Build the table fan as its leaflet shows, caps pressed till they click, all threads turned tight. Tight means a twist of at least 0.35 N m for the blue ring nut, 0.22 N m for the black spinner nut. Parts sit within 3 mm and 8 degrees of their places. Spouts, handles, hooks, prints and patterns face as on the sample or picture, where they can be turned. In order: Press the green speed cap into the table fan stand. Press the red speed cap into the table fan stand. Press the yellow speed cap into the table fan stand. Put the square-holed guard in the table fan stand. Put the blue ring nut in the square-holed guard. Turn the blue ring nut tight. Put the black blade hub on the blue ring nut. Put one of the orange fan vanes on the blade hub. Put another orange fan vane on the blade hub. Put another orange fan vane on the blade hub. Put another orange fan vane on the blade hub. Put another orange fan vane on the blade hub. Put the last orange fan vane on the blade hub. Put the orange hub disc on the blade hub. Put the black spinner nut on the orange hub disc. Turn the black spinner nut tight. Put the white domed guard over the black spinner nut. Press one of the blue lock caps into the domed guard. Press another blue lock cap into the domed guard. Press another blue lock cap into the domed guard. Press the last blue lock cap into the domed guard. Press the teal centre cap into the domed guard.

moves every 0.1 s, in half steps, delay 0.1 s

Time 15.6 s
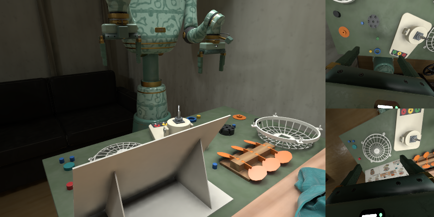C520 R464530439499600500590501544110e460499506 L554548496499600500410499456110e540508565

hold
L498498498
L497494488496504500500
L490486473490508497500e521496493
L483476457486514497500e537494488
L476472446482520497500e547490483
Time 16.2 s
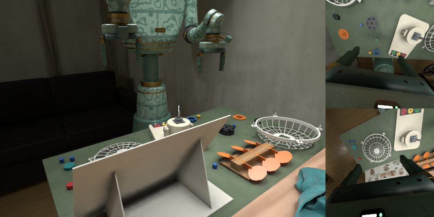C520 R464530439499600500590500544110e460499506 L553546492501600495409499460110e544507564

L468472444482524497500e558486480
L459474449482526497500e568480479
R500498502 L455484461484530499500e575474481
L457498477488530499500e581468482
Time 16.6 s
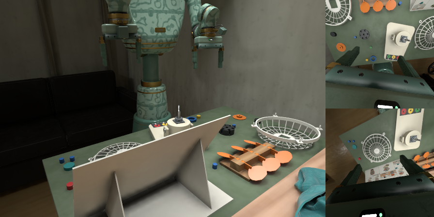C520 R464530439499600500590501544110e460499506 L545540480501598482403497477110e558503559

L466514498496528500500e585462484
L481528519502526500500e585456488
L498542536508522501500e585452494
L517550551512514499500e580450497
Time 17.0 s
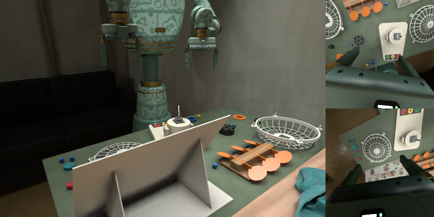C520 R464529439499600500590501544110e460499506 L539544481499598480400498497110e575494556

L534554562516508499500e574448501
L546550567518502499500e566450507
L550544566518498499500e555454510
L548536559516496501500e545462509
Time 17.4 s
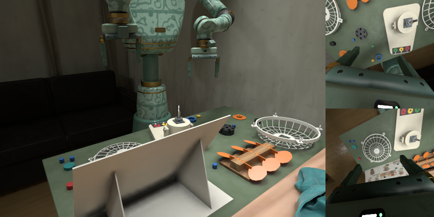C520 R464530439499600500590501544110e460499506 L547555494500600492400500502110e589484557

L541526549512496501500e535468510
L530518536508496499500e522478507
L517508519e510488503
L506502506502498500500
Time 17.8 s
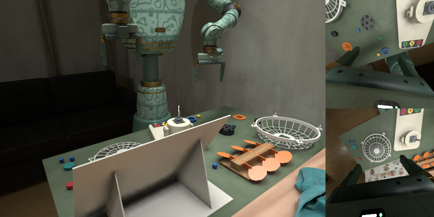C520 R464529439499600500590501544110e460499506 L555561503500600499400500499110e594479559

hold
hold
hold
R498500500500500502500
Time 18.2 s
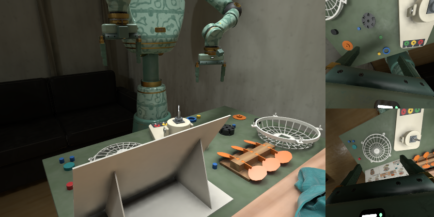C520 R464530439499600500590501544110e460499506 L555561503500600500400500499110e594479559

R490500497500496506500
R478502495497490514500
R465502490496484524500
R451500487496480534500e496502500
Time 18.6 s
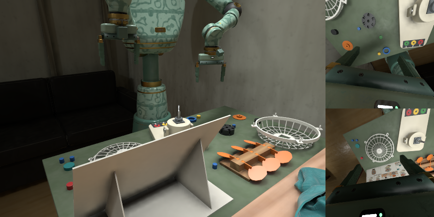C520 R460530438489599499586510550110e458499506 L555561503500600500400500499110e594479559

R439494480495474544500e496502500
R432486473496466554500e492504499
R424474467498460564500e486506497
R423458459499454572500e482506499
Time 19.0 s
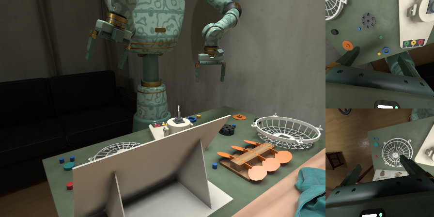C520 R446527432454588489562540567110e457500505 L555561503500600500400500499110e594479559

R425440451500450582500e480506499
R436418443504446592500e478506498
R456398437509444601500e476508498 L500500502
R487382431514442611500e476508496
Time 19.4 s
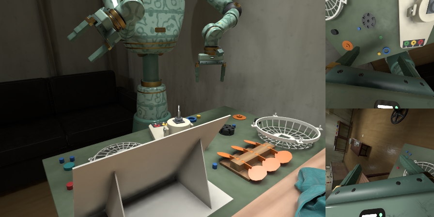C520 R433511420418545465497558581110e452501505 L555561503500600500400500499110e594479559

R525374428518442621500e474508498
R569374431519442632500e470508500
R616388440520446640500e468508500
R661418455520450648500e466508500
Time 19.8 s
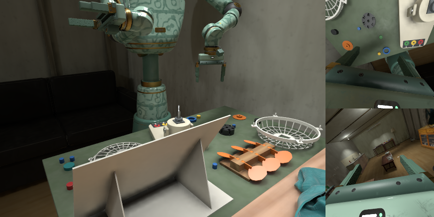C520 R447485406431476432429507570110e447502504 L555561503500600500400500499110e594479559

R698460474519454658500e464508500
R727514498513456667500e460508499
R744574531500456676500e450504493
R728626566480450671500e439498478
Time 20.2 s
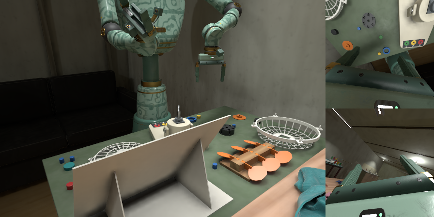C520 R493487405513444418458422547110e440503504 L555561504500600500400500499110e594479559

R666650590468440644500e428488463
R596656597466432612500e423476453
R539658597469428596500e426466445
R502656590472430592500e434460443
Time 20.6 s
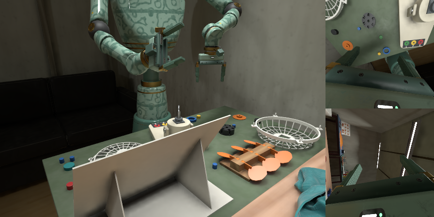C520 R517519426585472455507421561110e426499495 L555561504500600500400500499110e594479559

R472646580468436590500e442452442
R443634564462438588500e452446443
R413628544460442587500e458444445
R380622524462448586500e457442451
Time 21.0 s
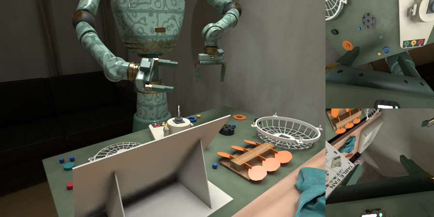C520 R506549439596527497517450585110e415490484 L555561504500600500400500499110e594479559

R349612504464452582500e461444457
R326596488469458578500e462446463
R313578475473464574500e464448469
R308558469477470571500e466452476
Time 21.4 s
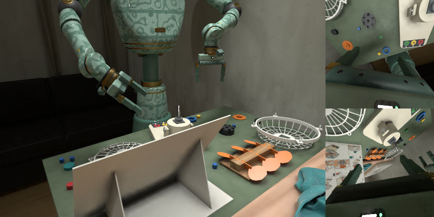C520 R470570437565575510507480598110e407479477 L555561503500600500400500499110e594479559

R310540465479474567500
R320522466482478559500
R336510467484482553500
R354500472487486545500
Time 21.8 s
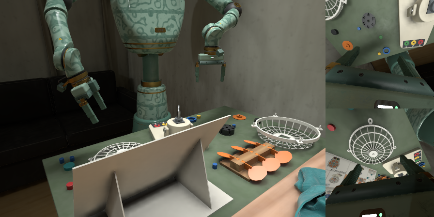C520 R432576430527596506495495600110e400470474 L555561503500600500400500499110e594479559

R375492475489488539500
R397490481492490532500
R423490487494494524500
R449492490497496516500
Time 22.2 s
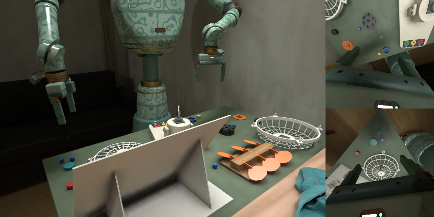C520 R410574425504600500488500599110e396466473 L555561504500600500400500499110e594479559

R474496496499498508500
hold
hold
hold
hold
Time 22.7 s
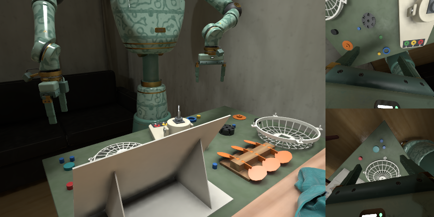C520 R406573425500600500487500599110e396465473 L555561504500600500400500499110e594479559

hold
R502498502
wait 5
R500498500
Re490500499 L500498500e504504498
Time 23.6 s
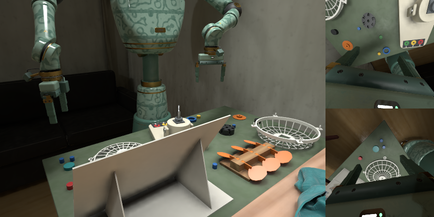C520 R407573425500600500487500599110e396465473 L555561504500600500400500499110e594479559

Le506508498
R500498502e486500499 Le506510500
Re486500499 Le506510498
Re486502499 Le508512499
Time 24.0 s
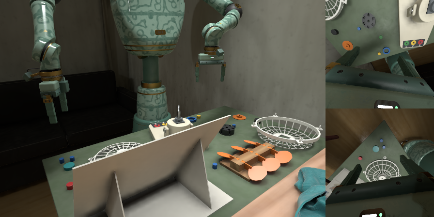C520 R407573425500600500487500599110e393465473 L555561503500600500400500498110e596481559

Re484504501 Le508512499
Re484504501 Le508512499
Re484504501 L500498502e508514499
Re482506501 Le510516499
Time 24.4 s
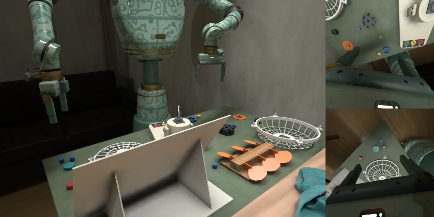C520 R407573425500600500487500599110e390466473 L555561504500600500400500499110e597484559

Re480508503 Le510518497
Re480510505 Le510520497
Re480510505 L500498500e510520497
R500498502e480512505 Le510520495
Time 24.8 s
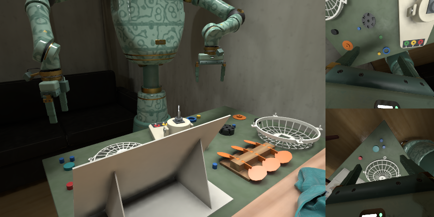C520 R407573425500600500487500599110e386468474 L555561504500600500400500499110e600488558

Re479514507 Le510520495
Re479516507 Le511520493
R498498500e479518507 Le513520493
Re479520509 Le513522493
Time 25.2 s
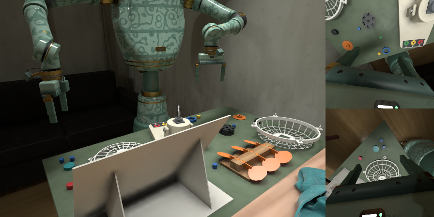C520 R407573425500600500488500599110e381472475 L555561504500600500400500499110e603492557

R500498500e481522511 L498498500e511522493
Re483522509 Le511520493
R500498502e483522509 Le511518491
Re483524511 Le511520491
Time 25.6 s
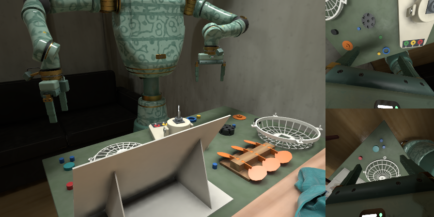C520 R406573425500600500488500599110e377477477 L555560504500600500400500499110e605497556

Re483526511 Le511520491
R500498500500498500500e485528511 Le511518491
Re485528511 Le511518491
R500500502e487530511 Le511518491
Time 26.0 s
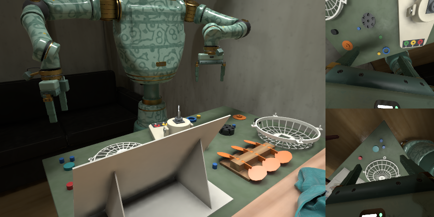C520 R406573425500600500487500599110e374482480 L555560504500600500400500499110e607501554

Re487532509 Le509518489
Re487532509 Le509516489
Re489534509 Le509516489
Re489534509 Le509516489
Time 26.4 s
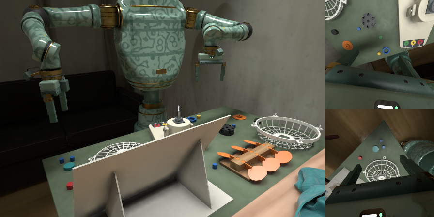C520 R407573425500600500487500599110e371489482 L555560504500600500400500498110e609504552

R498500502e489536509 Le509514489
Re491536509 L498500500e509514489
R500500502e491534507 Le507514488
Re494532506 Le507512488
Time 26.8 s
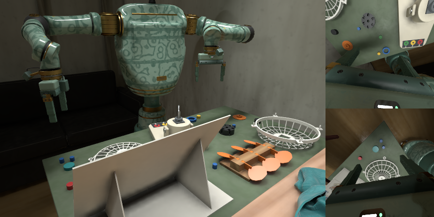C520 R407573425500600500487500599110e369497484 L555560503500600500400500499110e611507550

Re494534506 Le509512491
Re494536506 Le509512491
R498502502e496536506 Le507512490
Re496534506 Le507512490
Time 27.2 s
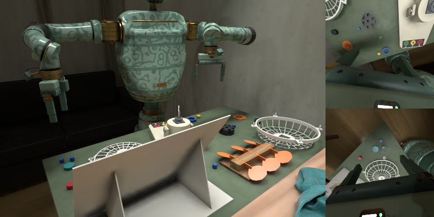C520 R407573425501600500487500599110e368504485 L555561503500600500400500499110e613510547

Re496534504 Le507512490
Re498536502 Le507510490
Re498538502 Le507510490
Re498532502 Le505510492
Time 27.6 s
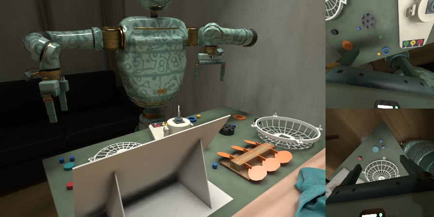C520 R407573425501600500487500599110e367512486 L555561503500600500400500498110e614512545

R500500502e498526500 Le504508494
Re500520500 Le502506496
Re500518500 L498502502e502506496
Re500516498 Le502506496
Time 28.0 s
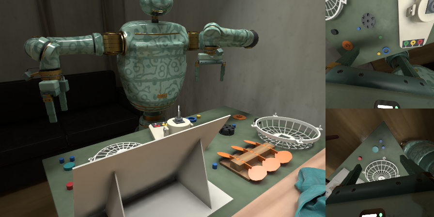C520 R406573425501600500487500599110e367517486 L555561504500600500400500498110e615514544

Re500514500 L500502500e502504498
R500502502e500510500 Le502504498
Re500508500 Le502504498
hold
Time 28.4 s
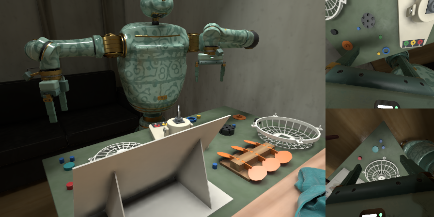C520 R407573425501600500487500599110e367519486 L555561503500600500400500498110e615514543

hold
hold
hold
R500500500 B498498504
B493491514
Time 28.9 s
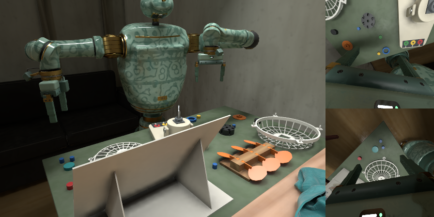C520 R407573425501600500487500599110e367519486 L555561504500600500400500498110e615514544

B486483526
B480476536
B478473540
B480475537
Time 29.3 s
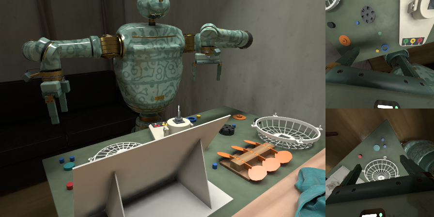C520 R409573421500600500479500598110e364519478 L550561512500600500400500490110e605514559

B486482527
B493491514
hold
hold
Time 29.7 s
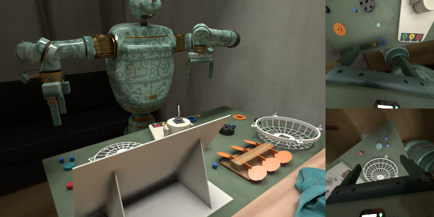C520 R411573418501600500472500596110e363519473 L545561519501600500401501483110e599514567

hold
hold
R507512482500506500500 L505520488
R517528463500514500500 L514544477
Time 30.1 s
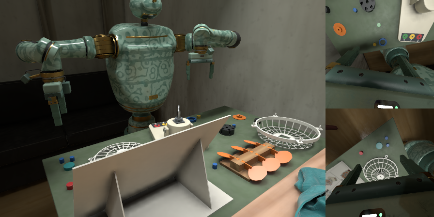C520 R411573418501600500473500596110e363519472 L546561518501600500401501484110e599516566

R528546442500524500500 L521572463
R533558428500530500460 L523590455500500500460
R533568424500532500460 L523600457500500500460
R531574428500532498460 L523604463498500500460e486584497
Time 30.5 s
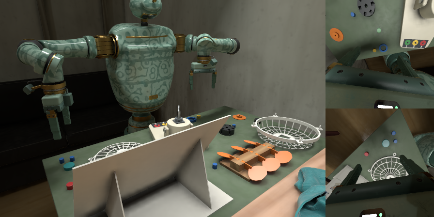C520 R417584405500600501491499600080e375519460 L550577510500600501401500483074e598529564

R528580436500532498472 L518606471498500500471e482586501
R524582446498530500500 L511604479
R517576459498526500500 L509594485
R510568475498522500500 L505580492
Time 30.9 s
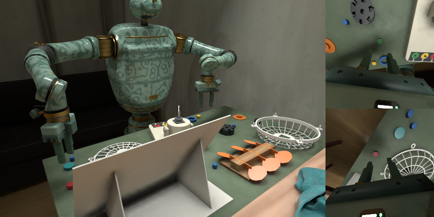C520 R422601392500600501513499599042e389524451 L553600504500600501401500483041e594545564

R505552488498518500500 L502558498
R502536496498512500500 L500538500
R500518500 L500520500
R500506500500502500500
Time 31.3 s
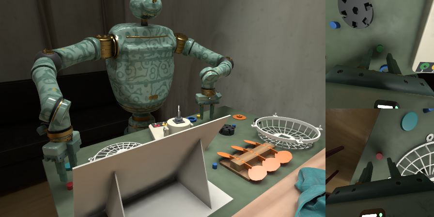C520 R423612390500600500524500597042e393529450 L554611503500600500401500483041e592551565

hold
hold
hold
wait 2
L500518500
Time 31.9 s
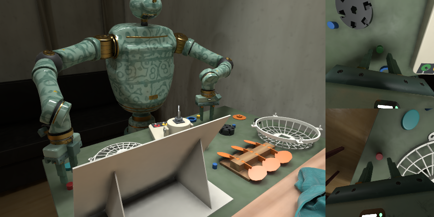C520 R423612390500600500524500597042e393529450 L554611503500600500401500483041e592551565

L500536498
L500540500
L500532500
L500520502
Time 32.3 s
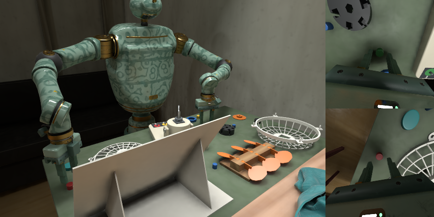C520 R423612390500600500524500597042e393529450 L554618503500600500401500483041e590555566

hold
hold
L500498500
L500498500498500500460
hold
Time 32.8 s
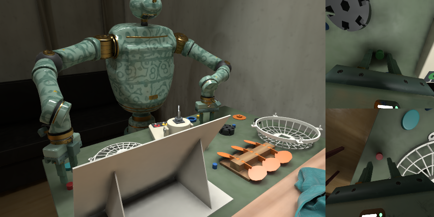C520 R423612390500600500524500597042e393529450 L554620503500600500401500483040e590555566

L500500502500500500500
hold
L496490500
L492472499
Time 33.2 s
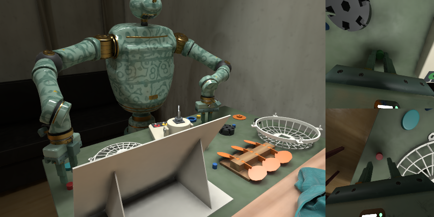C520 R423612390500600500524500597042e393529450 L554619503500600500401500483022e590555566

L472456500
L440452498
L414458496
L400468497
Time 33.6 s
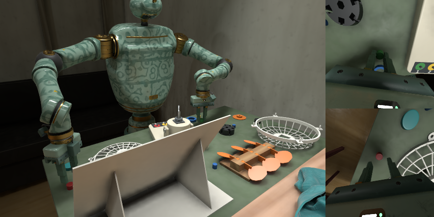C520 R423612390500600500524500597042e393529450 L542610503500600499401500483022e589551559

L394476497e460500433
L394480497e453502431
L404488497e452502437
L418496498e456504445
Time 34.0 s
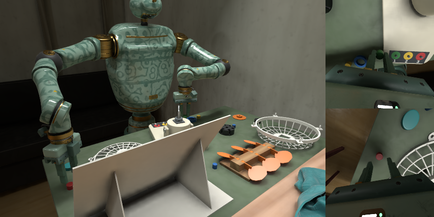C520 R423612390500600500524500597042e393529450 L521606502500600500401500483022e580551544

L436502498e463508461
L458510499
L478512500
hold
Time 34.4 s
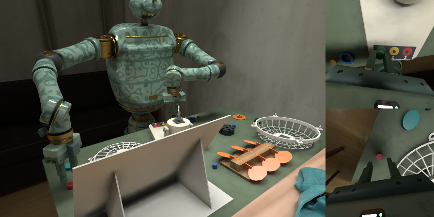C520 R423612390500600500524500597042e393529450 L511608502500600500401500483022e574553539

hold
hold
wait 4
L498504502
L498508502
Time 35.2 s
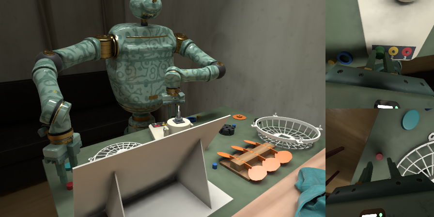C520 R423612390500600500524500597042e393529450 L511608502500600500401500483022e573553539

L500510502
L500512500
L500516500
L500518502
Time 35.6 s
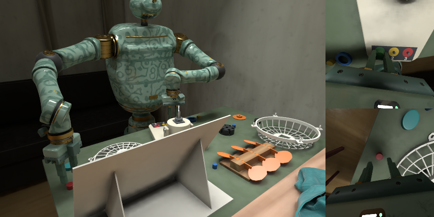C520 R423612390500600500524500597042e393529450 L510611502500600500401500483022e573555540

L500522502
L500524502
L500528502
L500534502
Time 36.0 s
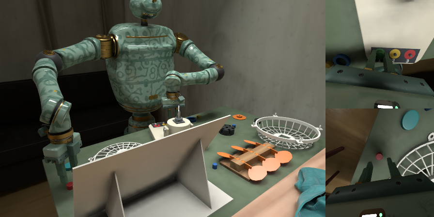C520 R423612390500600500524500597042e393529450 L510613502500600499401500483022e573556540

L500536502
L500536502502500500500
hold
R500500498
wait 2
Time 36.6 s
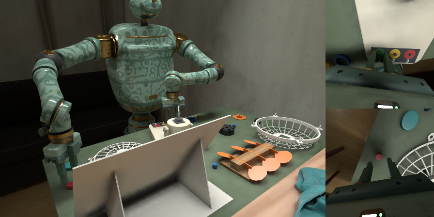C520 R423612390500600500524500597042e393529450 L510613502500600499401500484022e572556540

L500524502
L500514502
L500504502
L500496502
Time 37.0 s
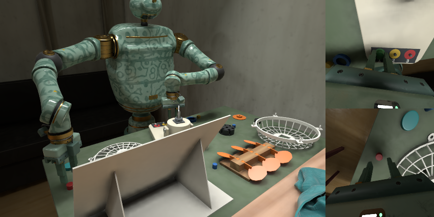C520 R423612390500600500524500597042e393529450 L510613502500600500401500484022e573556540

hold
hold
hold
hold
R498514502
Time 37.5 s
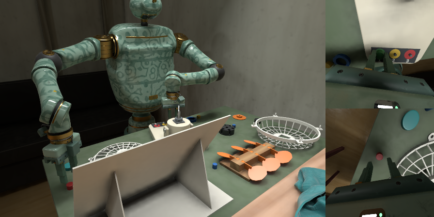C520 R423612390500600500524500597042e393529450 L510613502500600500401500484022e573556540

R494528504500500502500
R494534504
R496532502
R498528502
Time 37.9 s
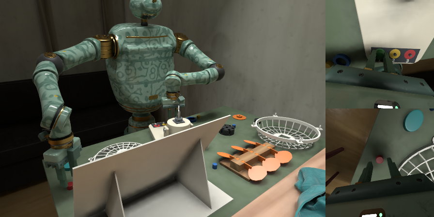C520 R422618390499600500524500597042e395532450 L510613502499600500401499484022e573556540

R500522502
L500494502
hold
hold
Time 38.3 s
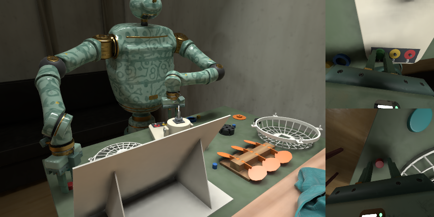C520 R422621390499600500524500597042e396533449 L510613502499600500401499483022e573556540

R498500502500500500460 L500494502500500498514
R498500502500500500460
R500500502500500500470
hold
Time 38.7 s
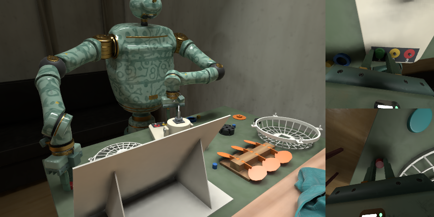C520 R422621390499600500524500597022e396533449 L510612502500600500401500483036e573555540

R502488502500498500500 L500490500
R504468506500494500500 L502472500500502500500e504488496
R514452523500486500500 L513462511500508500500
R531448550500478500500 L532466530500514500500
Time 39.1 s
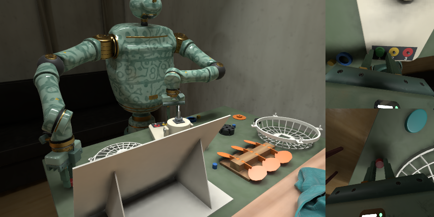C520 R423616392499600500519500598022e392530450 L512607503500600500401500486036e574553540

R547452573500472500500 L555476546500522500506
R554460586500470500500e465470516 L572488559500526500500
R558470590502468500500 L582500566502530500500
R560476592502468500500 L583506570502530500500
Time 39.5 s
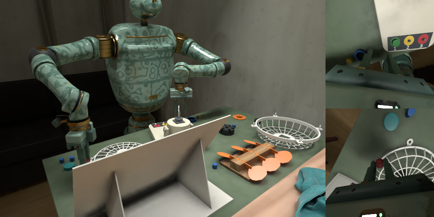C520 R434607409499600499498501600022e384524454 L526604514500600499400500504042e587550554

R560482594502468500500 L584510568500530498500e548502612
R560484594502468500500 L580514568500528498500e536502615
R562486594500468500500 L572518561502526500500
R562488594500470500500 L561520550502522500500
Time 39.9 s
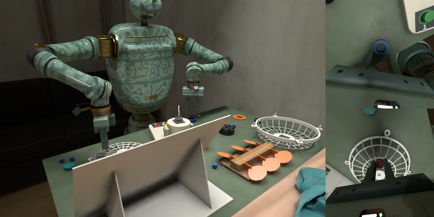C520 R447604429499600499474501597022e384523454 L543607528500600499403500525042e595550578

R560492594502470500500 L546522537500518498500
R560494594502468500500 L528522524500512498500
R562494594502468500500e548498475 L515516511500508500500
R562494594502468500500
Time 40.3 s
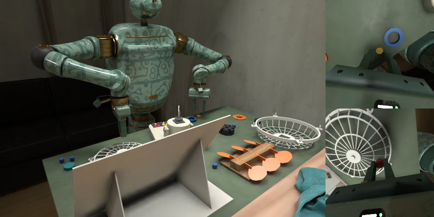C520 R460602449499600500453500588022e392523450 L549611533500600499406500535042e597549589

R562496592500468500500
R560498594500468498500
R560500594502468498500 L500500502
R560504594502470500500e598510481
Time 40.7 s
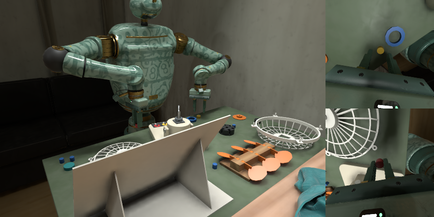C520 R473601468500600500433500574022e408525444 L550612533500600499406500535042e597549589

R560506592500470500500
R560510590500470500500
R553516582502472498500
R543522569502476498500
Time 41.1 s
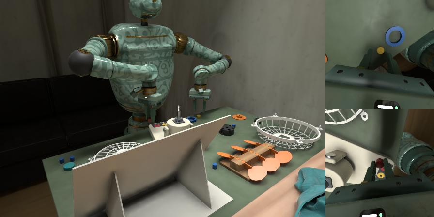C520 R486604487500600500419500558022e431529443 L550612533500600499406500535042e596549589

R531524548502480500500 L498498500
R518526529500486500500
R509520515500492498500
hold
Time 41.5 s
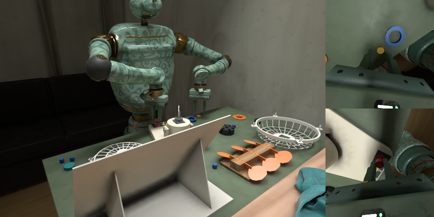C520 R490609495500600500413500549022e440534445 L550612533500600499406500535042e596549589

R500502500
hold
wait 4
R498502500
R496508500
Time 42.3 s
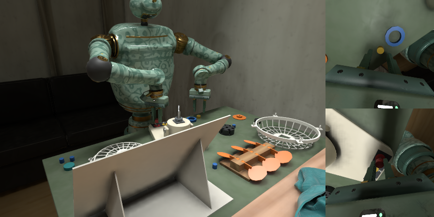C520 R490610495500600500413500549022e440534446 L550612533500600499406500535042e596549589

R496510500
R498512500
R500514500
R500518500
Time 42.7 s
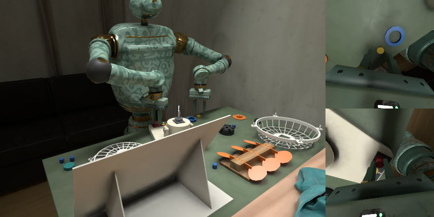C520 R490612495500600500413500549022e440536446 L550612533500600499406500535042e596549589

R500520500e506506502
R500522500
R498524500
R498532500
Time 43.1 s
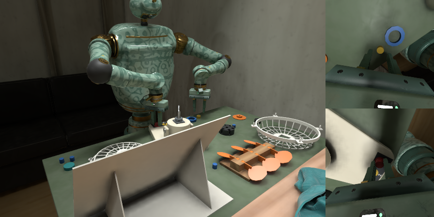C520 R490614495500600500413500549022e440536446 L550611534500600499406500535042e596549589

hold
hold
R500500498
hold
hold
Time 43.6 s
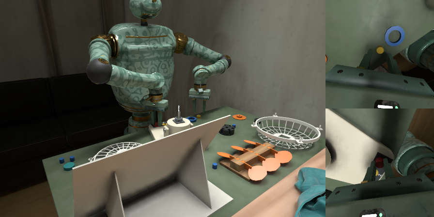C520 R490614495500600501413500549022e440537446 L550612533500600500406500535042e597549589

hold
hold
R500496498
R500494498
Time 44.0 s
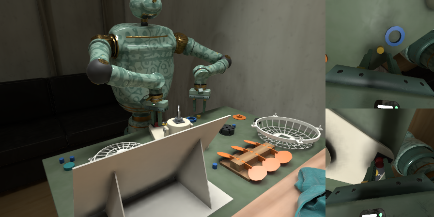C520 R490614495500600501413500549022e440537446 L550612533500600499406500535042e597549589

R500492498498500500500
hold
hold
L498520502
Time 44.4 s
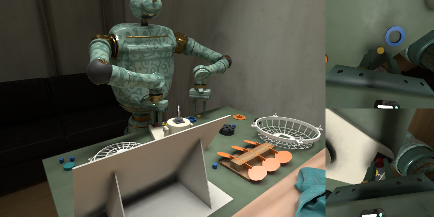C520 R490614495500600500413500549022e440536446 L550612533500600499406500535042e597549589

L496538502
L496540502500500502500
L498532500
L498518500
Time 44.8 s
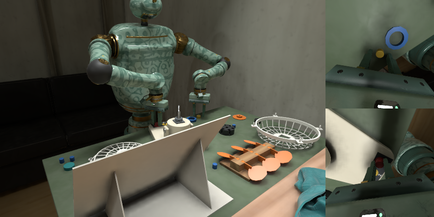C520 R490614495500600500413500549022e440536446 L549619533499600499406499535042e595553590

hold
hold
R500492498498500500513 L500500500500500500460
hold
hold
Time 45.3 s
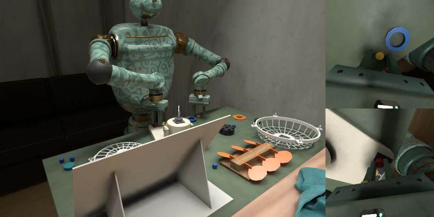C520 R490614494500600500413500549034e440536446 L549620533499600499406499535022e595553590

hold
R498496500 L500496502
R498482500 L496482500500504500500
R496464494500498500500 L488468493500508498500
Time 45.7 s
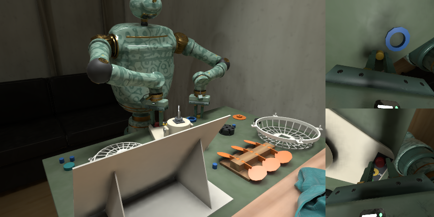C520 R490613494500600500413500549035e440535446 L549620533499600499406499535022e595553590

R486458469500494500500 L467462478500518498500
R474462442500492500531 L447462460500526500500
R465472419500490500500 L429466449500532500500
R460476405500490500500e412458494 L422472445500534500500
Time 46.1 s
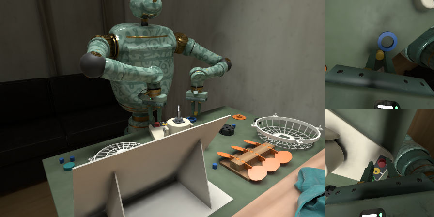C520 R486605486500600500411500545055e429527443 L541612527499600499413500549022e593553575

R457482399500488500500e410458500 L420478442500536500500
R457484399500488500500 L420482442500536500500
R457488399498488500500 L418486442500536500500
R457490397498488500500 L418488440500534502500
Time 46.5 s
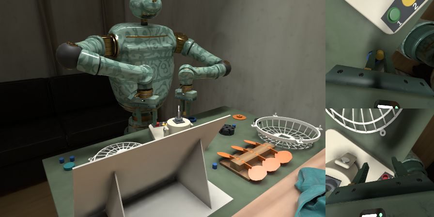C520 R477601464500600501407500537066e410520444 L524607515500600500429500570022e583554552

R457490397498488500500 L422490443498534502500e435508421
R457492399498490500500 L423494447498532500500e434510433
R459496401498490500500 L435498453498528500500e438510446
R461498403498488500500 L446502462500524500500e449510460
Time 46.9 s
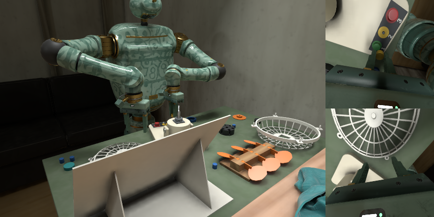C520 R468600442501600500404501529066e400518447 L507606503500600500448500585022e570555537

R466502415498490502500 L464508475500518502500
R471504430500492502500 L477512484498512502500
R479510450500494500500 L490508493
R488512469498496500500
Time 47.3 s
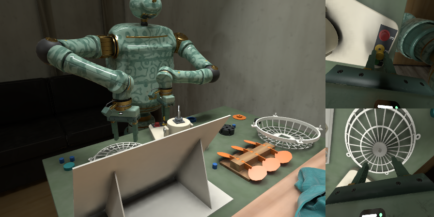C520 R461601425500600501403500523066e398518447 L500608498499600500459500591022e564558534

R493508487
R498502498
hold
hold
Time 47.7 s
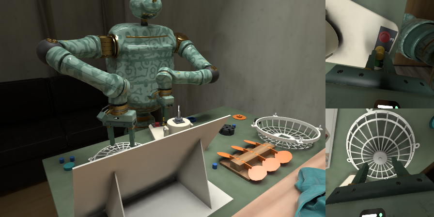C520 R460602422500600500402500521066e398518447 L500608498499600499459500591022e564558534

hold
L498506500
L498512500
R500498500 L498514502
L500512502
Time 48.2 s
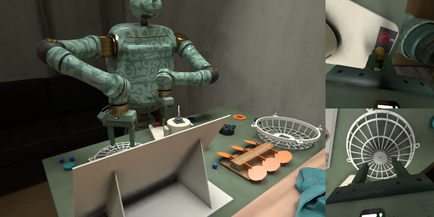C520 R460602422500600500402500521066e398518447 L500610498499600499459500591022e563559535

L500514500
L500518500
L500522502
L500524502
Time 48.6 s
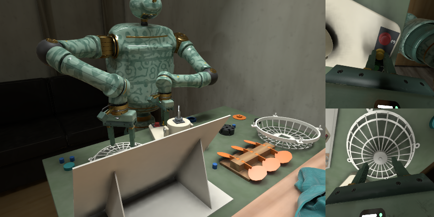C520 R460602422500600500402500521066e398518447 L500613498499600499459500591022e563561536

L500530502
L500536502
hold
L500538502502500500500
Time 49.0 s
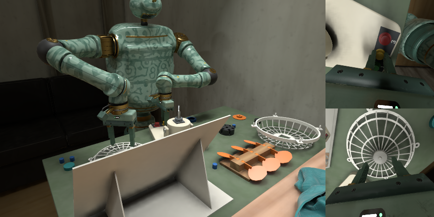C520 R460602422500600500402500521066e398518447 L500613498499600499459501591022e563561536

hold
R500502498 L500500498500500500500
hold
hold
hold
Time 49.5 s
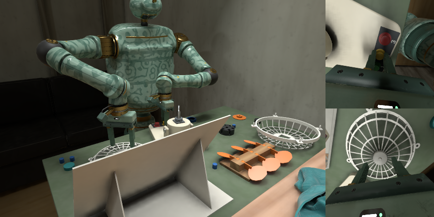C520 R460603422500600500402500521066e398519447 L500613498499600499459500591022e563561536

hold
hold
L500498498
R500500500 L500496498502498498500
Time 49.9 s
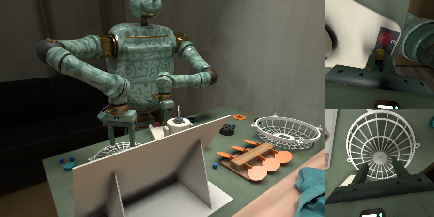C520 R460602422500600500402500521066e398519447 L500613498499600499459500591022e563561536

hold
L498494498
hold
hold
L500494498500500500514
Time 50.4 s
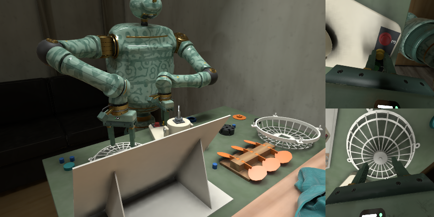C520 R460602422500600500402500521066e398519447 L500613498500600500458500591022e563561535

hold
hold
L498500502
L500490502
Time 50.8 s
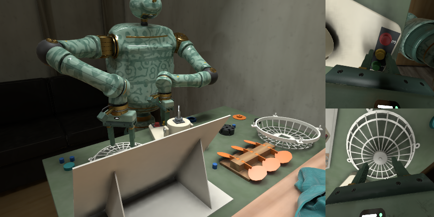C520 R460602422500600500402500521066e398519447 L500613498500600500458500591036e563560535

L504472502
L520462497500498500500
L548464495500494500500
L577470493500492500494e552480530
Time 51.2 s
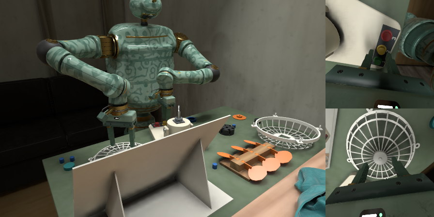C520 R460602422500600500402500521066e398519447 L505606497500600500456500590036e567555535

L595476492500490500500
L605482491500488500500
L609486491500488500500
L609488491500490500500
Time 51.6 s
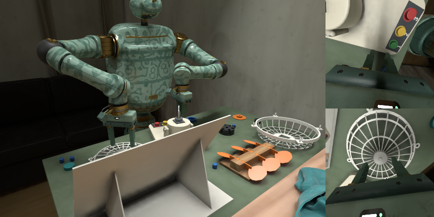C520 R460602422500600500402500521066e398518447 L527602495499600500449500586030e580551545

L609488491500490498500
L609490489500488498500e535490546
L609490489500488500500e527494542
L609492491500490500500
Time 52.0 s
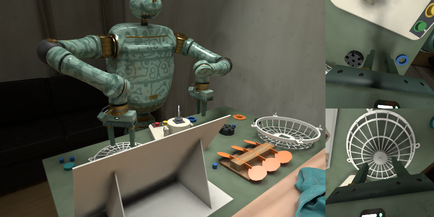C520 R460602422500600500402500521066e398518447 L550600493499600500443500582030e588549555

L609494491500490498500
L609494491500488498500
L609494489500488500500
L609496489500488500500
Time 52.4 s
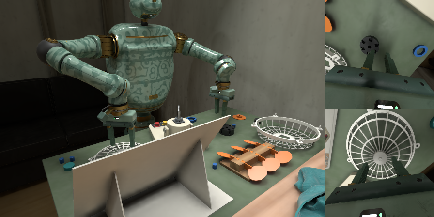C520 R460602422500600500402500521066e398518447 L574599490499600501436499577030e592546561

L609498491498488498500
L607498491498490498500
L605500491500490498500
L597502491500490498500
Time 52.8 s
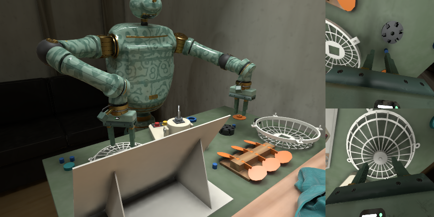C520 R460602422500600500402500521066e398518447 L597599488499600501430499571030e592544561

L583504492498490498500
L563506492498492498500
L540510495
L522510498500498498500
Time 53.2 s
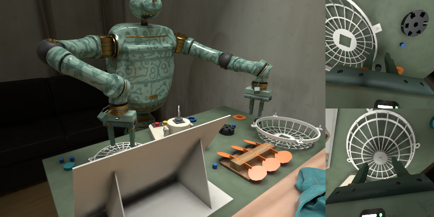C520 R460602422500600500402500521066e398518447 L611601487500600500426500568030e591543556

L508504499
hold
hold
hold
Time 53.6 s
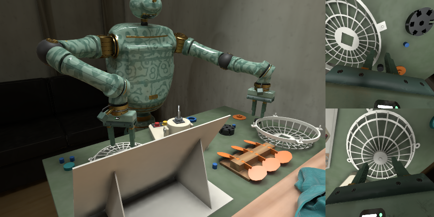C520 R460602422500600500402500521066e398518447 L612601487500600500426500567030e591543556

hold
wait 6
L500514502
L502532504500502502500
L502540502
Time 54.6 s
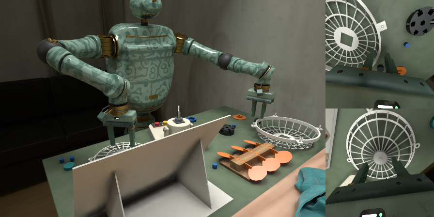C520 R460602422500600500402500521066e398518447 L613605487500600500426499568030e590545556

L500538502
L498532502
L500524500
L500514500
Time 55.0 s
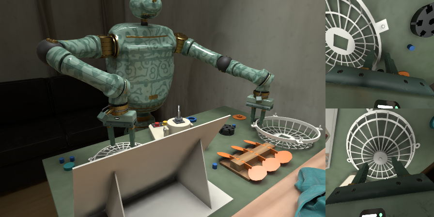C520 R460602422500600500402500521066e398518447 L613612487499600500427499568030e588548554

hold
hold
L500498502500500498470
hold
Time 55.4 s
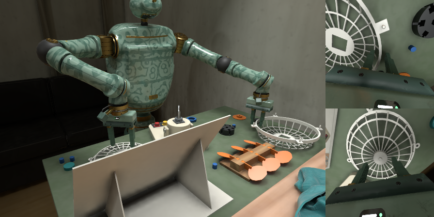C520 R460602422500600500402500521066e398518447 L613612487500600500427500568019e588548554

hold
hold
L500496500
L498476500
L490450499498502500500
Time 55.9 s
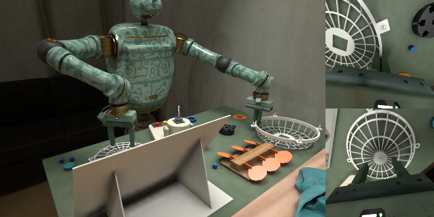C520 R460602422500600500402500521066e398518447 L613612487500600501427499568002e588547555

L472426500498504500500
L448414500500506500500
L428416499502508500500
L416428500502508502500
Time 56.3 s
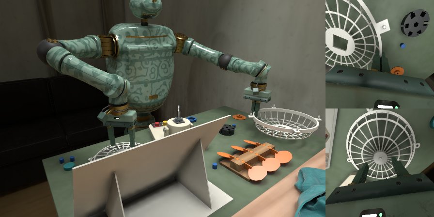C520 R460602422500600500402500521066e398518447 L605596487501600500429501570002e592542559

L408436500500506502500
L402442499500506502500
L398448499500508502500
L396452497500508500500
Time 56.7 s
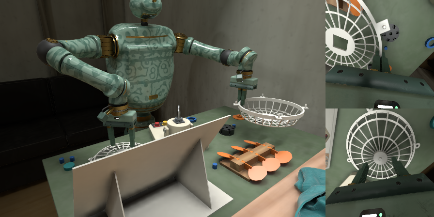C520 R460602422500600500402500521066e398518447 L585583487500600500432500573002e594537558

L394456497502506500500
L392458499502506502500
L392460499500508502500
L390462498500508500500
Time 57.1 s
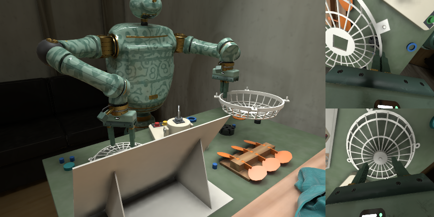C520 R460602422500600500402500521066e398518447 L563574486500600500436500577002e592530551

L390466498500506500500
L390468498500506502500e468474448
L390470498500508502500e462476445
L390470498500508500500e454472443
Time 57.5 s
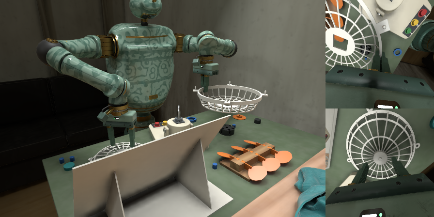C520 R460603422500600500402500521066e398519447 L540567486500600500439500580002e585523540

L390474498500506500500
L390476498498506500500
L390482498498506502500
L394488499500506502500
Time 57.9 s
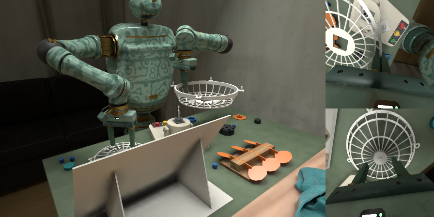C520 R460602422500600500402500521066e398518447 L517562486501600500444500583002e572516528

L408498500500506500500e439496458
L426506499498506500500
L450516501
L474520500500502502500
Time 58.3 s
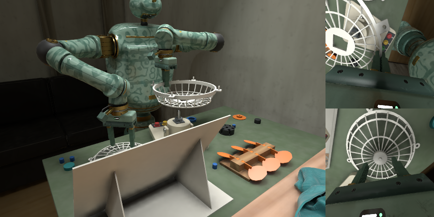C520 R460603422500600500402500521066e398518447 L499563486501600500447500585002e561516520

L490514501
hold
hold
hold
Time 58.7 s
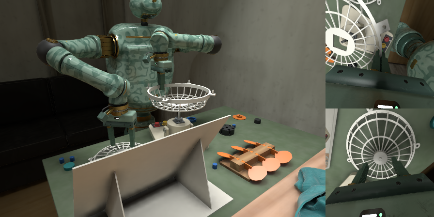C520 R460602422500600500402500521066e398518447 L496565486500600501447499585002e560518520

hold
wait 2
L502516498498500498500
L504534498498502498500
L504544500
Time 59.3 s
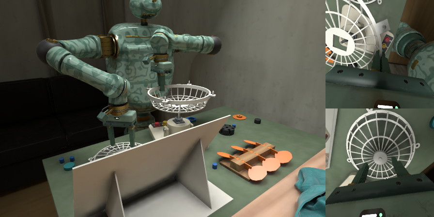C520 R460602422500600500402500521066e398518447 L497569485501600500448500585002e560521520

L502544500
L500538500e498536502
L500526500e498528502
L500514502
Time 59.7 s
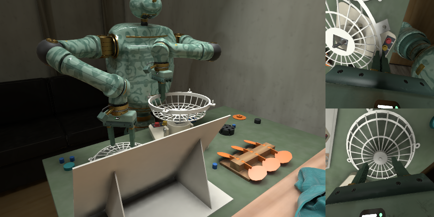C520 R460603422500600500402500521066e398519447 L497577485500600500448500586002e560528520

hold
hold
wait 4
L498506500
L498512500
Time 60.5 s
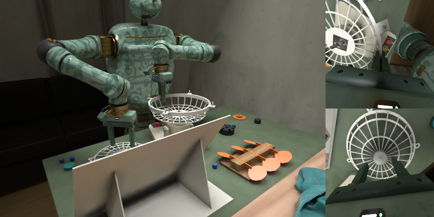C520 R460602422500600500402500521066e398518447 L497578485500600500448500586002e560529520

L498514500
L500514502
L500518502
L500522502
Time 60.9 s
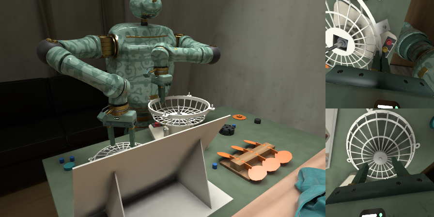C520 R460602422500600500402500521066e398518447 L497581485500600500448500586002e560531521

L500520500
L500518500
hold
L500502502500500500500
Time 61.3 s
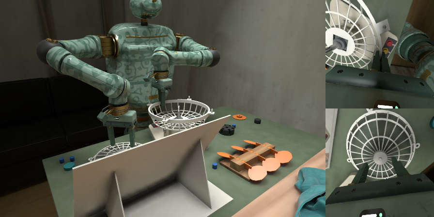C520 R460602422500600500402500521066e398518447 L497585485500600500448500586002e560534521

hold
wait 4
L500500500500500500520
hold
hold
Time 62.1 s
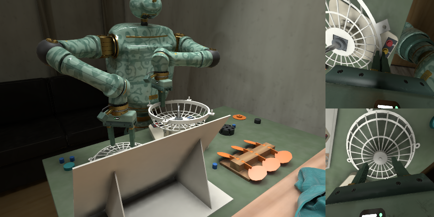C520 R460602422500600500402500521066e398518447 L497585485500600500448500586023e560534521

hold
L500486502
L500464502
L501450508500498500500
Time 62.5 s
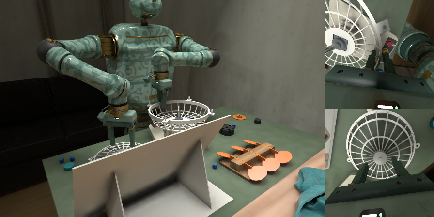C520 R460602422500600500402500521066e398518447 L497584485500600500448500586022e560531521

L502446522500492500500e512458501
L511462547500486500500e527468512
L525490574500484500500e546482525
L540518589502482500540e560500538
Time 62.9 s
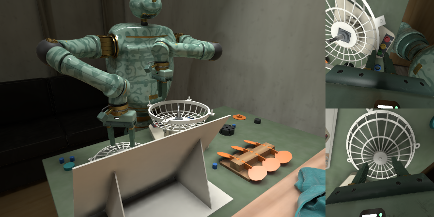C520 R460602422500600500402500521066e398518447 L498575492500600500442500582022e566525523

L552536590502480500540e565516549
L558548584502478500533e564530559
L565558577502478500500e567540571
L572562567502478500500e564546583
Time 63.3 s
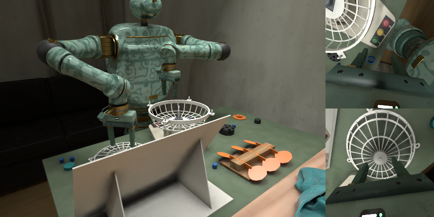C520 R460602422500600500402500521066e398518447 L510583510500600500431500572070e581530536

L578566557500480500500e562550594
L579568548500480498500e553550600
L577570539500480498500e543550601
L570568529500482498500
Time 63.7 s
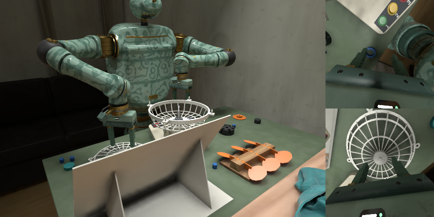C520 R460602422500600500402500521066e398518447 L526597521500600500421500561070e592541557

L559564518500484500500
L541554509500486500500
L522542504500490500500
L508526503
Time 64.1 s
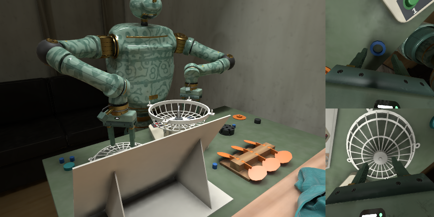C520 R460602422500600500402500521066e398519447 L537610525500600500414500551070e594548569

L502510500500498498500
L500502500
hold
hold
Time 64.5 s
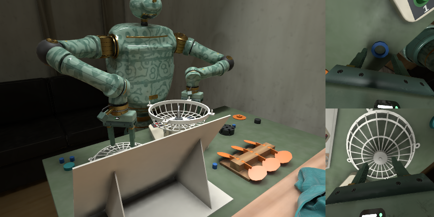C520 R460602422500600500402500521066e398519447 L538612525500600500413500550070e594549570

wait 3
L500516502500500502500
L500534502
L500538500
L500530500
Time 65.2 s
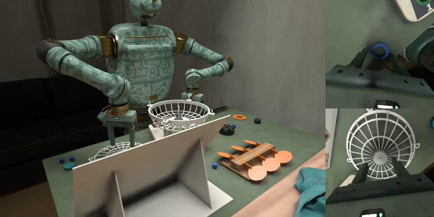C520 R460602422500600500402500521066e398519447 L538617525499600500413499550070e593552571

L498518502
hold
hold
L500500500500500500460
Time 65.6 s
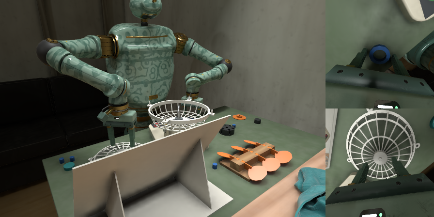C520 R460602422500600500402500521066e398519447 L538620525499600500413499550070e592553571

L500500500500500500460
L500498500500500500460
L500498500500500500490
L500494502500500500490
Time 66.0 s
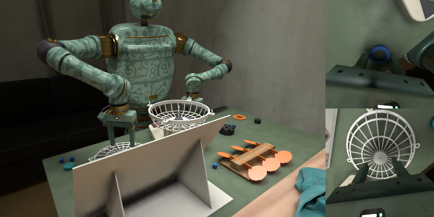C520 R460602422500600500402500521066e398519447 L538620525499600500413499550053e592553571

L498476502500496500490
L496450498500490500500
L491422491500480500500
L483404485500472500500
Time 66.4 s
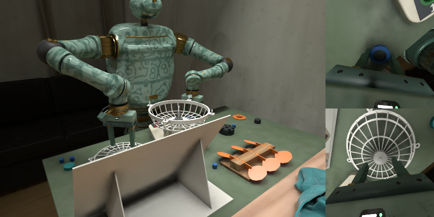C520 R460602422500600500402500521066e398519447 L537613524499600500411499545053e594548569

L474398476500470500500
L464400467500468500500
L457406457500468500500
L454414447500468500500
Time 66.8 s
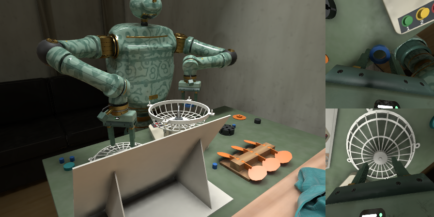C520 R460602422500600500402500521066e398519447 L531592519500600500403500524053e593532554

L454422437500468502500e463436425
L453428429500468502500e455442429
L455438421500468500500e449446432
L458446413500468500500
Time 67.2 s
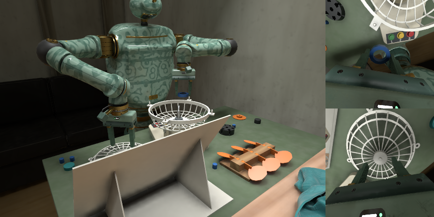C520 R460602422500600500402500521066e398518447 L521576504500600500400500500053e584518538

L464456405498468500500
L473466400498468500500
L481478394498468502500
L489490393498468502500
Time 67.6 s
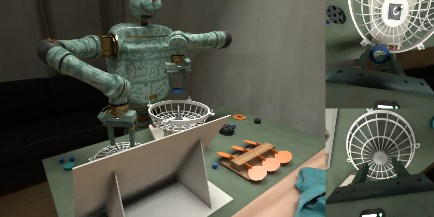C520 R460602422500600500402500521066e398518447 L514567484500600501403500476053e570511526

L499510394498468500500e441516460
L507526402498470498500e442530464
L509546432496476500500
L508558464496484500500
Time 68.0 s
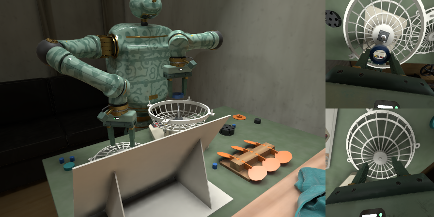C520 R460603422500600500402500521066e398519447 L514570462500600501411500455053e558516519

L507564488
L504562498
L502552500
L502538502500494500500
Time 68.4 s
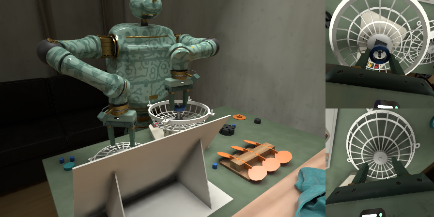C520 R460602422500600500402500521066e398519447 L514583460500600500413500451053e557524518

L500520502500460500500
L500506502500430500500
L500498500500446500500
hold
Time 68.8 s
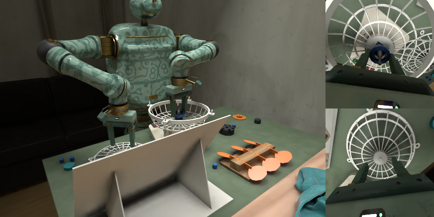C520 R460602422500600500402500521066e398519447 L514587460500600500433500425053e557523518

hold
hold
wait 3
L500504502
L500510502
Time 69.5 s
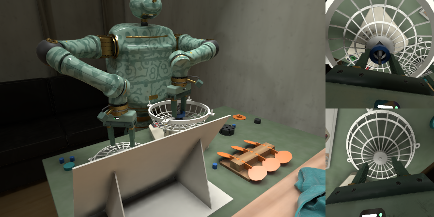C520 R460602422500600500402500521066e398519447 L515587460500600500436500423053e557523518

L500514502
L500514500
L500514500
L498514502
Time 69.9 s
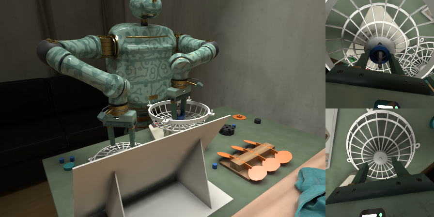C520 R460602422500600500402500521066e398519447 L515590460500600500436500423053e557525518

L498510502
L500504502500504500500
L500504502500532500500
L500504502500562500500
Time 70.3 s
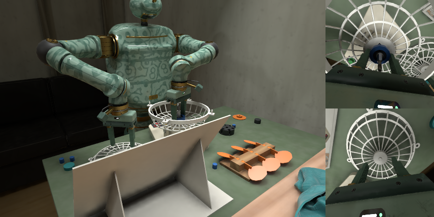C520 R460602422500600500402500521066e398519447 L514591460500600500433500426053e557526518

L500504502500588500500
L500504502500604500500
L500504502500610500500
L500504502500610500500
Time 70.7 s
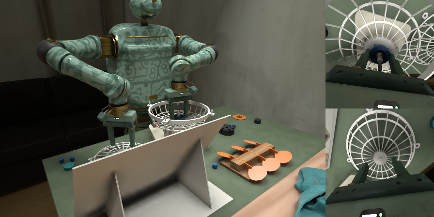C520 R460602422500600500402500521066e398519447 L514591460500600500402500483053e557530519

L500506502500612500500
L502506502500612500500
L502506502500610500500
L502506502500610500500
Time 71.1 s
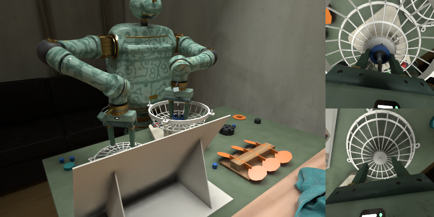C520 R460602422500600500402500521066e398519447 L514591460500600500420500559053e556535519

L502506502500612500500
L502506502500612500500
L502506502500612500500
L502506502500612500500
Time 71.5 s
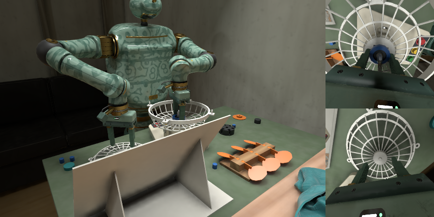C520 R460602422500600500402500521066e398519447 L514591459500600500488500599053e555539520

L502506502500612500500
L502506502500610500500
L502506502500610500500
L502506502500612500500
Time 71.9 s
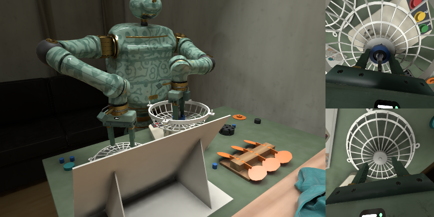C520 R460602422500600500402500521066e398519447 L514591459500600500563500577053e554543521

L502506502500612498500
L502506502500612498500
L502508502502612500500
L502508502502610498500
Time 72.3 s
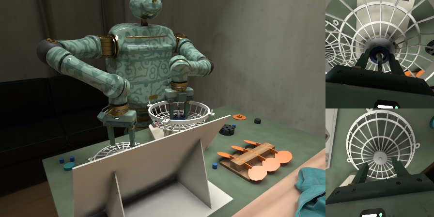C520 R460602422500600500402500521066e398519447 L514591459500600499600500507053e552546521

L502508502500610498500
L502508502500610498500
L502508502500598498500
L502508502500580498500
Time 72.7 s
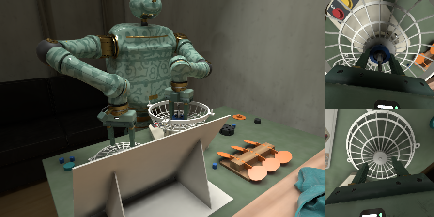C520 R460602422500600500402500521066e398519447 L514591459499600499575500434053e551549522

L502508502500548498500
hold
L502508502500504498500
hold
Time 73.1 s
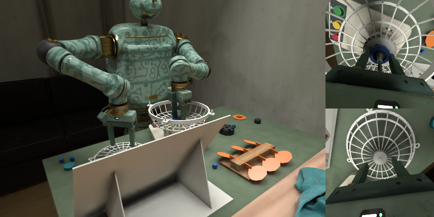C520 R460602422500600500402500521066e398519447 L514591459499600500553500415053e550549522

L502506502500500498514
L502502502
L502496502
hold
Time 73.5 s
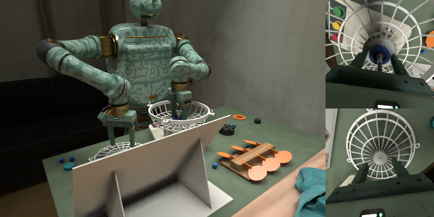C520 R460603422500600500402500521066e398519447 L515592460500600500553500415067e550549522

L500496502500496500500
L500498502500470500500e498500502
L500498500500438500500
L498498502500410500500
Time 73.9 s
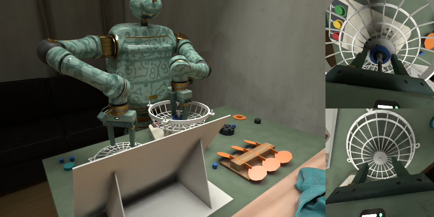C520 R460602422500600500402500521066e398518447 L515591460500600500565500424067e550549522

L500500502500396500500
L500500500498390500500
L500498500498390500500
L500498502500390500500
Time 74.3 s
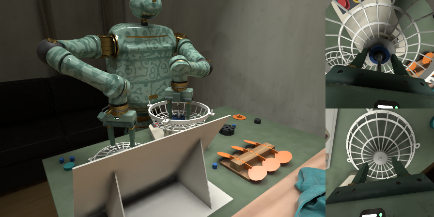C520 R460602422500600500402500521066e398518447 L515591460500600500600500490067e552545521

L500498502500390500500
L500498500500388500500
L500498500500388500500
L500500502500390500500
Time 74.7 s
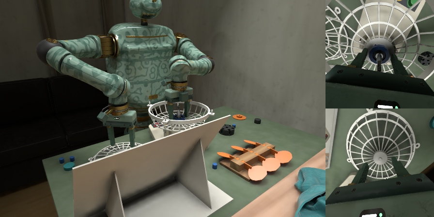C520 R460602422500600500402500521066e398518447 L515591460500600500575500566067e554541520

L500498502500390500500e506488498
L500498500500388500500
L500498500500388500500
L498498502500390500500
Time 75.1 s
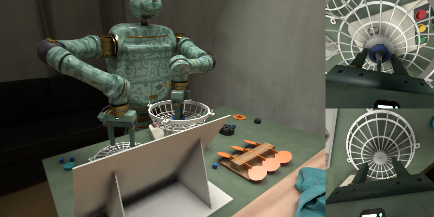C520 R460602422500600500402500521066e398518447 L515591460500600500503500600067e555538520

L498498502500390500500
L500500502500390500500
L500500500500390500500
L500498500500388500500
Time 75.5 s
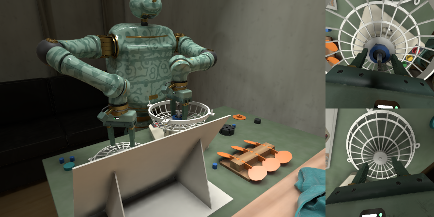C520 R460602422500600500402500521066e398518447 L514591460500600500429500571067e556533519

L500496500500388500500
L500498502500390500500
L500500502500390500500
L500500502500390500500
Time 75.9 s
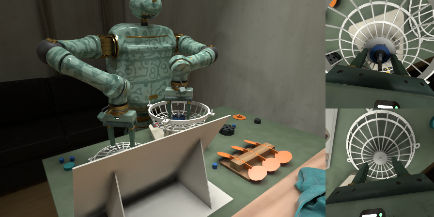C520 R460602422500600500402500521066e398518447 L514591460500600500400500496067e557528519

L500498500500388500500
L498496500500388500500
L498498502498392500500
L500500502498404500500
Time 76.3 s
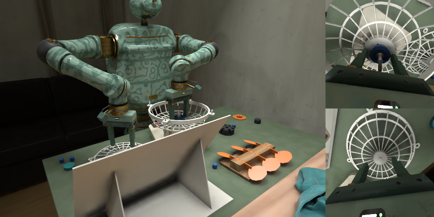C520 R460602422500600500402500521066e398518447 L514591460500600500435500424067e557523518

L500498500500420500500
L500498500500454500500
L500498500500484500500
L500500502
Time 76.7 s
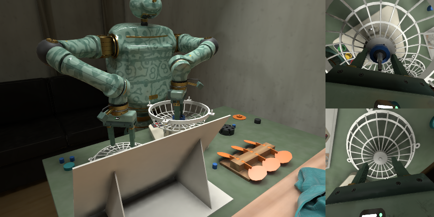C520 R460602422500600500402500521066e398518447 L515591460500600500477500403067e556520518

hold
hold
hold
L500498502500500500460
L500498502500500500460
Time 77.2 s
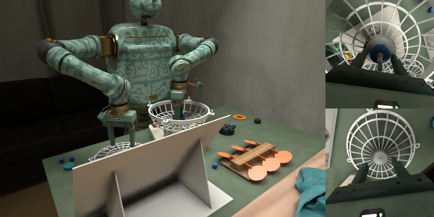C520 R460602422500600500402500521066e398518447 L514591460500600500477500403065e556520518

L500498502500500500460
L500498502500500500490
L500498502500518500490
L500500502500548500490
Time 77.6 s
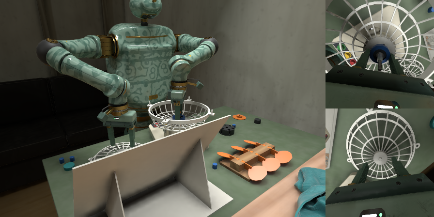C520 R460602422500600500402500521066e398518447 L514591460500600500472500404053e556521518

L500500502500576500500
L500500502500596500500
L500500502500606500500
L500500502500608500500
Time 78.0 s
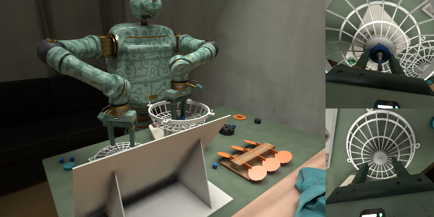C520 R460602422500600500402500521066e398518447 L514591460500600500419500441053e557525518

L500500502500610500500
L500500502500610500500
L500500502500610500500
L500500502502610500500
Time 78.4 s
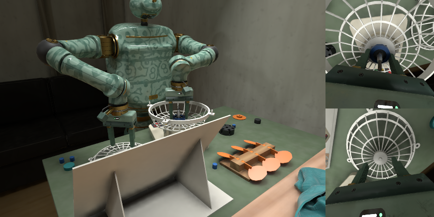C520 R460602422500600500402500521066e398518447 L514591460500600500402500518053e557530519

L500500502502610500500
L500500502500610500500
L500500502500610500500
L500502502502610500500
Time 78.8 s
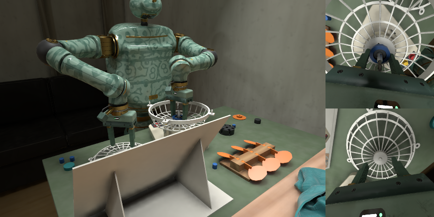C520 R460603422500600500402500521066e398518447 L515591460500600500445500584053e556535520

L500502502502610500500
L500502502500610500500
L500502502500610500500
L500502502502610498500
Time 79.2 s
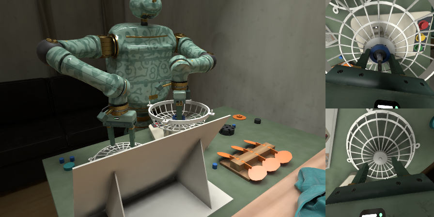C520 R460603422500600500402500521066e398518447 L515591459500600500523500597053e555539520

L500502504500610498500
L500502504500610498500
L500502504502610498500
L500502504502610498500
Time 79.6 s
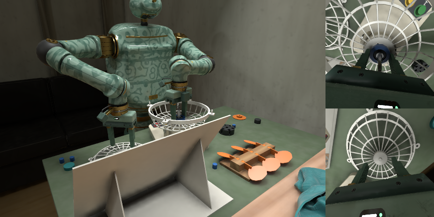C520 R460603422500600500402500521066e398518447 L514591459500600499587501550053e554543521

L500502504502610498500
L500502504500610498500
L502502504500610498500
L502502504500610498500
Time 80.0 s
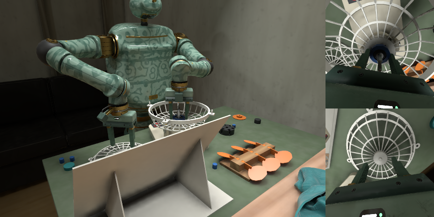C520 R460603422500600500402500521066e398518447 L514591459499600500596501471053e552546521

L502502504500602498500
L502502504500590498500
L502502504500564498500e490514503
L502502504500530498500
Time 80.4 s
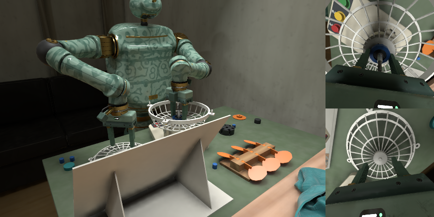C520 R460603422500600500402500521066e398518447 L514591459499600500560500420053e550549522

hold
hold
L502502504500500498515
hold
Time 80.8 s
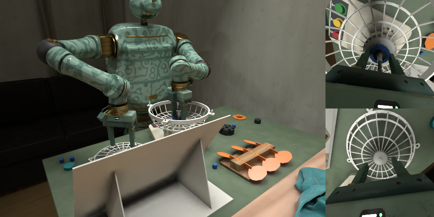C520 R460603422500600500402500521066e398518447 L514591460499600500557500418069e550550522

hold
hold
L500498500500494500500
L500498500500466500500
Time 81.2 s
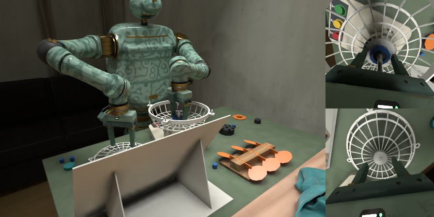C520 R460602422500600500402500521066e398518447 L515591460500600500558500418068e550550522

L500500500500436500500
L500500500498412500500
L500498502498396500500
L500498502500390500500
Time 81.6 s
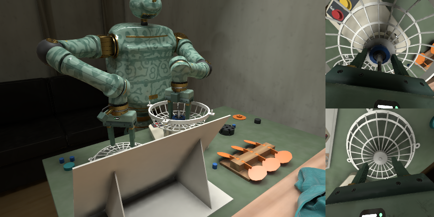C520 R460602422500600500402500521066e398518447 L515592460500600500594500466068e552547522

L500498500500390500500
L500500500500390500500
L500498502500388500500
L500498502500388500500
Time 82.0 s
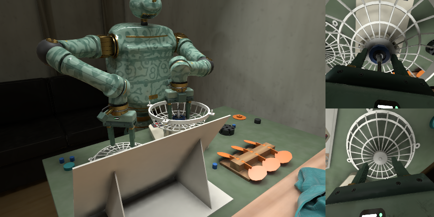C520 R460602422500600500402500521066e398518447 L515592460500600500589500545068e553543521

L500498502500390500500
L500498500500390500500
L498498500500390500500
L498498502500390500500e504488496
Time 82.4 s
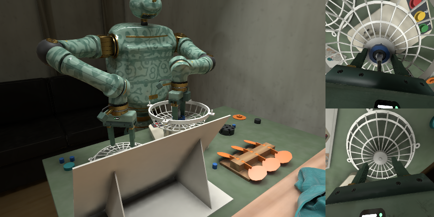C520 R460602422500600500402500521066e398518447 L515592460500600500528500596068e555539520

L500498502500388500500
L500500502500388500500
L500498500500390500500
L500498500500390500500
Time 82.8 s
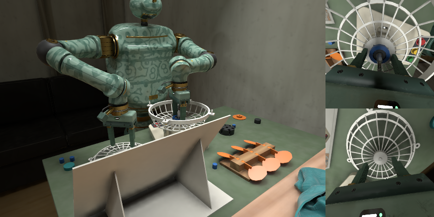C520 R460602422500600500402500521066e398519447 L514592460500600500449500586068e556536520

L500498500500388500500
L500498502500388500500
L500498502500390500500
L500500502500390500500
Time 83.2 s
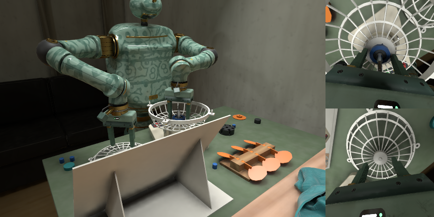C520 R460602422500600500402500521066e398519447 L514591460500600500402500521068e557531519

L500498500500390500500
L498498500500390500500
L500498500500388500500
L500498502498388500500
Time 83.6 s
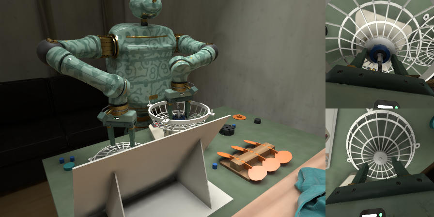C520 R460602422500600500402500521066e398519447 L515592460500600501418500443068e557526518

L500498502498392500500
L498498502500404500500
L498498500500420500500
L500500500500454500500
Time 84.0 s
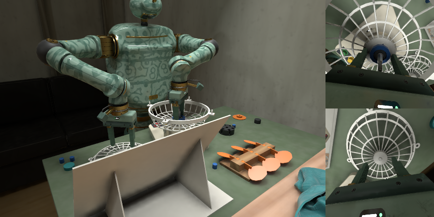C520 R460602422500600500402500521066e398519447 L514592460500600500476500403068e556521518

L500498502500484500500
hold
hold
L500500500500500500460
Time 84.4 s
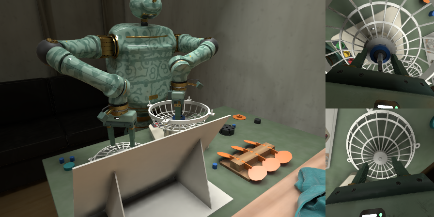C520 R460602422500600500402500521066e398519447 L515591460500600500483500402068e556521518

L500500500500500500460
L500500502500500500460
L500500502500500500490
L500500502500506500490
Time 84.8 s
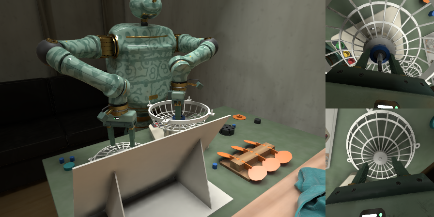C520 R460602422500600500402500521066e398519447 L515591460500600500483500401053e556521518

L500500502500532500490
L500500502500562500500
L500500502500586500500
L500500502500602500500
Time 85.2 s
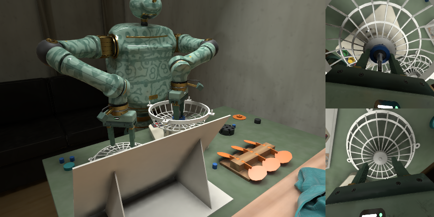C520 R460603422500600500402500521066e398519447 L515591460500600500446500416053e557524518

L500502502500608500500
L500502502500608500500
L500502502502608500500
L500502502502608500500
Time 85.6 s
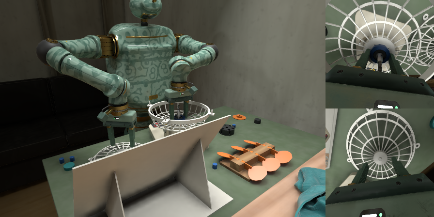C520 R460602422500600500402500521066e398519447 L514591460500600500402500481053e557529519

L500502502502608500500
L500504502502610500500
L500504502502610500500
L500504502502608500500
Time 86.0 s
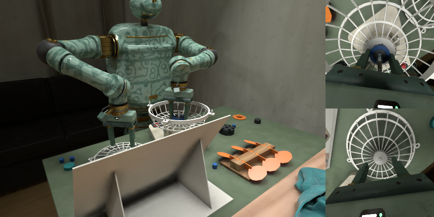C520 R460602422500600500402500521066e398519447 L514592460500600500418500557053e556534519

L500504502502608500500
L500504502502608500500
L500504502502608500500
L500506502502610500500
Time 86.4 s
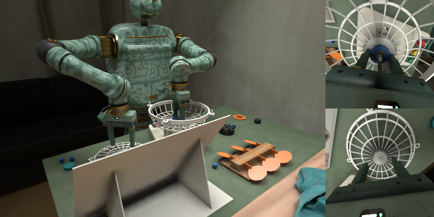C520 R460602422500600500402500521066e398519447 L514592459500600500484500599053e555538520

L500506502502610498500
L500506502502608498500
L500506502502608498500
L502506502502608498500
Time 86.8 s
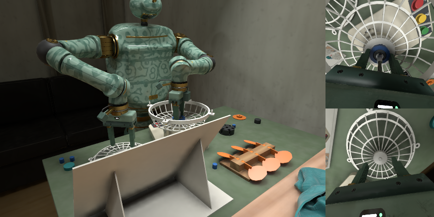C520 R460602422500600500402500521066e398519447 L514592459500600500560501580053e554542521

L502506502502608498500
L502508502500610498500
L502508502500610498500
L502508502500606498500
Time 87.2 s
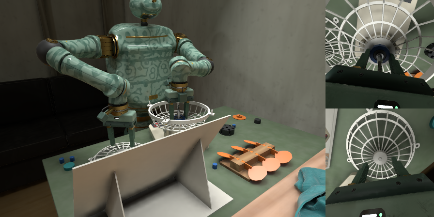C520 R460602422500600500402500521066e398519447 L514592459499600500599501512053e553545521

L502508502500594498500
L502508502500578498500
L502508502500546498500
L502508502500516498500
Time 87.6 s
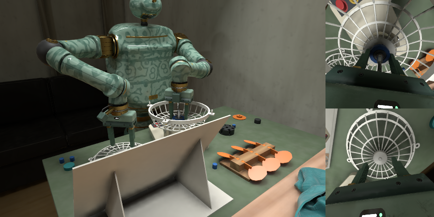C520 R460602422500600500402500521066e398519447 L514592459499600500591501458053e552547521

hold
hold
L502508502500524498500
L502508502500546498500
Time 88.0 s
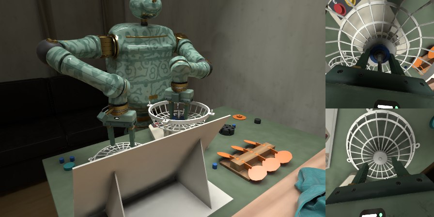C520 R460602422500600500402500521066e398519447 L514592459499600500587501451053e551547522

L502508502500536498500
hold
hold
hold
L502508502500506498514
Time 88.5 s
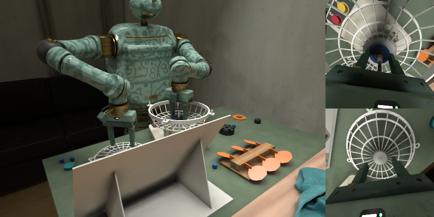C520 R460602422500600500402500521066e398519447 L514592459499600500580500440053e551548522

hold
L500506502
hold
L500486502
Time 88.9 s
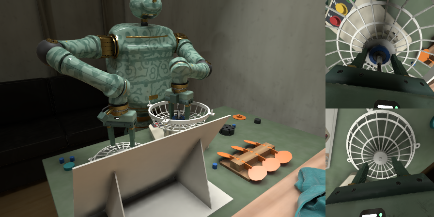C520 R460602422500600500402500521066e398519447 L515593460500600500578500438067e551548522

L500464502500500500500
L512438507500496500500
L529418514500494500500
L554420524500492500522
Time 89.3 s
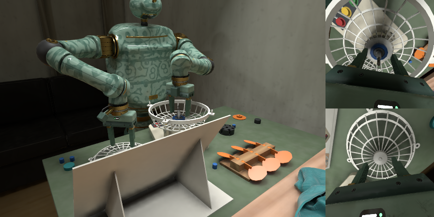C520 R460602422500600500402500521066e398519447 L517581461500600500580500439067e556541521

L578438533500490500500
L593462542500490500500
L599484545500490500500e575498553
L601502545502490500500e568512561
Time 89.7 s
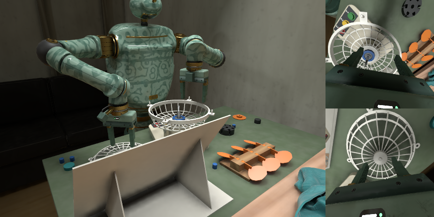C520 R460602422500600500402500521066e398518447 L536572469500600499584499445089e572536529

L603514545502490500500e562518562
L599526545502490500500
L595538545502492500500
L589550540500492500500
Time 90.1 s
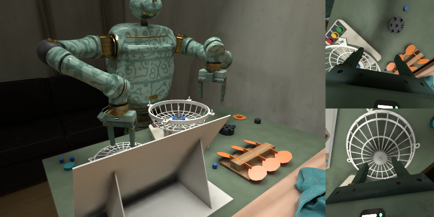C520 R460602422500600500402500521066e398519447 L557577478500600500587500451089e584541543

L582562538500490500500
L570576533502490498500
L556586526500492498500
L539588519500492498500
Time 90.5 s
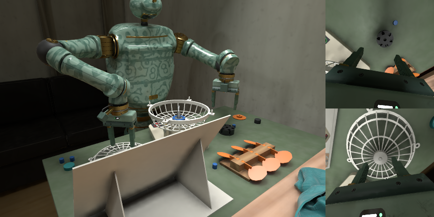C520 R460602422500600500402500521066e398519447 L572593484500600500590500456089e586552555

L523580512500492500500
L512564505500494500500
L504546502
L500526500
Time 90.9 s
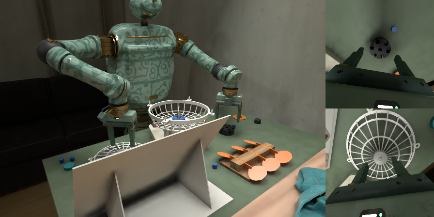C520 R460602422500600500402500521066e398519447 L576608486500600500592501460089e583560558

L500510500
hold
hold
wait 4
L498514500
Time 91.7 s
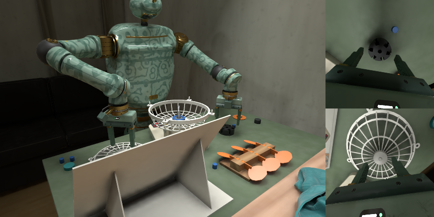C520 R460602422500600500402500521066e398519447 L576609486500600500592500460089e583561558

L498530498e484520501
L498536498
L500534500498498500500
L500530502
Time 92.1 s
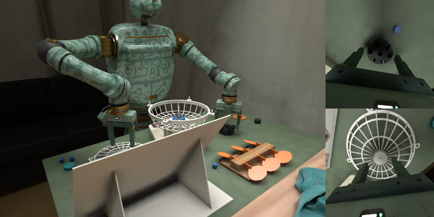C520 R460602422500600500402500521066e398518447 L575616485500600500592500461089e580565558

L500522500
L500512500
hold
hold
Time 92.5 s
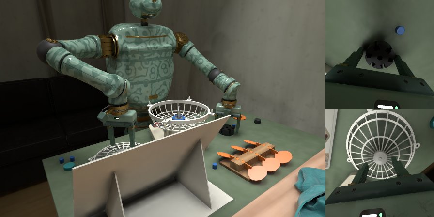C520 R460602422500600500402500521066e398519447 L576619485500600499592500461089e579566558

L500498502500500500460
L498498500500500500460
L498498500500500500460
L500498500500500500490
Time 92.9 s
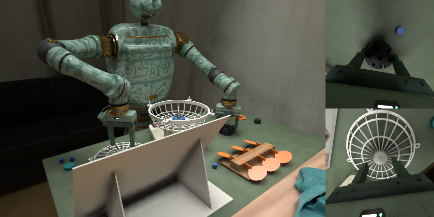C520 R460602422500600500402500521066e398519447 L575619485500600499592500461073e579566558

L500494502500500500490
L500474500500496500490
L498448500500492500500
L490420497500486500500
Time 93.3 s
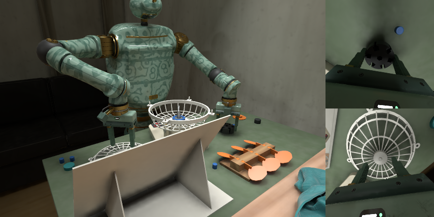C520 R460602422500600500402500521066e398519447 L575614485500600499593500464073e580564558

L480400493500480500500
L471392488500476500500
L459394483502476500500
L447402478502476500500
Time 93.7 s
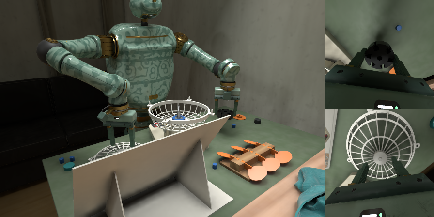C520 R460602422500600500402500521066e398519447 L570592483500600499598500479073e585552553

L436408474500474500500
L426416471500474502500
L420424468500476502500
L414434464500476500500
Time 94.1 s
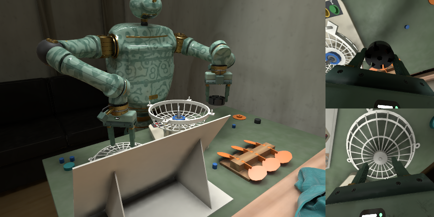C520 R460602422500600500402500521066e398519447 L555575477500600500600500498073e584537542

L408444462500476500500
L404454461500476500500e446456438
L401464459500476500500
L399480459498476502500
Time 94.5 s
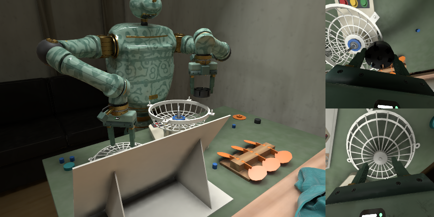C520 R460602422500600500402500521066e398518447 L535565468501600501599499516073e572526528

L403494459498476502500
L418512466498480500500
L436526474498484500500
L461532485500488500500
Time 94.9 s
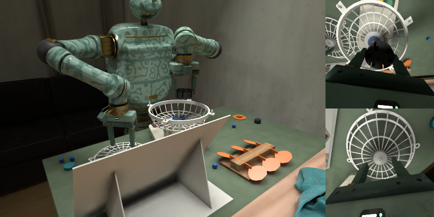C520 R460603422500600500402500521066e398518447 L517567461501600500595499531073e559525519

L482530493500490502500
L494518498
hold
hold
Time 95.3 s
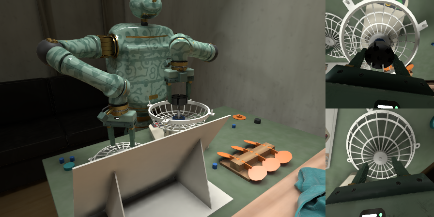C520 R460602422500600500402500521066e398518447 L514571460500600500594500535073e556527518

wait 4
L502502502
L502508500
L502510500
L500512500
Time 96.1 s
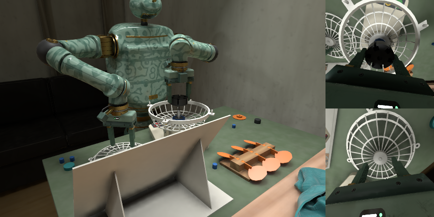C520 R460602422500600500402500521066e398518447 L515572460500600500594500535073e556528518

L500518502
L500526502
L500530502
L500532502
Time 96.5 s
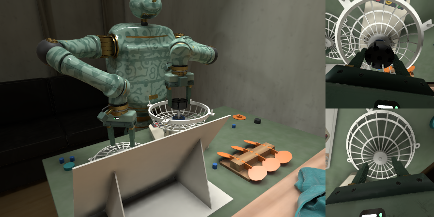C520 R460602422500600500402500521066e398518447 L515577460500600500594500535073e556532519

L500532502
L500532500
L500530502500498498500
L500524502
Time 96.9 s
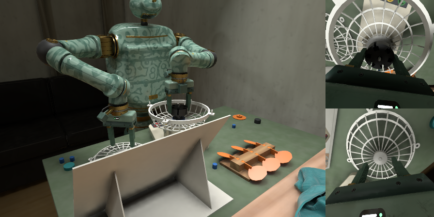C520 R460602422500600500402500521066e398518447 L514584460500600500594500535073e555537520

L500514502
hold
hold
L500502502500500500513
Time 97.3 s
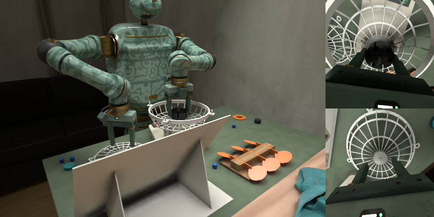C520 R460602422500600500402500521066e398518447 L514586460500600500593500536073e555538520

hold
hold
hold
L500488500
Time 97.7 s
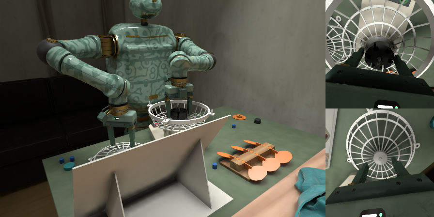C520 R460603422500600500402500521066e398518447 L514587460500600500593500536086e555538520

L500468500
L508448501
L522436502500496500500
L548440501500492500460
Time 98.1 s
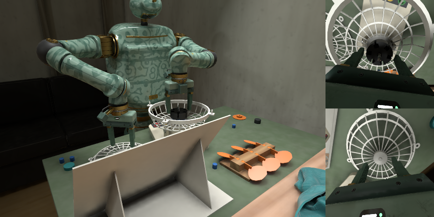C520 R460602422500600500402500521066e398518447 L516579460500600500593500536086e557532520

L576454499500490500460
L594472498500490500460
L602490499500490500468
L604504499500490500500
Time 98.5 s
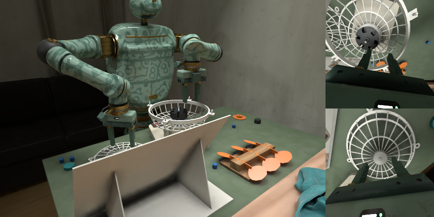C520 R460602422500600500402500521066e398518447 L532571459500600500591500542022e567528524

L604512499500490500500
L602520499500490500500
L600530501500490500500
L594538500500490500500
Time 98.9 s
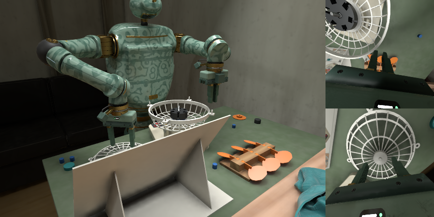C520 R460602422500600500402500521066e398518447 L555575459500600500587500549014e573531529

L588546500500490498500
L574550499500490498500
L554550500500492500500
L534544498498494500500
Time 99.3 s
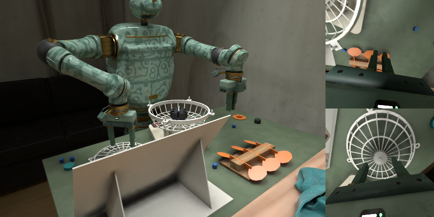C520 R460602422500600500402500521066e398518447 L572585459500600501583500555014e574535531

L518536499
L506522500498498498500
L502510500
hold
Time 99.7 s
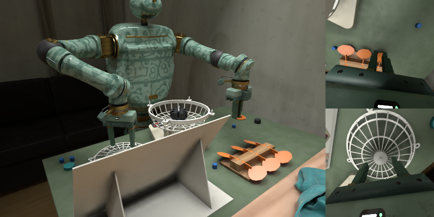C520 R460602422500600500402500521066e398518447 L576591458500600500582500557014e573538531

hold
L498498502
hold
hold
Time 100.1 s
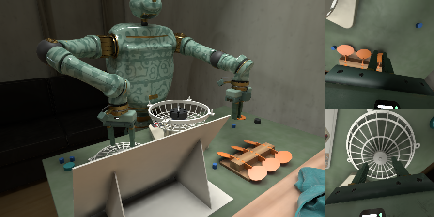C520 R460602422500600500402500521066e398518447 L576591458500600500582500557014e573538531

L500498502
R502498502 L502498506 B501500498
R506498504500498500500 L503500512500498500500 B502501496
R510500507500496500500 L505500516500496500500 B504501493
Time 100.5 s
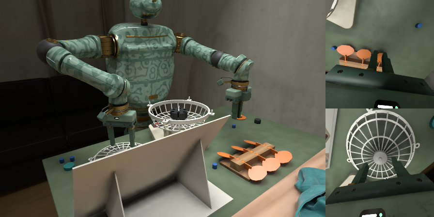C520 R460602422500600500402500521066e398518447 L576591459500600500582500557014e575538532

R513500509500496500500 L508500523500496500500 B505501491
R513498509500496500500 L508498527500496500500 B506501489
R515498511500494500500 L508498533502494500500 B507501487
R519498511500494500500 L512498537502494500500 B508501485
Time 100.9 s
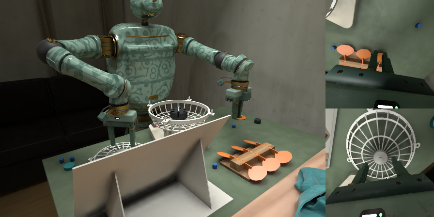C520 R460602422500600500402500521066e398518447 L576591459501600500582500558014e580540532

R521500513500494500500 L513500541500494500500 B509502484
R523500514500494500500 L513500545500492500500 B510502482
R527498516500492500500 L515500549500492500500 B511502480
R527498518500490500500 L515500549500492502500 B512502479
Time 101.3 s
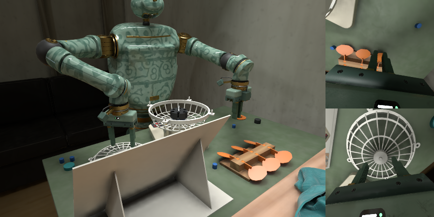C520 R461602422500600500402500521066e398519446 L576591459501600499582500558014e589541531

R527500518500490500500 L517500551502492502500 B512502478
R531500518500490500500 L516498555502490500500 B512502477
R531498520500492500500 L516498559500490500500 B513502476
R531498520500492500500 L516498559500490500500 B514502476
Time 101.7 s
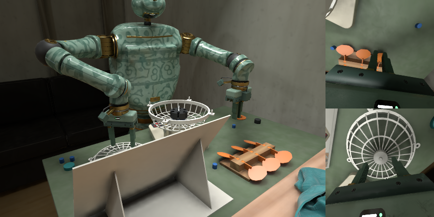C520 R461602422500600500402500521066e398519445 L576591459500600499582500558014e598541529

R531500518500490500500 L518500557502490500500 B513502476
R531500518500490500500 L518500557502490500500 B513502476
R529498520500490498500 L516498559500490500500 B513502476
R529498520500490498500 L516498557500492500500 B513502477
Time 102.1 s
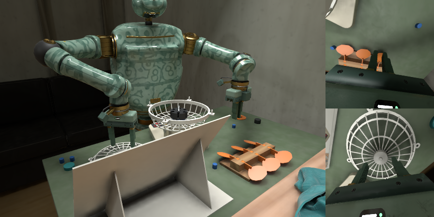C520 R461602422500600500402500521066e397519444 L576591459501600499582500558014e605540526

R529500518500490500500 L516500553502492500500 B513502477
R529498518500492500500 L517500551502490500500 B512502478
R527498518500492500500 L515500549500492500500 B511502479
R525498518500492500500 L515498549500492500500 B511502481
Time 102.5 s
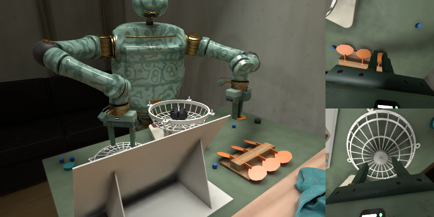C520 R461602422500600500402500521066e396519443 L576592459501600500582500558014e611539523

R523500516500492500500 L513498545500492502500 B510502482
R521500511500494500500 L511500539502494502500 B509502483
R517500511500494500500 L510500535502494500500 B508501485
R515498511 L508498531 B507501487
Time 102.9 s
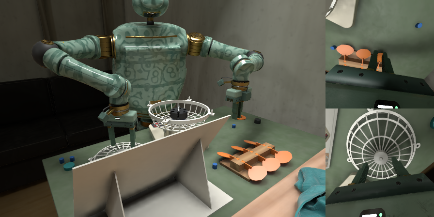C520 R461602422500600500402500521066e396519442 L576591459500600500582500558014e615537521

R513500509500496500500 L508498527500496500500 B506501489
R511498509500496500500e512492495 L507500521500496500500 B505501491
R508498507 L505500516 B503501494
R504498502 L503498510 B502500496
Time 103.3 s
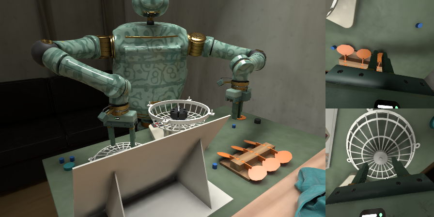C520 R461602422500600500402500521066e396518441 L576592459500600500582500558014e617536519

R502498502498498500500 L502498506
hold
R500500502500500500500
hold
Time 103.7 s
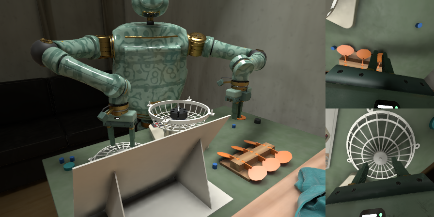C520 R460602422500600500402500521066e396518441 L576591459500600500582500557014e617536519

hold
hold
L497500480
L495502454
L491502425502500502500
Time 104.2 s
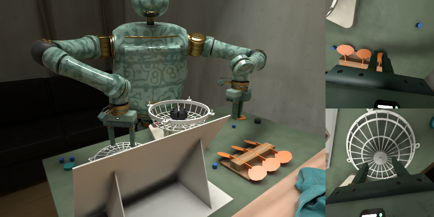C520 R460602422500600500402500521066e396518441 L576592456500600500582500557014e615537515

L488504407
L487506399
L489508397500500500500
L489510395502500502500
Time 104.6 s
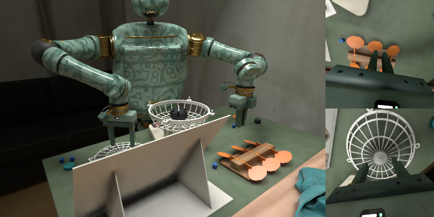C520 R460602422500600500402500521066e396518441 L574593436499600502582500557014e605540498

L489514395
L489520399
L488526407498500500500
L491534425500500500500
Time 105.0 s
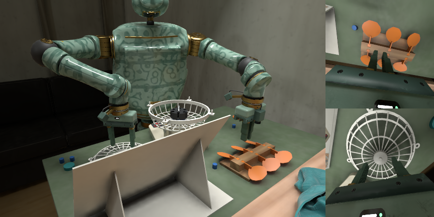C520 R460602422500600500402500521066e396518441 L571597414498600504582500557014e588542481

L494540443
L496536468498500500500
L499530486
L502518494
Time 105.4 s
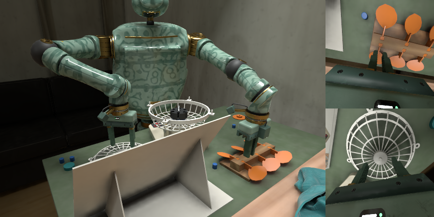C520 R460602422500600500402500521066e396518441 L570605404497600505582500557014e576542474

hold
L500498500
hold
hold
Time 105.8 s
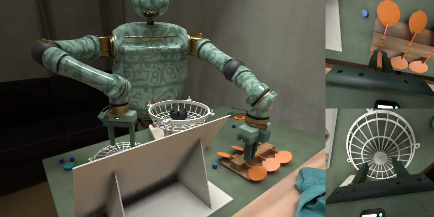C520 R460602422500600500402500521066e396518441 L570606403497600504582500557014e576543473

hold
hold
L502516500
L504530500
L502532500
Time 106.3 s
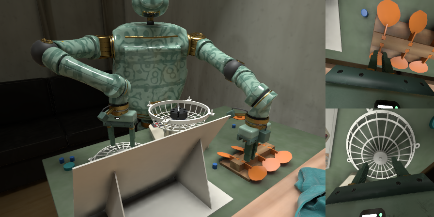C520 R460602422500600500402500521066e396518441 L570609403497600504582500557014e574544473

L500526500
L500516502
hold
hold
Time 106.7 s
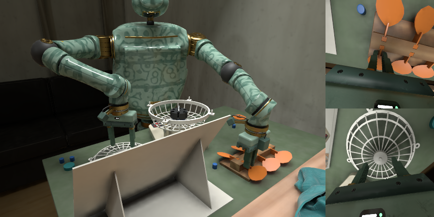C520 R460602422500600500402500521066e396518441 L571613403497600504582500557014e572545473

hold
L500498500500500500486
hold
hold
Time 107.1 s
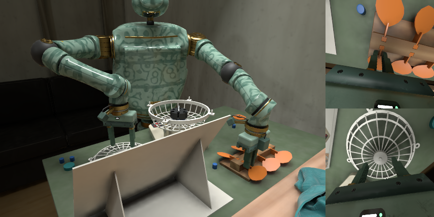C520 R460602422500600500402500521066e396518441 L571613403497600504582500557003e572545473

hold
L500488500498500500500
L500470502496500498500
L500452502494500498500
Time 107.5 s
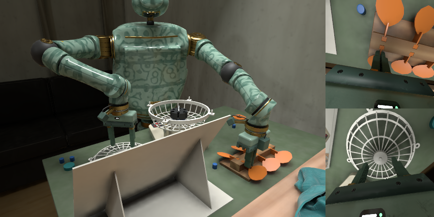C520 R460602422500600500402500521066e396518441 L571612403498600503582500557003e575545474

L500444502494500498500
L494432506496496498500
L485416515500492498500
L472408530502490500500e541462513
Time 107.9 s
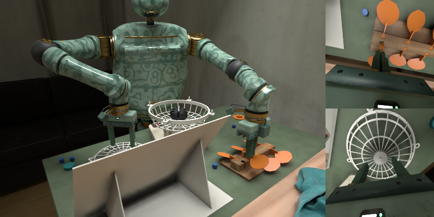C520 R460602422500600500402500521066e396518441 L570599404500600499581501559003e583541477

L457410545502490500500
L444422560502490500500
L435434568502490500500
L431446573502490502500
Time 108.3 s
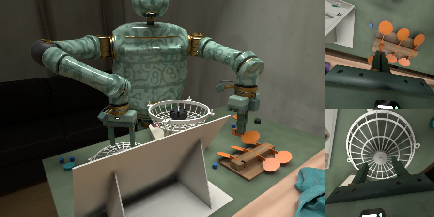C520 R460602422500600500402500521066e396519441 L560581414501600499577500564003e592533481

L427454577502488502500
L424462581502488502500
L422470583504490500500
L420478583504490500500
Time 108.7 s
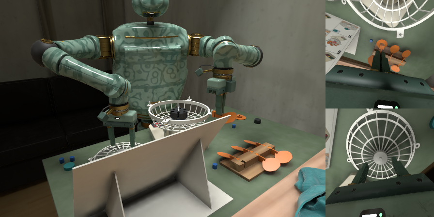C520 R460602422500600500402500521066e396519441 L545572431500600498571501570003e595526483

L420486581502490502500
L427498573502490502500
L439512564502490500500
L455522545502492500500
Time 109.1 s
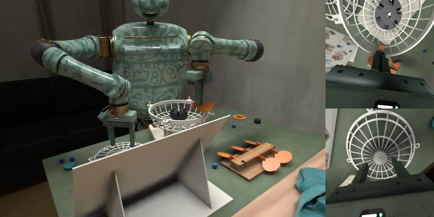C520 R460602422500600500402500521066e396519441 L529570447500600499566500575003e593522480

L474528526
L489524511
hold
L498502502
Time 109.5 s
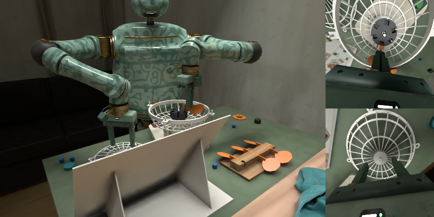C520 R460602422500600500402500521066e396519441 L525575452500600500564500577003e592525479

L498498502500498500500
hold
hold
hold
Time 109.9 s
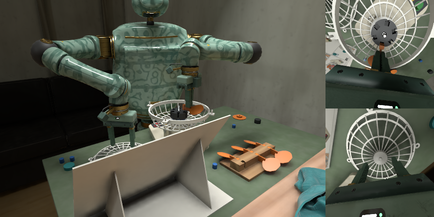C520 R460602422500600500402500521066e396519441 L524575452500600500563500578003e592525479

hold
L502504500500502500500
L502508502
L502510502
L500512500
L500520500
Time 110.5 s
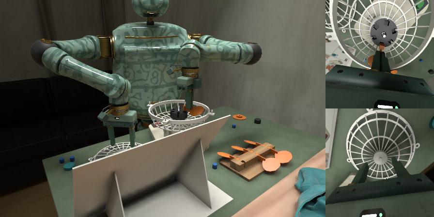C520 R460602422500600500402500521066e396519441 L525577452500600500564500577003e592526480

L500526502
L500528502
L500526500
L500516502
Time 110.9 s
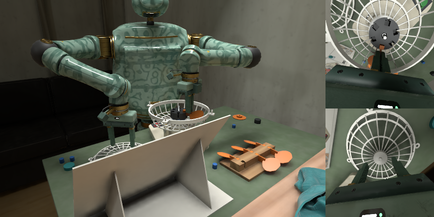C520 R460602422500600500402500521066e396519441 L525582452500600500564500577003e592531480

hold
hold
L500502500500500498511
hold
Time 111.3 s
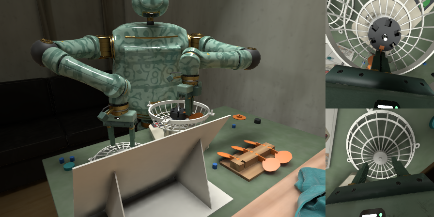C520 R460602422500600500402500521066e396519441 L525583452500600500564500577005e592531480

hold
hold
L502490500
L504472498500502500500
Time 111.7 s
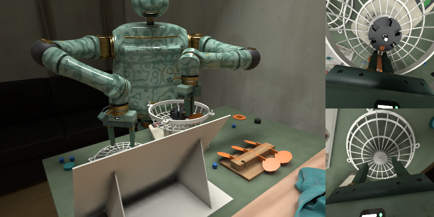C520 R460602422500600500402500521066e396519441 L525584452500600500564500577014e592531480

L517464483498504500500e508484505
L539468465498508500500
L560482448500510500500
L573498435500512498500
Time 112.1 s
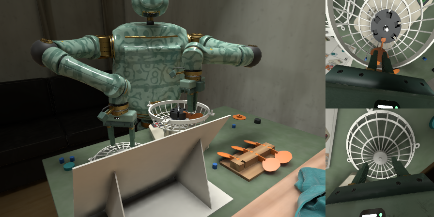C520 R460602422500600500402500521066e396518441 L530577446500600499567500574014e594528482

L575512429498512498500
L575524431496512498500
L573536435496512498500
L571548437496512498500
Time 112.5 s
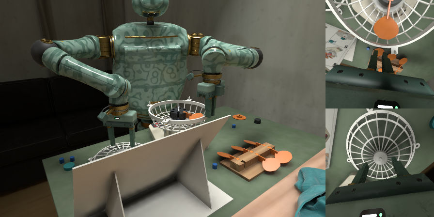C520 R460602422500600500402500521066e396518441 L546581431501600499573500568014e596533484

L562560442498512498500
L551570451498512498500
L539574463496510498500
L526570476496510498500
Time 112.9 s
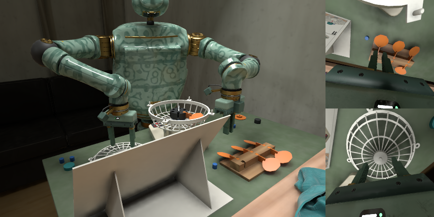C520 R460602422500600500402500521066e396518441 L559594420502600498579500561014e593542484

L513558489496508498500
L504542494
L500526498498502500500
L498512500498502500500
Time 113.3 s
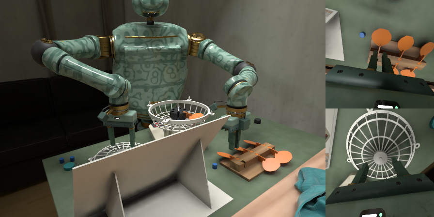C520 R460602422500600500402500521066e396518441 L561605417503600497582500558014e590547485

hold
hold
hold
hold
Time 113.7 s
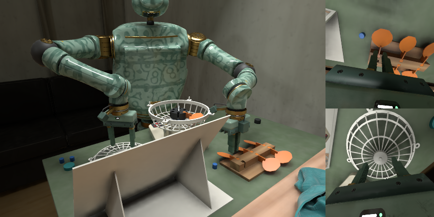C520 R460602422500600500402500521066e396518441 L561606417503600496582500557014e590548485

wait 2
L500516502
L500530502
L500534502
L500526500
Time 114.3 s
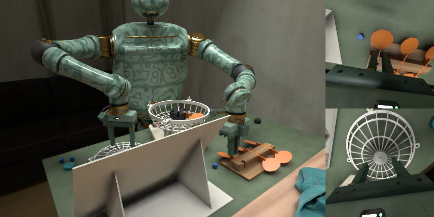C520 R460602422500600500402500521066e396518441 L561611417503600496582500557014e589550486

L500514500500498500500
hold
hold
L500498502500500500486
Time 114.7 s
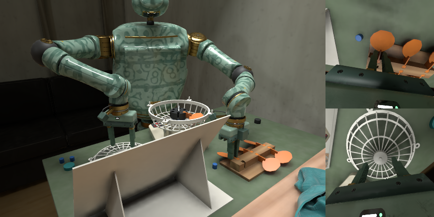C520 R460602422500600500402500521066e396518441 L561613417502600496582500558014e589551486

hold
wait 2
L500496502
L500480500502500502500
L500460500504500504500
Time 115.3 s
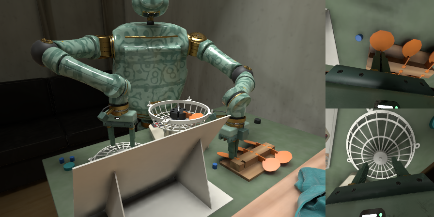C520 R460602422500600500402500521066e396518441 L561613417502600497582500558003e589550485

L500448500504500504500
L498440500504500502500
L498424502502496500500
L498408502502494500500
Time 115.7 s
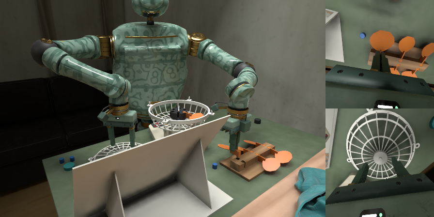C520 R460602422500600500402500521066e396518441 L561601417500600499582501558003e591544484

L488398505502492500500
L471398508502492500500
L447410516500492500500
L426424527500492500500
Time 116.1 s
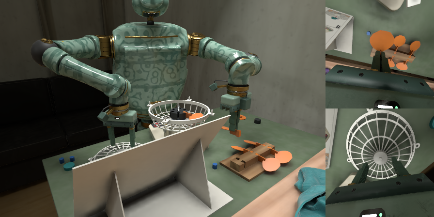C520 R460602422500600500402500521066e396518441 L557580418500600499578500563003e592532481

L413442538502492500500
L409456546502492502500
L408468554502492502500
L410474562500492500500
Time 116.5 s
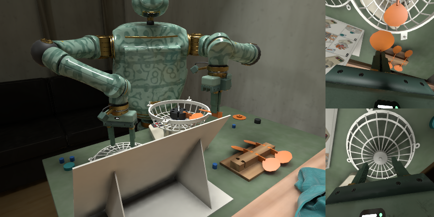C520 R460602422500600500402500521066e396518441 L539569426500600499574501567003e589524478

L411482570500492500500
L415490576502492502500
L422498583502492502500
L428502587502490500500
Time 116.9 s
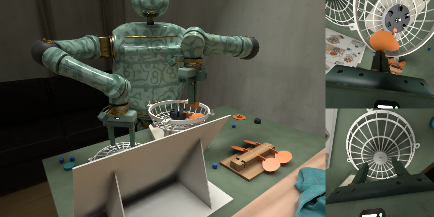C520 R460602422500600500402500521066e396518441 L521566442500600499570500571003e585518474

L436510590502490500500e473492484
L444518590502492502500
L456526579502494502500
L470530564500494500500
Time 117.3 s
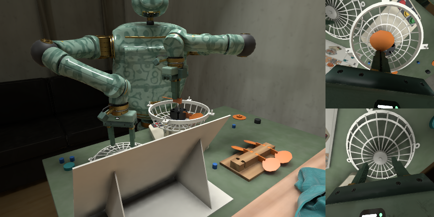C520 R460602422500600500402500521066e396518441 L509568460500600499565500576003e580517471

L481532541
L491530521
L497518510502498502500
hold
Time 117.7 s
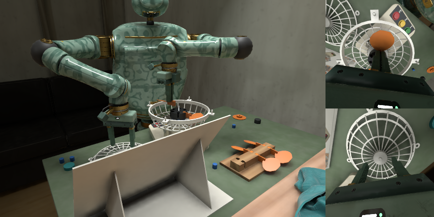C520 R460602422500600500402500521066e396518441 L505575468500600500564500577003e578520471

L500500502500500500500
hold
hold
L500498500
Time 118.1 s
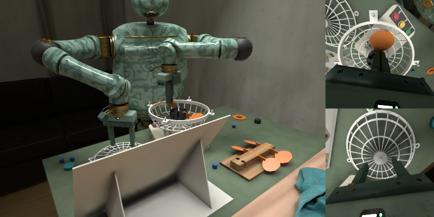C520 R460602422500600500402500521066e396518441 L505575468500600500563500577003e578520471

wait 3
L498502502
L498506502
L498510502
L500512502
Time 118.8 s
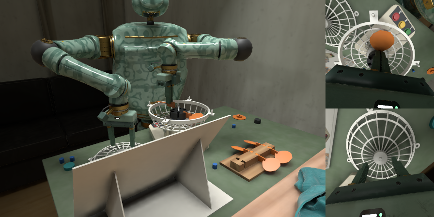C520 R460602422500600500402500521066e396518441 L505576468500600500563500577003e578521470

L500518502
L500526502
L500528500
L500526500e500528502
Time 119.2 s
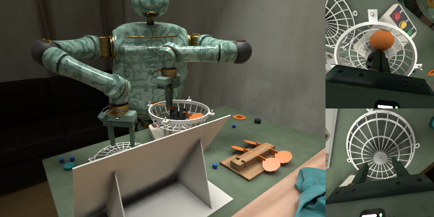C520 R460602422500600500402500521066e396518441 L505581468500600500563500577003e578525471

L500516502e500522502
hold
hold
hold
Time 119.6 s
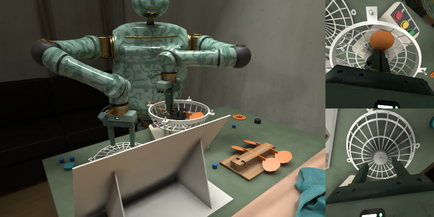C520 R460602422500600500402500521066e396519441 L505583468500600500563500577003e578527471

L500500502500500500511
hold
hold
hold
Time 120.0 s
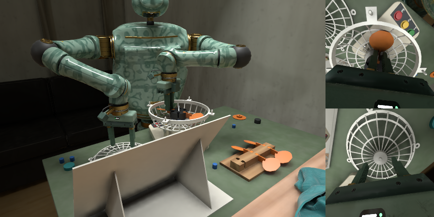C520 R460602422500600500402500521066e396519441 L505584468500600500563500577014e578527471

L500488498
L502468496
L513454481502502502500
L531452460502506502500
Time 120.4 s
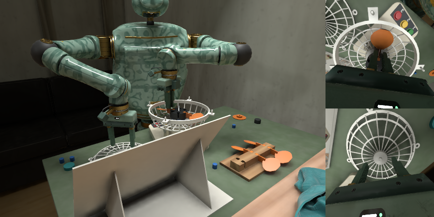C520 R460602422500600500402500521066e396519441 L506578466500600500564500577014e579523471

L550462439500506500500
L563476428500506500500
L571490427502508500500
L575500429502508500500e536524527
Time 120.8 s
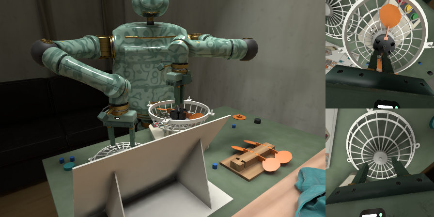C520 R460602422500600500402500521066e396519441 L519572452499600501568500574014e587521476

L581506431500508500500
L583514436500508500500
L584520438500508500500
L586524442498506500500
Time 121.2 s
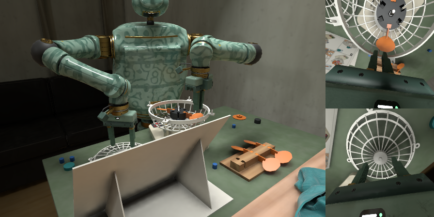C520 R460602422500600500402500521066e396518441 L536575437498600502572500569014e594527481

L588528446498506500500
L588532450500508500500
L587536454500508500500
L589540458500508500500
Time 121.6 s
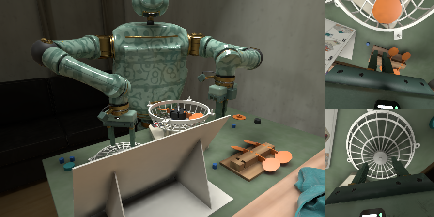C520 R460602422500600500402500521066e396518441 L555582426498600503576500565014e596533485

L589544462500508500500
L589548466500508500500
L586554472498506500500
L582556476498506500500
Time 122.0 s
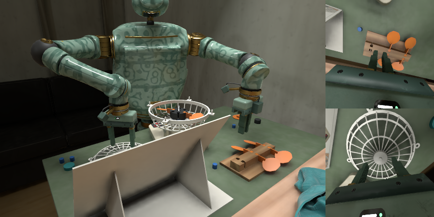C520 R460602422500600500402500521066e396518441 L574592418497600504579500561014e596539486

L571556481500506498500
L555554488500506498500
L539548493
L522538496498504500500
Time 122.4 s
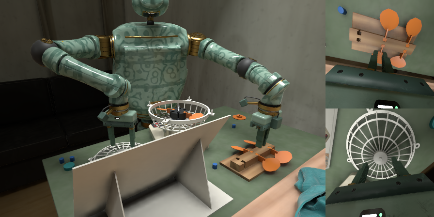C520 R460602422500600500402500521066e396518441 L586603415497600505581500558014e593543485

L508524499
hold
hold
hold
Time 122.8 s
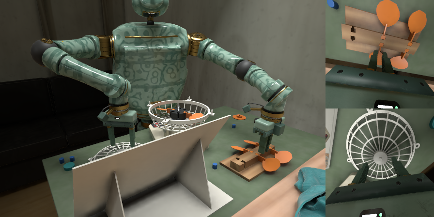C520 R460602422500600500402500521066e396518441 L587606415497600504582500557014e592544485

hold
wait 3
L500516500
L502532500
L500534500
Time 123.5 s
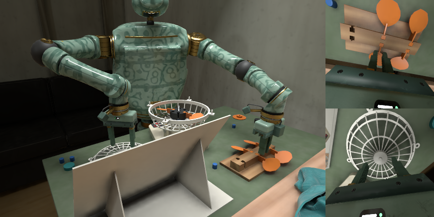C520 R460602422500600500402500521066e396518441 L588610415497600504582500557014e591546485

L500526500
L500514500
hold
hold
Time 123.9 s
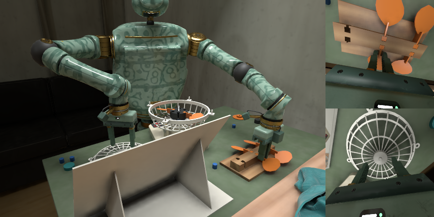C520 R460602422500600500402500521066e396518441 L588613415497600504582500557014e590547485

L500500500500500500486
hold
L498500500
hold
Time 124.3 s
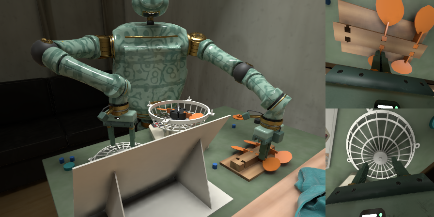C520 R460602422500600500402500521066e396518441 L588613415497600504582500557003e590547484

L498498502
L500480502496500498500
L500460502494500498500
L498444502494500498500
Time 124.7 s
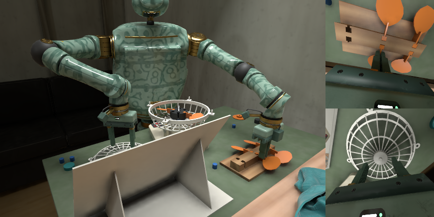C520 R460602422500600500402500521066e396518441 L588609415498600502582501557003e593546486

L494440502496504496500
L477428508498512498500
L459418519500520500500
L438416530500524500500
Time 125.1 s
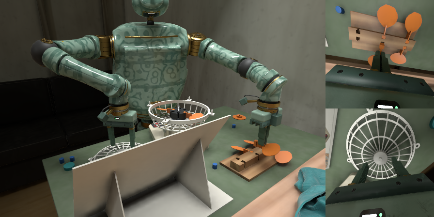C520 R460602422500600500402500521066e396518441 L583594417500600499586500550003e597541489

L423424535502526500500
L415434538502526500500
L409440538502526502500
L405446542502526502500
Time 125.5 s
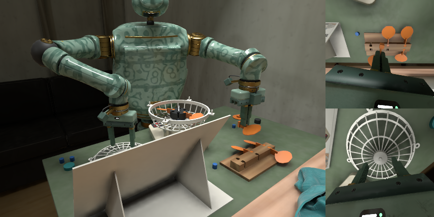C520 R460602422500600500402500521066e396518441 L566580424500600499594500533003e600535489

L403452543502526500500
L399458543502528500500
L397464543502526500500
L395472545502526502500
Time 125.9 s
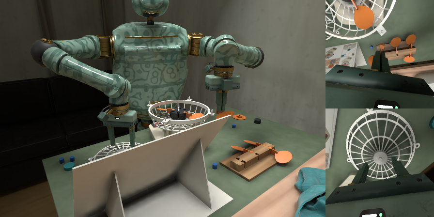C520 R460602422500600500402500521066e396518441 L545571433501600499599500514003e596529484

L395480545502526502500
L395490545502526500500
L399500545500526500500
L413512538500522502500
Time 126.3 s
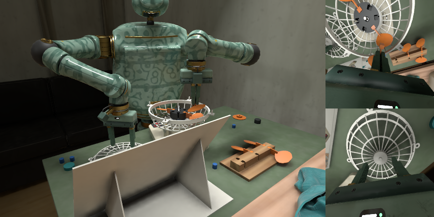C520 R460602422500600500402500521066e396518441 L523568443501600500600499495003e587526476

L432524529500518502500
L457530519500514500500
L477528510500510500500
L492518505
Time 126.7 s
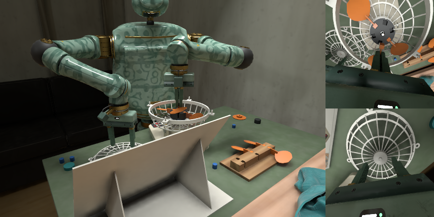C520 R460602422500600500402500521066e396518441 L513574448500600500599500484003e580530473

hold
hold
hold
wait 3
L500504500
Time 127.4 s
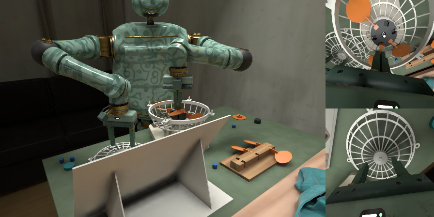C520 R460602422500600500402500521066e396518441 L513575448500600500599500484003e580531473

L500508498
L500510498500498500500
L500510500
L500518500
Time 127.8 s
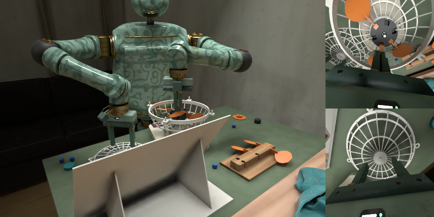C520 R460602422500600500402500521066e396518441 L513577447500600500599500485003e580533473

L500526500
L500530502
L500526502
hold
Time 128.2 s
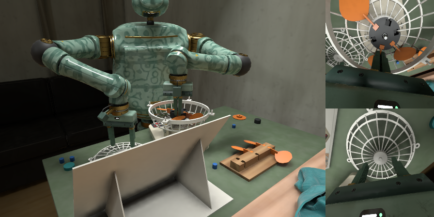C520 R460602422500600500402500521066e396518441 L513583447500600500599500485003e580537474

L500504500
hold
hold
L500502500498500500511
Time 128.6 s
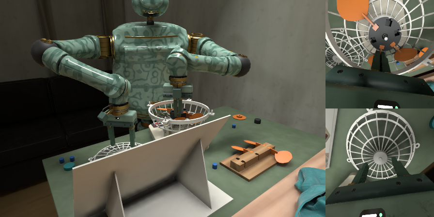C520 R460602422500600500402500521066e396518441 L513583447500600501599500485003e580537474

hold
hold
hold
L502486500
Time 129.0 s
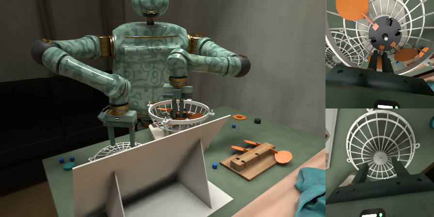C520 R460602422500600500402500521066e396518441 L513584447500600500599500485014e580538474

L506466500500496500500
L524452494500488500500
L553456486498480500500
L580470479498476500500e556484532
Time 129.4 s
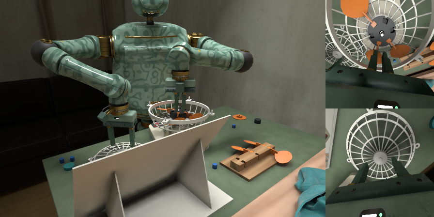C520 R460602422500600500402500521066e396518441 L518576445500600499600500493014e584531475

L598490475498474500500
L606508473498472500500
L608518471498470500500
L606524471498470500500
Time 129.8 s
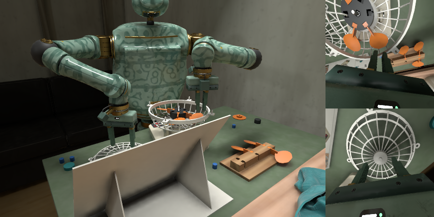C520 R460602422500600500402500521066e396518441 L540576439500600498599500514014e597532485

L604532473498472500500
L602540475498472498500
L598548475498472498500
L592556474498472498500
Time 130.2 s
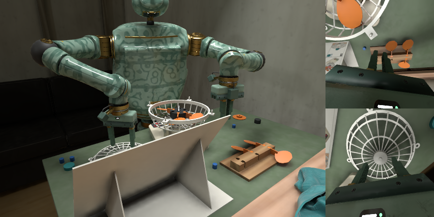C520 R460602422500600500402500521066e396518441 L562585433501600497594500534014e604537494

L584566478498472498500
L567570483498474498500
L547570487496476498500
L525560492496482500500
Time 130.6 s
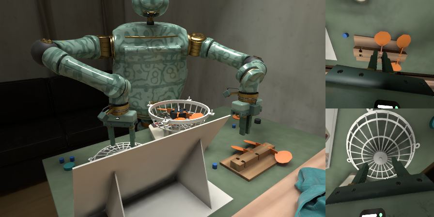C520 R460602422500600500402500521066e396518441 L577599429502600497586500552014e604543498

L510546497498488500500
L502528500498492498500
L498512500
hold
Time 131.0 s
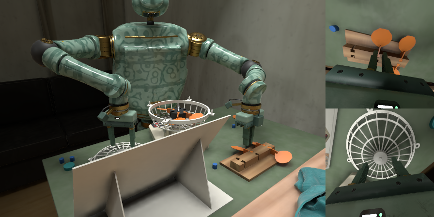C520 R460602422500600500402500521066e396518441 L579606429503600496582500557014e603547499

hold
hold
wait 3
L500516502500500502500
L500530502
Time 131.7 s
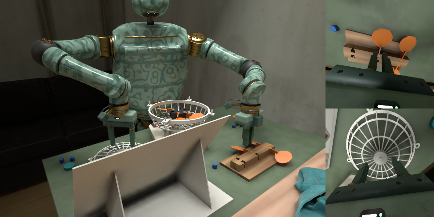C520 R460602422500600500402500521066e396518441 L578607429503600496582500557014e603547499

L500534502
L500526500
L500514502
L500504502
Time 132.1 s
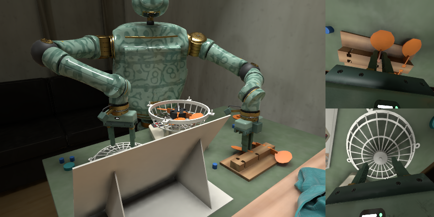C520 R460602422500600500402500521066e396518441 L578613429502600496582501557014e602550499

hold
L500498502500500500486
hold
hold
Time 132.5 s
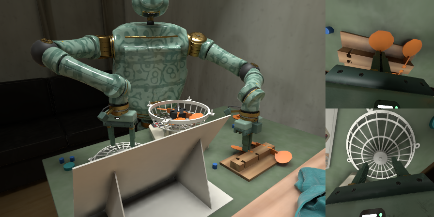C520 R460602422500600500402500521066e396518441 L578613429502600496582501557003e602550499

hold
L500496500
L500480500502500502500
L500462500504500502500
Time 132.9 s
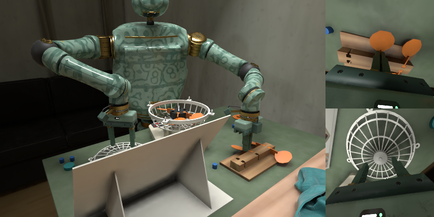C520 R460602422500600500402500521066e396518441 L578612429502600496582501557003e602549499

L500450502506502502500
L498442506506504504500
L489430519504512502500
L477420537502520500500
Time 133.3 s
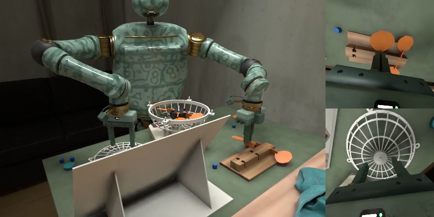C520 R460602422500600500402500521066e396518441 L577599430500600499584501554003e605543498

L466418556500524500500
L457424567502524500500
L447432573502526500500
L439440572502526500500
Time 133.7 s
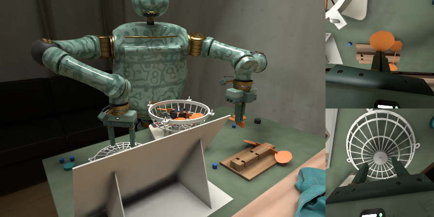C520 R460602422500600500402500521066e396518441 L569583443500600499593500538003e610535503

L431446569502526500500
L423450569502526502500
L417458564502528502500
L412464562502528500500
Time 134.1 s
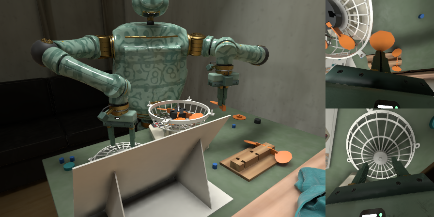C520 R460602422500600500402500521066e396518441 L553573458500600499598500519003e611529502

L404470556502526500500
L398478551502526500500
L397490543502526502500
L399502535502526502500e433504427
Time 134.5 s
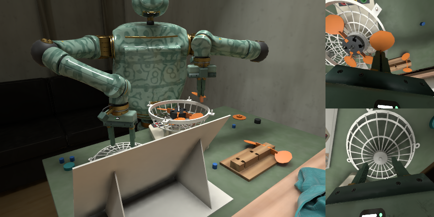C520 R460602422500600500402500521066e396518441 L533568468500600500600500500003e602524489

L412516524500522502500e432518437
L429526515500518500500e441526452
L455530509500514500500
L476528504500510502500
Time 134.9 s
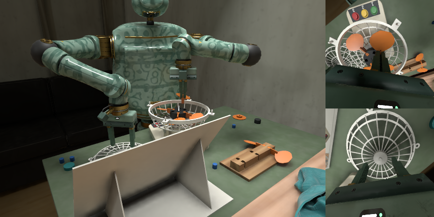C520 R460602422500600500402500521066e396518441 L518573472501600500599499486003e590528478

L490516503
L498504502
hold
hold
hold
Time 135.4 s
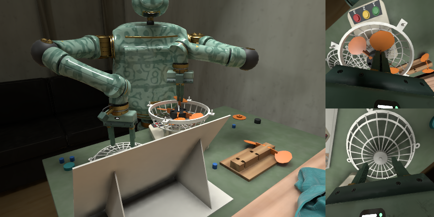C520 R460602422500600500402500521066e396518441 L517575472500600500599500484003e589531478

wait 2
L500504500496500500500
L500508500492500501500
L500510502
L500510502
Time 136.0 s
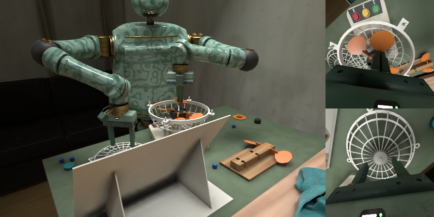C520 R460602422500600500402500521066e396518441 L517576472499600496599500484003e589533479

L500518502
L500526502
L500530500
L500526500
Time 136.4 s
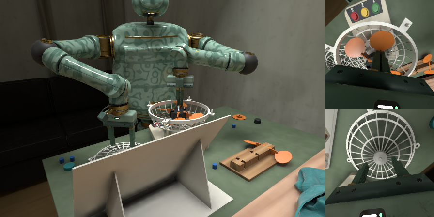C520 R460602422500600500402500521066e396518441 L517582472499600497599500484003e589537480

L500514502
L500504502
hold
hold
L500502502502500498511
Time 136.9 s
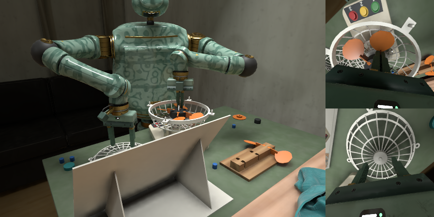C520 R460602422500600500402500521066e396518441 L517583472499600496599501484003e589539481

hold
L500500500500500500500
hold
L502490500
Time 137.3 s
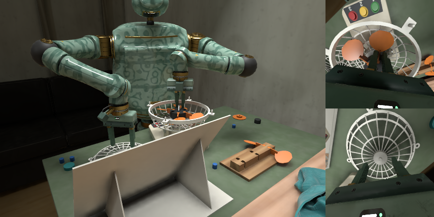C520 R460602422500600500402500521066e396518441 L517583472499600496599500484014e589539480

L506476498500498500500
L523468490500494500500
L548470477502488500500
L573480465502482500500
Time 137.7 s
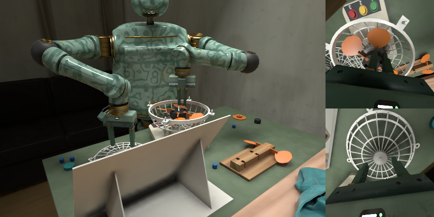C520 R460602422500600500402500521066e396518441 L522578470499600497599500488014e594534483

L587488456502480500500e556496554
L591494454502480500500e550502556
L593500454502480498500e542502553
L593504454502478498500
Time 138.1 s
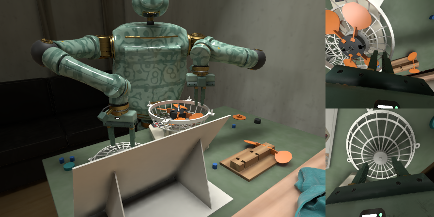C520 R460602422500600500402500521066e396518441 L541577460500600499600501503014e605533494

L593506452502478500500
L593510452502480500500
L593512452502480498500
L593516454502478498500
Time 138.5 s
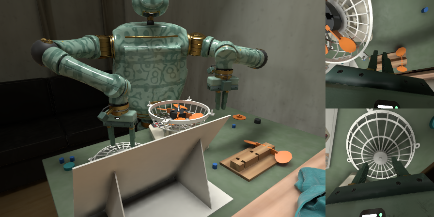C520 R460602422500600500402500521066e396518441 L561579449499600501598500519014e610534502

L591518454500478500500
L591524454500480500500
L589528454500480500500
L585532454502478498500
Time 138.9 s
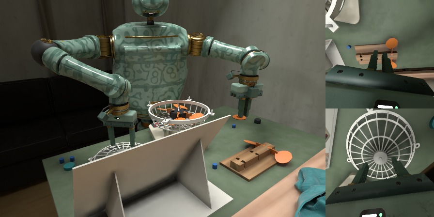C520 R460602422500600500402500521066e396518441 L581584439498600502594501534014e611536505

L583538456502478498500
L579546457500480500500
L573556461500480500500
L558560468500482500500
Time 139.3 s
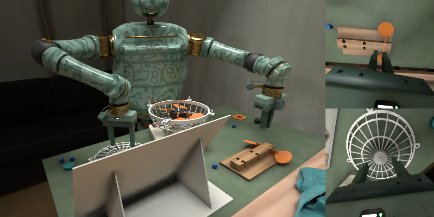C520 R460602422500600500402500521066e396518441 L599594430497600504588500548014e607540500

L540560479500484498500
L523552486498488498500
L509540493498492498500
L500526496
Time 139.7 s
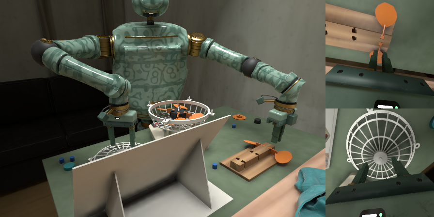C520 R460602422500600500402500521066e396518441 L605605427497600504583500556014e603544497

L498510498500498500500
hold
hold
hold
hold
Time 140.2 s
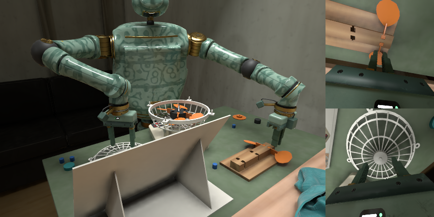C520 R460602422500600500402500521066e396518441 L605606427497600504582500557014e603545497

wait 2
L500516502
L500532502
L500534502
L500524500
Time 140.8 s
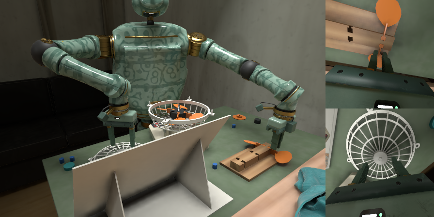C520 R460602422500600500402500521066e396518441 L605612427497600504582500557014e601547496

L500514500498500500500
hold
hold
hold
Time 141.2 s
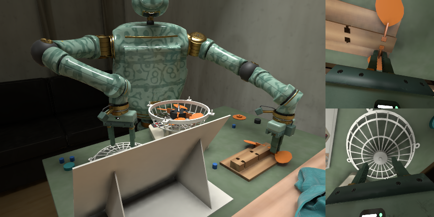C520 R460602422500600500402500521066e396518441 L605613427497600504582500557014e601548496

L500500502500500500486
hold
hold
hold
L498490500
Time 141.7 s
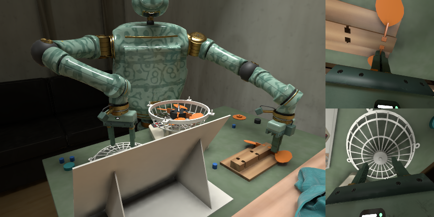C520 R460602422500600500402500521066e396518441 L605613427497600504582500557003e601548497

L498470500496500498500
L498452500494498496500
L498444502494496496500
L492434503496488498500
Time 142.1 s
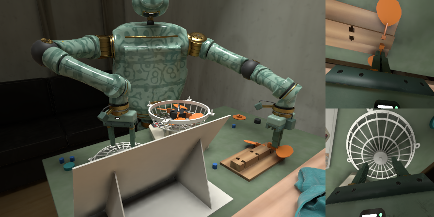C520 R460602422500600500402500521066e396518441 L605605427500600500581500558003e604545499

L479420509498476500500
L461416519500466500500
L444420528502462500500
L429432535502460502500
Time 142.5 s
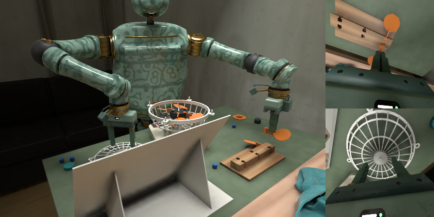C520 R460602422500600500402500521066e396518441 L597588430501600499567500575003e609538502

L419442539502460502500
L415452540502462502500
L411458542502462500500
L409464544502460500500
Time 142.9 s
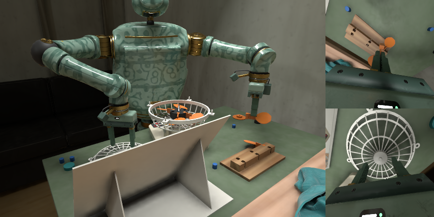C520 R460602422500600500402500521066e396518441 L580577439501600499543500590003e611531504

L407470544500460502500
L405474546500460502500
L405476546502460502500
L403480545502460502500
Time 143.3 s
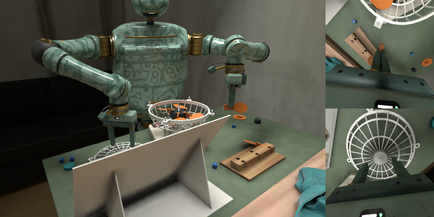C520 R460602422500600500402500521066e396518441 L560572448500600499514501599003e610525500

L403484545502460502500
L403490545502462502500
L403496545502462500500
L409504542500464500500
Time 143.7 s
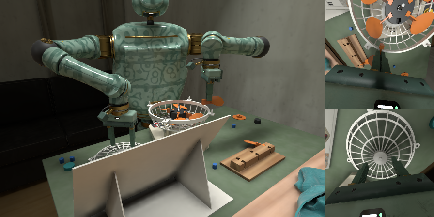C520 R460602422500600500402500521066e396518441 L540569458501600500486500599003e604519491

L421514537500468502500
L444522526500474502500
L467526516500480502500
L485522507500488502500
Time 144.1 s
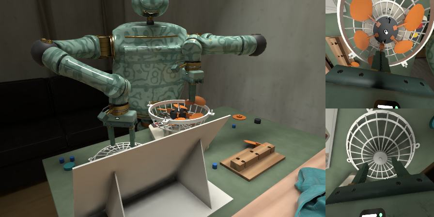C520 R460602422500600500402500521066e396518441 L528574464500600500466501594003e597518484

hold
L498502502
hold
hold
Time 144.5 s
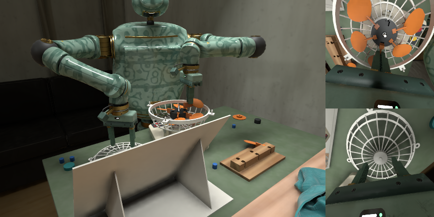C520 R460602422500600500402500521066e396518441 L527575464500600500465500594003e597519484

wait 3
L500502502
L502506502
L502508502
L500510502
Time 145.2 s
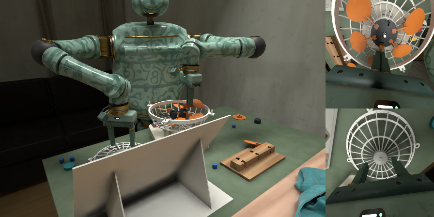C520 R460602422500600500402500521066e396518441 L527576464500600500465500594003e597520484

L498518502
L500526500
L500530500
L500526502
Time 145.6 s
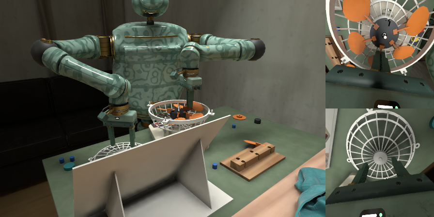C520 R460602422500600500402500521066e396518441 L527581464500600500465500594003e597524484

L500516502
hold
hold
hold
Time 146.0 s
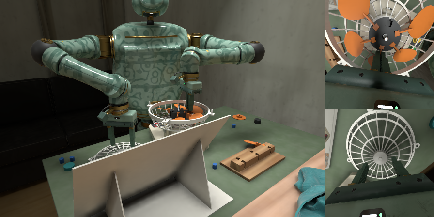C520 R460602422500600500402500521066e396518441 L527583464499600499465500594003e597525484

L500502502502500498511
hold
hold
hold
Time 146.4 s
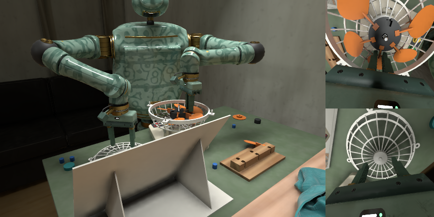C520 R460602422500600500402500521066e396518441 L527584464500600500465500594014e597525484

L502486500500502500500
L506468498500508500500
L521458493498516498500
L543462487500526498500e526490526
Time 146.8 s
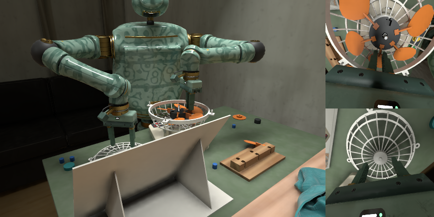C520 R460602422500600500402500521066e396518441 L528579464500600500469500595014e598521485

L562478480500534498500
L576496477500536498500
L580508475500536498500
L578516475500538498500
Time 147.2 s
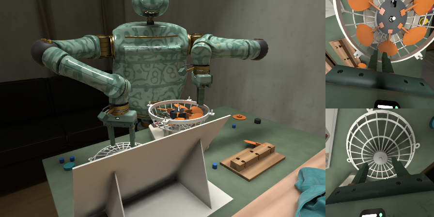C520 R460602422500600500402500521066e396518441 L542576459501600500492500600014e606524494

L578520475500538498500
L578524475500538498500
L576526475500538498500
L574528475498538498500
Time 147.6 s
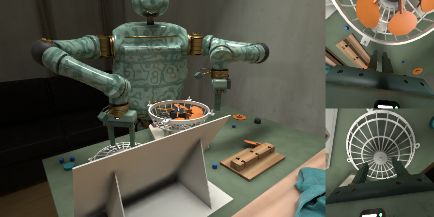C520 R460602422500600500402500521066e396518441 L558581454502600500520500598014e611529503

L574530475498538498500
L574532477498538498500
L574534477498538498500
L570536477498538498500
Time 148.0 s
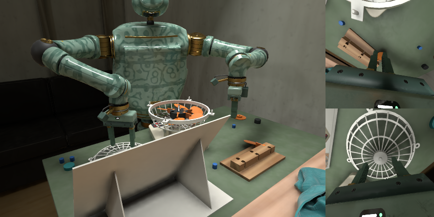C520 R460602422500600500402500521066e396518441 L574588448502600499547500588014e614534510

L568540477498538498500
L568542477498538498500
L562546478498536498500
L549550481498534498500
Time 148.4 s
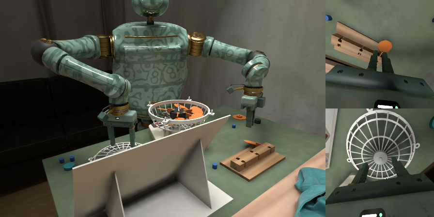C520 R460602422500600500402500521066e396518441 L589596443503600498569500572014e614539512

L535546486498528498500
L519536493498522500500
L506524496498514500500
hold
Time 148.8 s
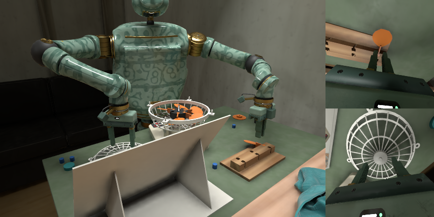C520 R460602422500600500402500521066e396518441 L596606441502600497582500558014e612543513

hold
hold
hold
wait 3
L500514502
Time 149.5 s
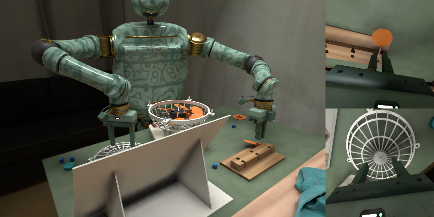C520 R460602422500600500402500521066e396518441 L595606440503600496582500557014e612543513

L500530502
L500534502
L500526502
L500514502
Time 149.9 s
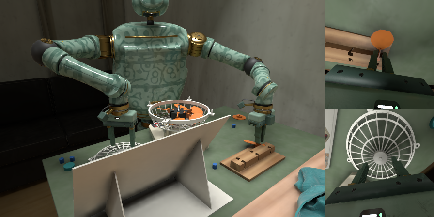C520 R460602422500600500402500521066e396518441 L595612441502600496582500557014e611546512

hold
hold
L500498500500500500486
hold
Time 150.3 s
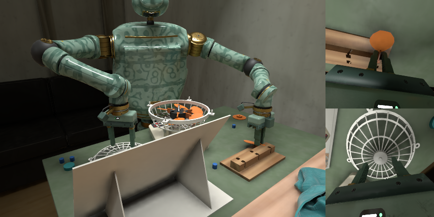C520 R460602422500600500402500521066e396518441 L595613441503600496582500557014e611546512

hold
hold
L500496500
L498480500502500502500
L500462500504500504500
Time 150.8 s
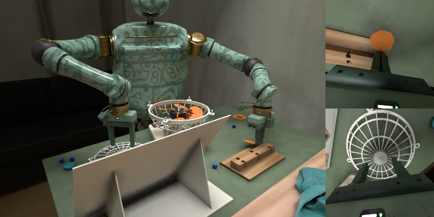C520 R460602422500600500402500521066e396518441 L595613441502600497582500557003e611545512

L500450502504500504500
L498442502504496502500
L492428501504484502500
L482414503502474502500
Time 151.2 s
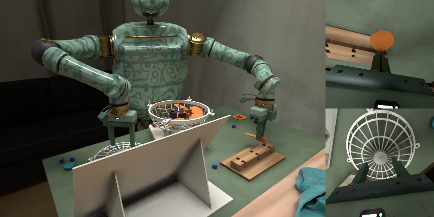C520 R460602422500600500402500521066e396518441 L595602441500600499581501559003e613540511

L466408506500468500500
L449410509500464500500
L431420511502464500500
L417430514502464500500
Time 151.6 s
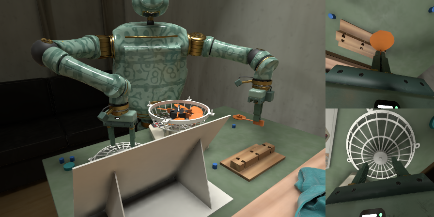C520 R460602422500600500402500521066e396518441 L587583442500600499564501577003e614531509

L407444516502464500500
L401454515500464502500
L397464517500464502500
L393472517502464502500
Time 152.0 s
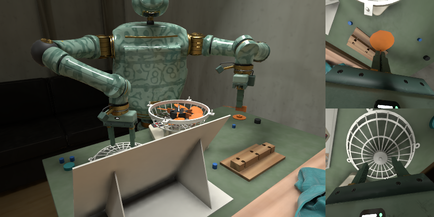C520 R460602422500600500402500521066e396518441 L567571445500600499542501591003e611524501

L391478517502464500500
L391484517500464500500
L392488519500462502500
L392492519500462502500
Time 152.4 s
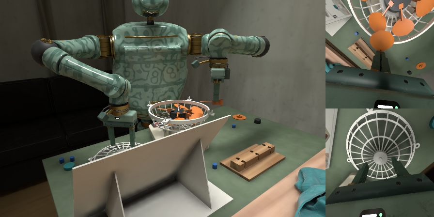C520 R460602422500600500402500521066e396518441 L544567449501600500516500599003e602517489

L391498517500464502500
L391502517500464502500
L395508517500464502500
L401514515500466502500
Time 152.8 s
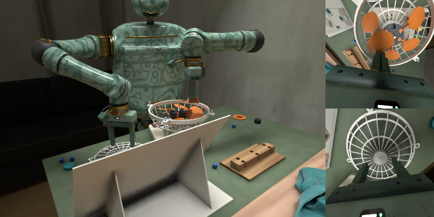C520 R460602422500600500402500521066e396518441 L521567452501600500489500599003e587511476

L415522514500470502500
L433528511500476502500e448512470
L458530505500482502500e467520482
L480528503500488502500e483520491
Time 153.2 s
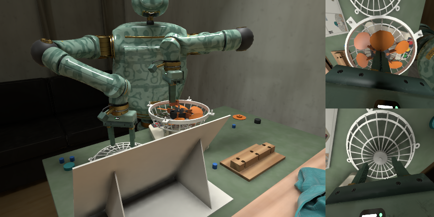C520 R460603422500600500402500521066e396518441 L505572455500600500469500595003e575512470

L492516501500494500500e494512496
L498504502
hold
hold
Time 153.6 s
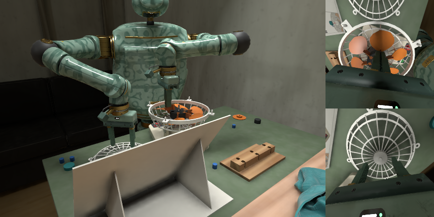C520 R460602422500600500402500521066e396519441 L503575455500600500465500594003e574514469

hold
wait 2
L500504504500504500500
L498508504500506500500
L498510504
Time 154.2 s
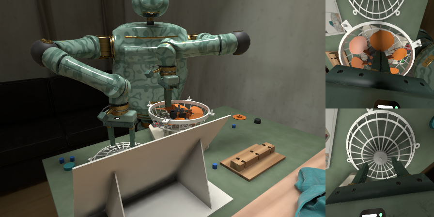C520 R460602422500600500402500521066e396519441 L503576456500600500467500594003e574515469

L500512502
L500520502
L500526500
L500528500
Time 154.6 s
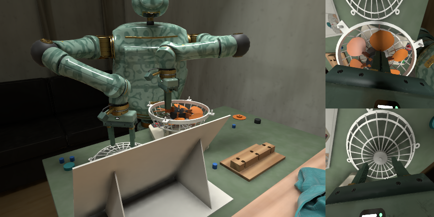C520 R460602422500600500402500521066e396519441 L503579456500600500468500595003e574518469

L500526502
L500516502
hold
hold
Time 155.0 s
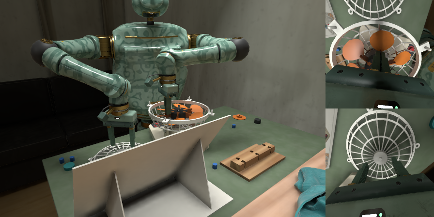C520 R460602422500600500402500521066e396519441 L503583456501600500467500595003e574520469

L500502500500496502500
L502502498500494502500
hold
L500502500498502500500
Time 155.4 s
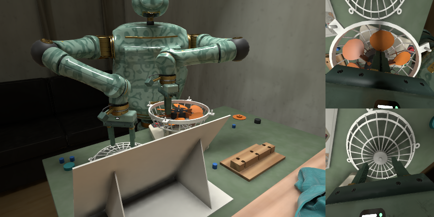C520 R460602422500600500402500521066e396519441 L503583456500600500465500594003e574520469

hold
L500502500500500500511
hold
hold
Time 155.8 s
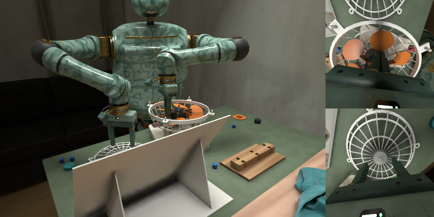C520 R460602422500600500402500521066e396519441 L503584456501600500466500594014e574520469

hold
L502496502
L506480500
L514464497
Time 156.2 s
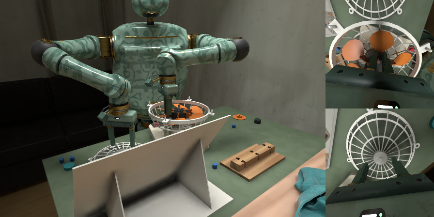C520 R460602422500600500402500521066e396519441 L503583456500600500466500594014e575519469

L538458495
L567462491500502500534
L591472490
L603480495e584500556
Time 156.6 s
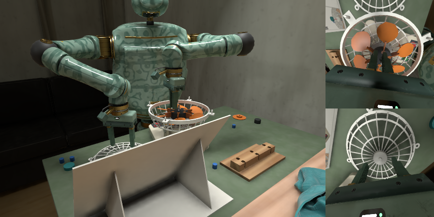C520 R460602422500600500402500521066e396519441 L514575454500600500466500594034e586514475

L606488501e584508564
L606494505
L607500511
L607504519
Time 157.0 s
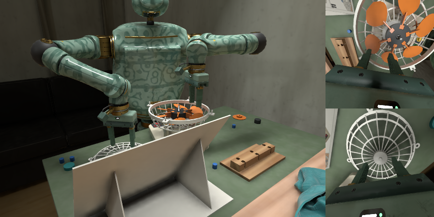C520 R460602422500600500402500521066e396518441 L536573454500600500467500594048e603516490

L604508527
L602510533
L598514539
L595518545
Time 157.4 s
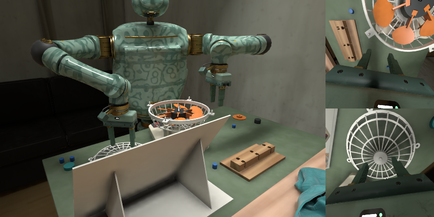C520 R460602422500600500402500521066e396518441 L559575459500600500467500594048e615519510

L590522554
L586524560
L582526566
L575528569
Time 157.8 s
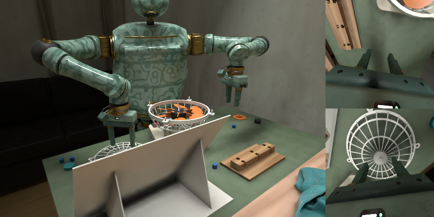C520 R460602422500600500402500521066e396518441 L578580471500600500467500594048e621521533

L571532575
L565534581
L558534584500502500500
L552536586
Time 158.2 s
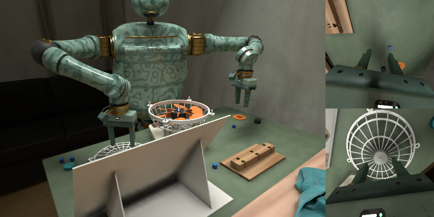C520 R460602422500600500402500521066e396518441 L593587487500600500467500594048e620519556

L548538587
L542540591502500498500e468488588
L536542593
L530544592
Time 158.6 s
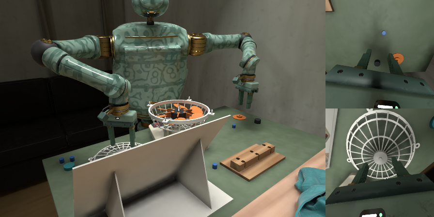C520 R460602422500600500402500521066e396518441 L603595506500600500468500595048e614516576

L524544592
L520546588500500500500e460490559
L513544575e467496546
L508540559e476500530
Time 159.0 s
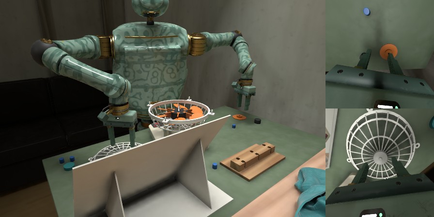C520 R460602422500600500402500521066e396519441 L608605525500600500468500595048e605513589

L505534538e489502515
L502526522e496506506
L501514510
hold
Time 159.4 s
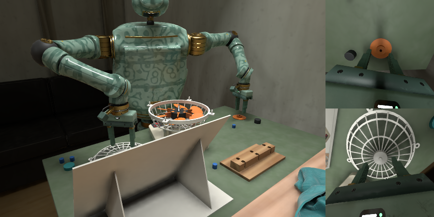C520 R460602422500600500402500521066e396519441 L609612532500600500468500595048e604514591

hold
hold
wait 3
L498516500
L496532500
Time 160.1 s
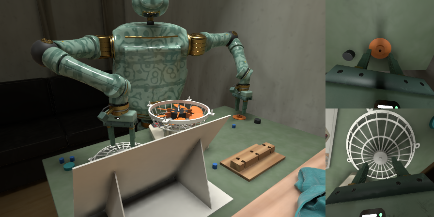C520 R460602422500600500402500521066e396518441 L609614532500600500468500595048e604514590

L498536500
L500528500
L500514500
L500504502
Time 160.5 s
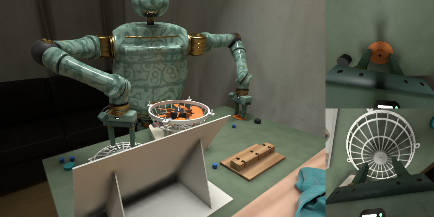C520 R460602422500600500402500521066e396518441 L608620532500600500468500595048e607516587

hold
hold
L500498500500500500460
L500498500500500500460
L500500500500500500464
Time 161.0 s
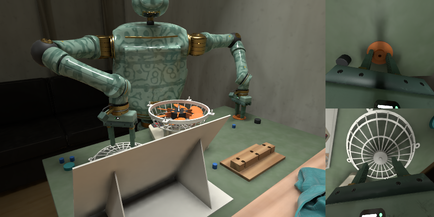C520 R460602422500600500402500521066e396518441 L608620532500600500468500595030e607516587

hold
L500496500
L500480496e493498508
L499462486e491494511
L497448460e504494494
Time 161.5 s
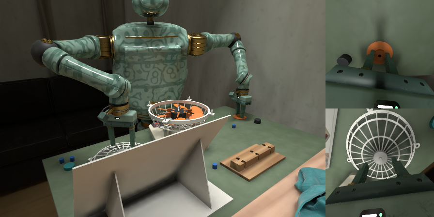C520 R460602422500600500402500521066e396519441 L609617531500600500468500595029e606516588

L495444433e520500471
L490446415e533504450
L486450407e538510438
L479454404e539516430
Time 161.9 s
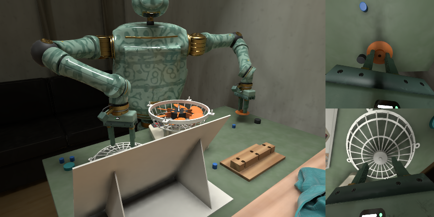C520 R460602422500600500402500521066e396518441 L607605517500600500468500595029e612516579

L474456406
L468456406
L462456409
L454458413
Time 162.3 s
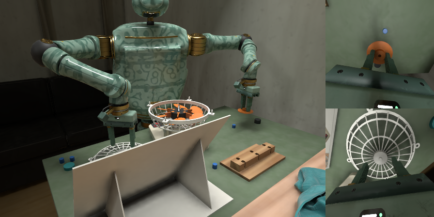C520 R460602422500600500402500521066e396519441 L601596497500600500468500595029e619519561

L448458414
L441460418
L437460424
L429460431e497494398
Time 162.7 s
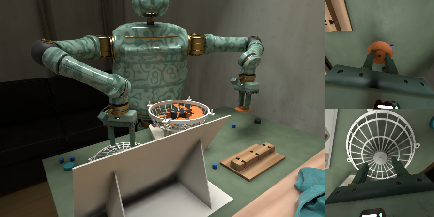C520 R460602422500600500402500521066e396519441 L589587479500600501467500595029e622522540

L422460437
L418462442
L411466450
L407468458
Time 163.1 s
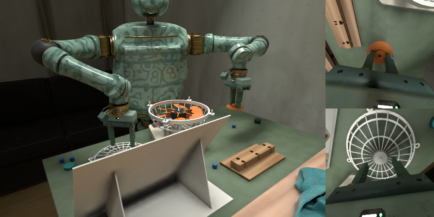C520 R460602422500600500402500521066e396518441 L573579465500600501467500595029e618519518

L404468463
L400470473
L397474481
L397478487
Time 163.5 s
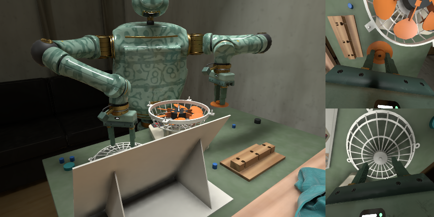C520 R460602422500600500402500521066e396518441 L552573458501600500467500595029e609514498

L394480493
L396484501
L399490507
L413500512
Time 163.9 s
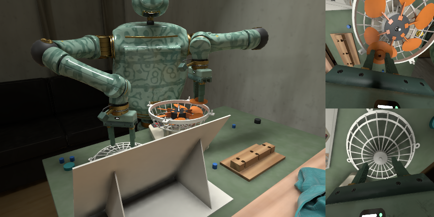C520 R460602422500600500402500521066e396518441 L529569457501600500467500595029e595509482

L429506513
L453514509
L472518506
L488512503
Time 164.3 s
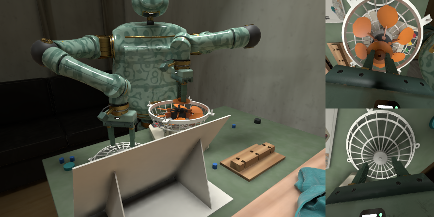C520 R460602422500600500402500521066e396518441 L516571459501600501467500595029e586509476

hold
hold
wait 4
L500502504
L498504506
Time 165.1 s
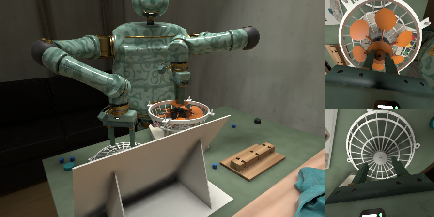C520 R460602422500600500402500521066e396518441 L515572459500600500467500595029e586510475

L498506504
L500508502
L500518500
L500528500
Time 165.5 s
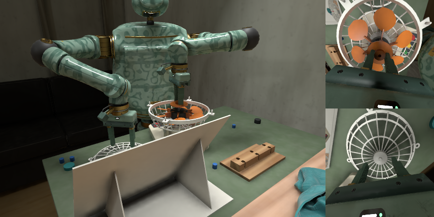C520 R460602422500600500402500521066e396518441 L515574460500600500467500595029e586512475

L500532502
L500528502
hold
L500504502
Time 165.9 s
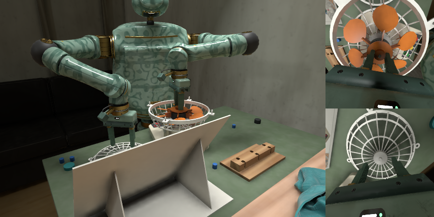C520 R460602422500600500402500521066e396518441 L515580460500600500467500595030e585515475

hold
hold
L500502502500500500514
hold
hold
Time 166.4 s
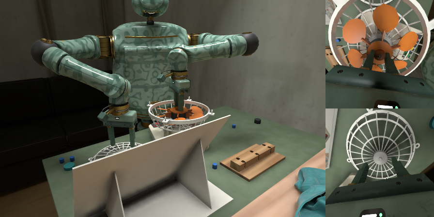C520 R460602422500600500402500521066e396518441 L515581460500600500467500595043e585516475

L500498500
L504490500
L508474501498498500500
L524468504498494500500
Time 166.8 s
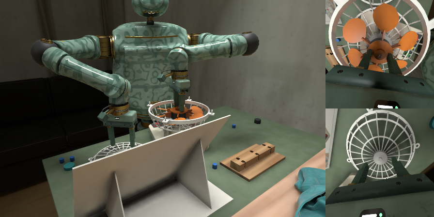C520 R460602422500600500402500521066e396518441 L516578460500600500467500594043e586514475

L551472510500488500500
L581482516500484500506
L597492521500480500500
L603500525502478500500
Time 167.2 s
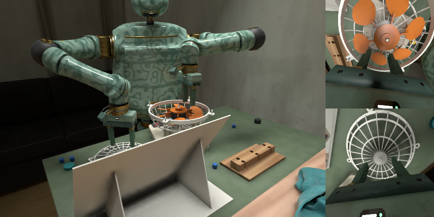C520 R460602422500600500402500521066e396518441 L531574463500600499457501590049e599511486

L604504529502478500500
L604508531500478498500
L602512535500478498500
L600514537500478500500
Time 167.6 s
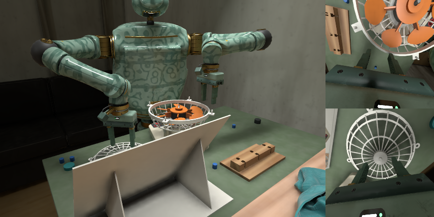C520 R460602422500600500402500521066e396518441 L553576469500600500442500582049e614513508

L599518541502480500500
L599520543502480498500
L597522545500478498500
L595524547500478498500
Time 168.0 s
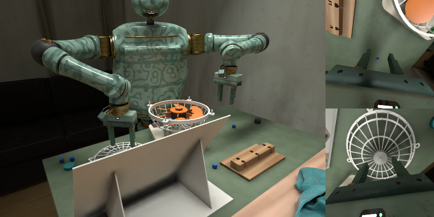C520 R460602422500600500402500521066e396518441 L574580477499600500430500572049e621518532

L593528548500478498500
L591530550500478498500
L591530552502478498500
L588532554502478498500
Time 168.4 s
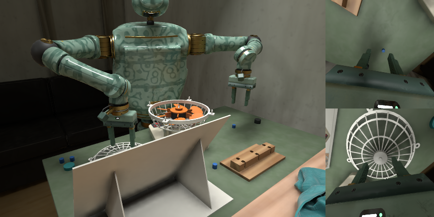C520 R460602422500600500402500521066e396518441 L593586488500600500420500560049e621520554

L585536554500478500500
L580540556500478500500e481504571
L580542558500478498500e480510563
L576544557500480498500
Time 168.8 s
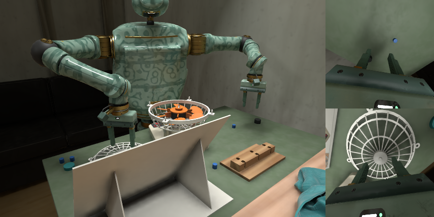C520 R460602422500600500402500521066e396518441 L611595499500600500411500546049e616521570

L570548557500480500500
L559550552500480500500
L547546543500484498500
L532540530500488498500
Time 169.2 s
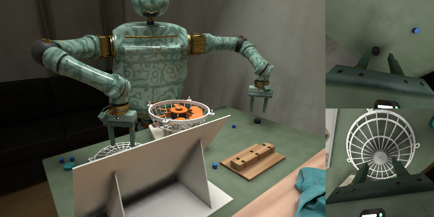C520 R460602422500600500402500521066e396518441 L624605510499600500406499533049e613521576

L519534517500490498500
L507522509
L502508504500498500500
hold
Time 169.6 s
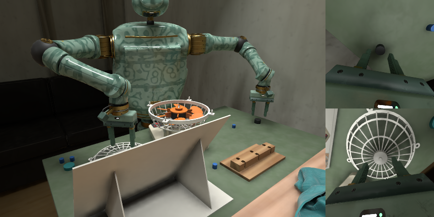C520 R460602422500600500402500521066e396518441 L627610513500600500404500529049e614521576

hold
hold
hold
L500500500
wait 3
L498512500
L498526500500498500500e505508492
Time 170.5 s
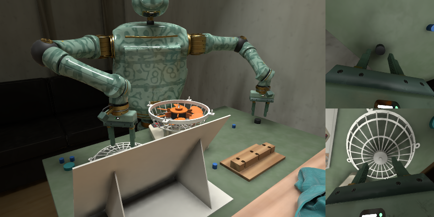C520 R460602422500600500402500521066e396518441 L627611513500600500404500529049e614521575

L498534500
L500532500498498500500
L500526502
L500520502
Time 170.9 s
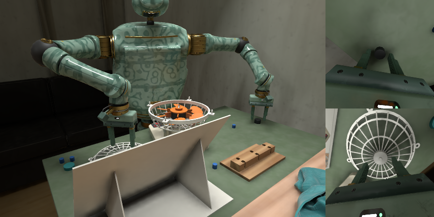C520 R460602422500600500402500521066e396518441 L627618513500600500404500528049e615522572

L500512502
hold
hold
L498498500500500500460
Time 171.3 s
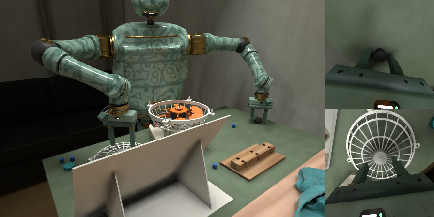C520 R460602422500600500402500521066e396518441 L627620513500600500404500527049e616523571

L498498500500500500460
L500498500500500500460
L500500500500500500490
L500496500500500500490
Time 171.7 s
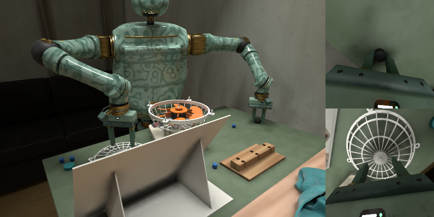C520 R460602422500600500402500521066e396518441 L627620513500600500404500527032e616522571

L496478498500500500490
L491458491500498500500
L472442476500496500500
L453436459500494500500
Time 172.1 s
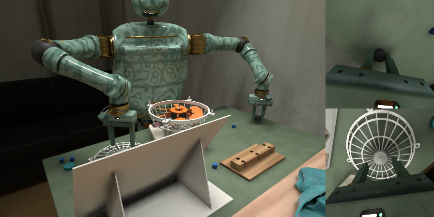C520 R460602422500600500402500521066e396518441 L624612510500600499403500526032e615522573

L439438448502494500500e509502481
L432444443502496500500
L426448441500496500500
L422452443500494502500
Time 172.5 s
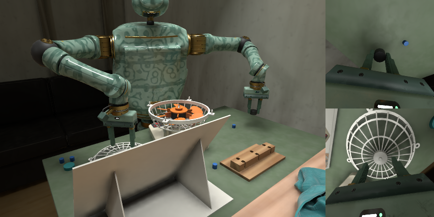C520 R460602422500600500402500521066e396518441 L610600498500600500403500522032e617521567

L419454446500494502500
L417456446500494500500
L415458448500494500500
L415458450500494502500
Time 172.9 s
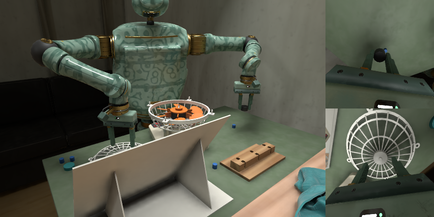C520 R460602422500600500402500521066e396518441 L592590487501600500402501518032e621520552

L413460452500494502500
L411462454500494500500e501482398
L409464456498494500500
L409462458498494500500
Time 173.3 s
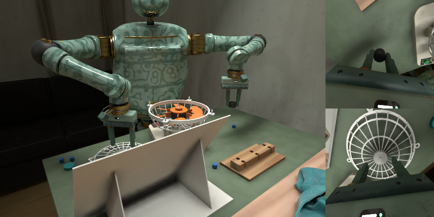C520 R460602422500600500402500521066e396519441 L573582477501600500401501514032e621517531

L407464460500494502500
L404466461500494502500
L402468463500494502500
L402468465500494502500
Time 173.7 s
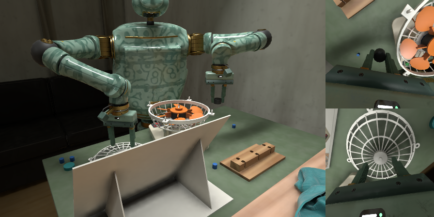C520 R460602422500600500402500521066e396518441 L553575469501600500400501509032e614511507

L402472469500494502500
L400474471498494502500
L399478475498494502500
L403484479500494502500
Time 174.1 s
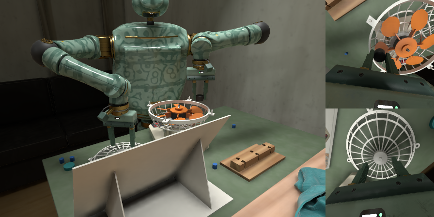C520 R460602422500600500402500521066e396518441 L532570463501600500400501505032e599503488

L415494484
L431502487500496502500
L452512493
L474518496498494502500
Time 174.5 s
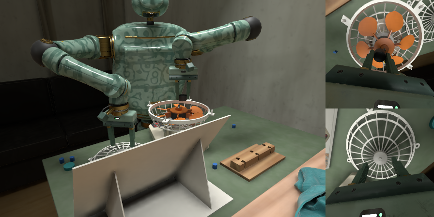C520 R460602422500600500402500521066e396519441 L517570460501600501400501502032e586501477

L490512497498470502500
L498504500500450500500
L500500500500462500500
hold
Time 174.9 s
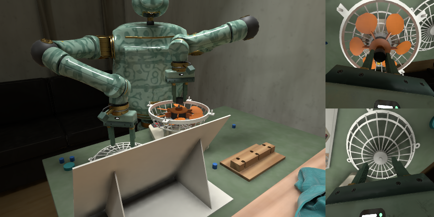C520 R460602422500600500402500521066e396519441 L515572460500600500403500477032e584499476

hold
L502498502500500500500
hold
hold
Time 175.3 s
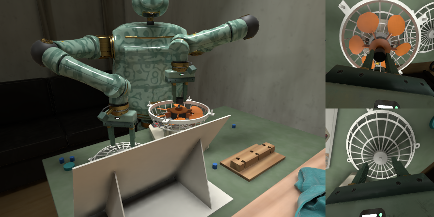C520 R460602422500600500402500521066e396519441 L516572460500600500403500476032e584499477

hold
L498504502
L496508504
L498510504
L500510502
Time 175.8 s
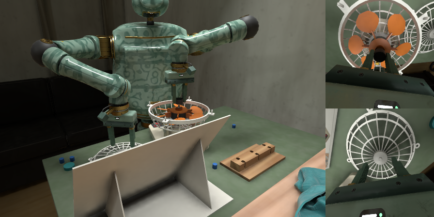C520 R460602422500600500402500521066e396519441 L515573460500600500403500476032e584500476

L500512502
L500512500
L500512502
L500512502
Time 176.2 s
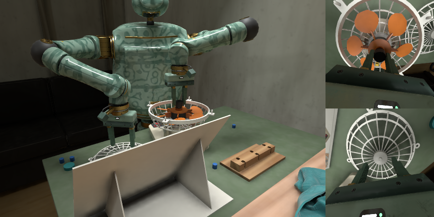C520 R460602422500600500402500521066e396519441 L515576460500600500403500476032e584502476

L500508502
L500506504500504500500e502514498
L500506502500532500500
L500506502502562500500
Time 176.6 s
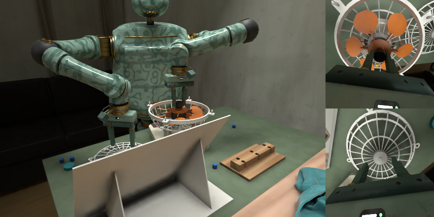C520 R460602422500600500402500521066e396518441 L515576460500600500401500485032e584504475

L500506502500588500500
L502508502500604498500
L502508502500610498500
L502508502500610498500e504546498
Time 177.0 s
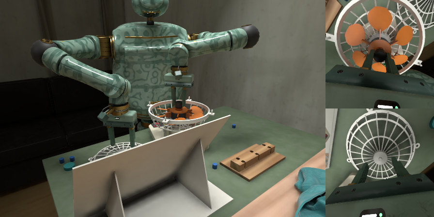C520 R460602422500600500402500521066e396518441 L515576460499600500415500553032e586510475

L502508502500612498500e502548498
L502508502500612498500e500544498
L502508502500612498500e498542498
L502508502500610498500e498542500
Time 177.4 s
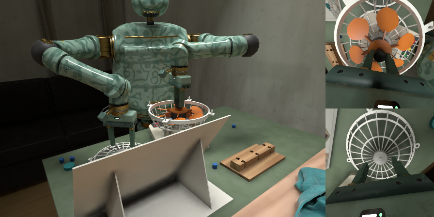C520 R460602422500600500402500521066e396519441 L515576460499600500480500598032e587519475

L502508502500610498500e496542500
L502508502498612498500e498542502
L502508502498612498500e496544502
L502508502498612498500
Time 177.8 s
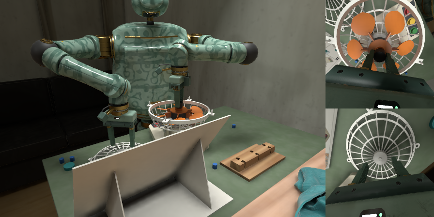C520 R460602422500600500402500521066e396518441 L515576460500600500557500582032e586527475

L502508502500612500500
L502508502500612500500
L502508502500612500500e492548505
L502508502500612500500e489552507
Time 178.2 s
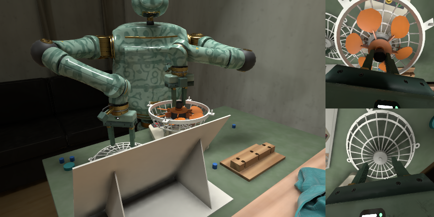C520 R460602422500600500402500521066e396519441 L515576460500600500599500514032e585534476

L502508502500610500500e489552509
L502508502500610500500
L502508502500612500500e492530505
L502508502500612500500e496516504
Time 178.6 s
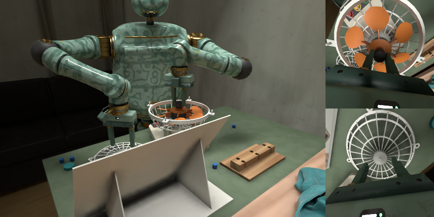C520 R460602422500600500402500521066e396519441 L515576460500600500579500438032e583542477

L502508502500612500500e498514504
L502508502500610500500e500510504
L502508502500598500500e500504502
L502510502500580498500e498510504
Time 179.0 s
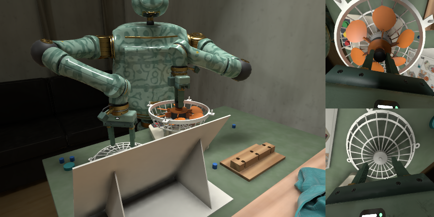C520 R460602422500600500402500521066e396518441 L515576460500600500513500401032e583542477

L502508502500548498500
hold
hold
hold
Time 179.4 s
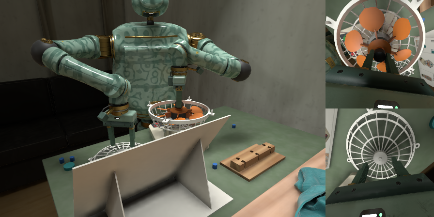C520 R460602422500600500402500521066e396518441 L515576460500600500492500400032e582543477

L502504502500500500514
L502502502
L502500502
L500496502500496498500
L500498502500470500500
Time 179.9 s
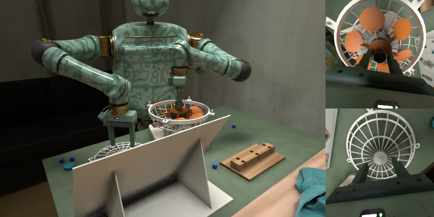C520 R460602422500600500402500521066e396518441 L515576460500600500492500400046e582543477

L500498500500440500500
L500498500498416500500
L500498500498402500500e508468495
L500500502500396500500
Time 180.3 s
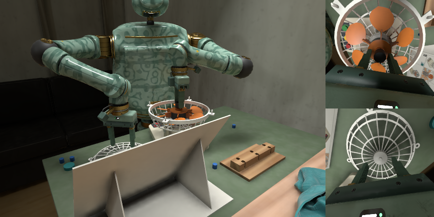C520 R460602422500600500402500521066e396518441 L515576460500600500539500408046e584537476

L500500502500394502500
L500498500500394502500
L500498500500394500500
L500498500500394500500e502466496
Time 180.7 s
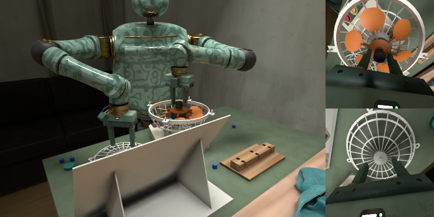C520 R460602422500600500402500521066e396518441 L515576460500600500593500462046e586528476

L498498500500396500500
L500500502500396500500
L500498502500394500500
L500498502500394500500e500468500
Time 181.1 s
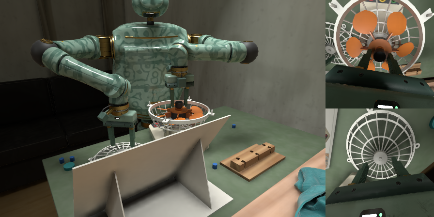C520 R460602422500600500402500521066e396519441 L515576460500600500592500538046e586520475

L500500500500396500500
L500500500500396500500
L498498502498394500500
L498498502498394500500
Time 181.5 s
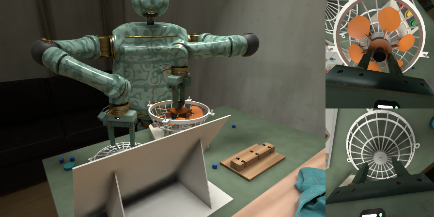C520 R460602422500600500402500521066e396518441 L515576460500600500539500592046e586513475

L500498502500394502500
L502498500500394502500
L502498500500396500500e494472502
L498498500500396500500
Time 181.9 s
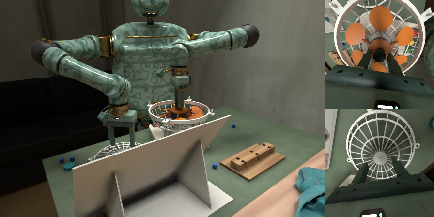C520 R460602422500600500402500521066e396518441 L515576460500600500462500593046e585505475

L498500502500394500500
L500500502500394500500
L500498502500396502500
L500498502500396502500
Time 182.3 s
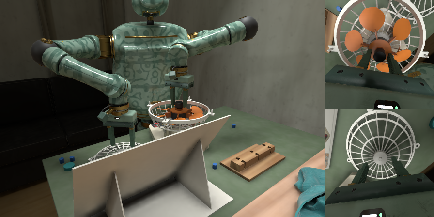C520 R460602422500600500402500521066e396518441 L515576460500600500408500539046e582498476

L500498502500396500500
L500498500500408500500
L500498500500424500500
L500498502500456500500
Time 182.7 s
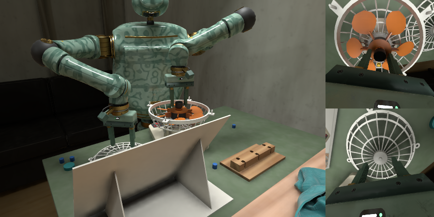C520 R460602422500600500402500521066e396518441 L515576460500600500405500470046e579490477

L500500502500484500500
hold
hold
L500498500500502500492
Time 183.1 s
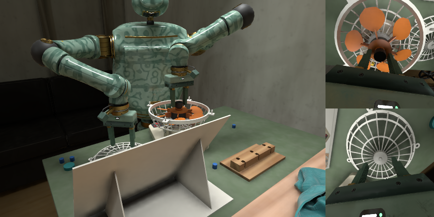C520 R460602422500600500402500521066e396518441 L515576460500600500410500457046e578490477

hold
L500500502500500500492
L500500502
L500500502500500500492
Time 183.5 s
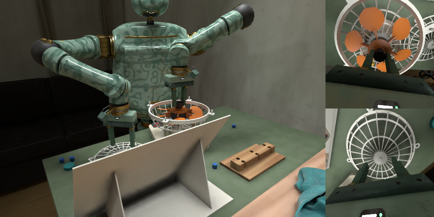C520 R460602422500600500402500521066e396518441 L515576460500600500409500457033e578489477

hold
L500500502500506500500
L500500502500532500500
L500500502500564500500
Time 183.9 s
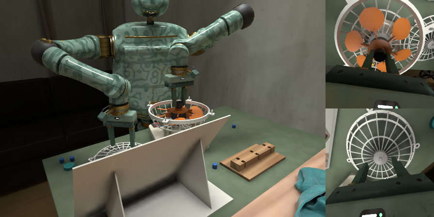C520 R460602422500600500402500521066e396518441 L515576460500600500408500462032e579490477

L500500502500590500500
L500500502500604500500e522544496
L500500502500610500500
L500500502500612500500
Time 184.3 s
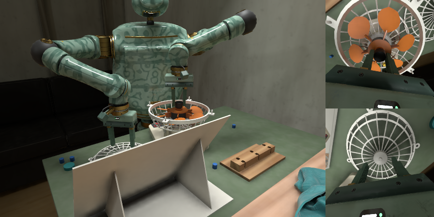C520 R460603422500600500402500521066e396519441 L515576460500600500404500528032e583499476

L500500502500612500500
L500500502500610500500
L500500502500612500500
L500500502500612500500
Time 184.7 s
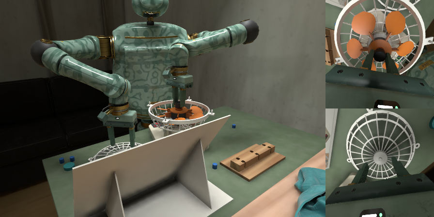C520 R460602422500600500402500521066e396519441 L515576460500600500455500589032e585507475

L500500502500612498500
L500502502500612498500
L500502502500612500500e504546500
L500502502500612500500
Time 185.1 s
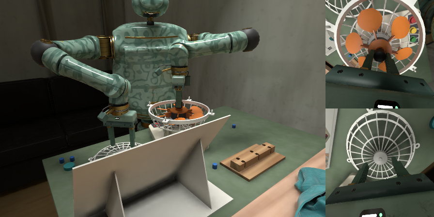C520 R460602422500600500402500521066e396518441 L515576460500600500536500593032e586515475

L500502502500612498500
L500502502500612498500
L500502502500612498500
L500502502500612498500e496544500
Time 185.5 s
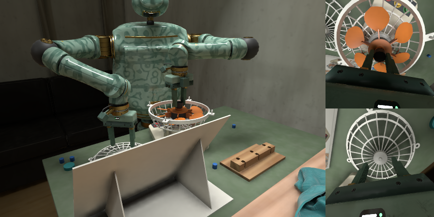C520 R460603422500600500402500521066e396518441 L515576460500600500593500537032e586523475

L502502502500612498500
L502502502500612498500
L502502502500612498500
L502502502500612498500
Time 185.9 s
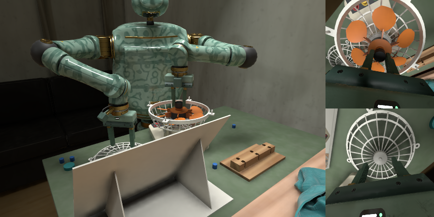C520 R460602422500600500402500521066e396518441 L515576460499600500590501456032e586531476

L502502502500612498500e490544503
L502502502500610498500
L502502502500598498500
L502502502498580498500
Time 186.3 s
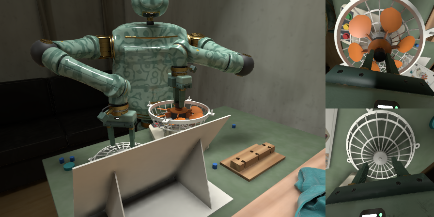C520 R460602422500600500402500521066e396519441 L515576460499600501531501405032e584539477

L502502502498548498500
hold
hold
hold
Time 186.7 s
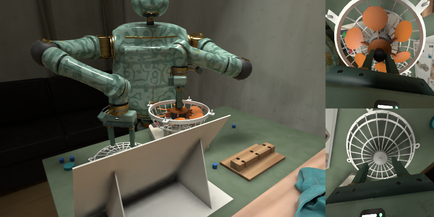C520 R460602422500600500402500521066e396519441 L515576460500600501502501400032e583541477

L502502502498498500513
hold
L502500502
hold
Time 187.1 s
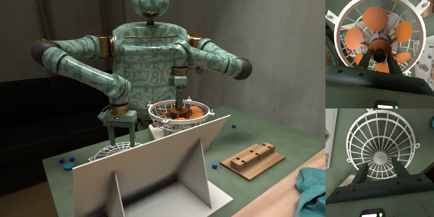C520 R461602422500600500402500521066e396519441 L515577460499600500502500400045e583541477

hold
hold
L500500502500484500500
L500498502500456500500
L500498500500426500500e504476496
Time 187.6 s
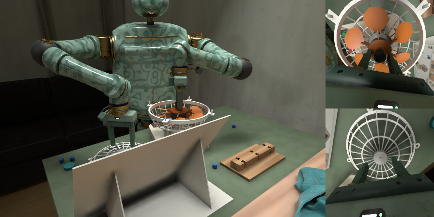C520 R460602422500600500402500521066e396519441 L515577460500600500511500401045e584540477

L500498500500408500500
L500498500500398500500
L500498500500394500500e506464496
L500500502500394500500
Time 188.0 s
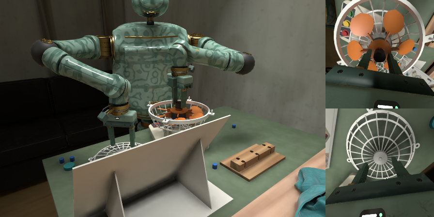C520 R460602422500600500402500521066e396518441 L515576460500600500572500430045e585532476

L500500502498394500500
L500498502498394500500
L498498500500396502500
L498498500500396502500e502470498
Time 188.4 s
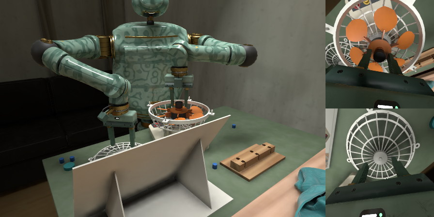C520 R460602422500600500402500521066e396518441 L515576460500600500600500501045e586524475

L500498500500394500500
L500498502500394500500
L500498502500396500500
L500500502500396500500
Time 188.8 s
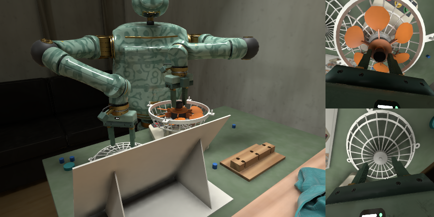C520 R460602422500600500402500521066e396518441 L515576460500600500570500571045e586516475

L500500500500394500500e498470500
L500498500500394502500
L500498500500394502500
L500498502500394500500
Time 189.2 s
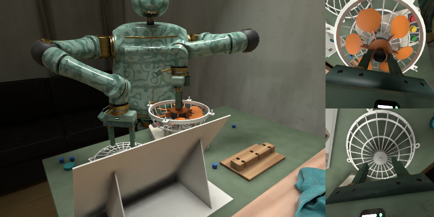C520 R460602422500600500402500521066e396519441 L515576460500600500500500600045e586509475

L500498502500396500500
L500498502500396500500
L500498500500394500500
L500498500500394500500e488472501
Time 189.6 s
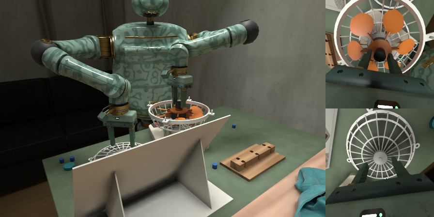C520 R460602422500600500402500521066e396519441 L515576460500600500429500571045e583501476

L500498502500396500500
L500500502500396502500
L500498502500394502500
L500498502500402500500
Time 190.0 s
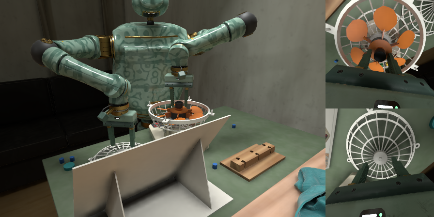C520 R460602422500600500402500521066e396518441 L515577460500600500400500501045e581494476

L498498502500414500500
L498498500500438500500
L500498500500472500500
hold
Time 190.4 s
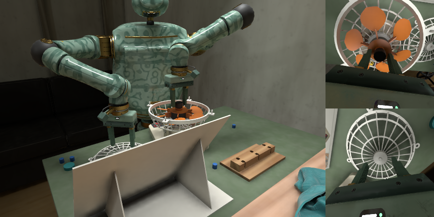C520 R460602422500600500402500521066e396518441 L515576460500600500414500448045e578489477

L500500502
hold
L500500502500500500492
hold
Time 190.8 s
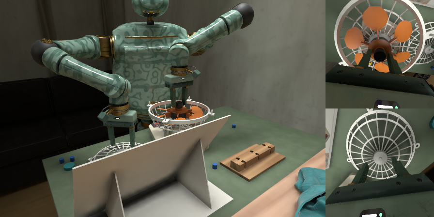C520 R460602422500600500402500521066e396518441 L515576460500600500414500448038e578489477

L500498500500500500492
hold
L500498502500500500492
hold
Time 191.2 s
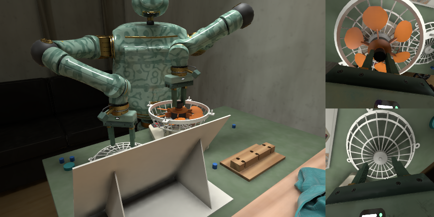C520 R460602422500600500402500521066e396518441 L515576460500600500415500448032e578489477

L500498502500516500500
L500498502500546500500
L500498500500574500500
L500500500500592500500
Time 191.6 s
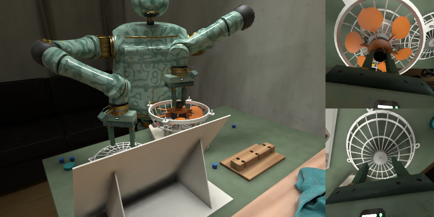C520 R460602422500600500402500521066e396518441 L515576460500600500403500476032e580492477

L500500500500600500500
L500500500500604500500
L500500500500606500500
L500500500500606500500
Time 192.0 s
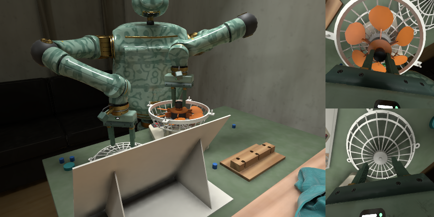C520 R460602422500600500402500521066e396518441 L515576460500600500413500550032e583499476

L500500500500606500500
L500500500500606500500e508542497
L500500500500604500500
L500500500500604500500
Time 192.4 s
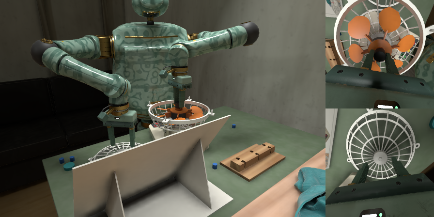C520 R460602422500600500402500521066e396519441 L515576460500600500473500596032e585508475

L500500500500606500500
L500500502500606498500
L500500502500604498500
L500500502500604500500e502540500
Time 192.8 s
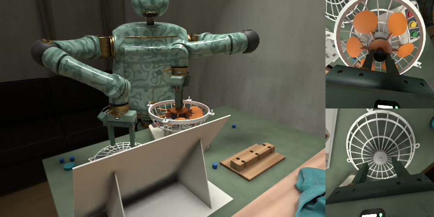C520 R460602422500600500402500521066e396518441 L515576460500600500548500587032e586515475

L500500502500606500500
L500500502500606498500
L500500502500606498500
L500500502500606498500
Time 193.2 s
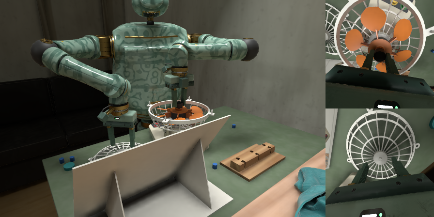C520 R460602422500600500402500521066e396518441 L515576460499600500596500528032e586523475

L500500502500606498500e496542502
L502500502500604498500
L502502504500604498500
L502502504500606498500
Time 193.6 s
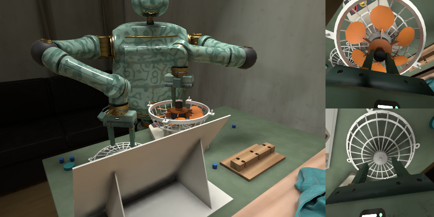C520 R460602422500600500402500521066e396518441 L515576460499600500588501453032e586531476

L502502504500606498500
L502502502500606498500e490540503
L502502502500598498500
L504502502498586498500
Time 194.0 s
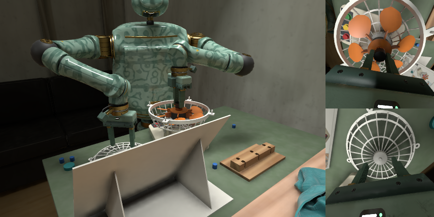C520 R460603422500600500402500521066e396518441 L515576460500600501531501405032e584539477

L504502502498560500500
L504502502498528500500
hold
hold
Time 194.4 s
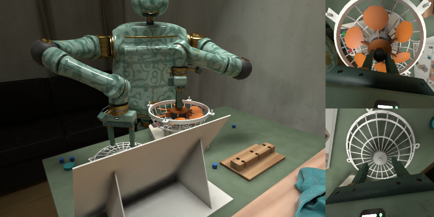C520 R460602422500600500402500521066e396518441 L515576460499600501504501400032e583541477

L504502502498500498514
hold
hold
hold
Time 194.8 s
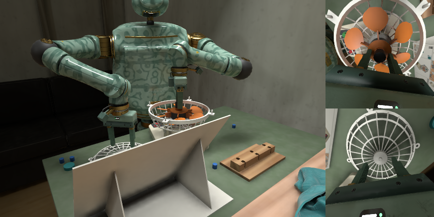C520 R461602422500600500402500521066e396518441 L515577460500600500503500400046e583541477

L498498500500494500500
L498498500500468500500
L500498502500440500500
L500498502500416502500e508476497
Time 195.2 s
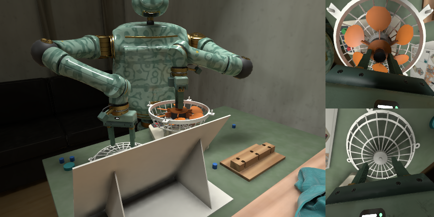C520 R460602422500600500402500521066e396518441 L515577460500600500526500403046e584538477

L500498502498402502500
L500500500500396500500
L500498500500394500500e506464496
L500498500500394500500
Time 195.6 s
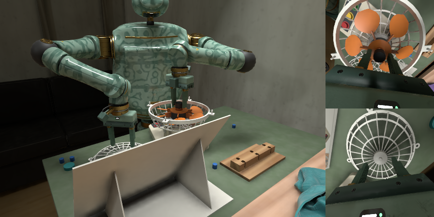C520 R460602422500600500402500521066e396518441 L515577460500600500585500447046e585531476

L500498502500394500500
L500498500500394500500
L498498500498396500500
L498500502498396500500e500470498
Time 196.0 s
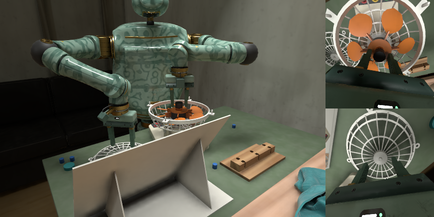C520 R460602422500600500402500521066e396519441 L515577460500600500598500522046e586523475

L500500502500394502500
L500498502500394502500
L500498500500394500500
L500498500500396500500
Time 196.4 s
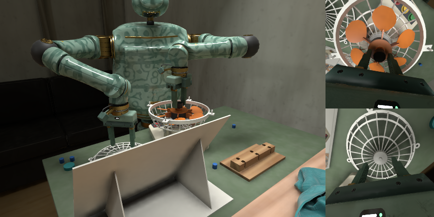C520 R460602422500600500402500521066e396518441 L515577460500600500553500585046e586515475

L500498500500396500500
L500498502500394500500e494470500
L500498502500394500500
L500498502500394502500
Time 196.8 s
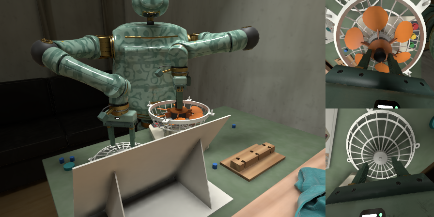C520 R460602422500600500402500521066e396519441 L515577460500600500479500598046e585508475

L500498500500394502500
L500500502500396500500
L500500502500396500500
L500498502500394500500
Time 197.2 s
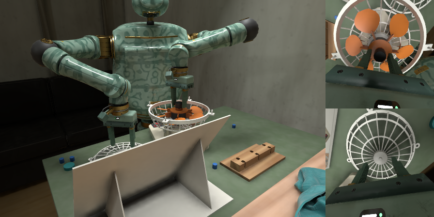C520 R460602422500600500402500521066e396518441 L515577460500600500416500554046e583500476

L500498500500394500500
L500498500500396500500e488470503
L498498502500398502500
L500498502500408502500
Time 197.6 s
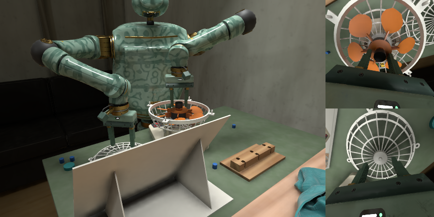C520 R460602422500600500402500521066e396518441 L515577460500600500402500480046e580493476

L500498502500424500500
L500498502500456500500
L500500500500484500500
hold
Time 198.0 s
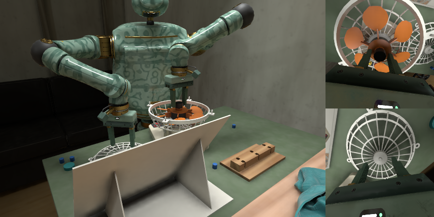C520 R460602422500600500402500521066e396518441 L515577460500600500416500446046e578489477

hold
L500498502500502500492
hold
L500498502500500500492
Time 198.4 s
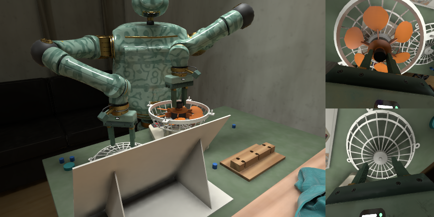C520 R460602422500600500402500521066e396518441 L515577460500600500415500447038e578489477

hold
L500500502500500500492
hold
L500500502500504500492
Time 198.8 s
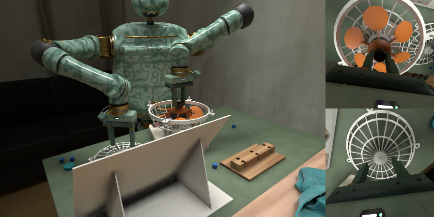C520 R460602422500600500402500521066e396518441 L515577460500600500415500447032e578489477

L500500502500530500500
L500500502500560500500
L500500502500584500500
L500500502500598500500
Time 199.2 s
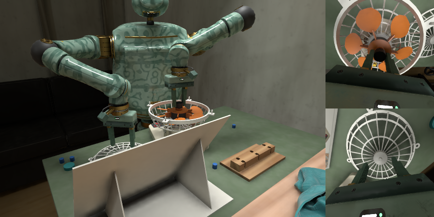C520 R460602422500600500402500521066e396518441 L515577460500600500401500483032e580493476

L500500500500604500500
L500500500500606500500
L500500500500606500500
L500500500500606500500
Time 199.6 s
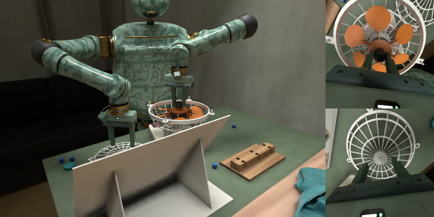C520 R460602422500600500402500521066e396518441 L515577460500600500418500557032e583501476

L500500500500606500500
L500500500500606500500
L500500500498606500500e508542499
L500500500498606500500
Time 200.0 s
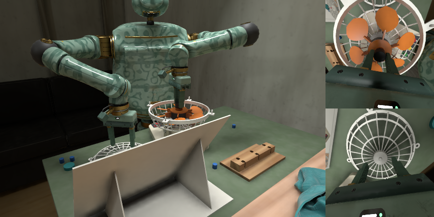C520 R460602422500600500402500521066e396518441 L515577460500600500482500598032e585509475

L500500500500606500500
L500500502500606500500
L500500502500604500500
L500502502500604500500
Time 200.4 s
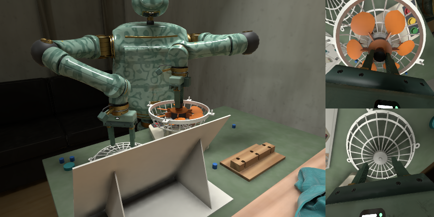C520 R460602422500600500402500521066e396518441 L515577460500600500556500583032e586516475

L500502502500606500500e502542500
L500502502500606500500
L500502502500606500500
L500502502500606500500
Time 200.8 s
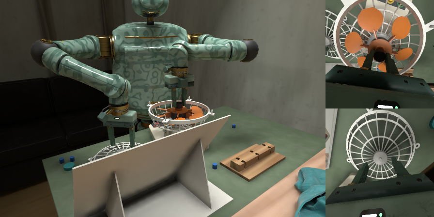C520 R460602422500600500402500521066e396518441 L515577460500600500598500519032e586524475

L502502502500606500500
L502502502500606500500e496542504
L502502502500606500500
L502502502500606500500
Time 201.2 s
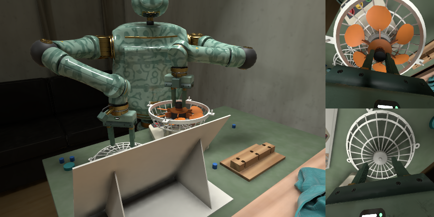C520 R460602422500600500402500521066e396519441 L515577460500600500583500444032e585532476

L502502502500606500500e492540505
L502502502500604498500
L502502502500592498500
L502502502500576500500
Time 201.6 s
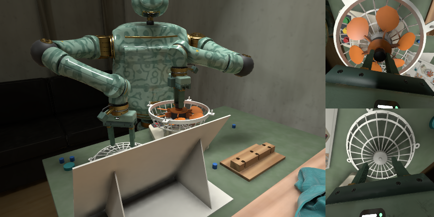C520 R460602422500600500402500521066e396518441 L515577460500600500523500403032e584539477

L502502502500546500500
hold
hold
hold
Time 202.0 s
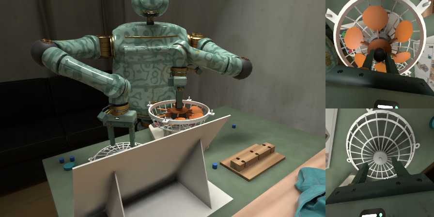C520 R460602422500600500402500521066e396518441 L515577460500600500503500400032e583541477

L504502502500498500514
hold
hold
hold
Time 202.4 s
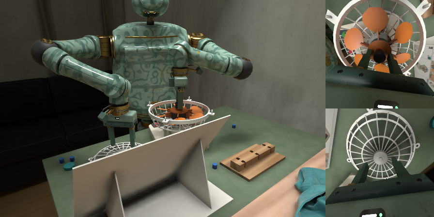C520 R461602422500600500402500521066e396518441 L515577460500600500503500400046e584541477

L498500502500484500500
L498500502500456500500e500490496
L500498500500430500500
L500498500500412500500
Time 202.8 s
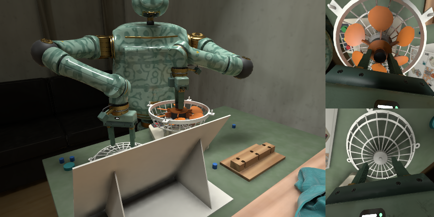C520 R460602422500600500402500521066e396519441 L515577460500600500532500405046e584539477

L500498500500402500500
L500498502500400500500e506468496
L500498502498400500500
L498498502500400500500
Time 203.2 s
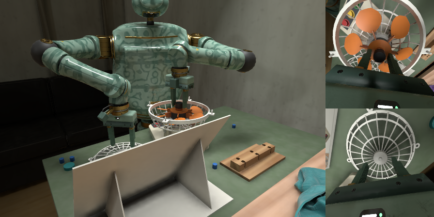C520 R460602422500600500402500521066e396519441 L515577460500600500587500451046e586531476

L500498500500398500500
L500498500500398500500e502470498
L500500502500400500500
L500500502500400500500
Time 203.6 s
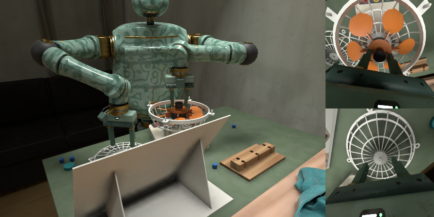C520 R460602422500600500402500521066e396518441 L515577460500600500597500523046e586524475

L500498500498400500500
L500498500498400500500
L498498502500398502500
L500498500500398502500
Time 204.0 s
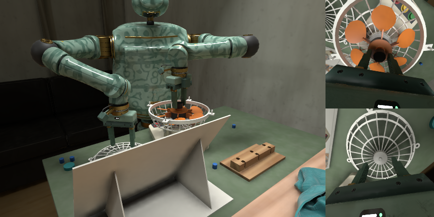C520 R460602422500600500402500521066e396518441 L515577460500600500555500583046e586516475

L500498500500406500500e498474500
L500498502500418500500
L500500502500442500500
L500498500500474500500
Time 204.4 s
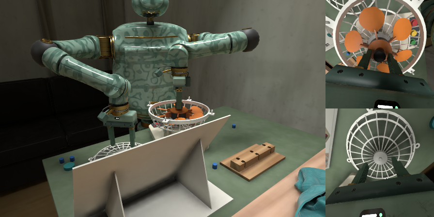C520 R460602422500600500402500521066e396519441 L515577460500600500499500600046e585510475

hold
L500500502500500500500
L500500502
hold
L500498500500500500492
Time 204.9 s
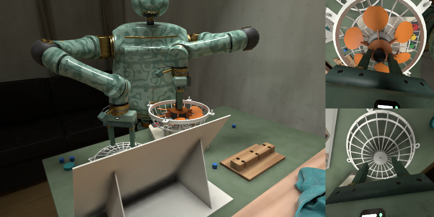C520 R460602422500600500402500521066e396519441 L515577460500600500496500600046e585510475

hold
L500500500500500500492
hold
L500500502500500500492
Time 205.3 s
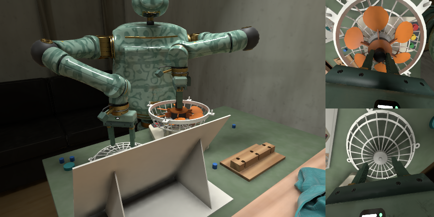C520 R460602422500600500402500521066e396518441 L515577460500600500496500600032e585510475

hold
L500500502500516500492
L500500502500542500500
L500500502500566500500
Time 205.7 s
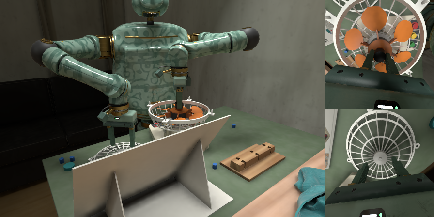C520 R460602422500600500402500521066e396519441 L515577460500600500510500599032e586511475

L500500502500584500500
L500500502500594500500
L500500502500596500500
L500500502500590500500
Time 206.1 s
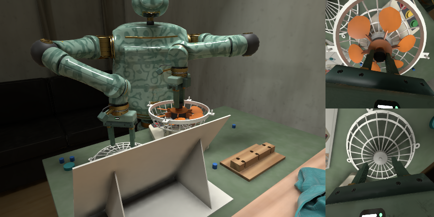C520 R460602422500600500402500521066e396519441 L515577460500600500569500572032e586517475

L500502502500580500500e502534502
L500502502500556500500
L500502502500526500500
hold
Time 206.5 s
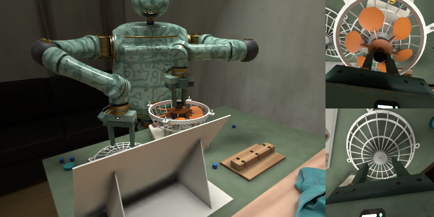C520 R460602422500600500402500521066e396518441 L515577460500600500593500538032e586522475

hold
L500502502500544498500
L500502502500590498500
L500502502500610498500
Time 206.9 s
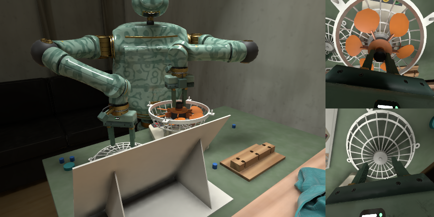C520 R460602422500600500402500521066e396518441 L515577460500600500600500507032e586525475

L502502504500604498500e496542502
L502502502500568498500
hold
L502502504500510500500
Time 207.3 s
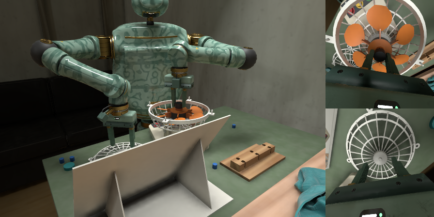C520 R460602422500600500402500521066e396519441 L515577460500600500592500461032e586530476

hold
hold
R500512502
R500526504502500502500
R500534502
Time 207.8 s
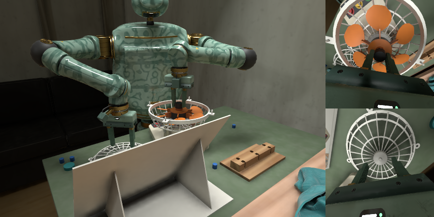C520 R460604422500600500402500521066e397520441 L515577460499600499592500461032e586530476

R500532502
R500526502
R500520502
R500512500
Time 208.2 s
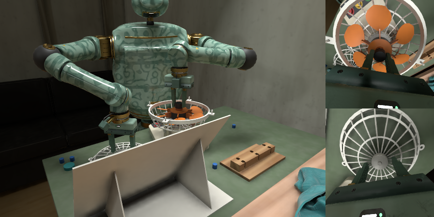C520 R460611423499600501402499521066e398524441 L515577460499600499592500460032e586530476

hold
hold
hold
R502498502
R502498502500500500460 L502502504502504498512
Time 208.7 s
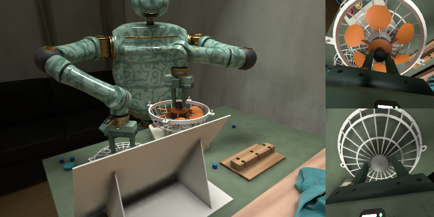C520 R460612422499600501402499521066e398524441 L515577460499600499592500460032e586530476

R502498502500500500460
R500498500500500500460
R500498500500500500490 L500500500500502500500
R498494500500500500490 L500496500
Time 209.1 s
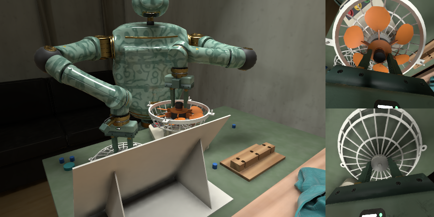C520 R460612422499600501402499521045e398524441 L515577460500600500591500458044e586531476

R496474500500500500490 L500478502500498500500
R490450495 L502460500500494500500
R483424491500504500500 L516458497500482500500
R477404486500506500500 L535468492500470500500
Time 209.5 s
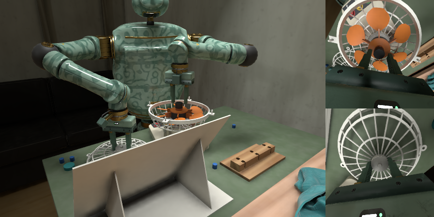C520 R458603421499600501402499522045e395519442 L516571459500600500593500464044e587525476

R477396486 L547480487500464500500
R481396491500504500500 L553488486500462500491
R492396505500506500500e487442515 L553494486500462500500
R506396522500506500500 L553496486500462500500
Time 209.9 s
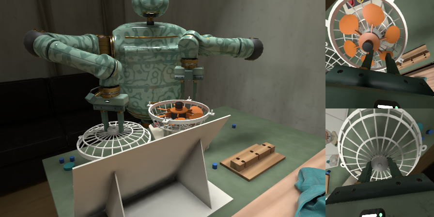C520 R454581419500600500403500526045e389507445 L527568456500600500600500491035e595521482

R523402542500506500500 L555500486500462500500
R534414556 L555502486500462498500
R547430567502504502500 L553502486500462498500
R559444574502506500500 L553504486498462500500
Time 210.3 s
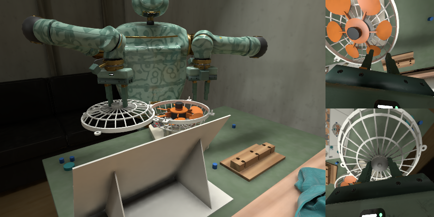C520 R461562430499600500405499530045e392498447 L539569453500600501598500519035e602519488

R571460577500506500500 L553506486498462500500
R579474576500506500500 L553508486500462500500
R585486572502506500500 L553508486500462500500
R590496566502506498500 L553508486500462500500
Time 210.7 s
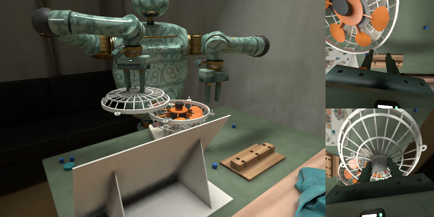C520 R477556445499600500406499535045e406493442 L550570449500600500589500546035e607519495

R596502559 L553510486500462500500
R601508551500504498500e607500487 L551512485500462500500
R601516543500506498500e611502496 L551512485500462498500
R600520537502506498500e604514501 L553512486500462498500
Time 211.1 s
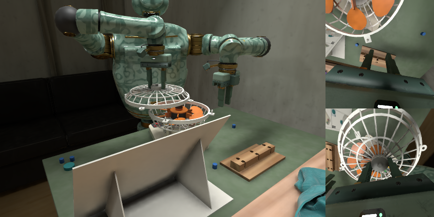C520 R498558456499600500408499538045e428493440 L561573446500600500572500569035e610520500

R588522526502506498500 L551514487500462500500
R573522515500504498500 L551516487498462500500
R552522508 L549518485498462500500
R532520504500502498500 L549518485500462500500
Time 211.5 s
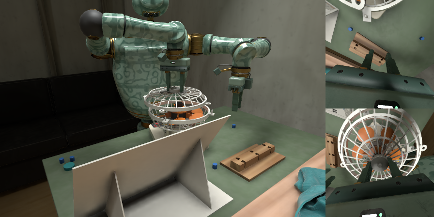C520 R513563459500600500409499541045e444497441 L573577443500600500550500587035e613521504

R514512503 L547520487500462500500
L547524487500462498500
L545526487500462498500
L545528487498462500500
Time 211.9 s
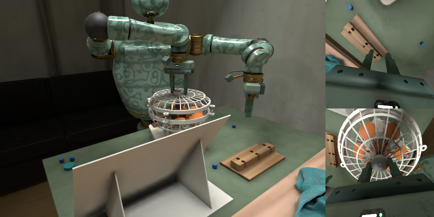C520 R515564460500600500409500541045e445498441 L583582440500600501523499597035e613523505

L541534491498462500500
L535536492500464498500
L522534494500470498500
R500498500 L512528495498476500500
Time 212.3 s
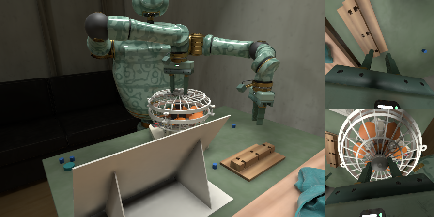C520 R515564460500600500409500541045e445498441 L590589438500600500497500600035e613526506

L506516498498486500500
hold
L500500502500500500500
hold
hold
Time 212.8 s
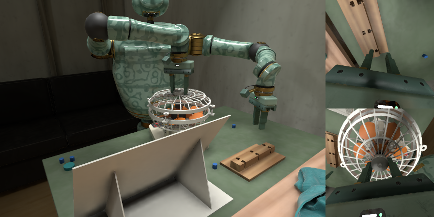C520 R515564460500600500409500541045e446498441 L591592437500600500491500600035e613527506

hold
hold
R498498502
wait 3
R498502500498502502500
R498506500
R498510500498502502500
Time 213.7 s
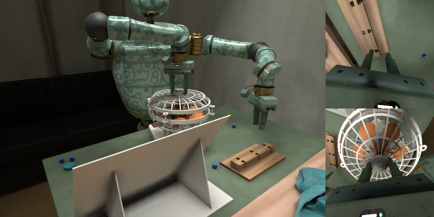C520 R515565460499600500409500542045e446498441 L591592437500600500491500600035e613527506

R500512500
R500514500
R500518500
R498520502
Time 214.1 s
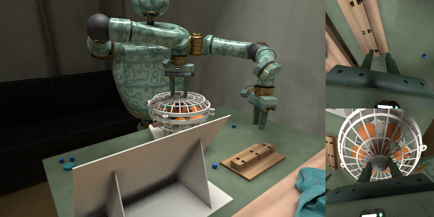C520 R515568459499600499410499543045e447500441 L591592437500600500491500600035e613527506

R498516502
R500508502
R500502500
hold
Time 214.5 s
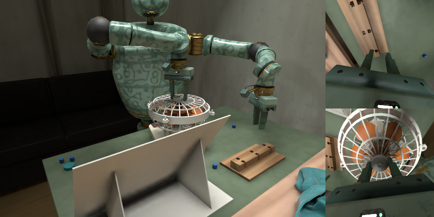C520 R515571460499600500410499543045e447502440 L591592437500600500491500600035e613527506

hold
hold
hold
R500502500500500500514
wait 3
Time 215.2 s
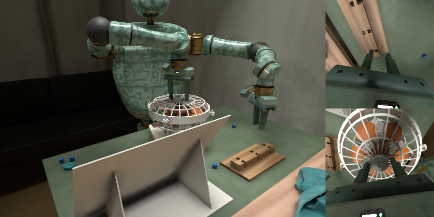C520 R515571459499600500410499543059e447502440 L591592437500600500491500600035e613527506

R500498500 L498498500
R498482500 L484500493500498500500
R496460500 L465504482500494500500
R483454491 L442508470500492500500
R465462478 L423512461500490500500
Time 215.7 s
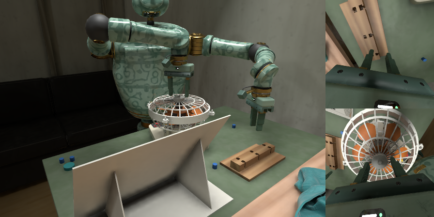C520 R514564459499600500410499543059e444498441 L584593434500600500487500599035e610527501

R440482462 L413518454500488500500
R417502450500500500475 L411520452500486500500
R405518447 L409522454500486500500
R403526451 L411524456498486500500
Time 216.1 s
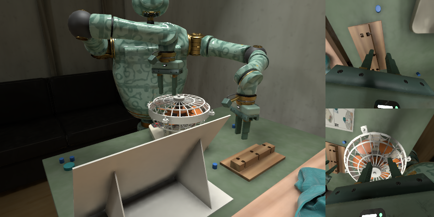C520 R498564449500600500410500543034e427497439 L565597424500600501478499597035e599530487

R401532455 L417530456498488500500
R401536459 L423536459500488500500
R400540461 L436540468500488500500
R400540465498500500500 L453542477498490500500
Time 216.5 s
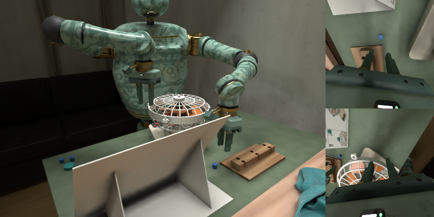C520 R477572440500600500409500542034e406502440 L549605415500600501469499595035e585535476

R402542469 L473540488498494500500
R402544473 L488532495498496500500
R399546477e421516539 L496518500
R399546479e425518543 L500506500
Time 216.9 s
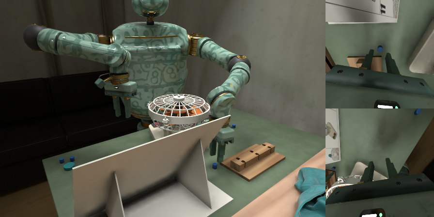C520 R455581434500600500409500542034e386507447 L545612413500600500465500594035e580539475

R399546481
R401550483
R401552487
R400554491
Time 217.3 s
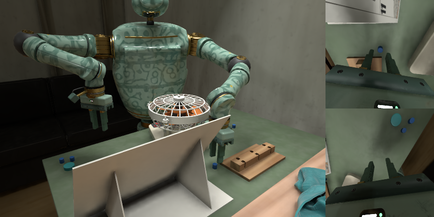C520 R434592430500600500409500542034e371513458 L545612413500600500465500594035e580539475

R404556495
R408558498
R420556501
R438552502
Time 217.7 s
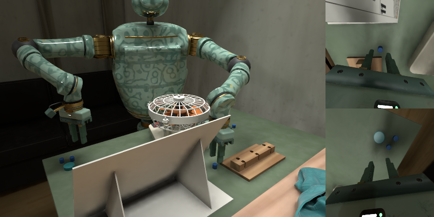C520 R414605430500600501409500542034e361518469 L545612413500600500465500594035e580539475

R460544503
R478534502500502500500
R490518501
hold
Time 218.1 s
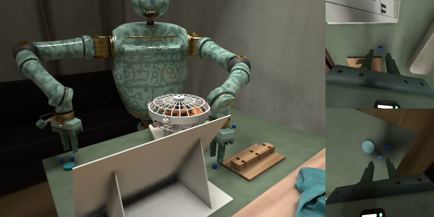C520 R408612430500600501410500543034e360521471 L545612413500600500465500594035e580539475

hold
hold
hold
L500516502
L500534502
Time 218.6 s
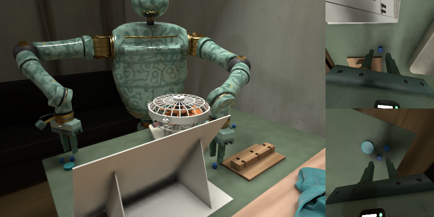C520 R408612430500600501410500543034e360521471 L545613413500600500465500594035e580540475

L498538502
L500530500
L500518502
hold
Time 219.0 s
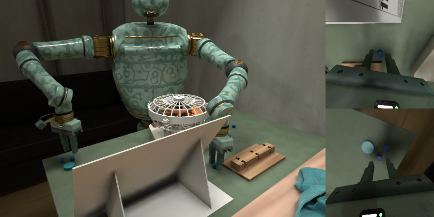C520 R408612430500600501410500543034e360521471 L545620413500600500465500594035e578544475

hold
L500498500
L500498500500500502465
hold
L500500502500500500500
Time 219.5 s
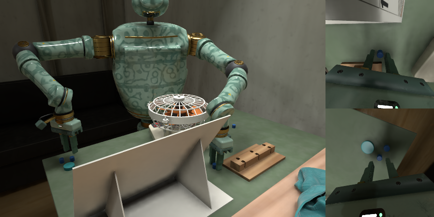C520 R408612430500600501410500543034e360521471 L545620413499600500465500594017e578544475

hold
L500486502500502500500
L500464502500506500500
L501438508500514500500e524462500
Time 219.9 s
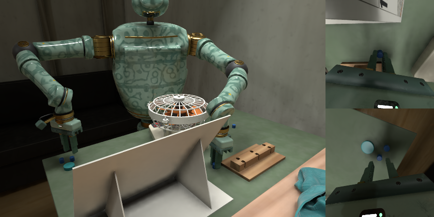C520 R408612430500600501410500543034e360521471 L545618414499600500466500594016e579542475

R500500502 L501414520500522500500
L502402532500526500500
L503400544502530500500
L502404554502530500500
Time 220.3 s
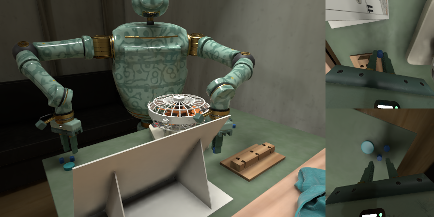C520 R408612430500600501410500543034e360521471 L545600418500600499482501598016e589531478

L504408562502530500500
L503414566502530500500
L503420568502528498500
L503430566502526498500
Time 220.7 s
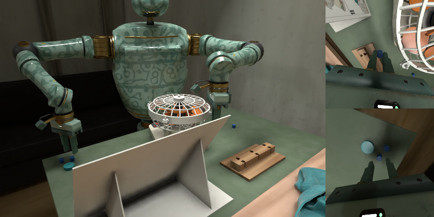C520 R408612430500600501410500543034e360521471 L546581431500600499504501600016e598521485

L504442560502524500500
L503458548502518500500
L502478536502512500500
L500492524502508500500
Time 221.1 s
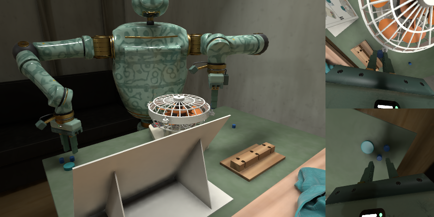C520 R408612430500600501410500543034e360521471 L547570443500600499519501598016e603515490

hold
hold
hold
hold
hold
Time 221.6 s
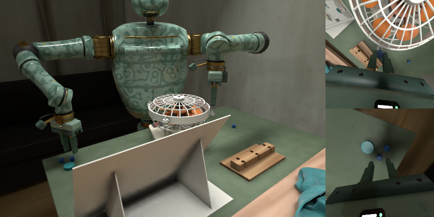C520 R408612430500600501410500543034e360521471 L547570445500600500522500598016e604515491

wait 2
L500510502
L502520502
L502522500
L500518500
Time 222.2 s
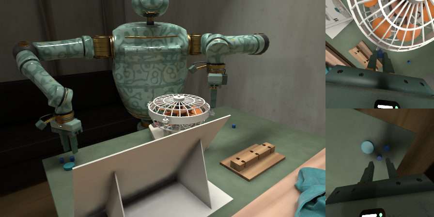C520 R408612430500600501410500543034e360521471 L547573445500600500522500598016e604517491

L500516500
L500518500
L500524502
L500526502
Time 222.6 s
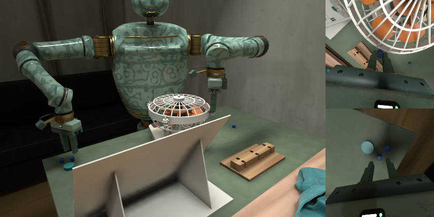C520 R408612430500600501410500543034e360521471 L547577445500600500522500598016e604520491

L500530502
L500538500
hold
L502540502
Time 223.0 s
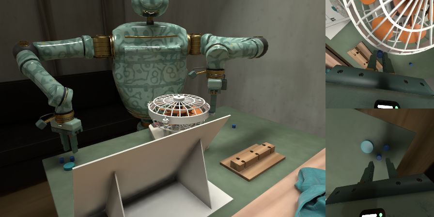C520 R408612431500600500410500543034e360521471 L547577445500600499522501598016e604520491

hold
hold
L500526500
L500514500
L500504500
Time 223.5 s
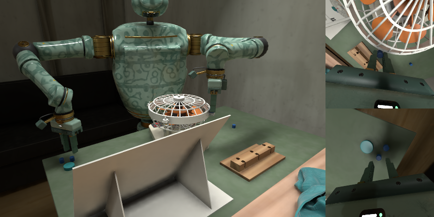C520 R408612431500600500410500543034e360521471 L547577445500600500522500598016e604520490

L500496502
L500494502
R500498500
hold
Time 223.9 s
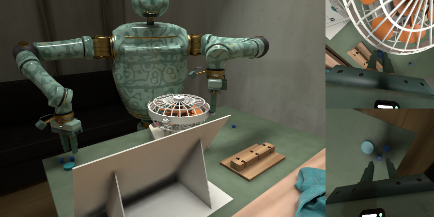C520 R408612430500600501410500543034e360521471 L547577445500600500522500598016e604520491

hold
hold
L500494500500500500513
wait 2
L500500502
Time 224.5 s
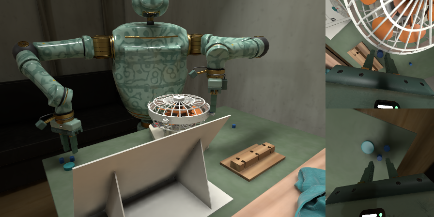C520 R408612430500600500410500543034e360521471 L547576445500600500522500598029e604519491

L502492502
L502472504500498500500
L509468515500492500500
L524484534500484500500
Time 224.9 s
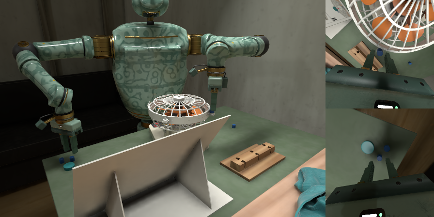C520 R408612430500600501410500543034e360521471 L547573445500600500520500598029e605516492

L542506553500474500500
L554522566500468500500
L557534574502464500505
L559540576502464500500
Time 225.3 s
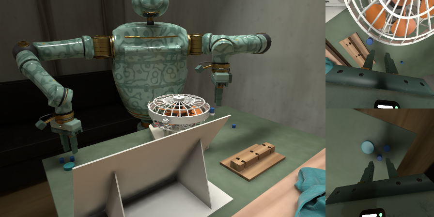C520 R408612430500600501410500543034e360521471 L557575457500600499501501600029e614518506

L559542576502464500500
L557544574500464500500
L555546572500464500500
L555548572502464498500
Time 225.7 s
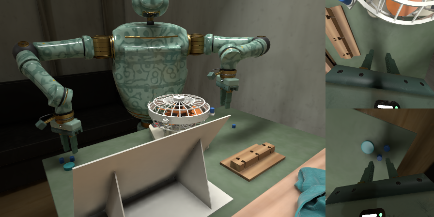C520 R408612430500600501410500543034e360521471 L569584472499600499474501596034e621521527

L555550570502464498500
L555552570500462500500
L553556568500464500500
L550558564500464500500
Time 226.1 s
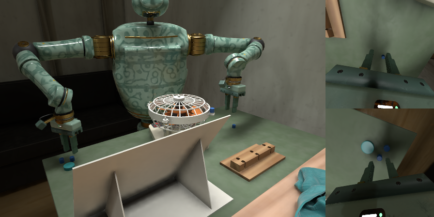C520 R408612430500600501410500543034e360521471 L581595487500600500448500585034e622522547

L542558555500468500500
L533556542500472498500
L522548528500478498500
L511536515500484500500
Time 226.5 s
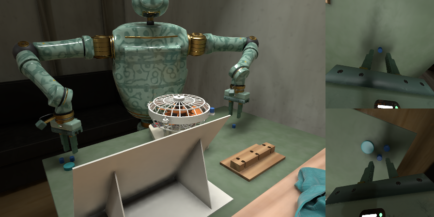C520 R408612430500600501410500543034e360521471 L589608498500600500430500572034e620521556

L506522506500490500500
L502510502
hold
hold
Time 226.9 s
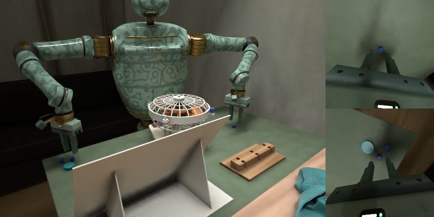C520 R408612430500600501410500543034e360521471 L590612499500600500426500567034e620522555

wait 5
R498500500 L498498496
R494500500498502500500 L497498490500502500500 B498501503
R488500499 L493500481 B496502506
R482498499500504500500 L492500475500504500500 B494502510
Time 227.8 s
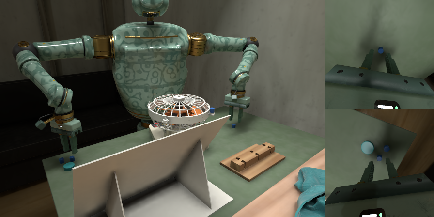C520 R408613430500600500410500543034e360521472 L590612498500600500426500568034e621523555

R476498496500506500500 L490500465500506500500 B492503513
R472498496500506500500 L485500457500506500500 B490504515
R468498496500506500500 L483498451500506500500 B489504517
R464498494500508500500 L484498447500508500500 B488504519
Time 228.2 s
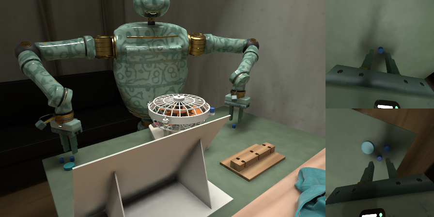C520 R408612430500600500410500543034e362521474 L590612498500600500426500567034e622526556

R462500493500508500500 L482500443500508500500e502508438 B487505521
R460500495500508500500 L478500438500508500500e501506432 B486505522
R460498495500508502500 L478498436498510500500 B486505523
R458500493500510502500 L478498436498510500500 B486505523
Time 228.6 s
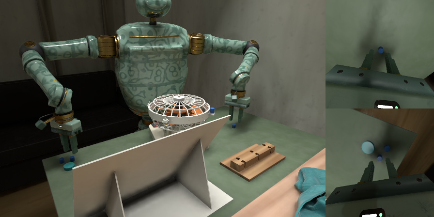C520 R408612430500600500410500543034e365521477 L590612499500600501426500567034e623528557

R458500493500510500500 L480498437500508500500 B486506523
R460500495500508500500 L482500441500508500500 B486505522
R464498496500508500500 L482498445498508500500 B487505520
R466500494500508500500 L483498451498508500500 B488504518
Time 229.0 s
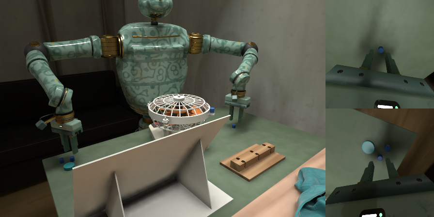C520 R409612430500600500409500542034e368522479 L590612499500600500426500567034e621530559

R470500494500506500500 L485498455500506500500 B490504516
R476500496500504500500 L488500463500504500500 B492503514
R480500497500504500500 L492500469500504500500 B493503511
R486500497 L493500479 B495502508
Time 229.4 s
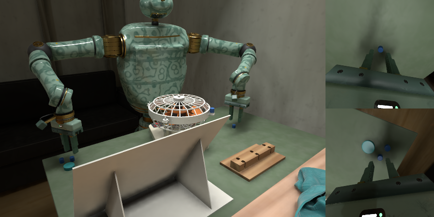C520 R409612430500600501409500542034e370522480 L590612499500600500426500567034e620531561

R492498499 L495498490500502500500
L498498496
hold
hold
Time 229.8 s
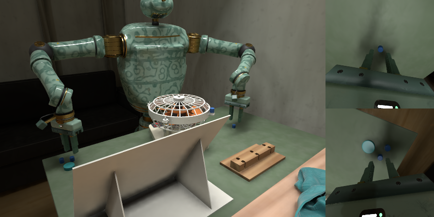C520 R409612430500600501409500542034e370522481 L590612499500600500426500567034e619531561

hold
R498518502500500502500
R498538500502500502500
R498542500
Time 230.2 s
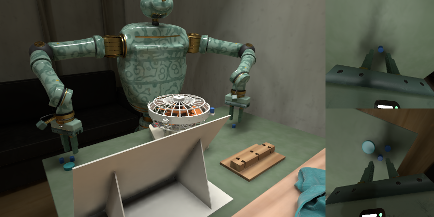C520 R408615430499600501409499542034e372522479 L590612499500600500426500567034e619531561

R500532500
R500518502
hold
hold
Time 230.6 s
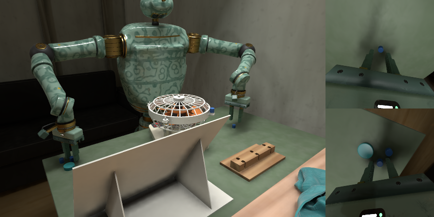C520 R408621430499600501409499542034e373523477 L590612499500600500426500567034e619531561

R500498500500500500466
hold
hold
hold
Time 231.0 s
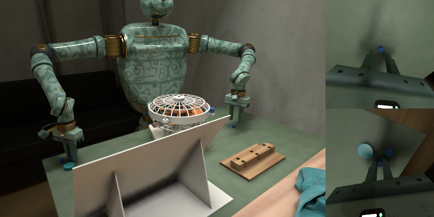C520 R408621430499600501409499542016e373523477 L590612499500600500426500567034e619531561

R500496502
R504476504500494500500
R509452509500486500500
R527434520500474502500
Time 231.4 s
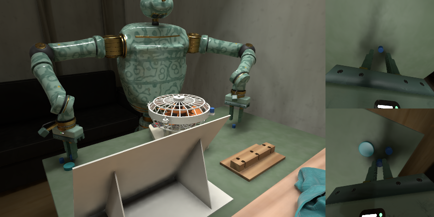C520 R409616431499600501407499538016e372522479 L590612499500600500426500567034e619531561

R548428529500466500500
R562432538500462500500
R569438543500460500500
R573442545500460500500
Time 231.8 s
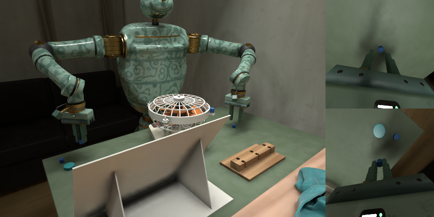C520 R421601438499600500401499512016e370521482 L590612499500600500426500567034e619531561

R575446545500460500500
R577450547500460500500
R577452547502462500500
R579454548502462500500e533480456
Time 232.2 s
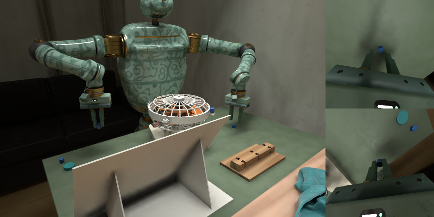C520 R437590447499600500402499483016e373519476 L590612499500600500426500567034e619531561

R579454550500460498500e543472453
R579456550500460498500e549474451
R579458550502462500500e558472446
R581460550502462500500
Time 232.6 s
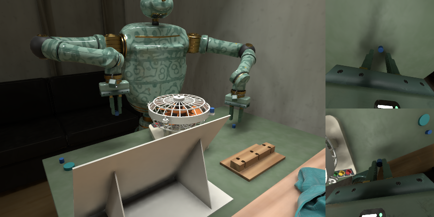C520 R454581458499600500411499455016e384513466 L590612499500600500426500567034e619531561

R581460550500462498500
R583462550500460498500
R581464550502462498500
R575470545502466498500
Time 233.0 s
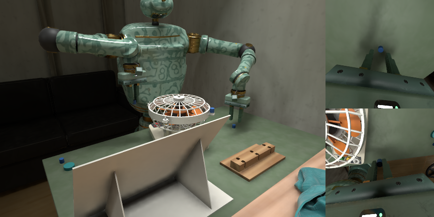C520 R472573468499600499427499432016e401507455 L590612499500600500426500567034e619531561

R563478540502470498500
R548490529502478498500
R533498520500486498500
R515502511500492500500
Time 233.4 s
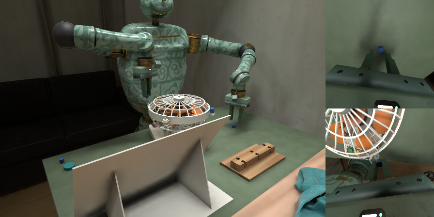C520 R482570474500600500440500420016e414504450 L590612499500600500426500567034e619531561

hold
R500500500
hold
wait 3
R500506500
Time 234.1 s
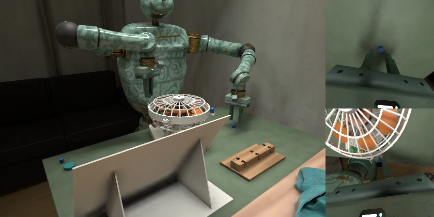C520 R483570474500600500441500419016e416504450 L590612499500600500426500567034e619531561

R500514500
R502516502e504500498
R502514502
R500512502
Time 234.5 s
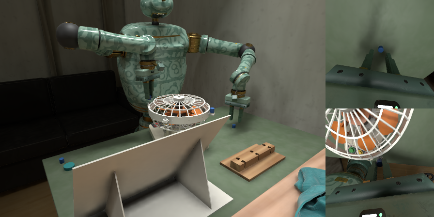C520 R483573474500600500441499419016e417505450 L590612499500600500426500567034e619531561

R498514500
R500516500
R500518500
R500522500
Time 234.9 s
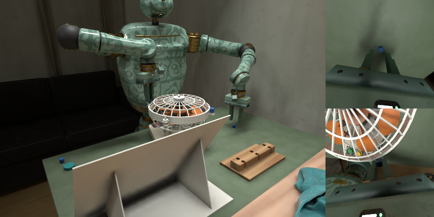C520 R483577474499600500441499419016e417507449 L590612499500600500426500567034e619531561

R500524500
R500526500
R500532500
R500534500
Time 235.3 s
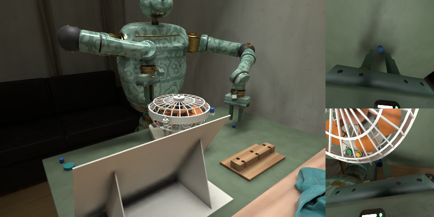C520 R483578475500600499441499419016e417507449 L590611499500600500426500567034e619531561

R500500498500500500500
hold
hold
hold
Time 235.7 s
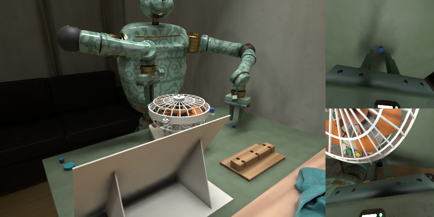C520 R483578475500600500441499419016e417508449 L590612499500600500426500567034e619531561

hold
R502498496500500500500
R500494496
hold
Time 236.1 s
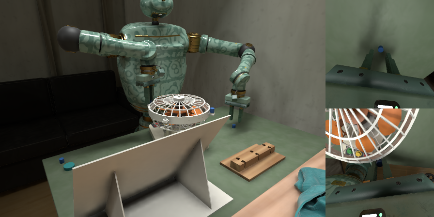C520 R483578475499600500441500419016e417508449 L590612499500600500426500567034e619531561

R500494496498500498500
hold
hold
R500494496498500500513
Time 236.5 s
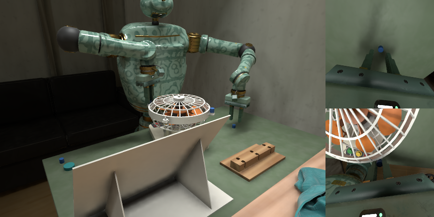C520 R483578475500600501441500419016e417508449 L590612499500600500426500567034e619531561

hold
hold
hold
R500490500
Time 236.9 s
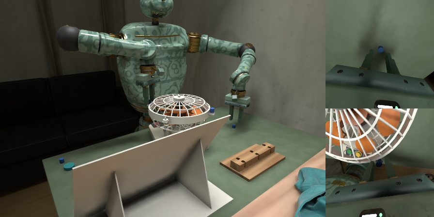C520 R483577474500600500441500419029e416507449 L590612499500600500426500567034e619531561

R498472500
R484468493
R463482481
R440500468500500500506
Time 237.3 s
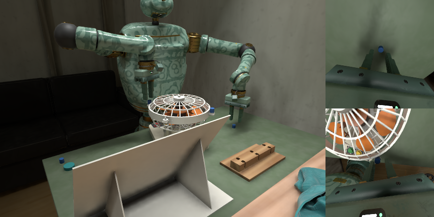C520 R480572472500600500441500419029e411505451 L590612499500600500426500567034e619531561

R423512457
R413520450
R411526450
R411530450
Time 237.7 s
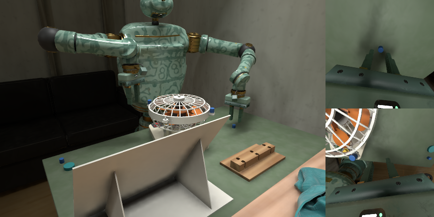C520 R462576462501600500441501419035e390509461 L590612499500600500426500567034e619531561

R411532448
R411534448
R413534450498502502500
R413536450
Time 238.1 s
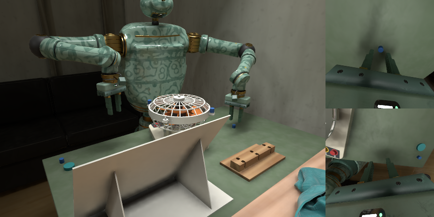C520 R444583451501600500441501419035e376516474 L590612499500600500426500567034e619531561

R413538450
R413538450
R413540450
R415542450
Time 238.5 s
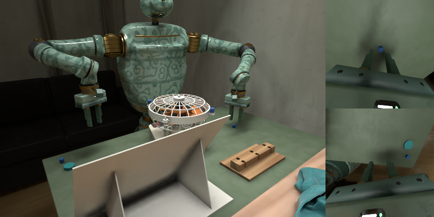C520 R426592441500600500441501420035e369520483 L590612499500600500426500567034e619531561

R417544450
R421546452
R423550455
R432550461
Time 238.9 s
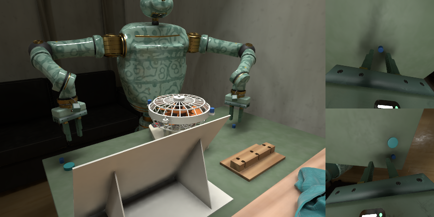C520 R408602431500600501441501419035e368521485 L590612499500600500426500567034e619531561

R448548468
R465542478
R481534487498500500500
R492522495
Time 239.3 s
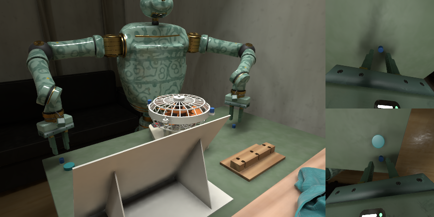C520 R400611426500600501441501419035e370521482 L590612499500600500426500567034e619531561

R498508498
hold
R500500500
hold
hold
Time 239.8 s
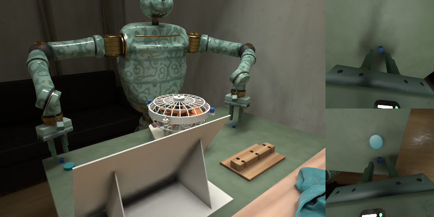C520 R400613426500600500441500419035e370521482 L590612499500600500426500567034e619531561

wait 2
R500516504500500502500
R500534506502500502500
R498538504
R498530502
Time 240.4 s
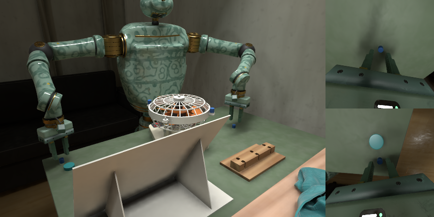C520 R400617427499600501441500419035e372522479 L590612499500600500426500567034e619531561

R500516502
hold
R500500502
R500500502500500500465
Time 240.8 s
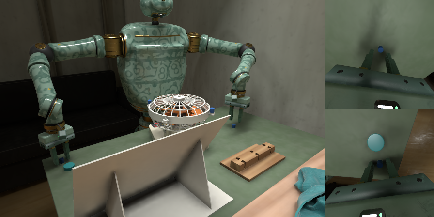C520 R400621427499600501441500419035e372523478 L590612499500600500426500567034e619531561

hold
R500498500
hold
R500496500
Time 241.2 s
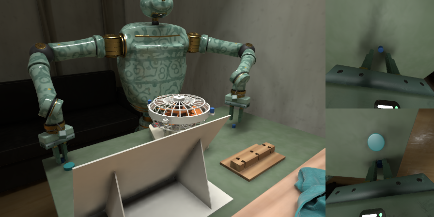C520 R400621427499600501441500419016e372523478 L590612499500600500426500567034e619531561

R502478500500504500500
R510456501500512500500
R534438502500522500500
R558432504500530500500
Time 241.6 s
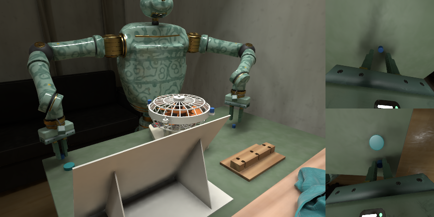C520 R403613427499600501434500425016e371522481 L590612499500600500426500567034e619531561

R578434503502534500500
R586440502502536498500
R590444502502536498500
R592448502500536498500
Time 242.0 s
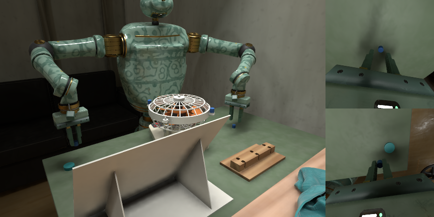C520 R420599427500600501417500445016e374520476 L590612499500600500426500567034e619531561

R596452505500536500500
R596454503500536500500e543480453
R596456503502536498500
R596456503502536498500
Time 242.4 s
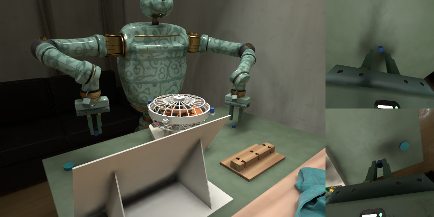C520 R441590427500600500405500469016e383516466 L590612499500600500426500567034e619531561

R598458503500536498500
R598460503500536500500
R598462503500536500500
R598462503500536498500
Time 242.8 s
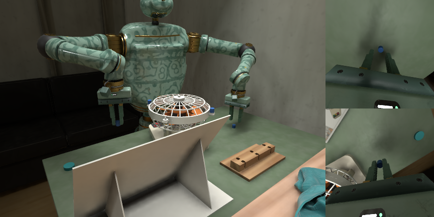C520 R462581427499600500400499495016e397513456 L590612499500600500426500567034e619531561

R598462503500536498500
R598464503500536498500
R598466503500534500500
R594470502500532500500
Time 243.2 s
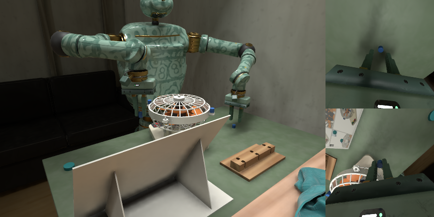C520 R483574428499600500402499522016e414511449 L590612499500600500426500567034e619531561

R582476504500530498500
R566484503500524498500
R548492501500518498500
R532500500500512500500
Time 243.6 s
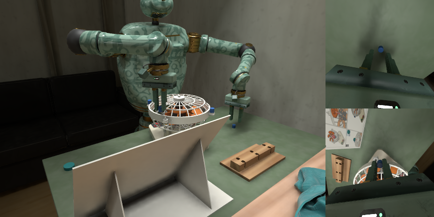C520 R498570428500600500408500539016e428510447 L590612499500600500426500567034e619531561

R514504501
R504502502
hold
hold
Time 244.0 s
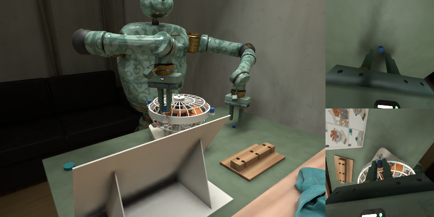C520 R500571428500600500409500541016e430510447 L590612499500600500426500567034e619531561

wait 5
R498498500
hold
R498498500
hold
hold
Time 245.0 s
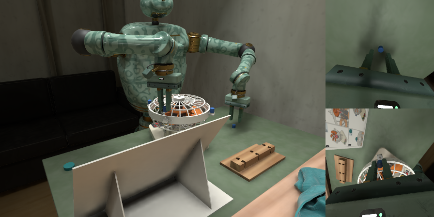C520 R500570428500600500409500541016e430510447 L590612499500600500426500567034e619531561

R500508500
R500516500
R498516500
R498514498
R500514500
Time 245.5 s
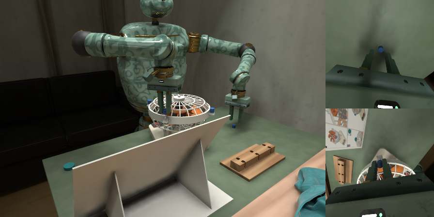C520 R500573427500600500409500541016e430512447 L590612499500600500426500567034e619531561

R500514502
R500516500
R500520500
R500524500
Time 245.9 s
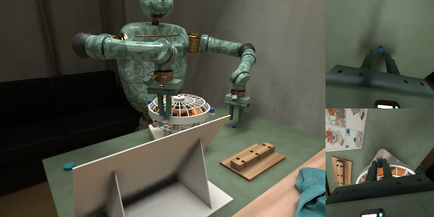C520 R500577427500600500409500541016e430514446 L590612499500600500426500567034e619531561

R500526500
R498532500
R498540500
R498542500
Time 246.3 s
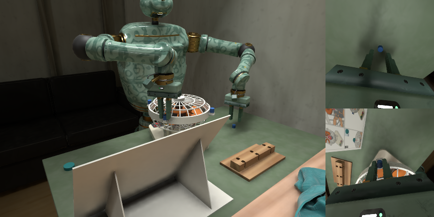C520 R500578428500600499409501541016e430515446 L590611500500600500426500567034e619531561

hold
hold
R498530500
R498516500
R498506500
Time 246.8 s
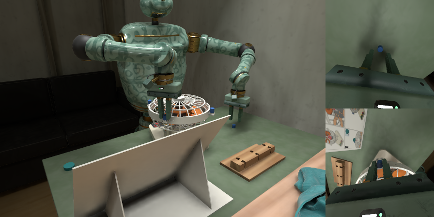C520 R500578427500600500409500541016e430515446 L590612499500600500426500567034e619531561

R498498500
R500496500
hold
hold
hold
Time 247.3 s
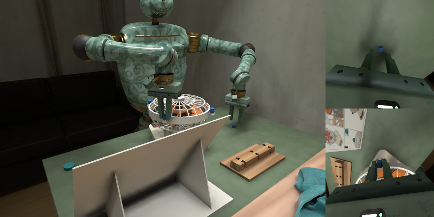C520 R500578427499600500409500541016e430515446 L590612499500600500426500567034e619531561

L498520502
L494536504498500502500
L496540504
L498532502
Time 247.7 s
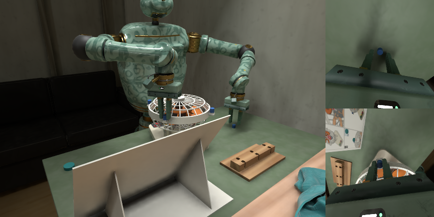C520 R500578427499600500409499541016e430515446 L590617499499600500426500567034e619534560

L500518500
L500506500
hold
hold
R498496500500500500513 L500498502500500500466
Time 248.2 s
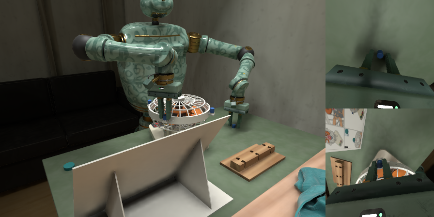C520 R500578427499600500409500541016e430515446 L590620499499600499426500567034e618535560

hold
hold
L498500500
R500496502 L498496500
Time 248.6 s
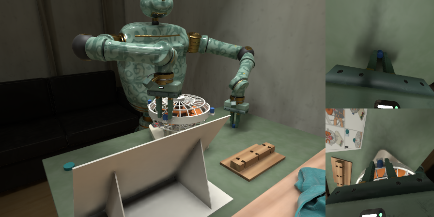C520 R500578427499600500409500541029e430514446 L590620499499600499426500567016e618535560

R498480502 L498478500500498500500
R490466501500498500500 L492456499500496500500
R466474498500494500500 L474434498500494500500
R438494494500490500527 L454420495500490500500
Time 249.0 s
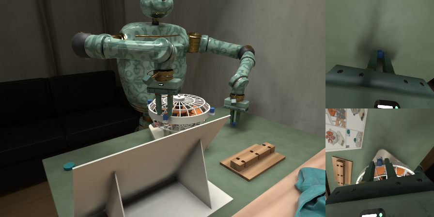C520 R498573427500600500409500540029e427512447 L588614499499600499425500566016e619531560

R412512490500488500500 L436418492502488500500
R399522489500486500500e412500520 L426422491502488500500
R395528489500484500500 L420428491502490500500
R397532489500484500500 L418432490500490500500
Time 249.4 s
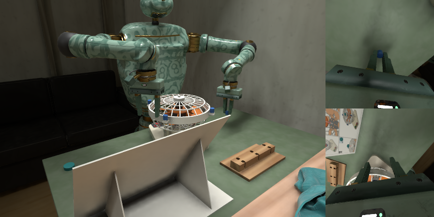C520 R479576425500600500405500532056e409512451 L575597497500600500419500559016e618523552

R397538489500484500500 L416436490500488500500
R397538489498484500500 L414438490500488500500
R397538489498484502500 L412442490500490500500
R397540489500484502500 L410444490500490500500
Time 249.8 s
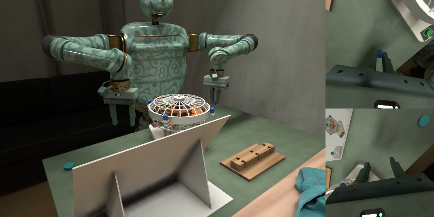C520 R457584423500600500402500520056e393516459 L557583495500600499415501552016e612514539

R399542489500484502500 L413446488500488502500
R399544489498484500500 L415450488502488502500
R401546489498484500500 L424460491502490502500
R403548489500486500500 L436470494500494500500
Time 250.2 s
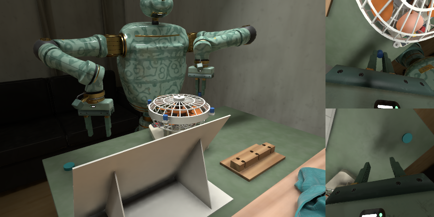C520 R436594420500600500400500507056e382519468 L539572493500600500411500545016e601504525

R406552490500486502500 L454484495498496500500
R412554490498486502500 L470496498500496502500
R428552491498486500500 L486502499
R446548494500488500500
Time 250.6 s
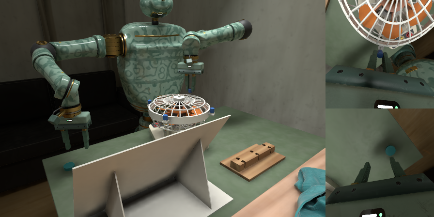C520 R416605418500600500400500496056e377522473 L530570492500600500409500542016e595502521

R468542496500492502500
R484532499498496502500
R494516500498498500500
hold
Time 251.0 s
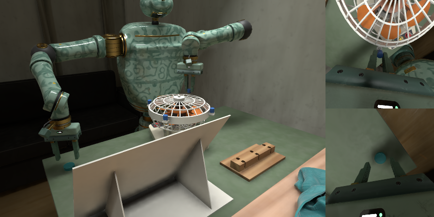C520 R410613418500600500400500491056e377523473 L530570492500600500409500542016e595502521

hold
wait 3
R502500502
hold
hold
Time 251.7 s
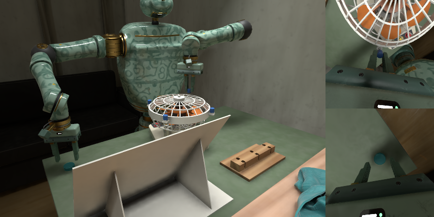C520 R410614418500600500400500491056e377523473 L530570492500600500409500542016e595502521

hold
L500506500
L500514500
L500516500
L502514500
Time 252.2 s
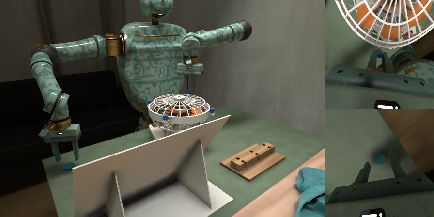C520 R410614418500600500400500491056e377524473 L530572492500600500409499542016e595503521

L502512500
L500512502
L500516502
L500520502
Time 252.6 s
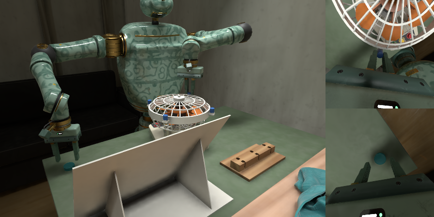C520 R410614418500600500400500491056e377523473 L530575492500600500409500542016e596506520

L500522500
L500524500
L500528500
L500536500
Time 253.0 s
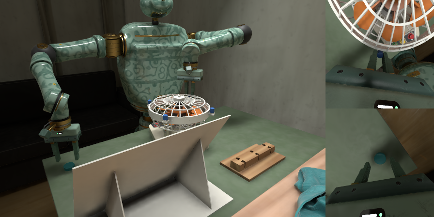C520 R410613418500600499400500491056e377523472 L530577492500600499409500542016e596507520

R500500498 L500536500
hold
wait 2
L500524500
L500512500
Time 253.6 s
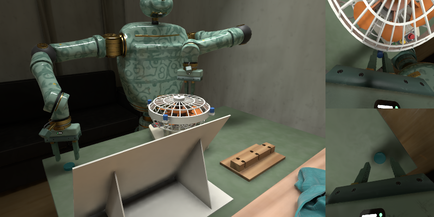C520 R410614418500600499400500491056e377524473 L530577492500600499409500542016e596507520

L500504500
L500496500
L500494500
hold
hold
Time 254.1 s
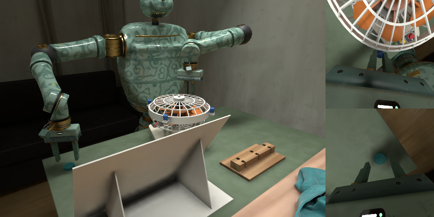C520 R410613418500600500400500491056e377524473 L530577492500600500409500542016e596507520

R500518502502500502500
R500536502
R500540500502500502500
R500532500e515504485
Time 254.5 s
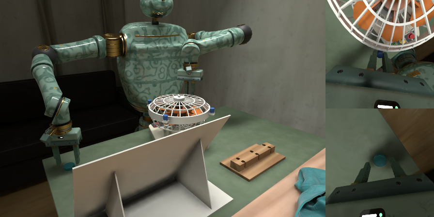C520 R410619418499600501400499491056e379525470 L530577492500600500409500542016e596507520

R500518500
R500504500
hold
R500498502500500500460 L500494500500500498514
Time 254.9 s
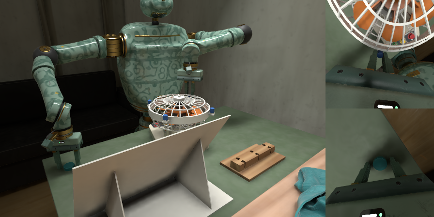C520 R410622418498600501400499491056e380525469 L530577492500600500409500542016e596507520

R500498500500500500460
R500500500500500500462 L500498502500500500500
hold
R500496502 L500498502
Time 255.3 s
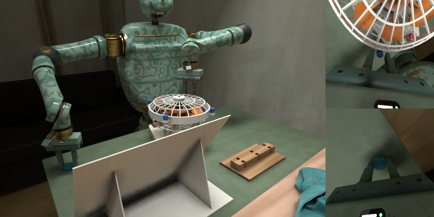C520 R410621418498600501400499491037e381525469 L530576492500600500409500542030e595506520

R502476502 L500480502
R508450505 L502462502
R525426512 L517454509
R543412521 L535460518500500500540
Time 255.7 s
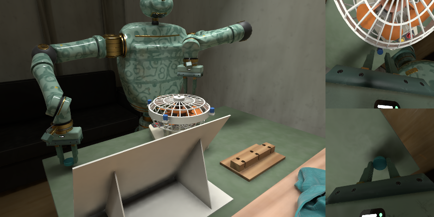C520 R412612419499600501400499491037e378523472 L531570492500600500409500542030e597501522

R562412528 L556478528500500500540
R574420531 L570498533500500500540
R582428534 L566516529500500500521
R586434536 L551528522
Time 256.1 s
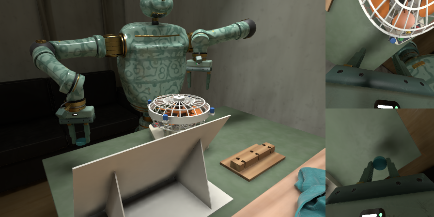C520 R427595424498600500400498491037e377519472 L544569498500600499409500542090e607502534

R588440538 L529530514
R590444538 L512526507
R594446538500498498500e541476463 L504516502
R594450538
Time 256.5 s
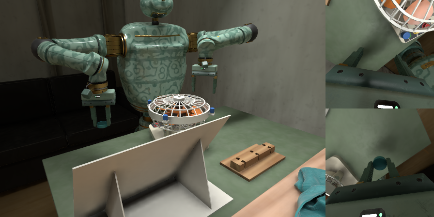C520 R446583432499600500400499491037e384516466 L548574500500600500409500542090e610506537

R596450539
R595454541
R595456541
R595456541
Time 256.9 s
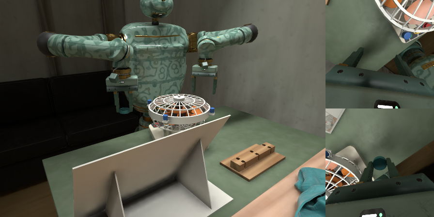C520 R467573440499600500400499490037e397511457 L548574500500600500409500542090e610506537

R597458541502500498500
R597462541
R599464541
R599466541
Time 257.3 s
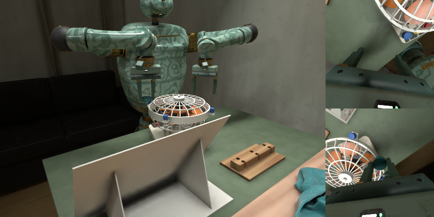C520 R488564449499600500400499491037e416507449 L548574500500600500409500542090e610506537

R599470541
R595476541500500498500
R584486536
R570498529
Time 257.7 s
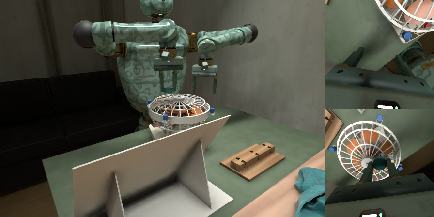C520 R508559457499600500400499491037e437504447 L549574500500600500409500542090e610506537

R547510519
R525518510
R510514505
R502506502
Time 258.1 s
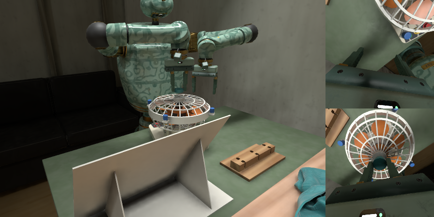C520 R515562460500600500400500491037e444506448 L548574500500600500409500542090e610506537

hold
hold
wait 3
R498504500
R498508500
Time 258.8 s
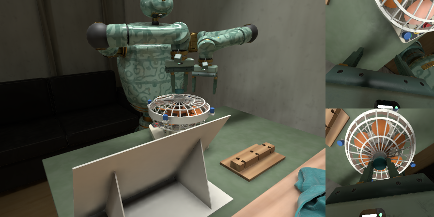C520 R515563460500600500400500491037e444506448 L548574500500600500409500542090e610506537

R498512500
R500514500
R500516500
R500518500
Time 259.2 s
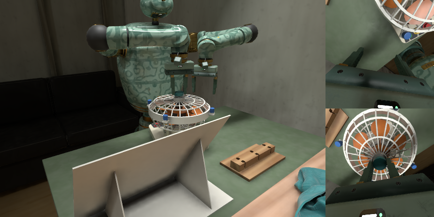C520 R515566459500600500400500491037e444508447 L548574500500600500409500542090e610506537

R500520500
R500522500
R500532500
R500536500
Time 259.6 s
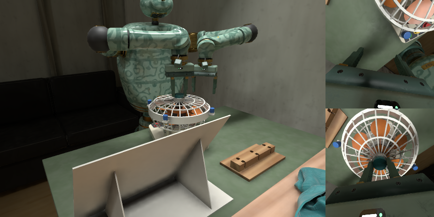C520 R515567459499600499400499491037e444508447 L548574500500600500409500542090e610506537

R498538500
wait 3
R498526500
R498514500
R498504500
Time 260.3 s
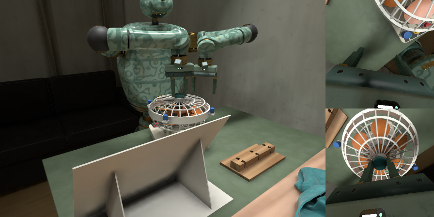C520 R515567459499600499400499491037e444508447 L548574500500600500409500542090e610506537

R500496502
R500494502
hold
hold
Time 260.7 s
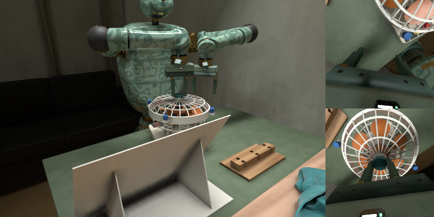C520 R515567459499600499400499491037e444508447 L548574500500600500409500542090e610506537

R498494502500500498514
hold
hold
R500500500
R500492500
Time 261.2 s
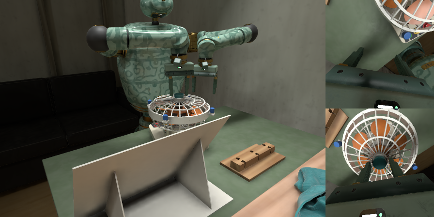C520 R515566459500600499400500491051e443508447 L548574500500600500409500542090e610506537

R498474500
R483466491
R461476477
R438490462500500500539
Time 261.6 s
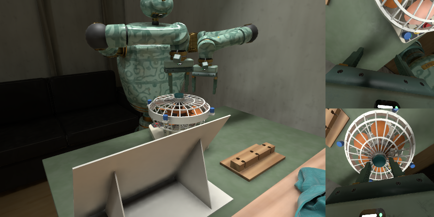C520 R513561458500600499400500491051e439505447 L549574500500600500409500542090e610506537

R419506450
R412518446
R410524444e411504512
R413528446e421510515
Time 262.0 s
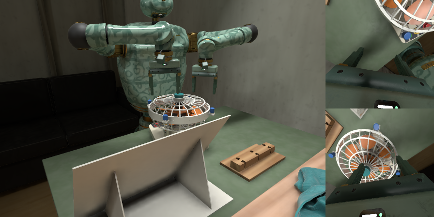C520 R496563447500600500400500491090e420506449 L548574500500600500409500542090e610506537

R417530448e427514517
R425532453
R437530460
R454530471
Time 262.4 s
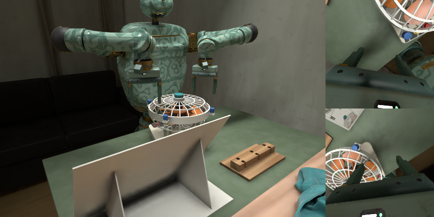C520 R479570436500600500400500491090e407509452 L548574500500600500409500542090e610506537

R471526482
R487518491
R494508498
hold
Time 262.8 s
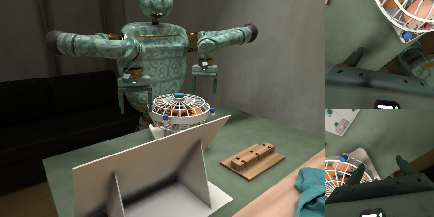C520 R473575433500600500400500490090e404511453 L548574500500600500409500542090e610506537

hold
hold
hold
hold
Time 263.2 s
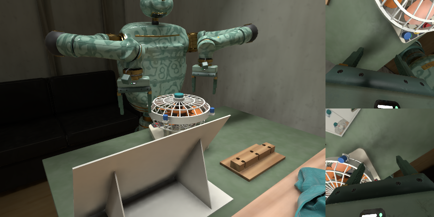C520 R473575433500600500400500491090e404511453 L548574500500600500409500542090e610506537

hold
hold
hold
hold
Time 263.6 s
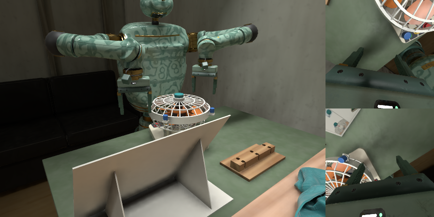C520 R473575433500600500400500491090e404511453 L548574500500600500409500542090e610506537

done
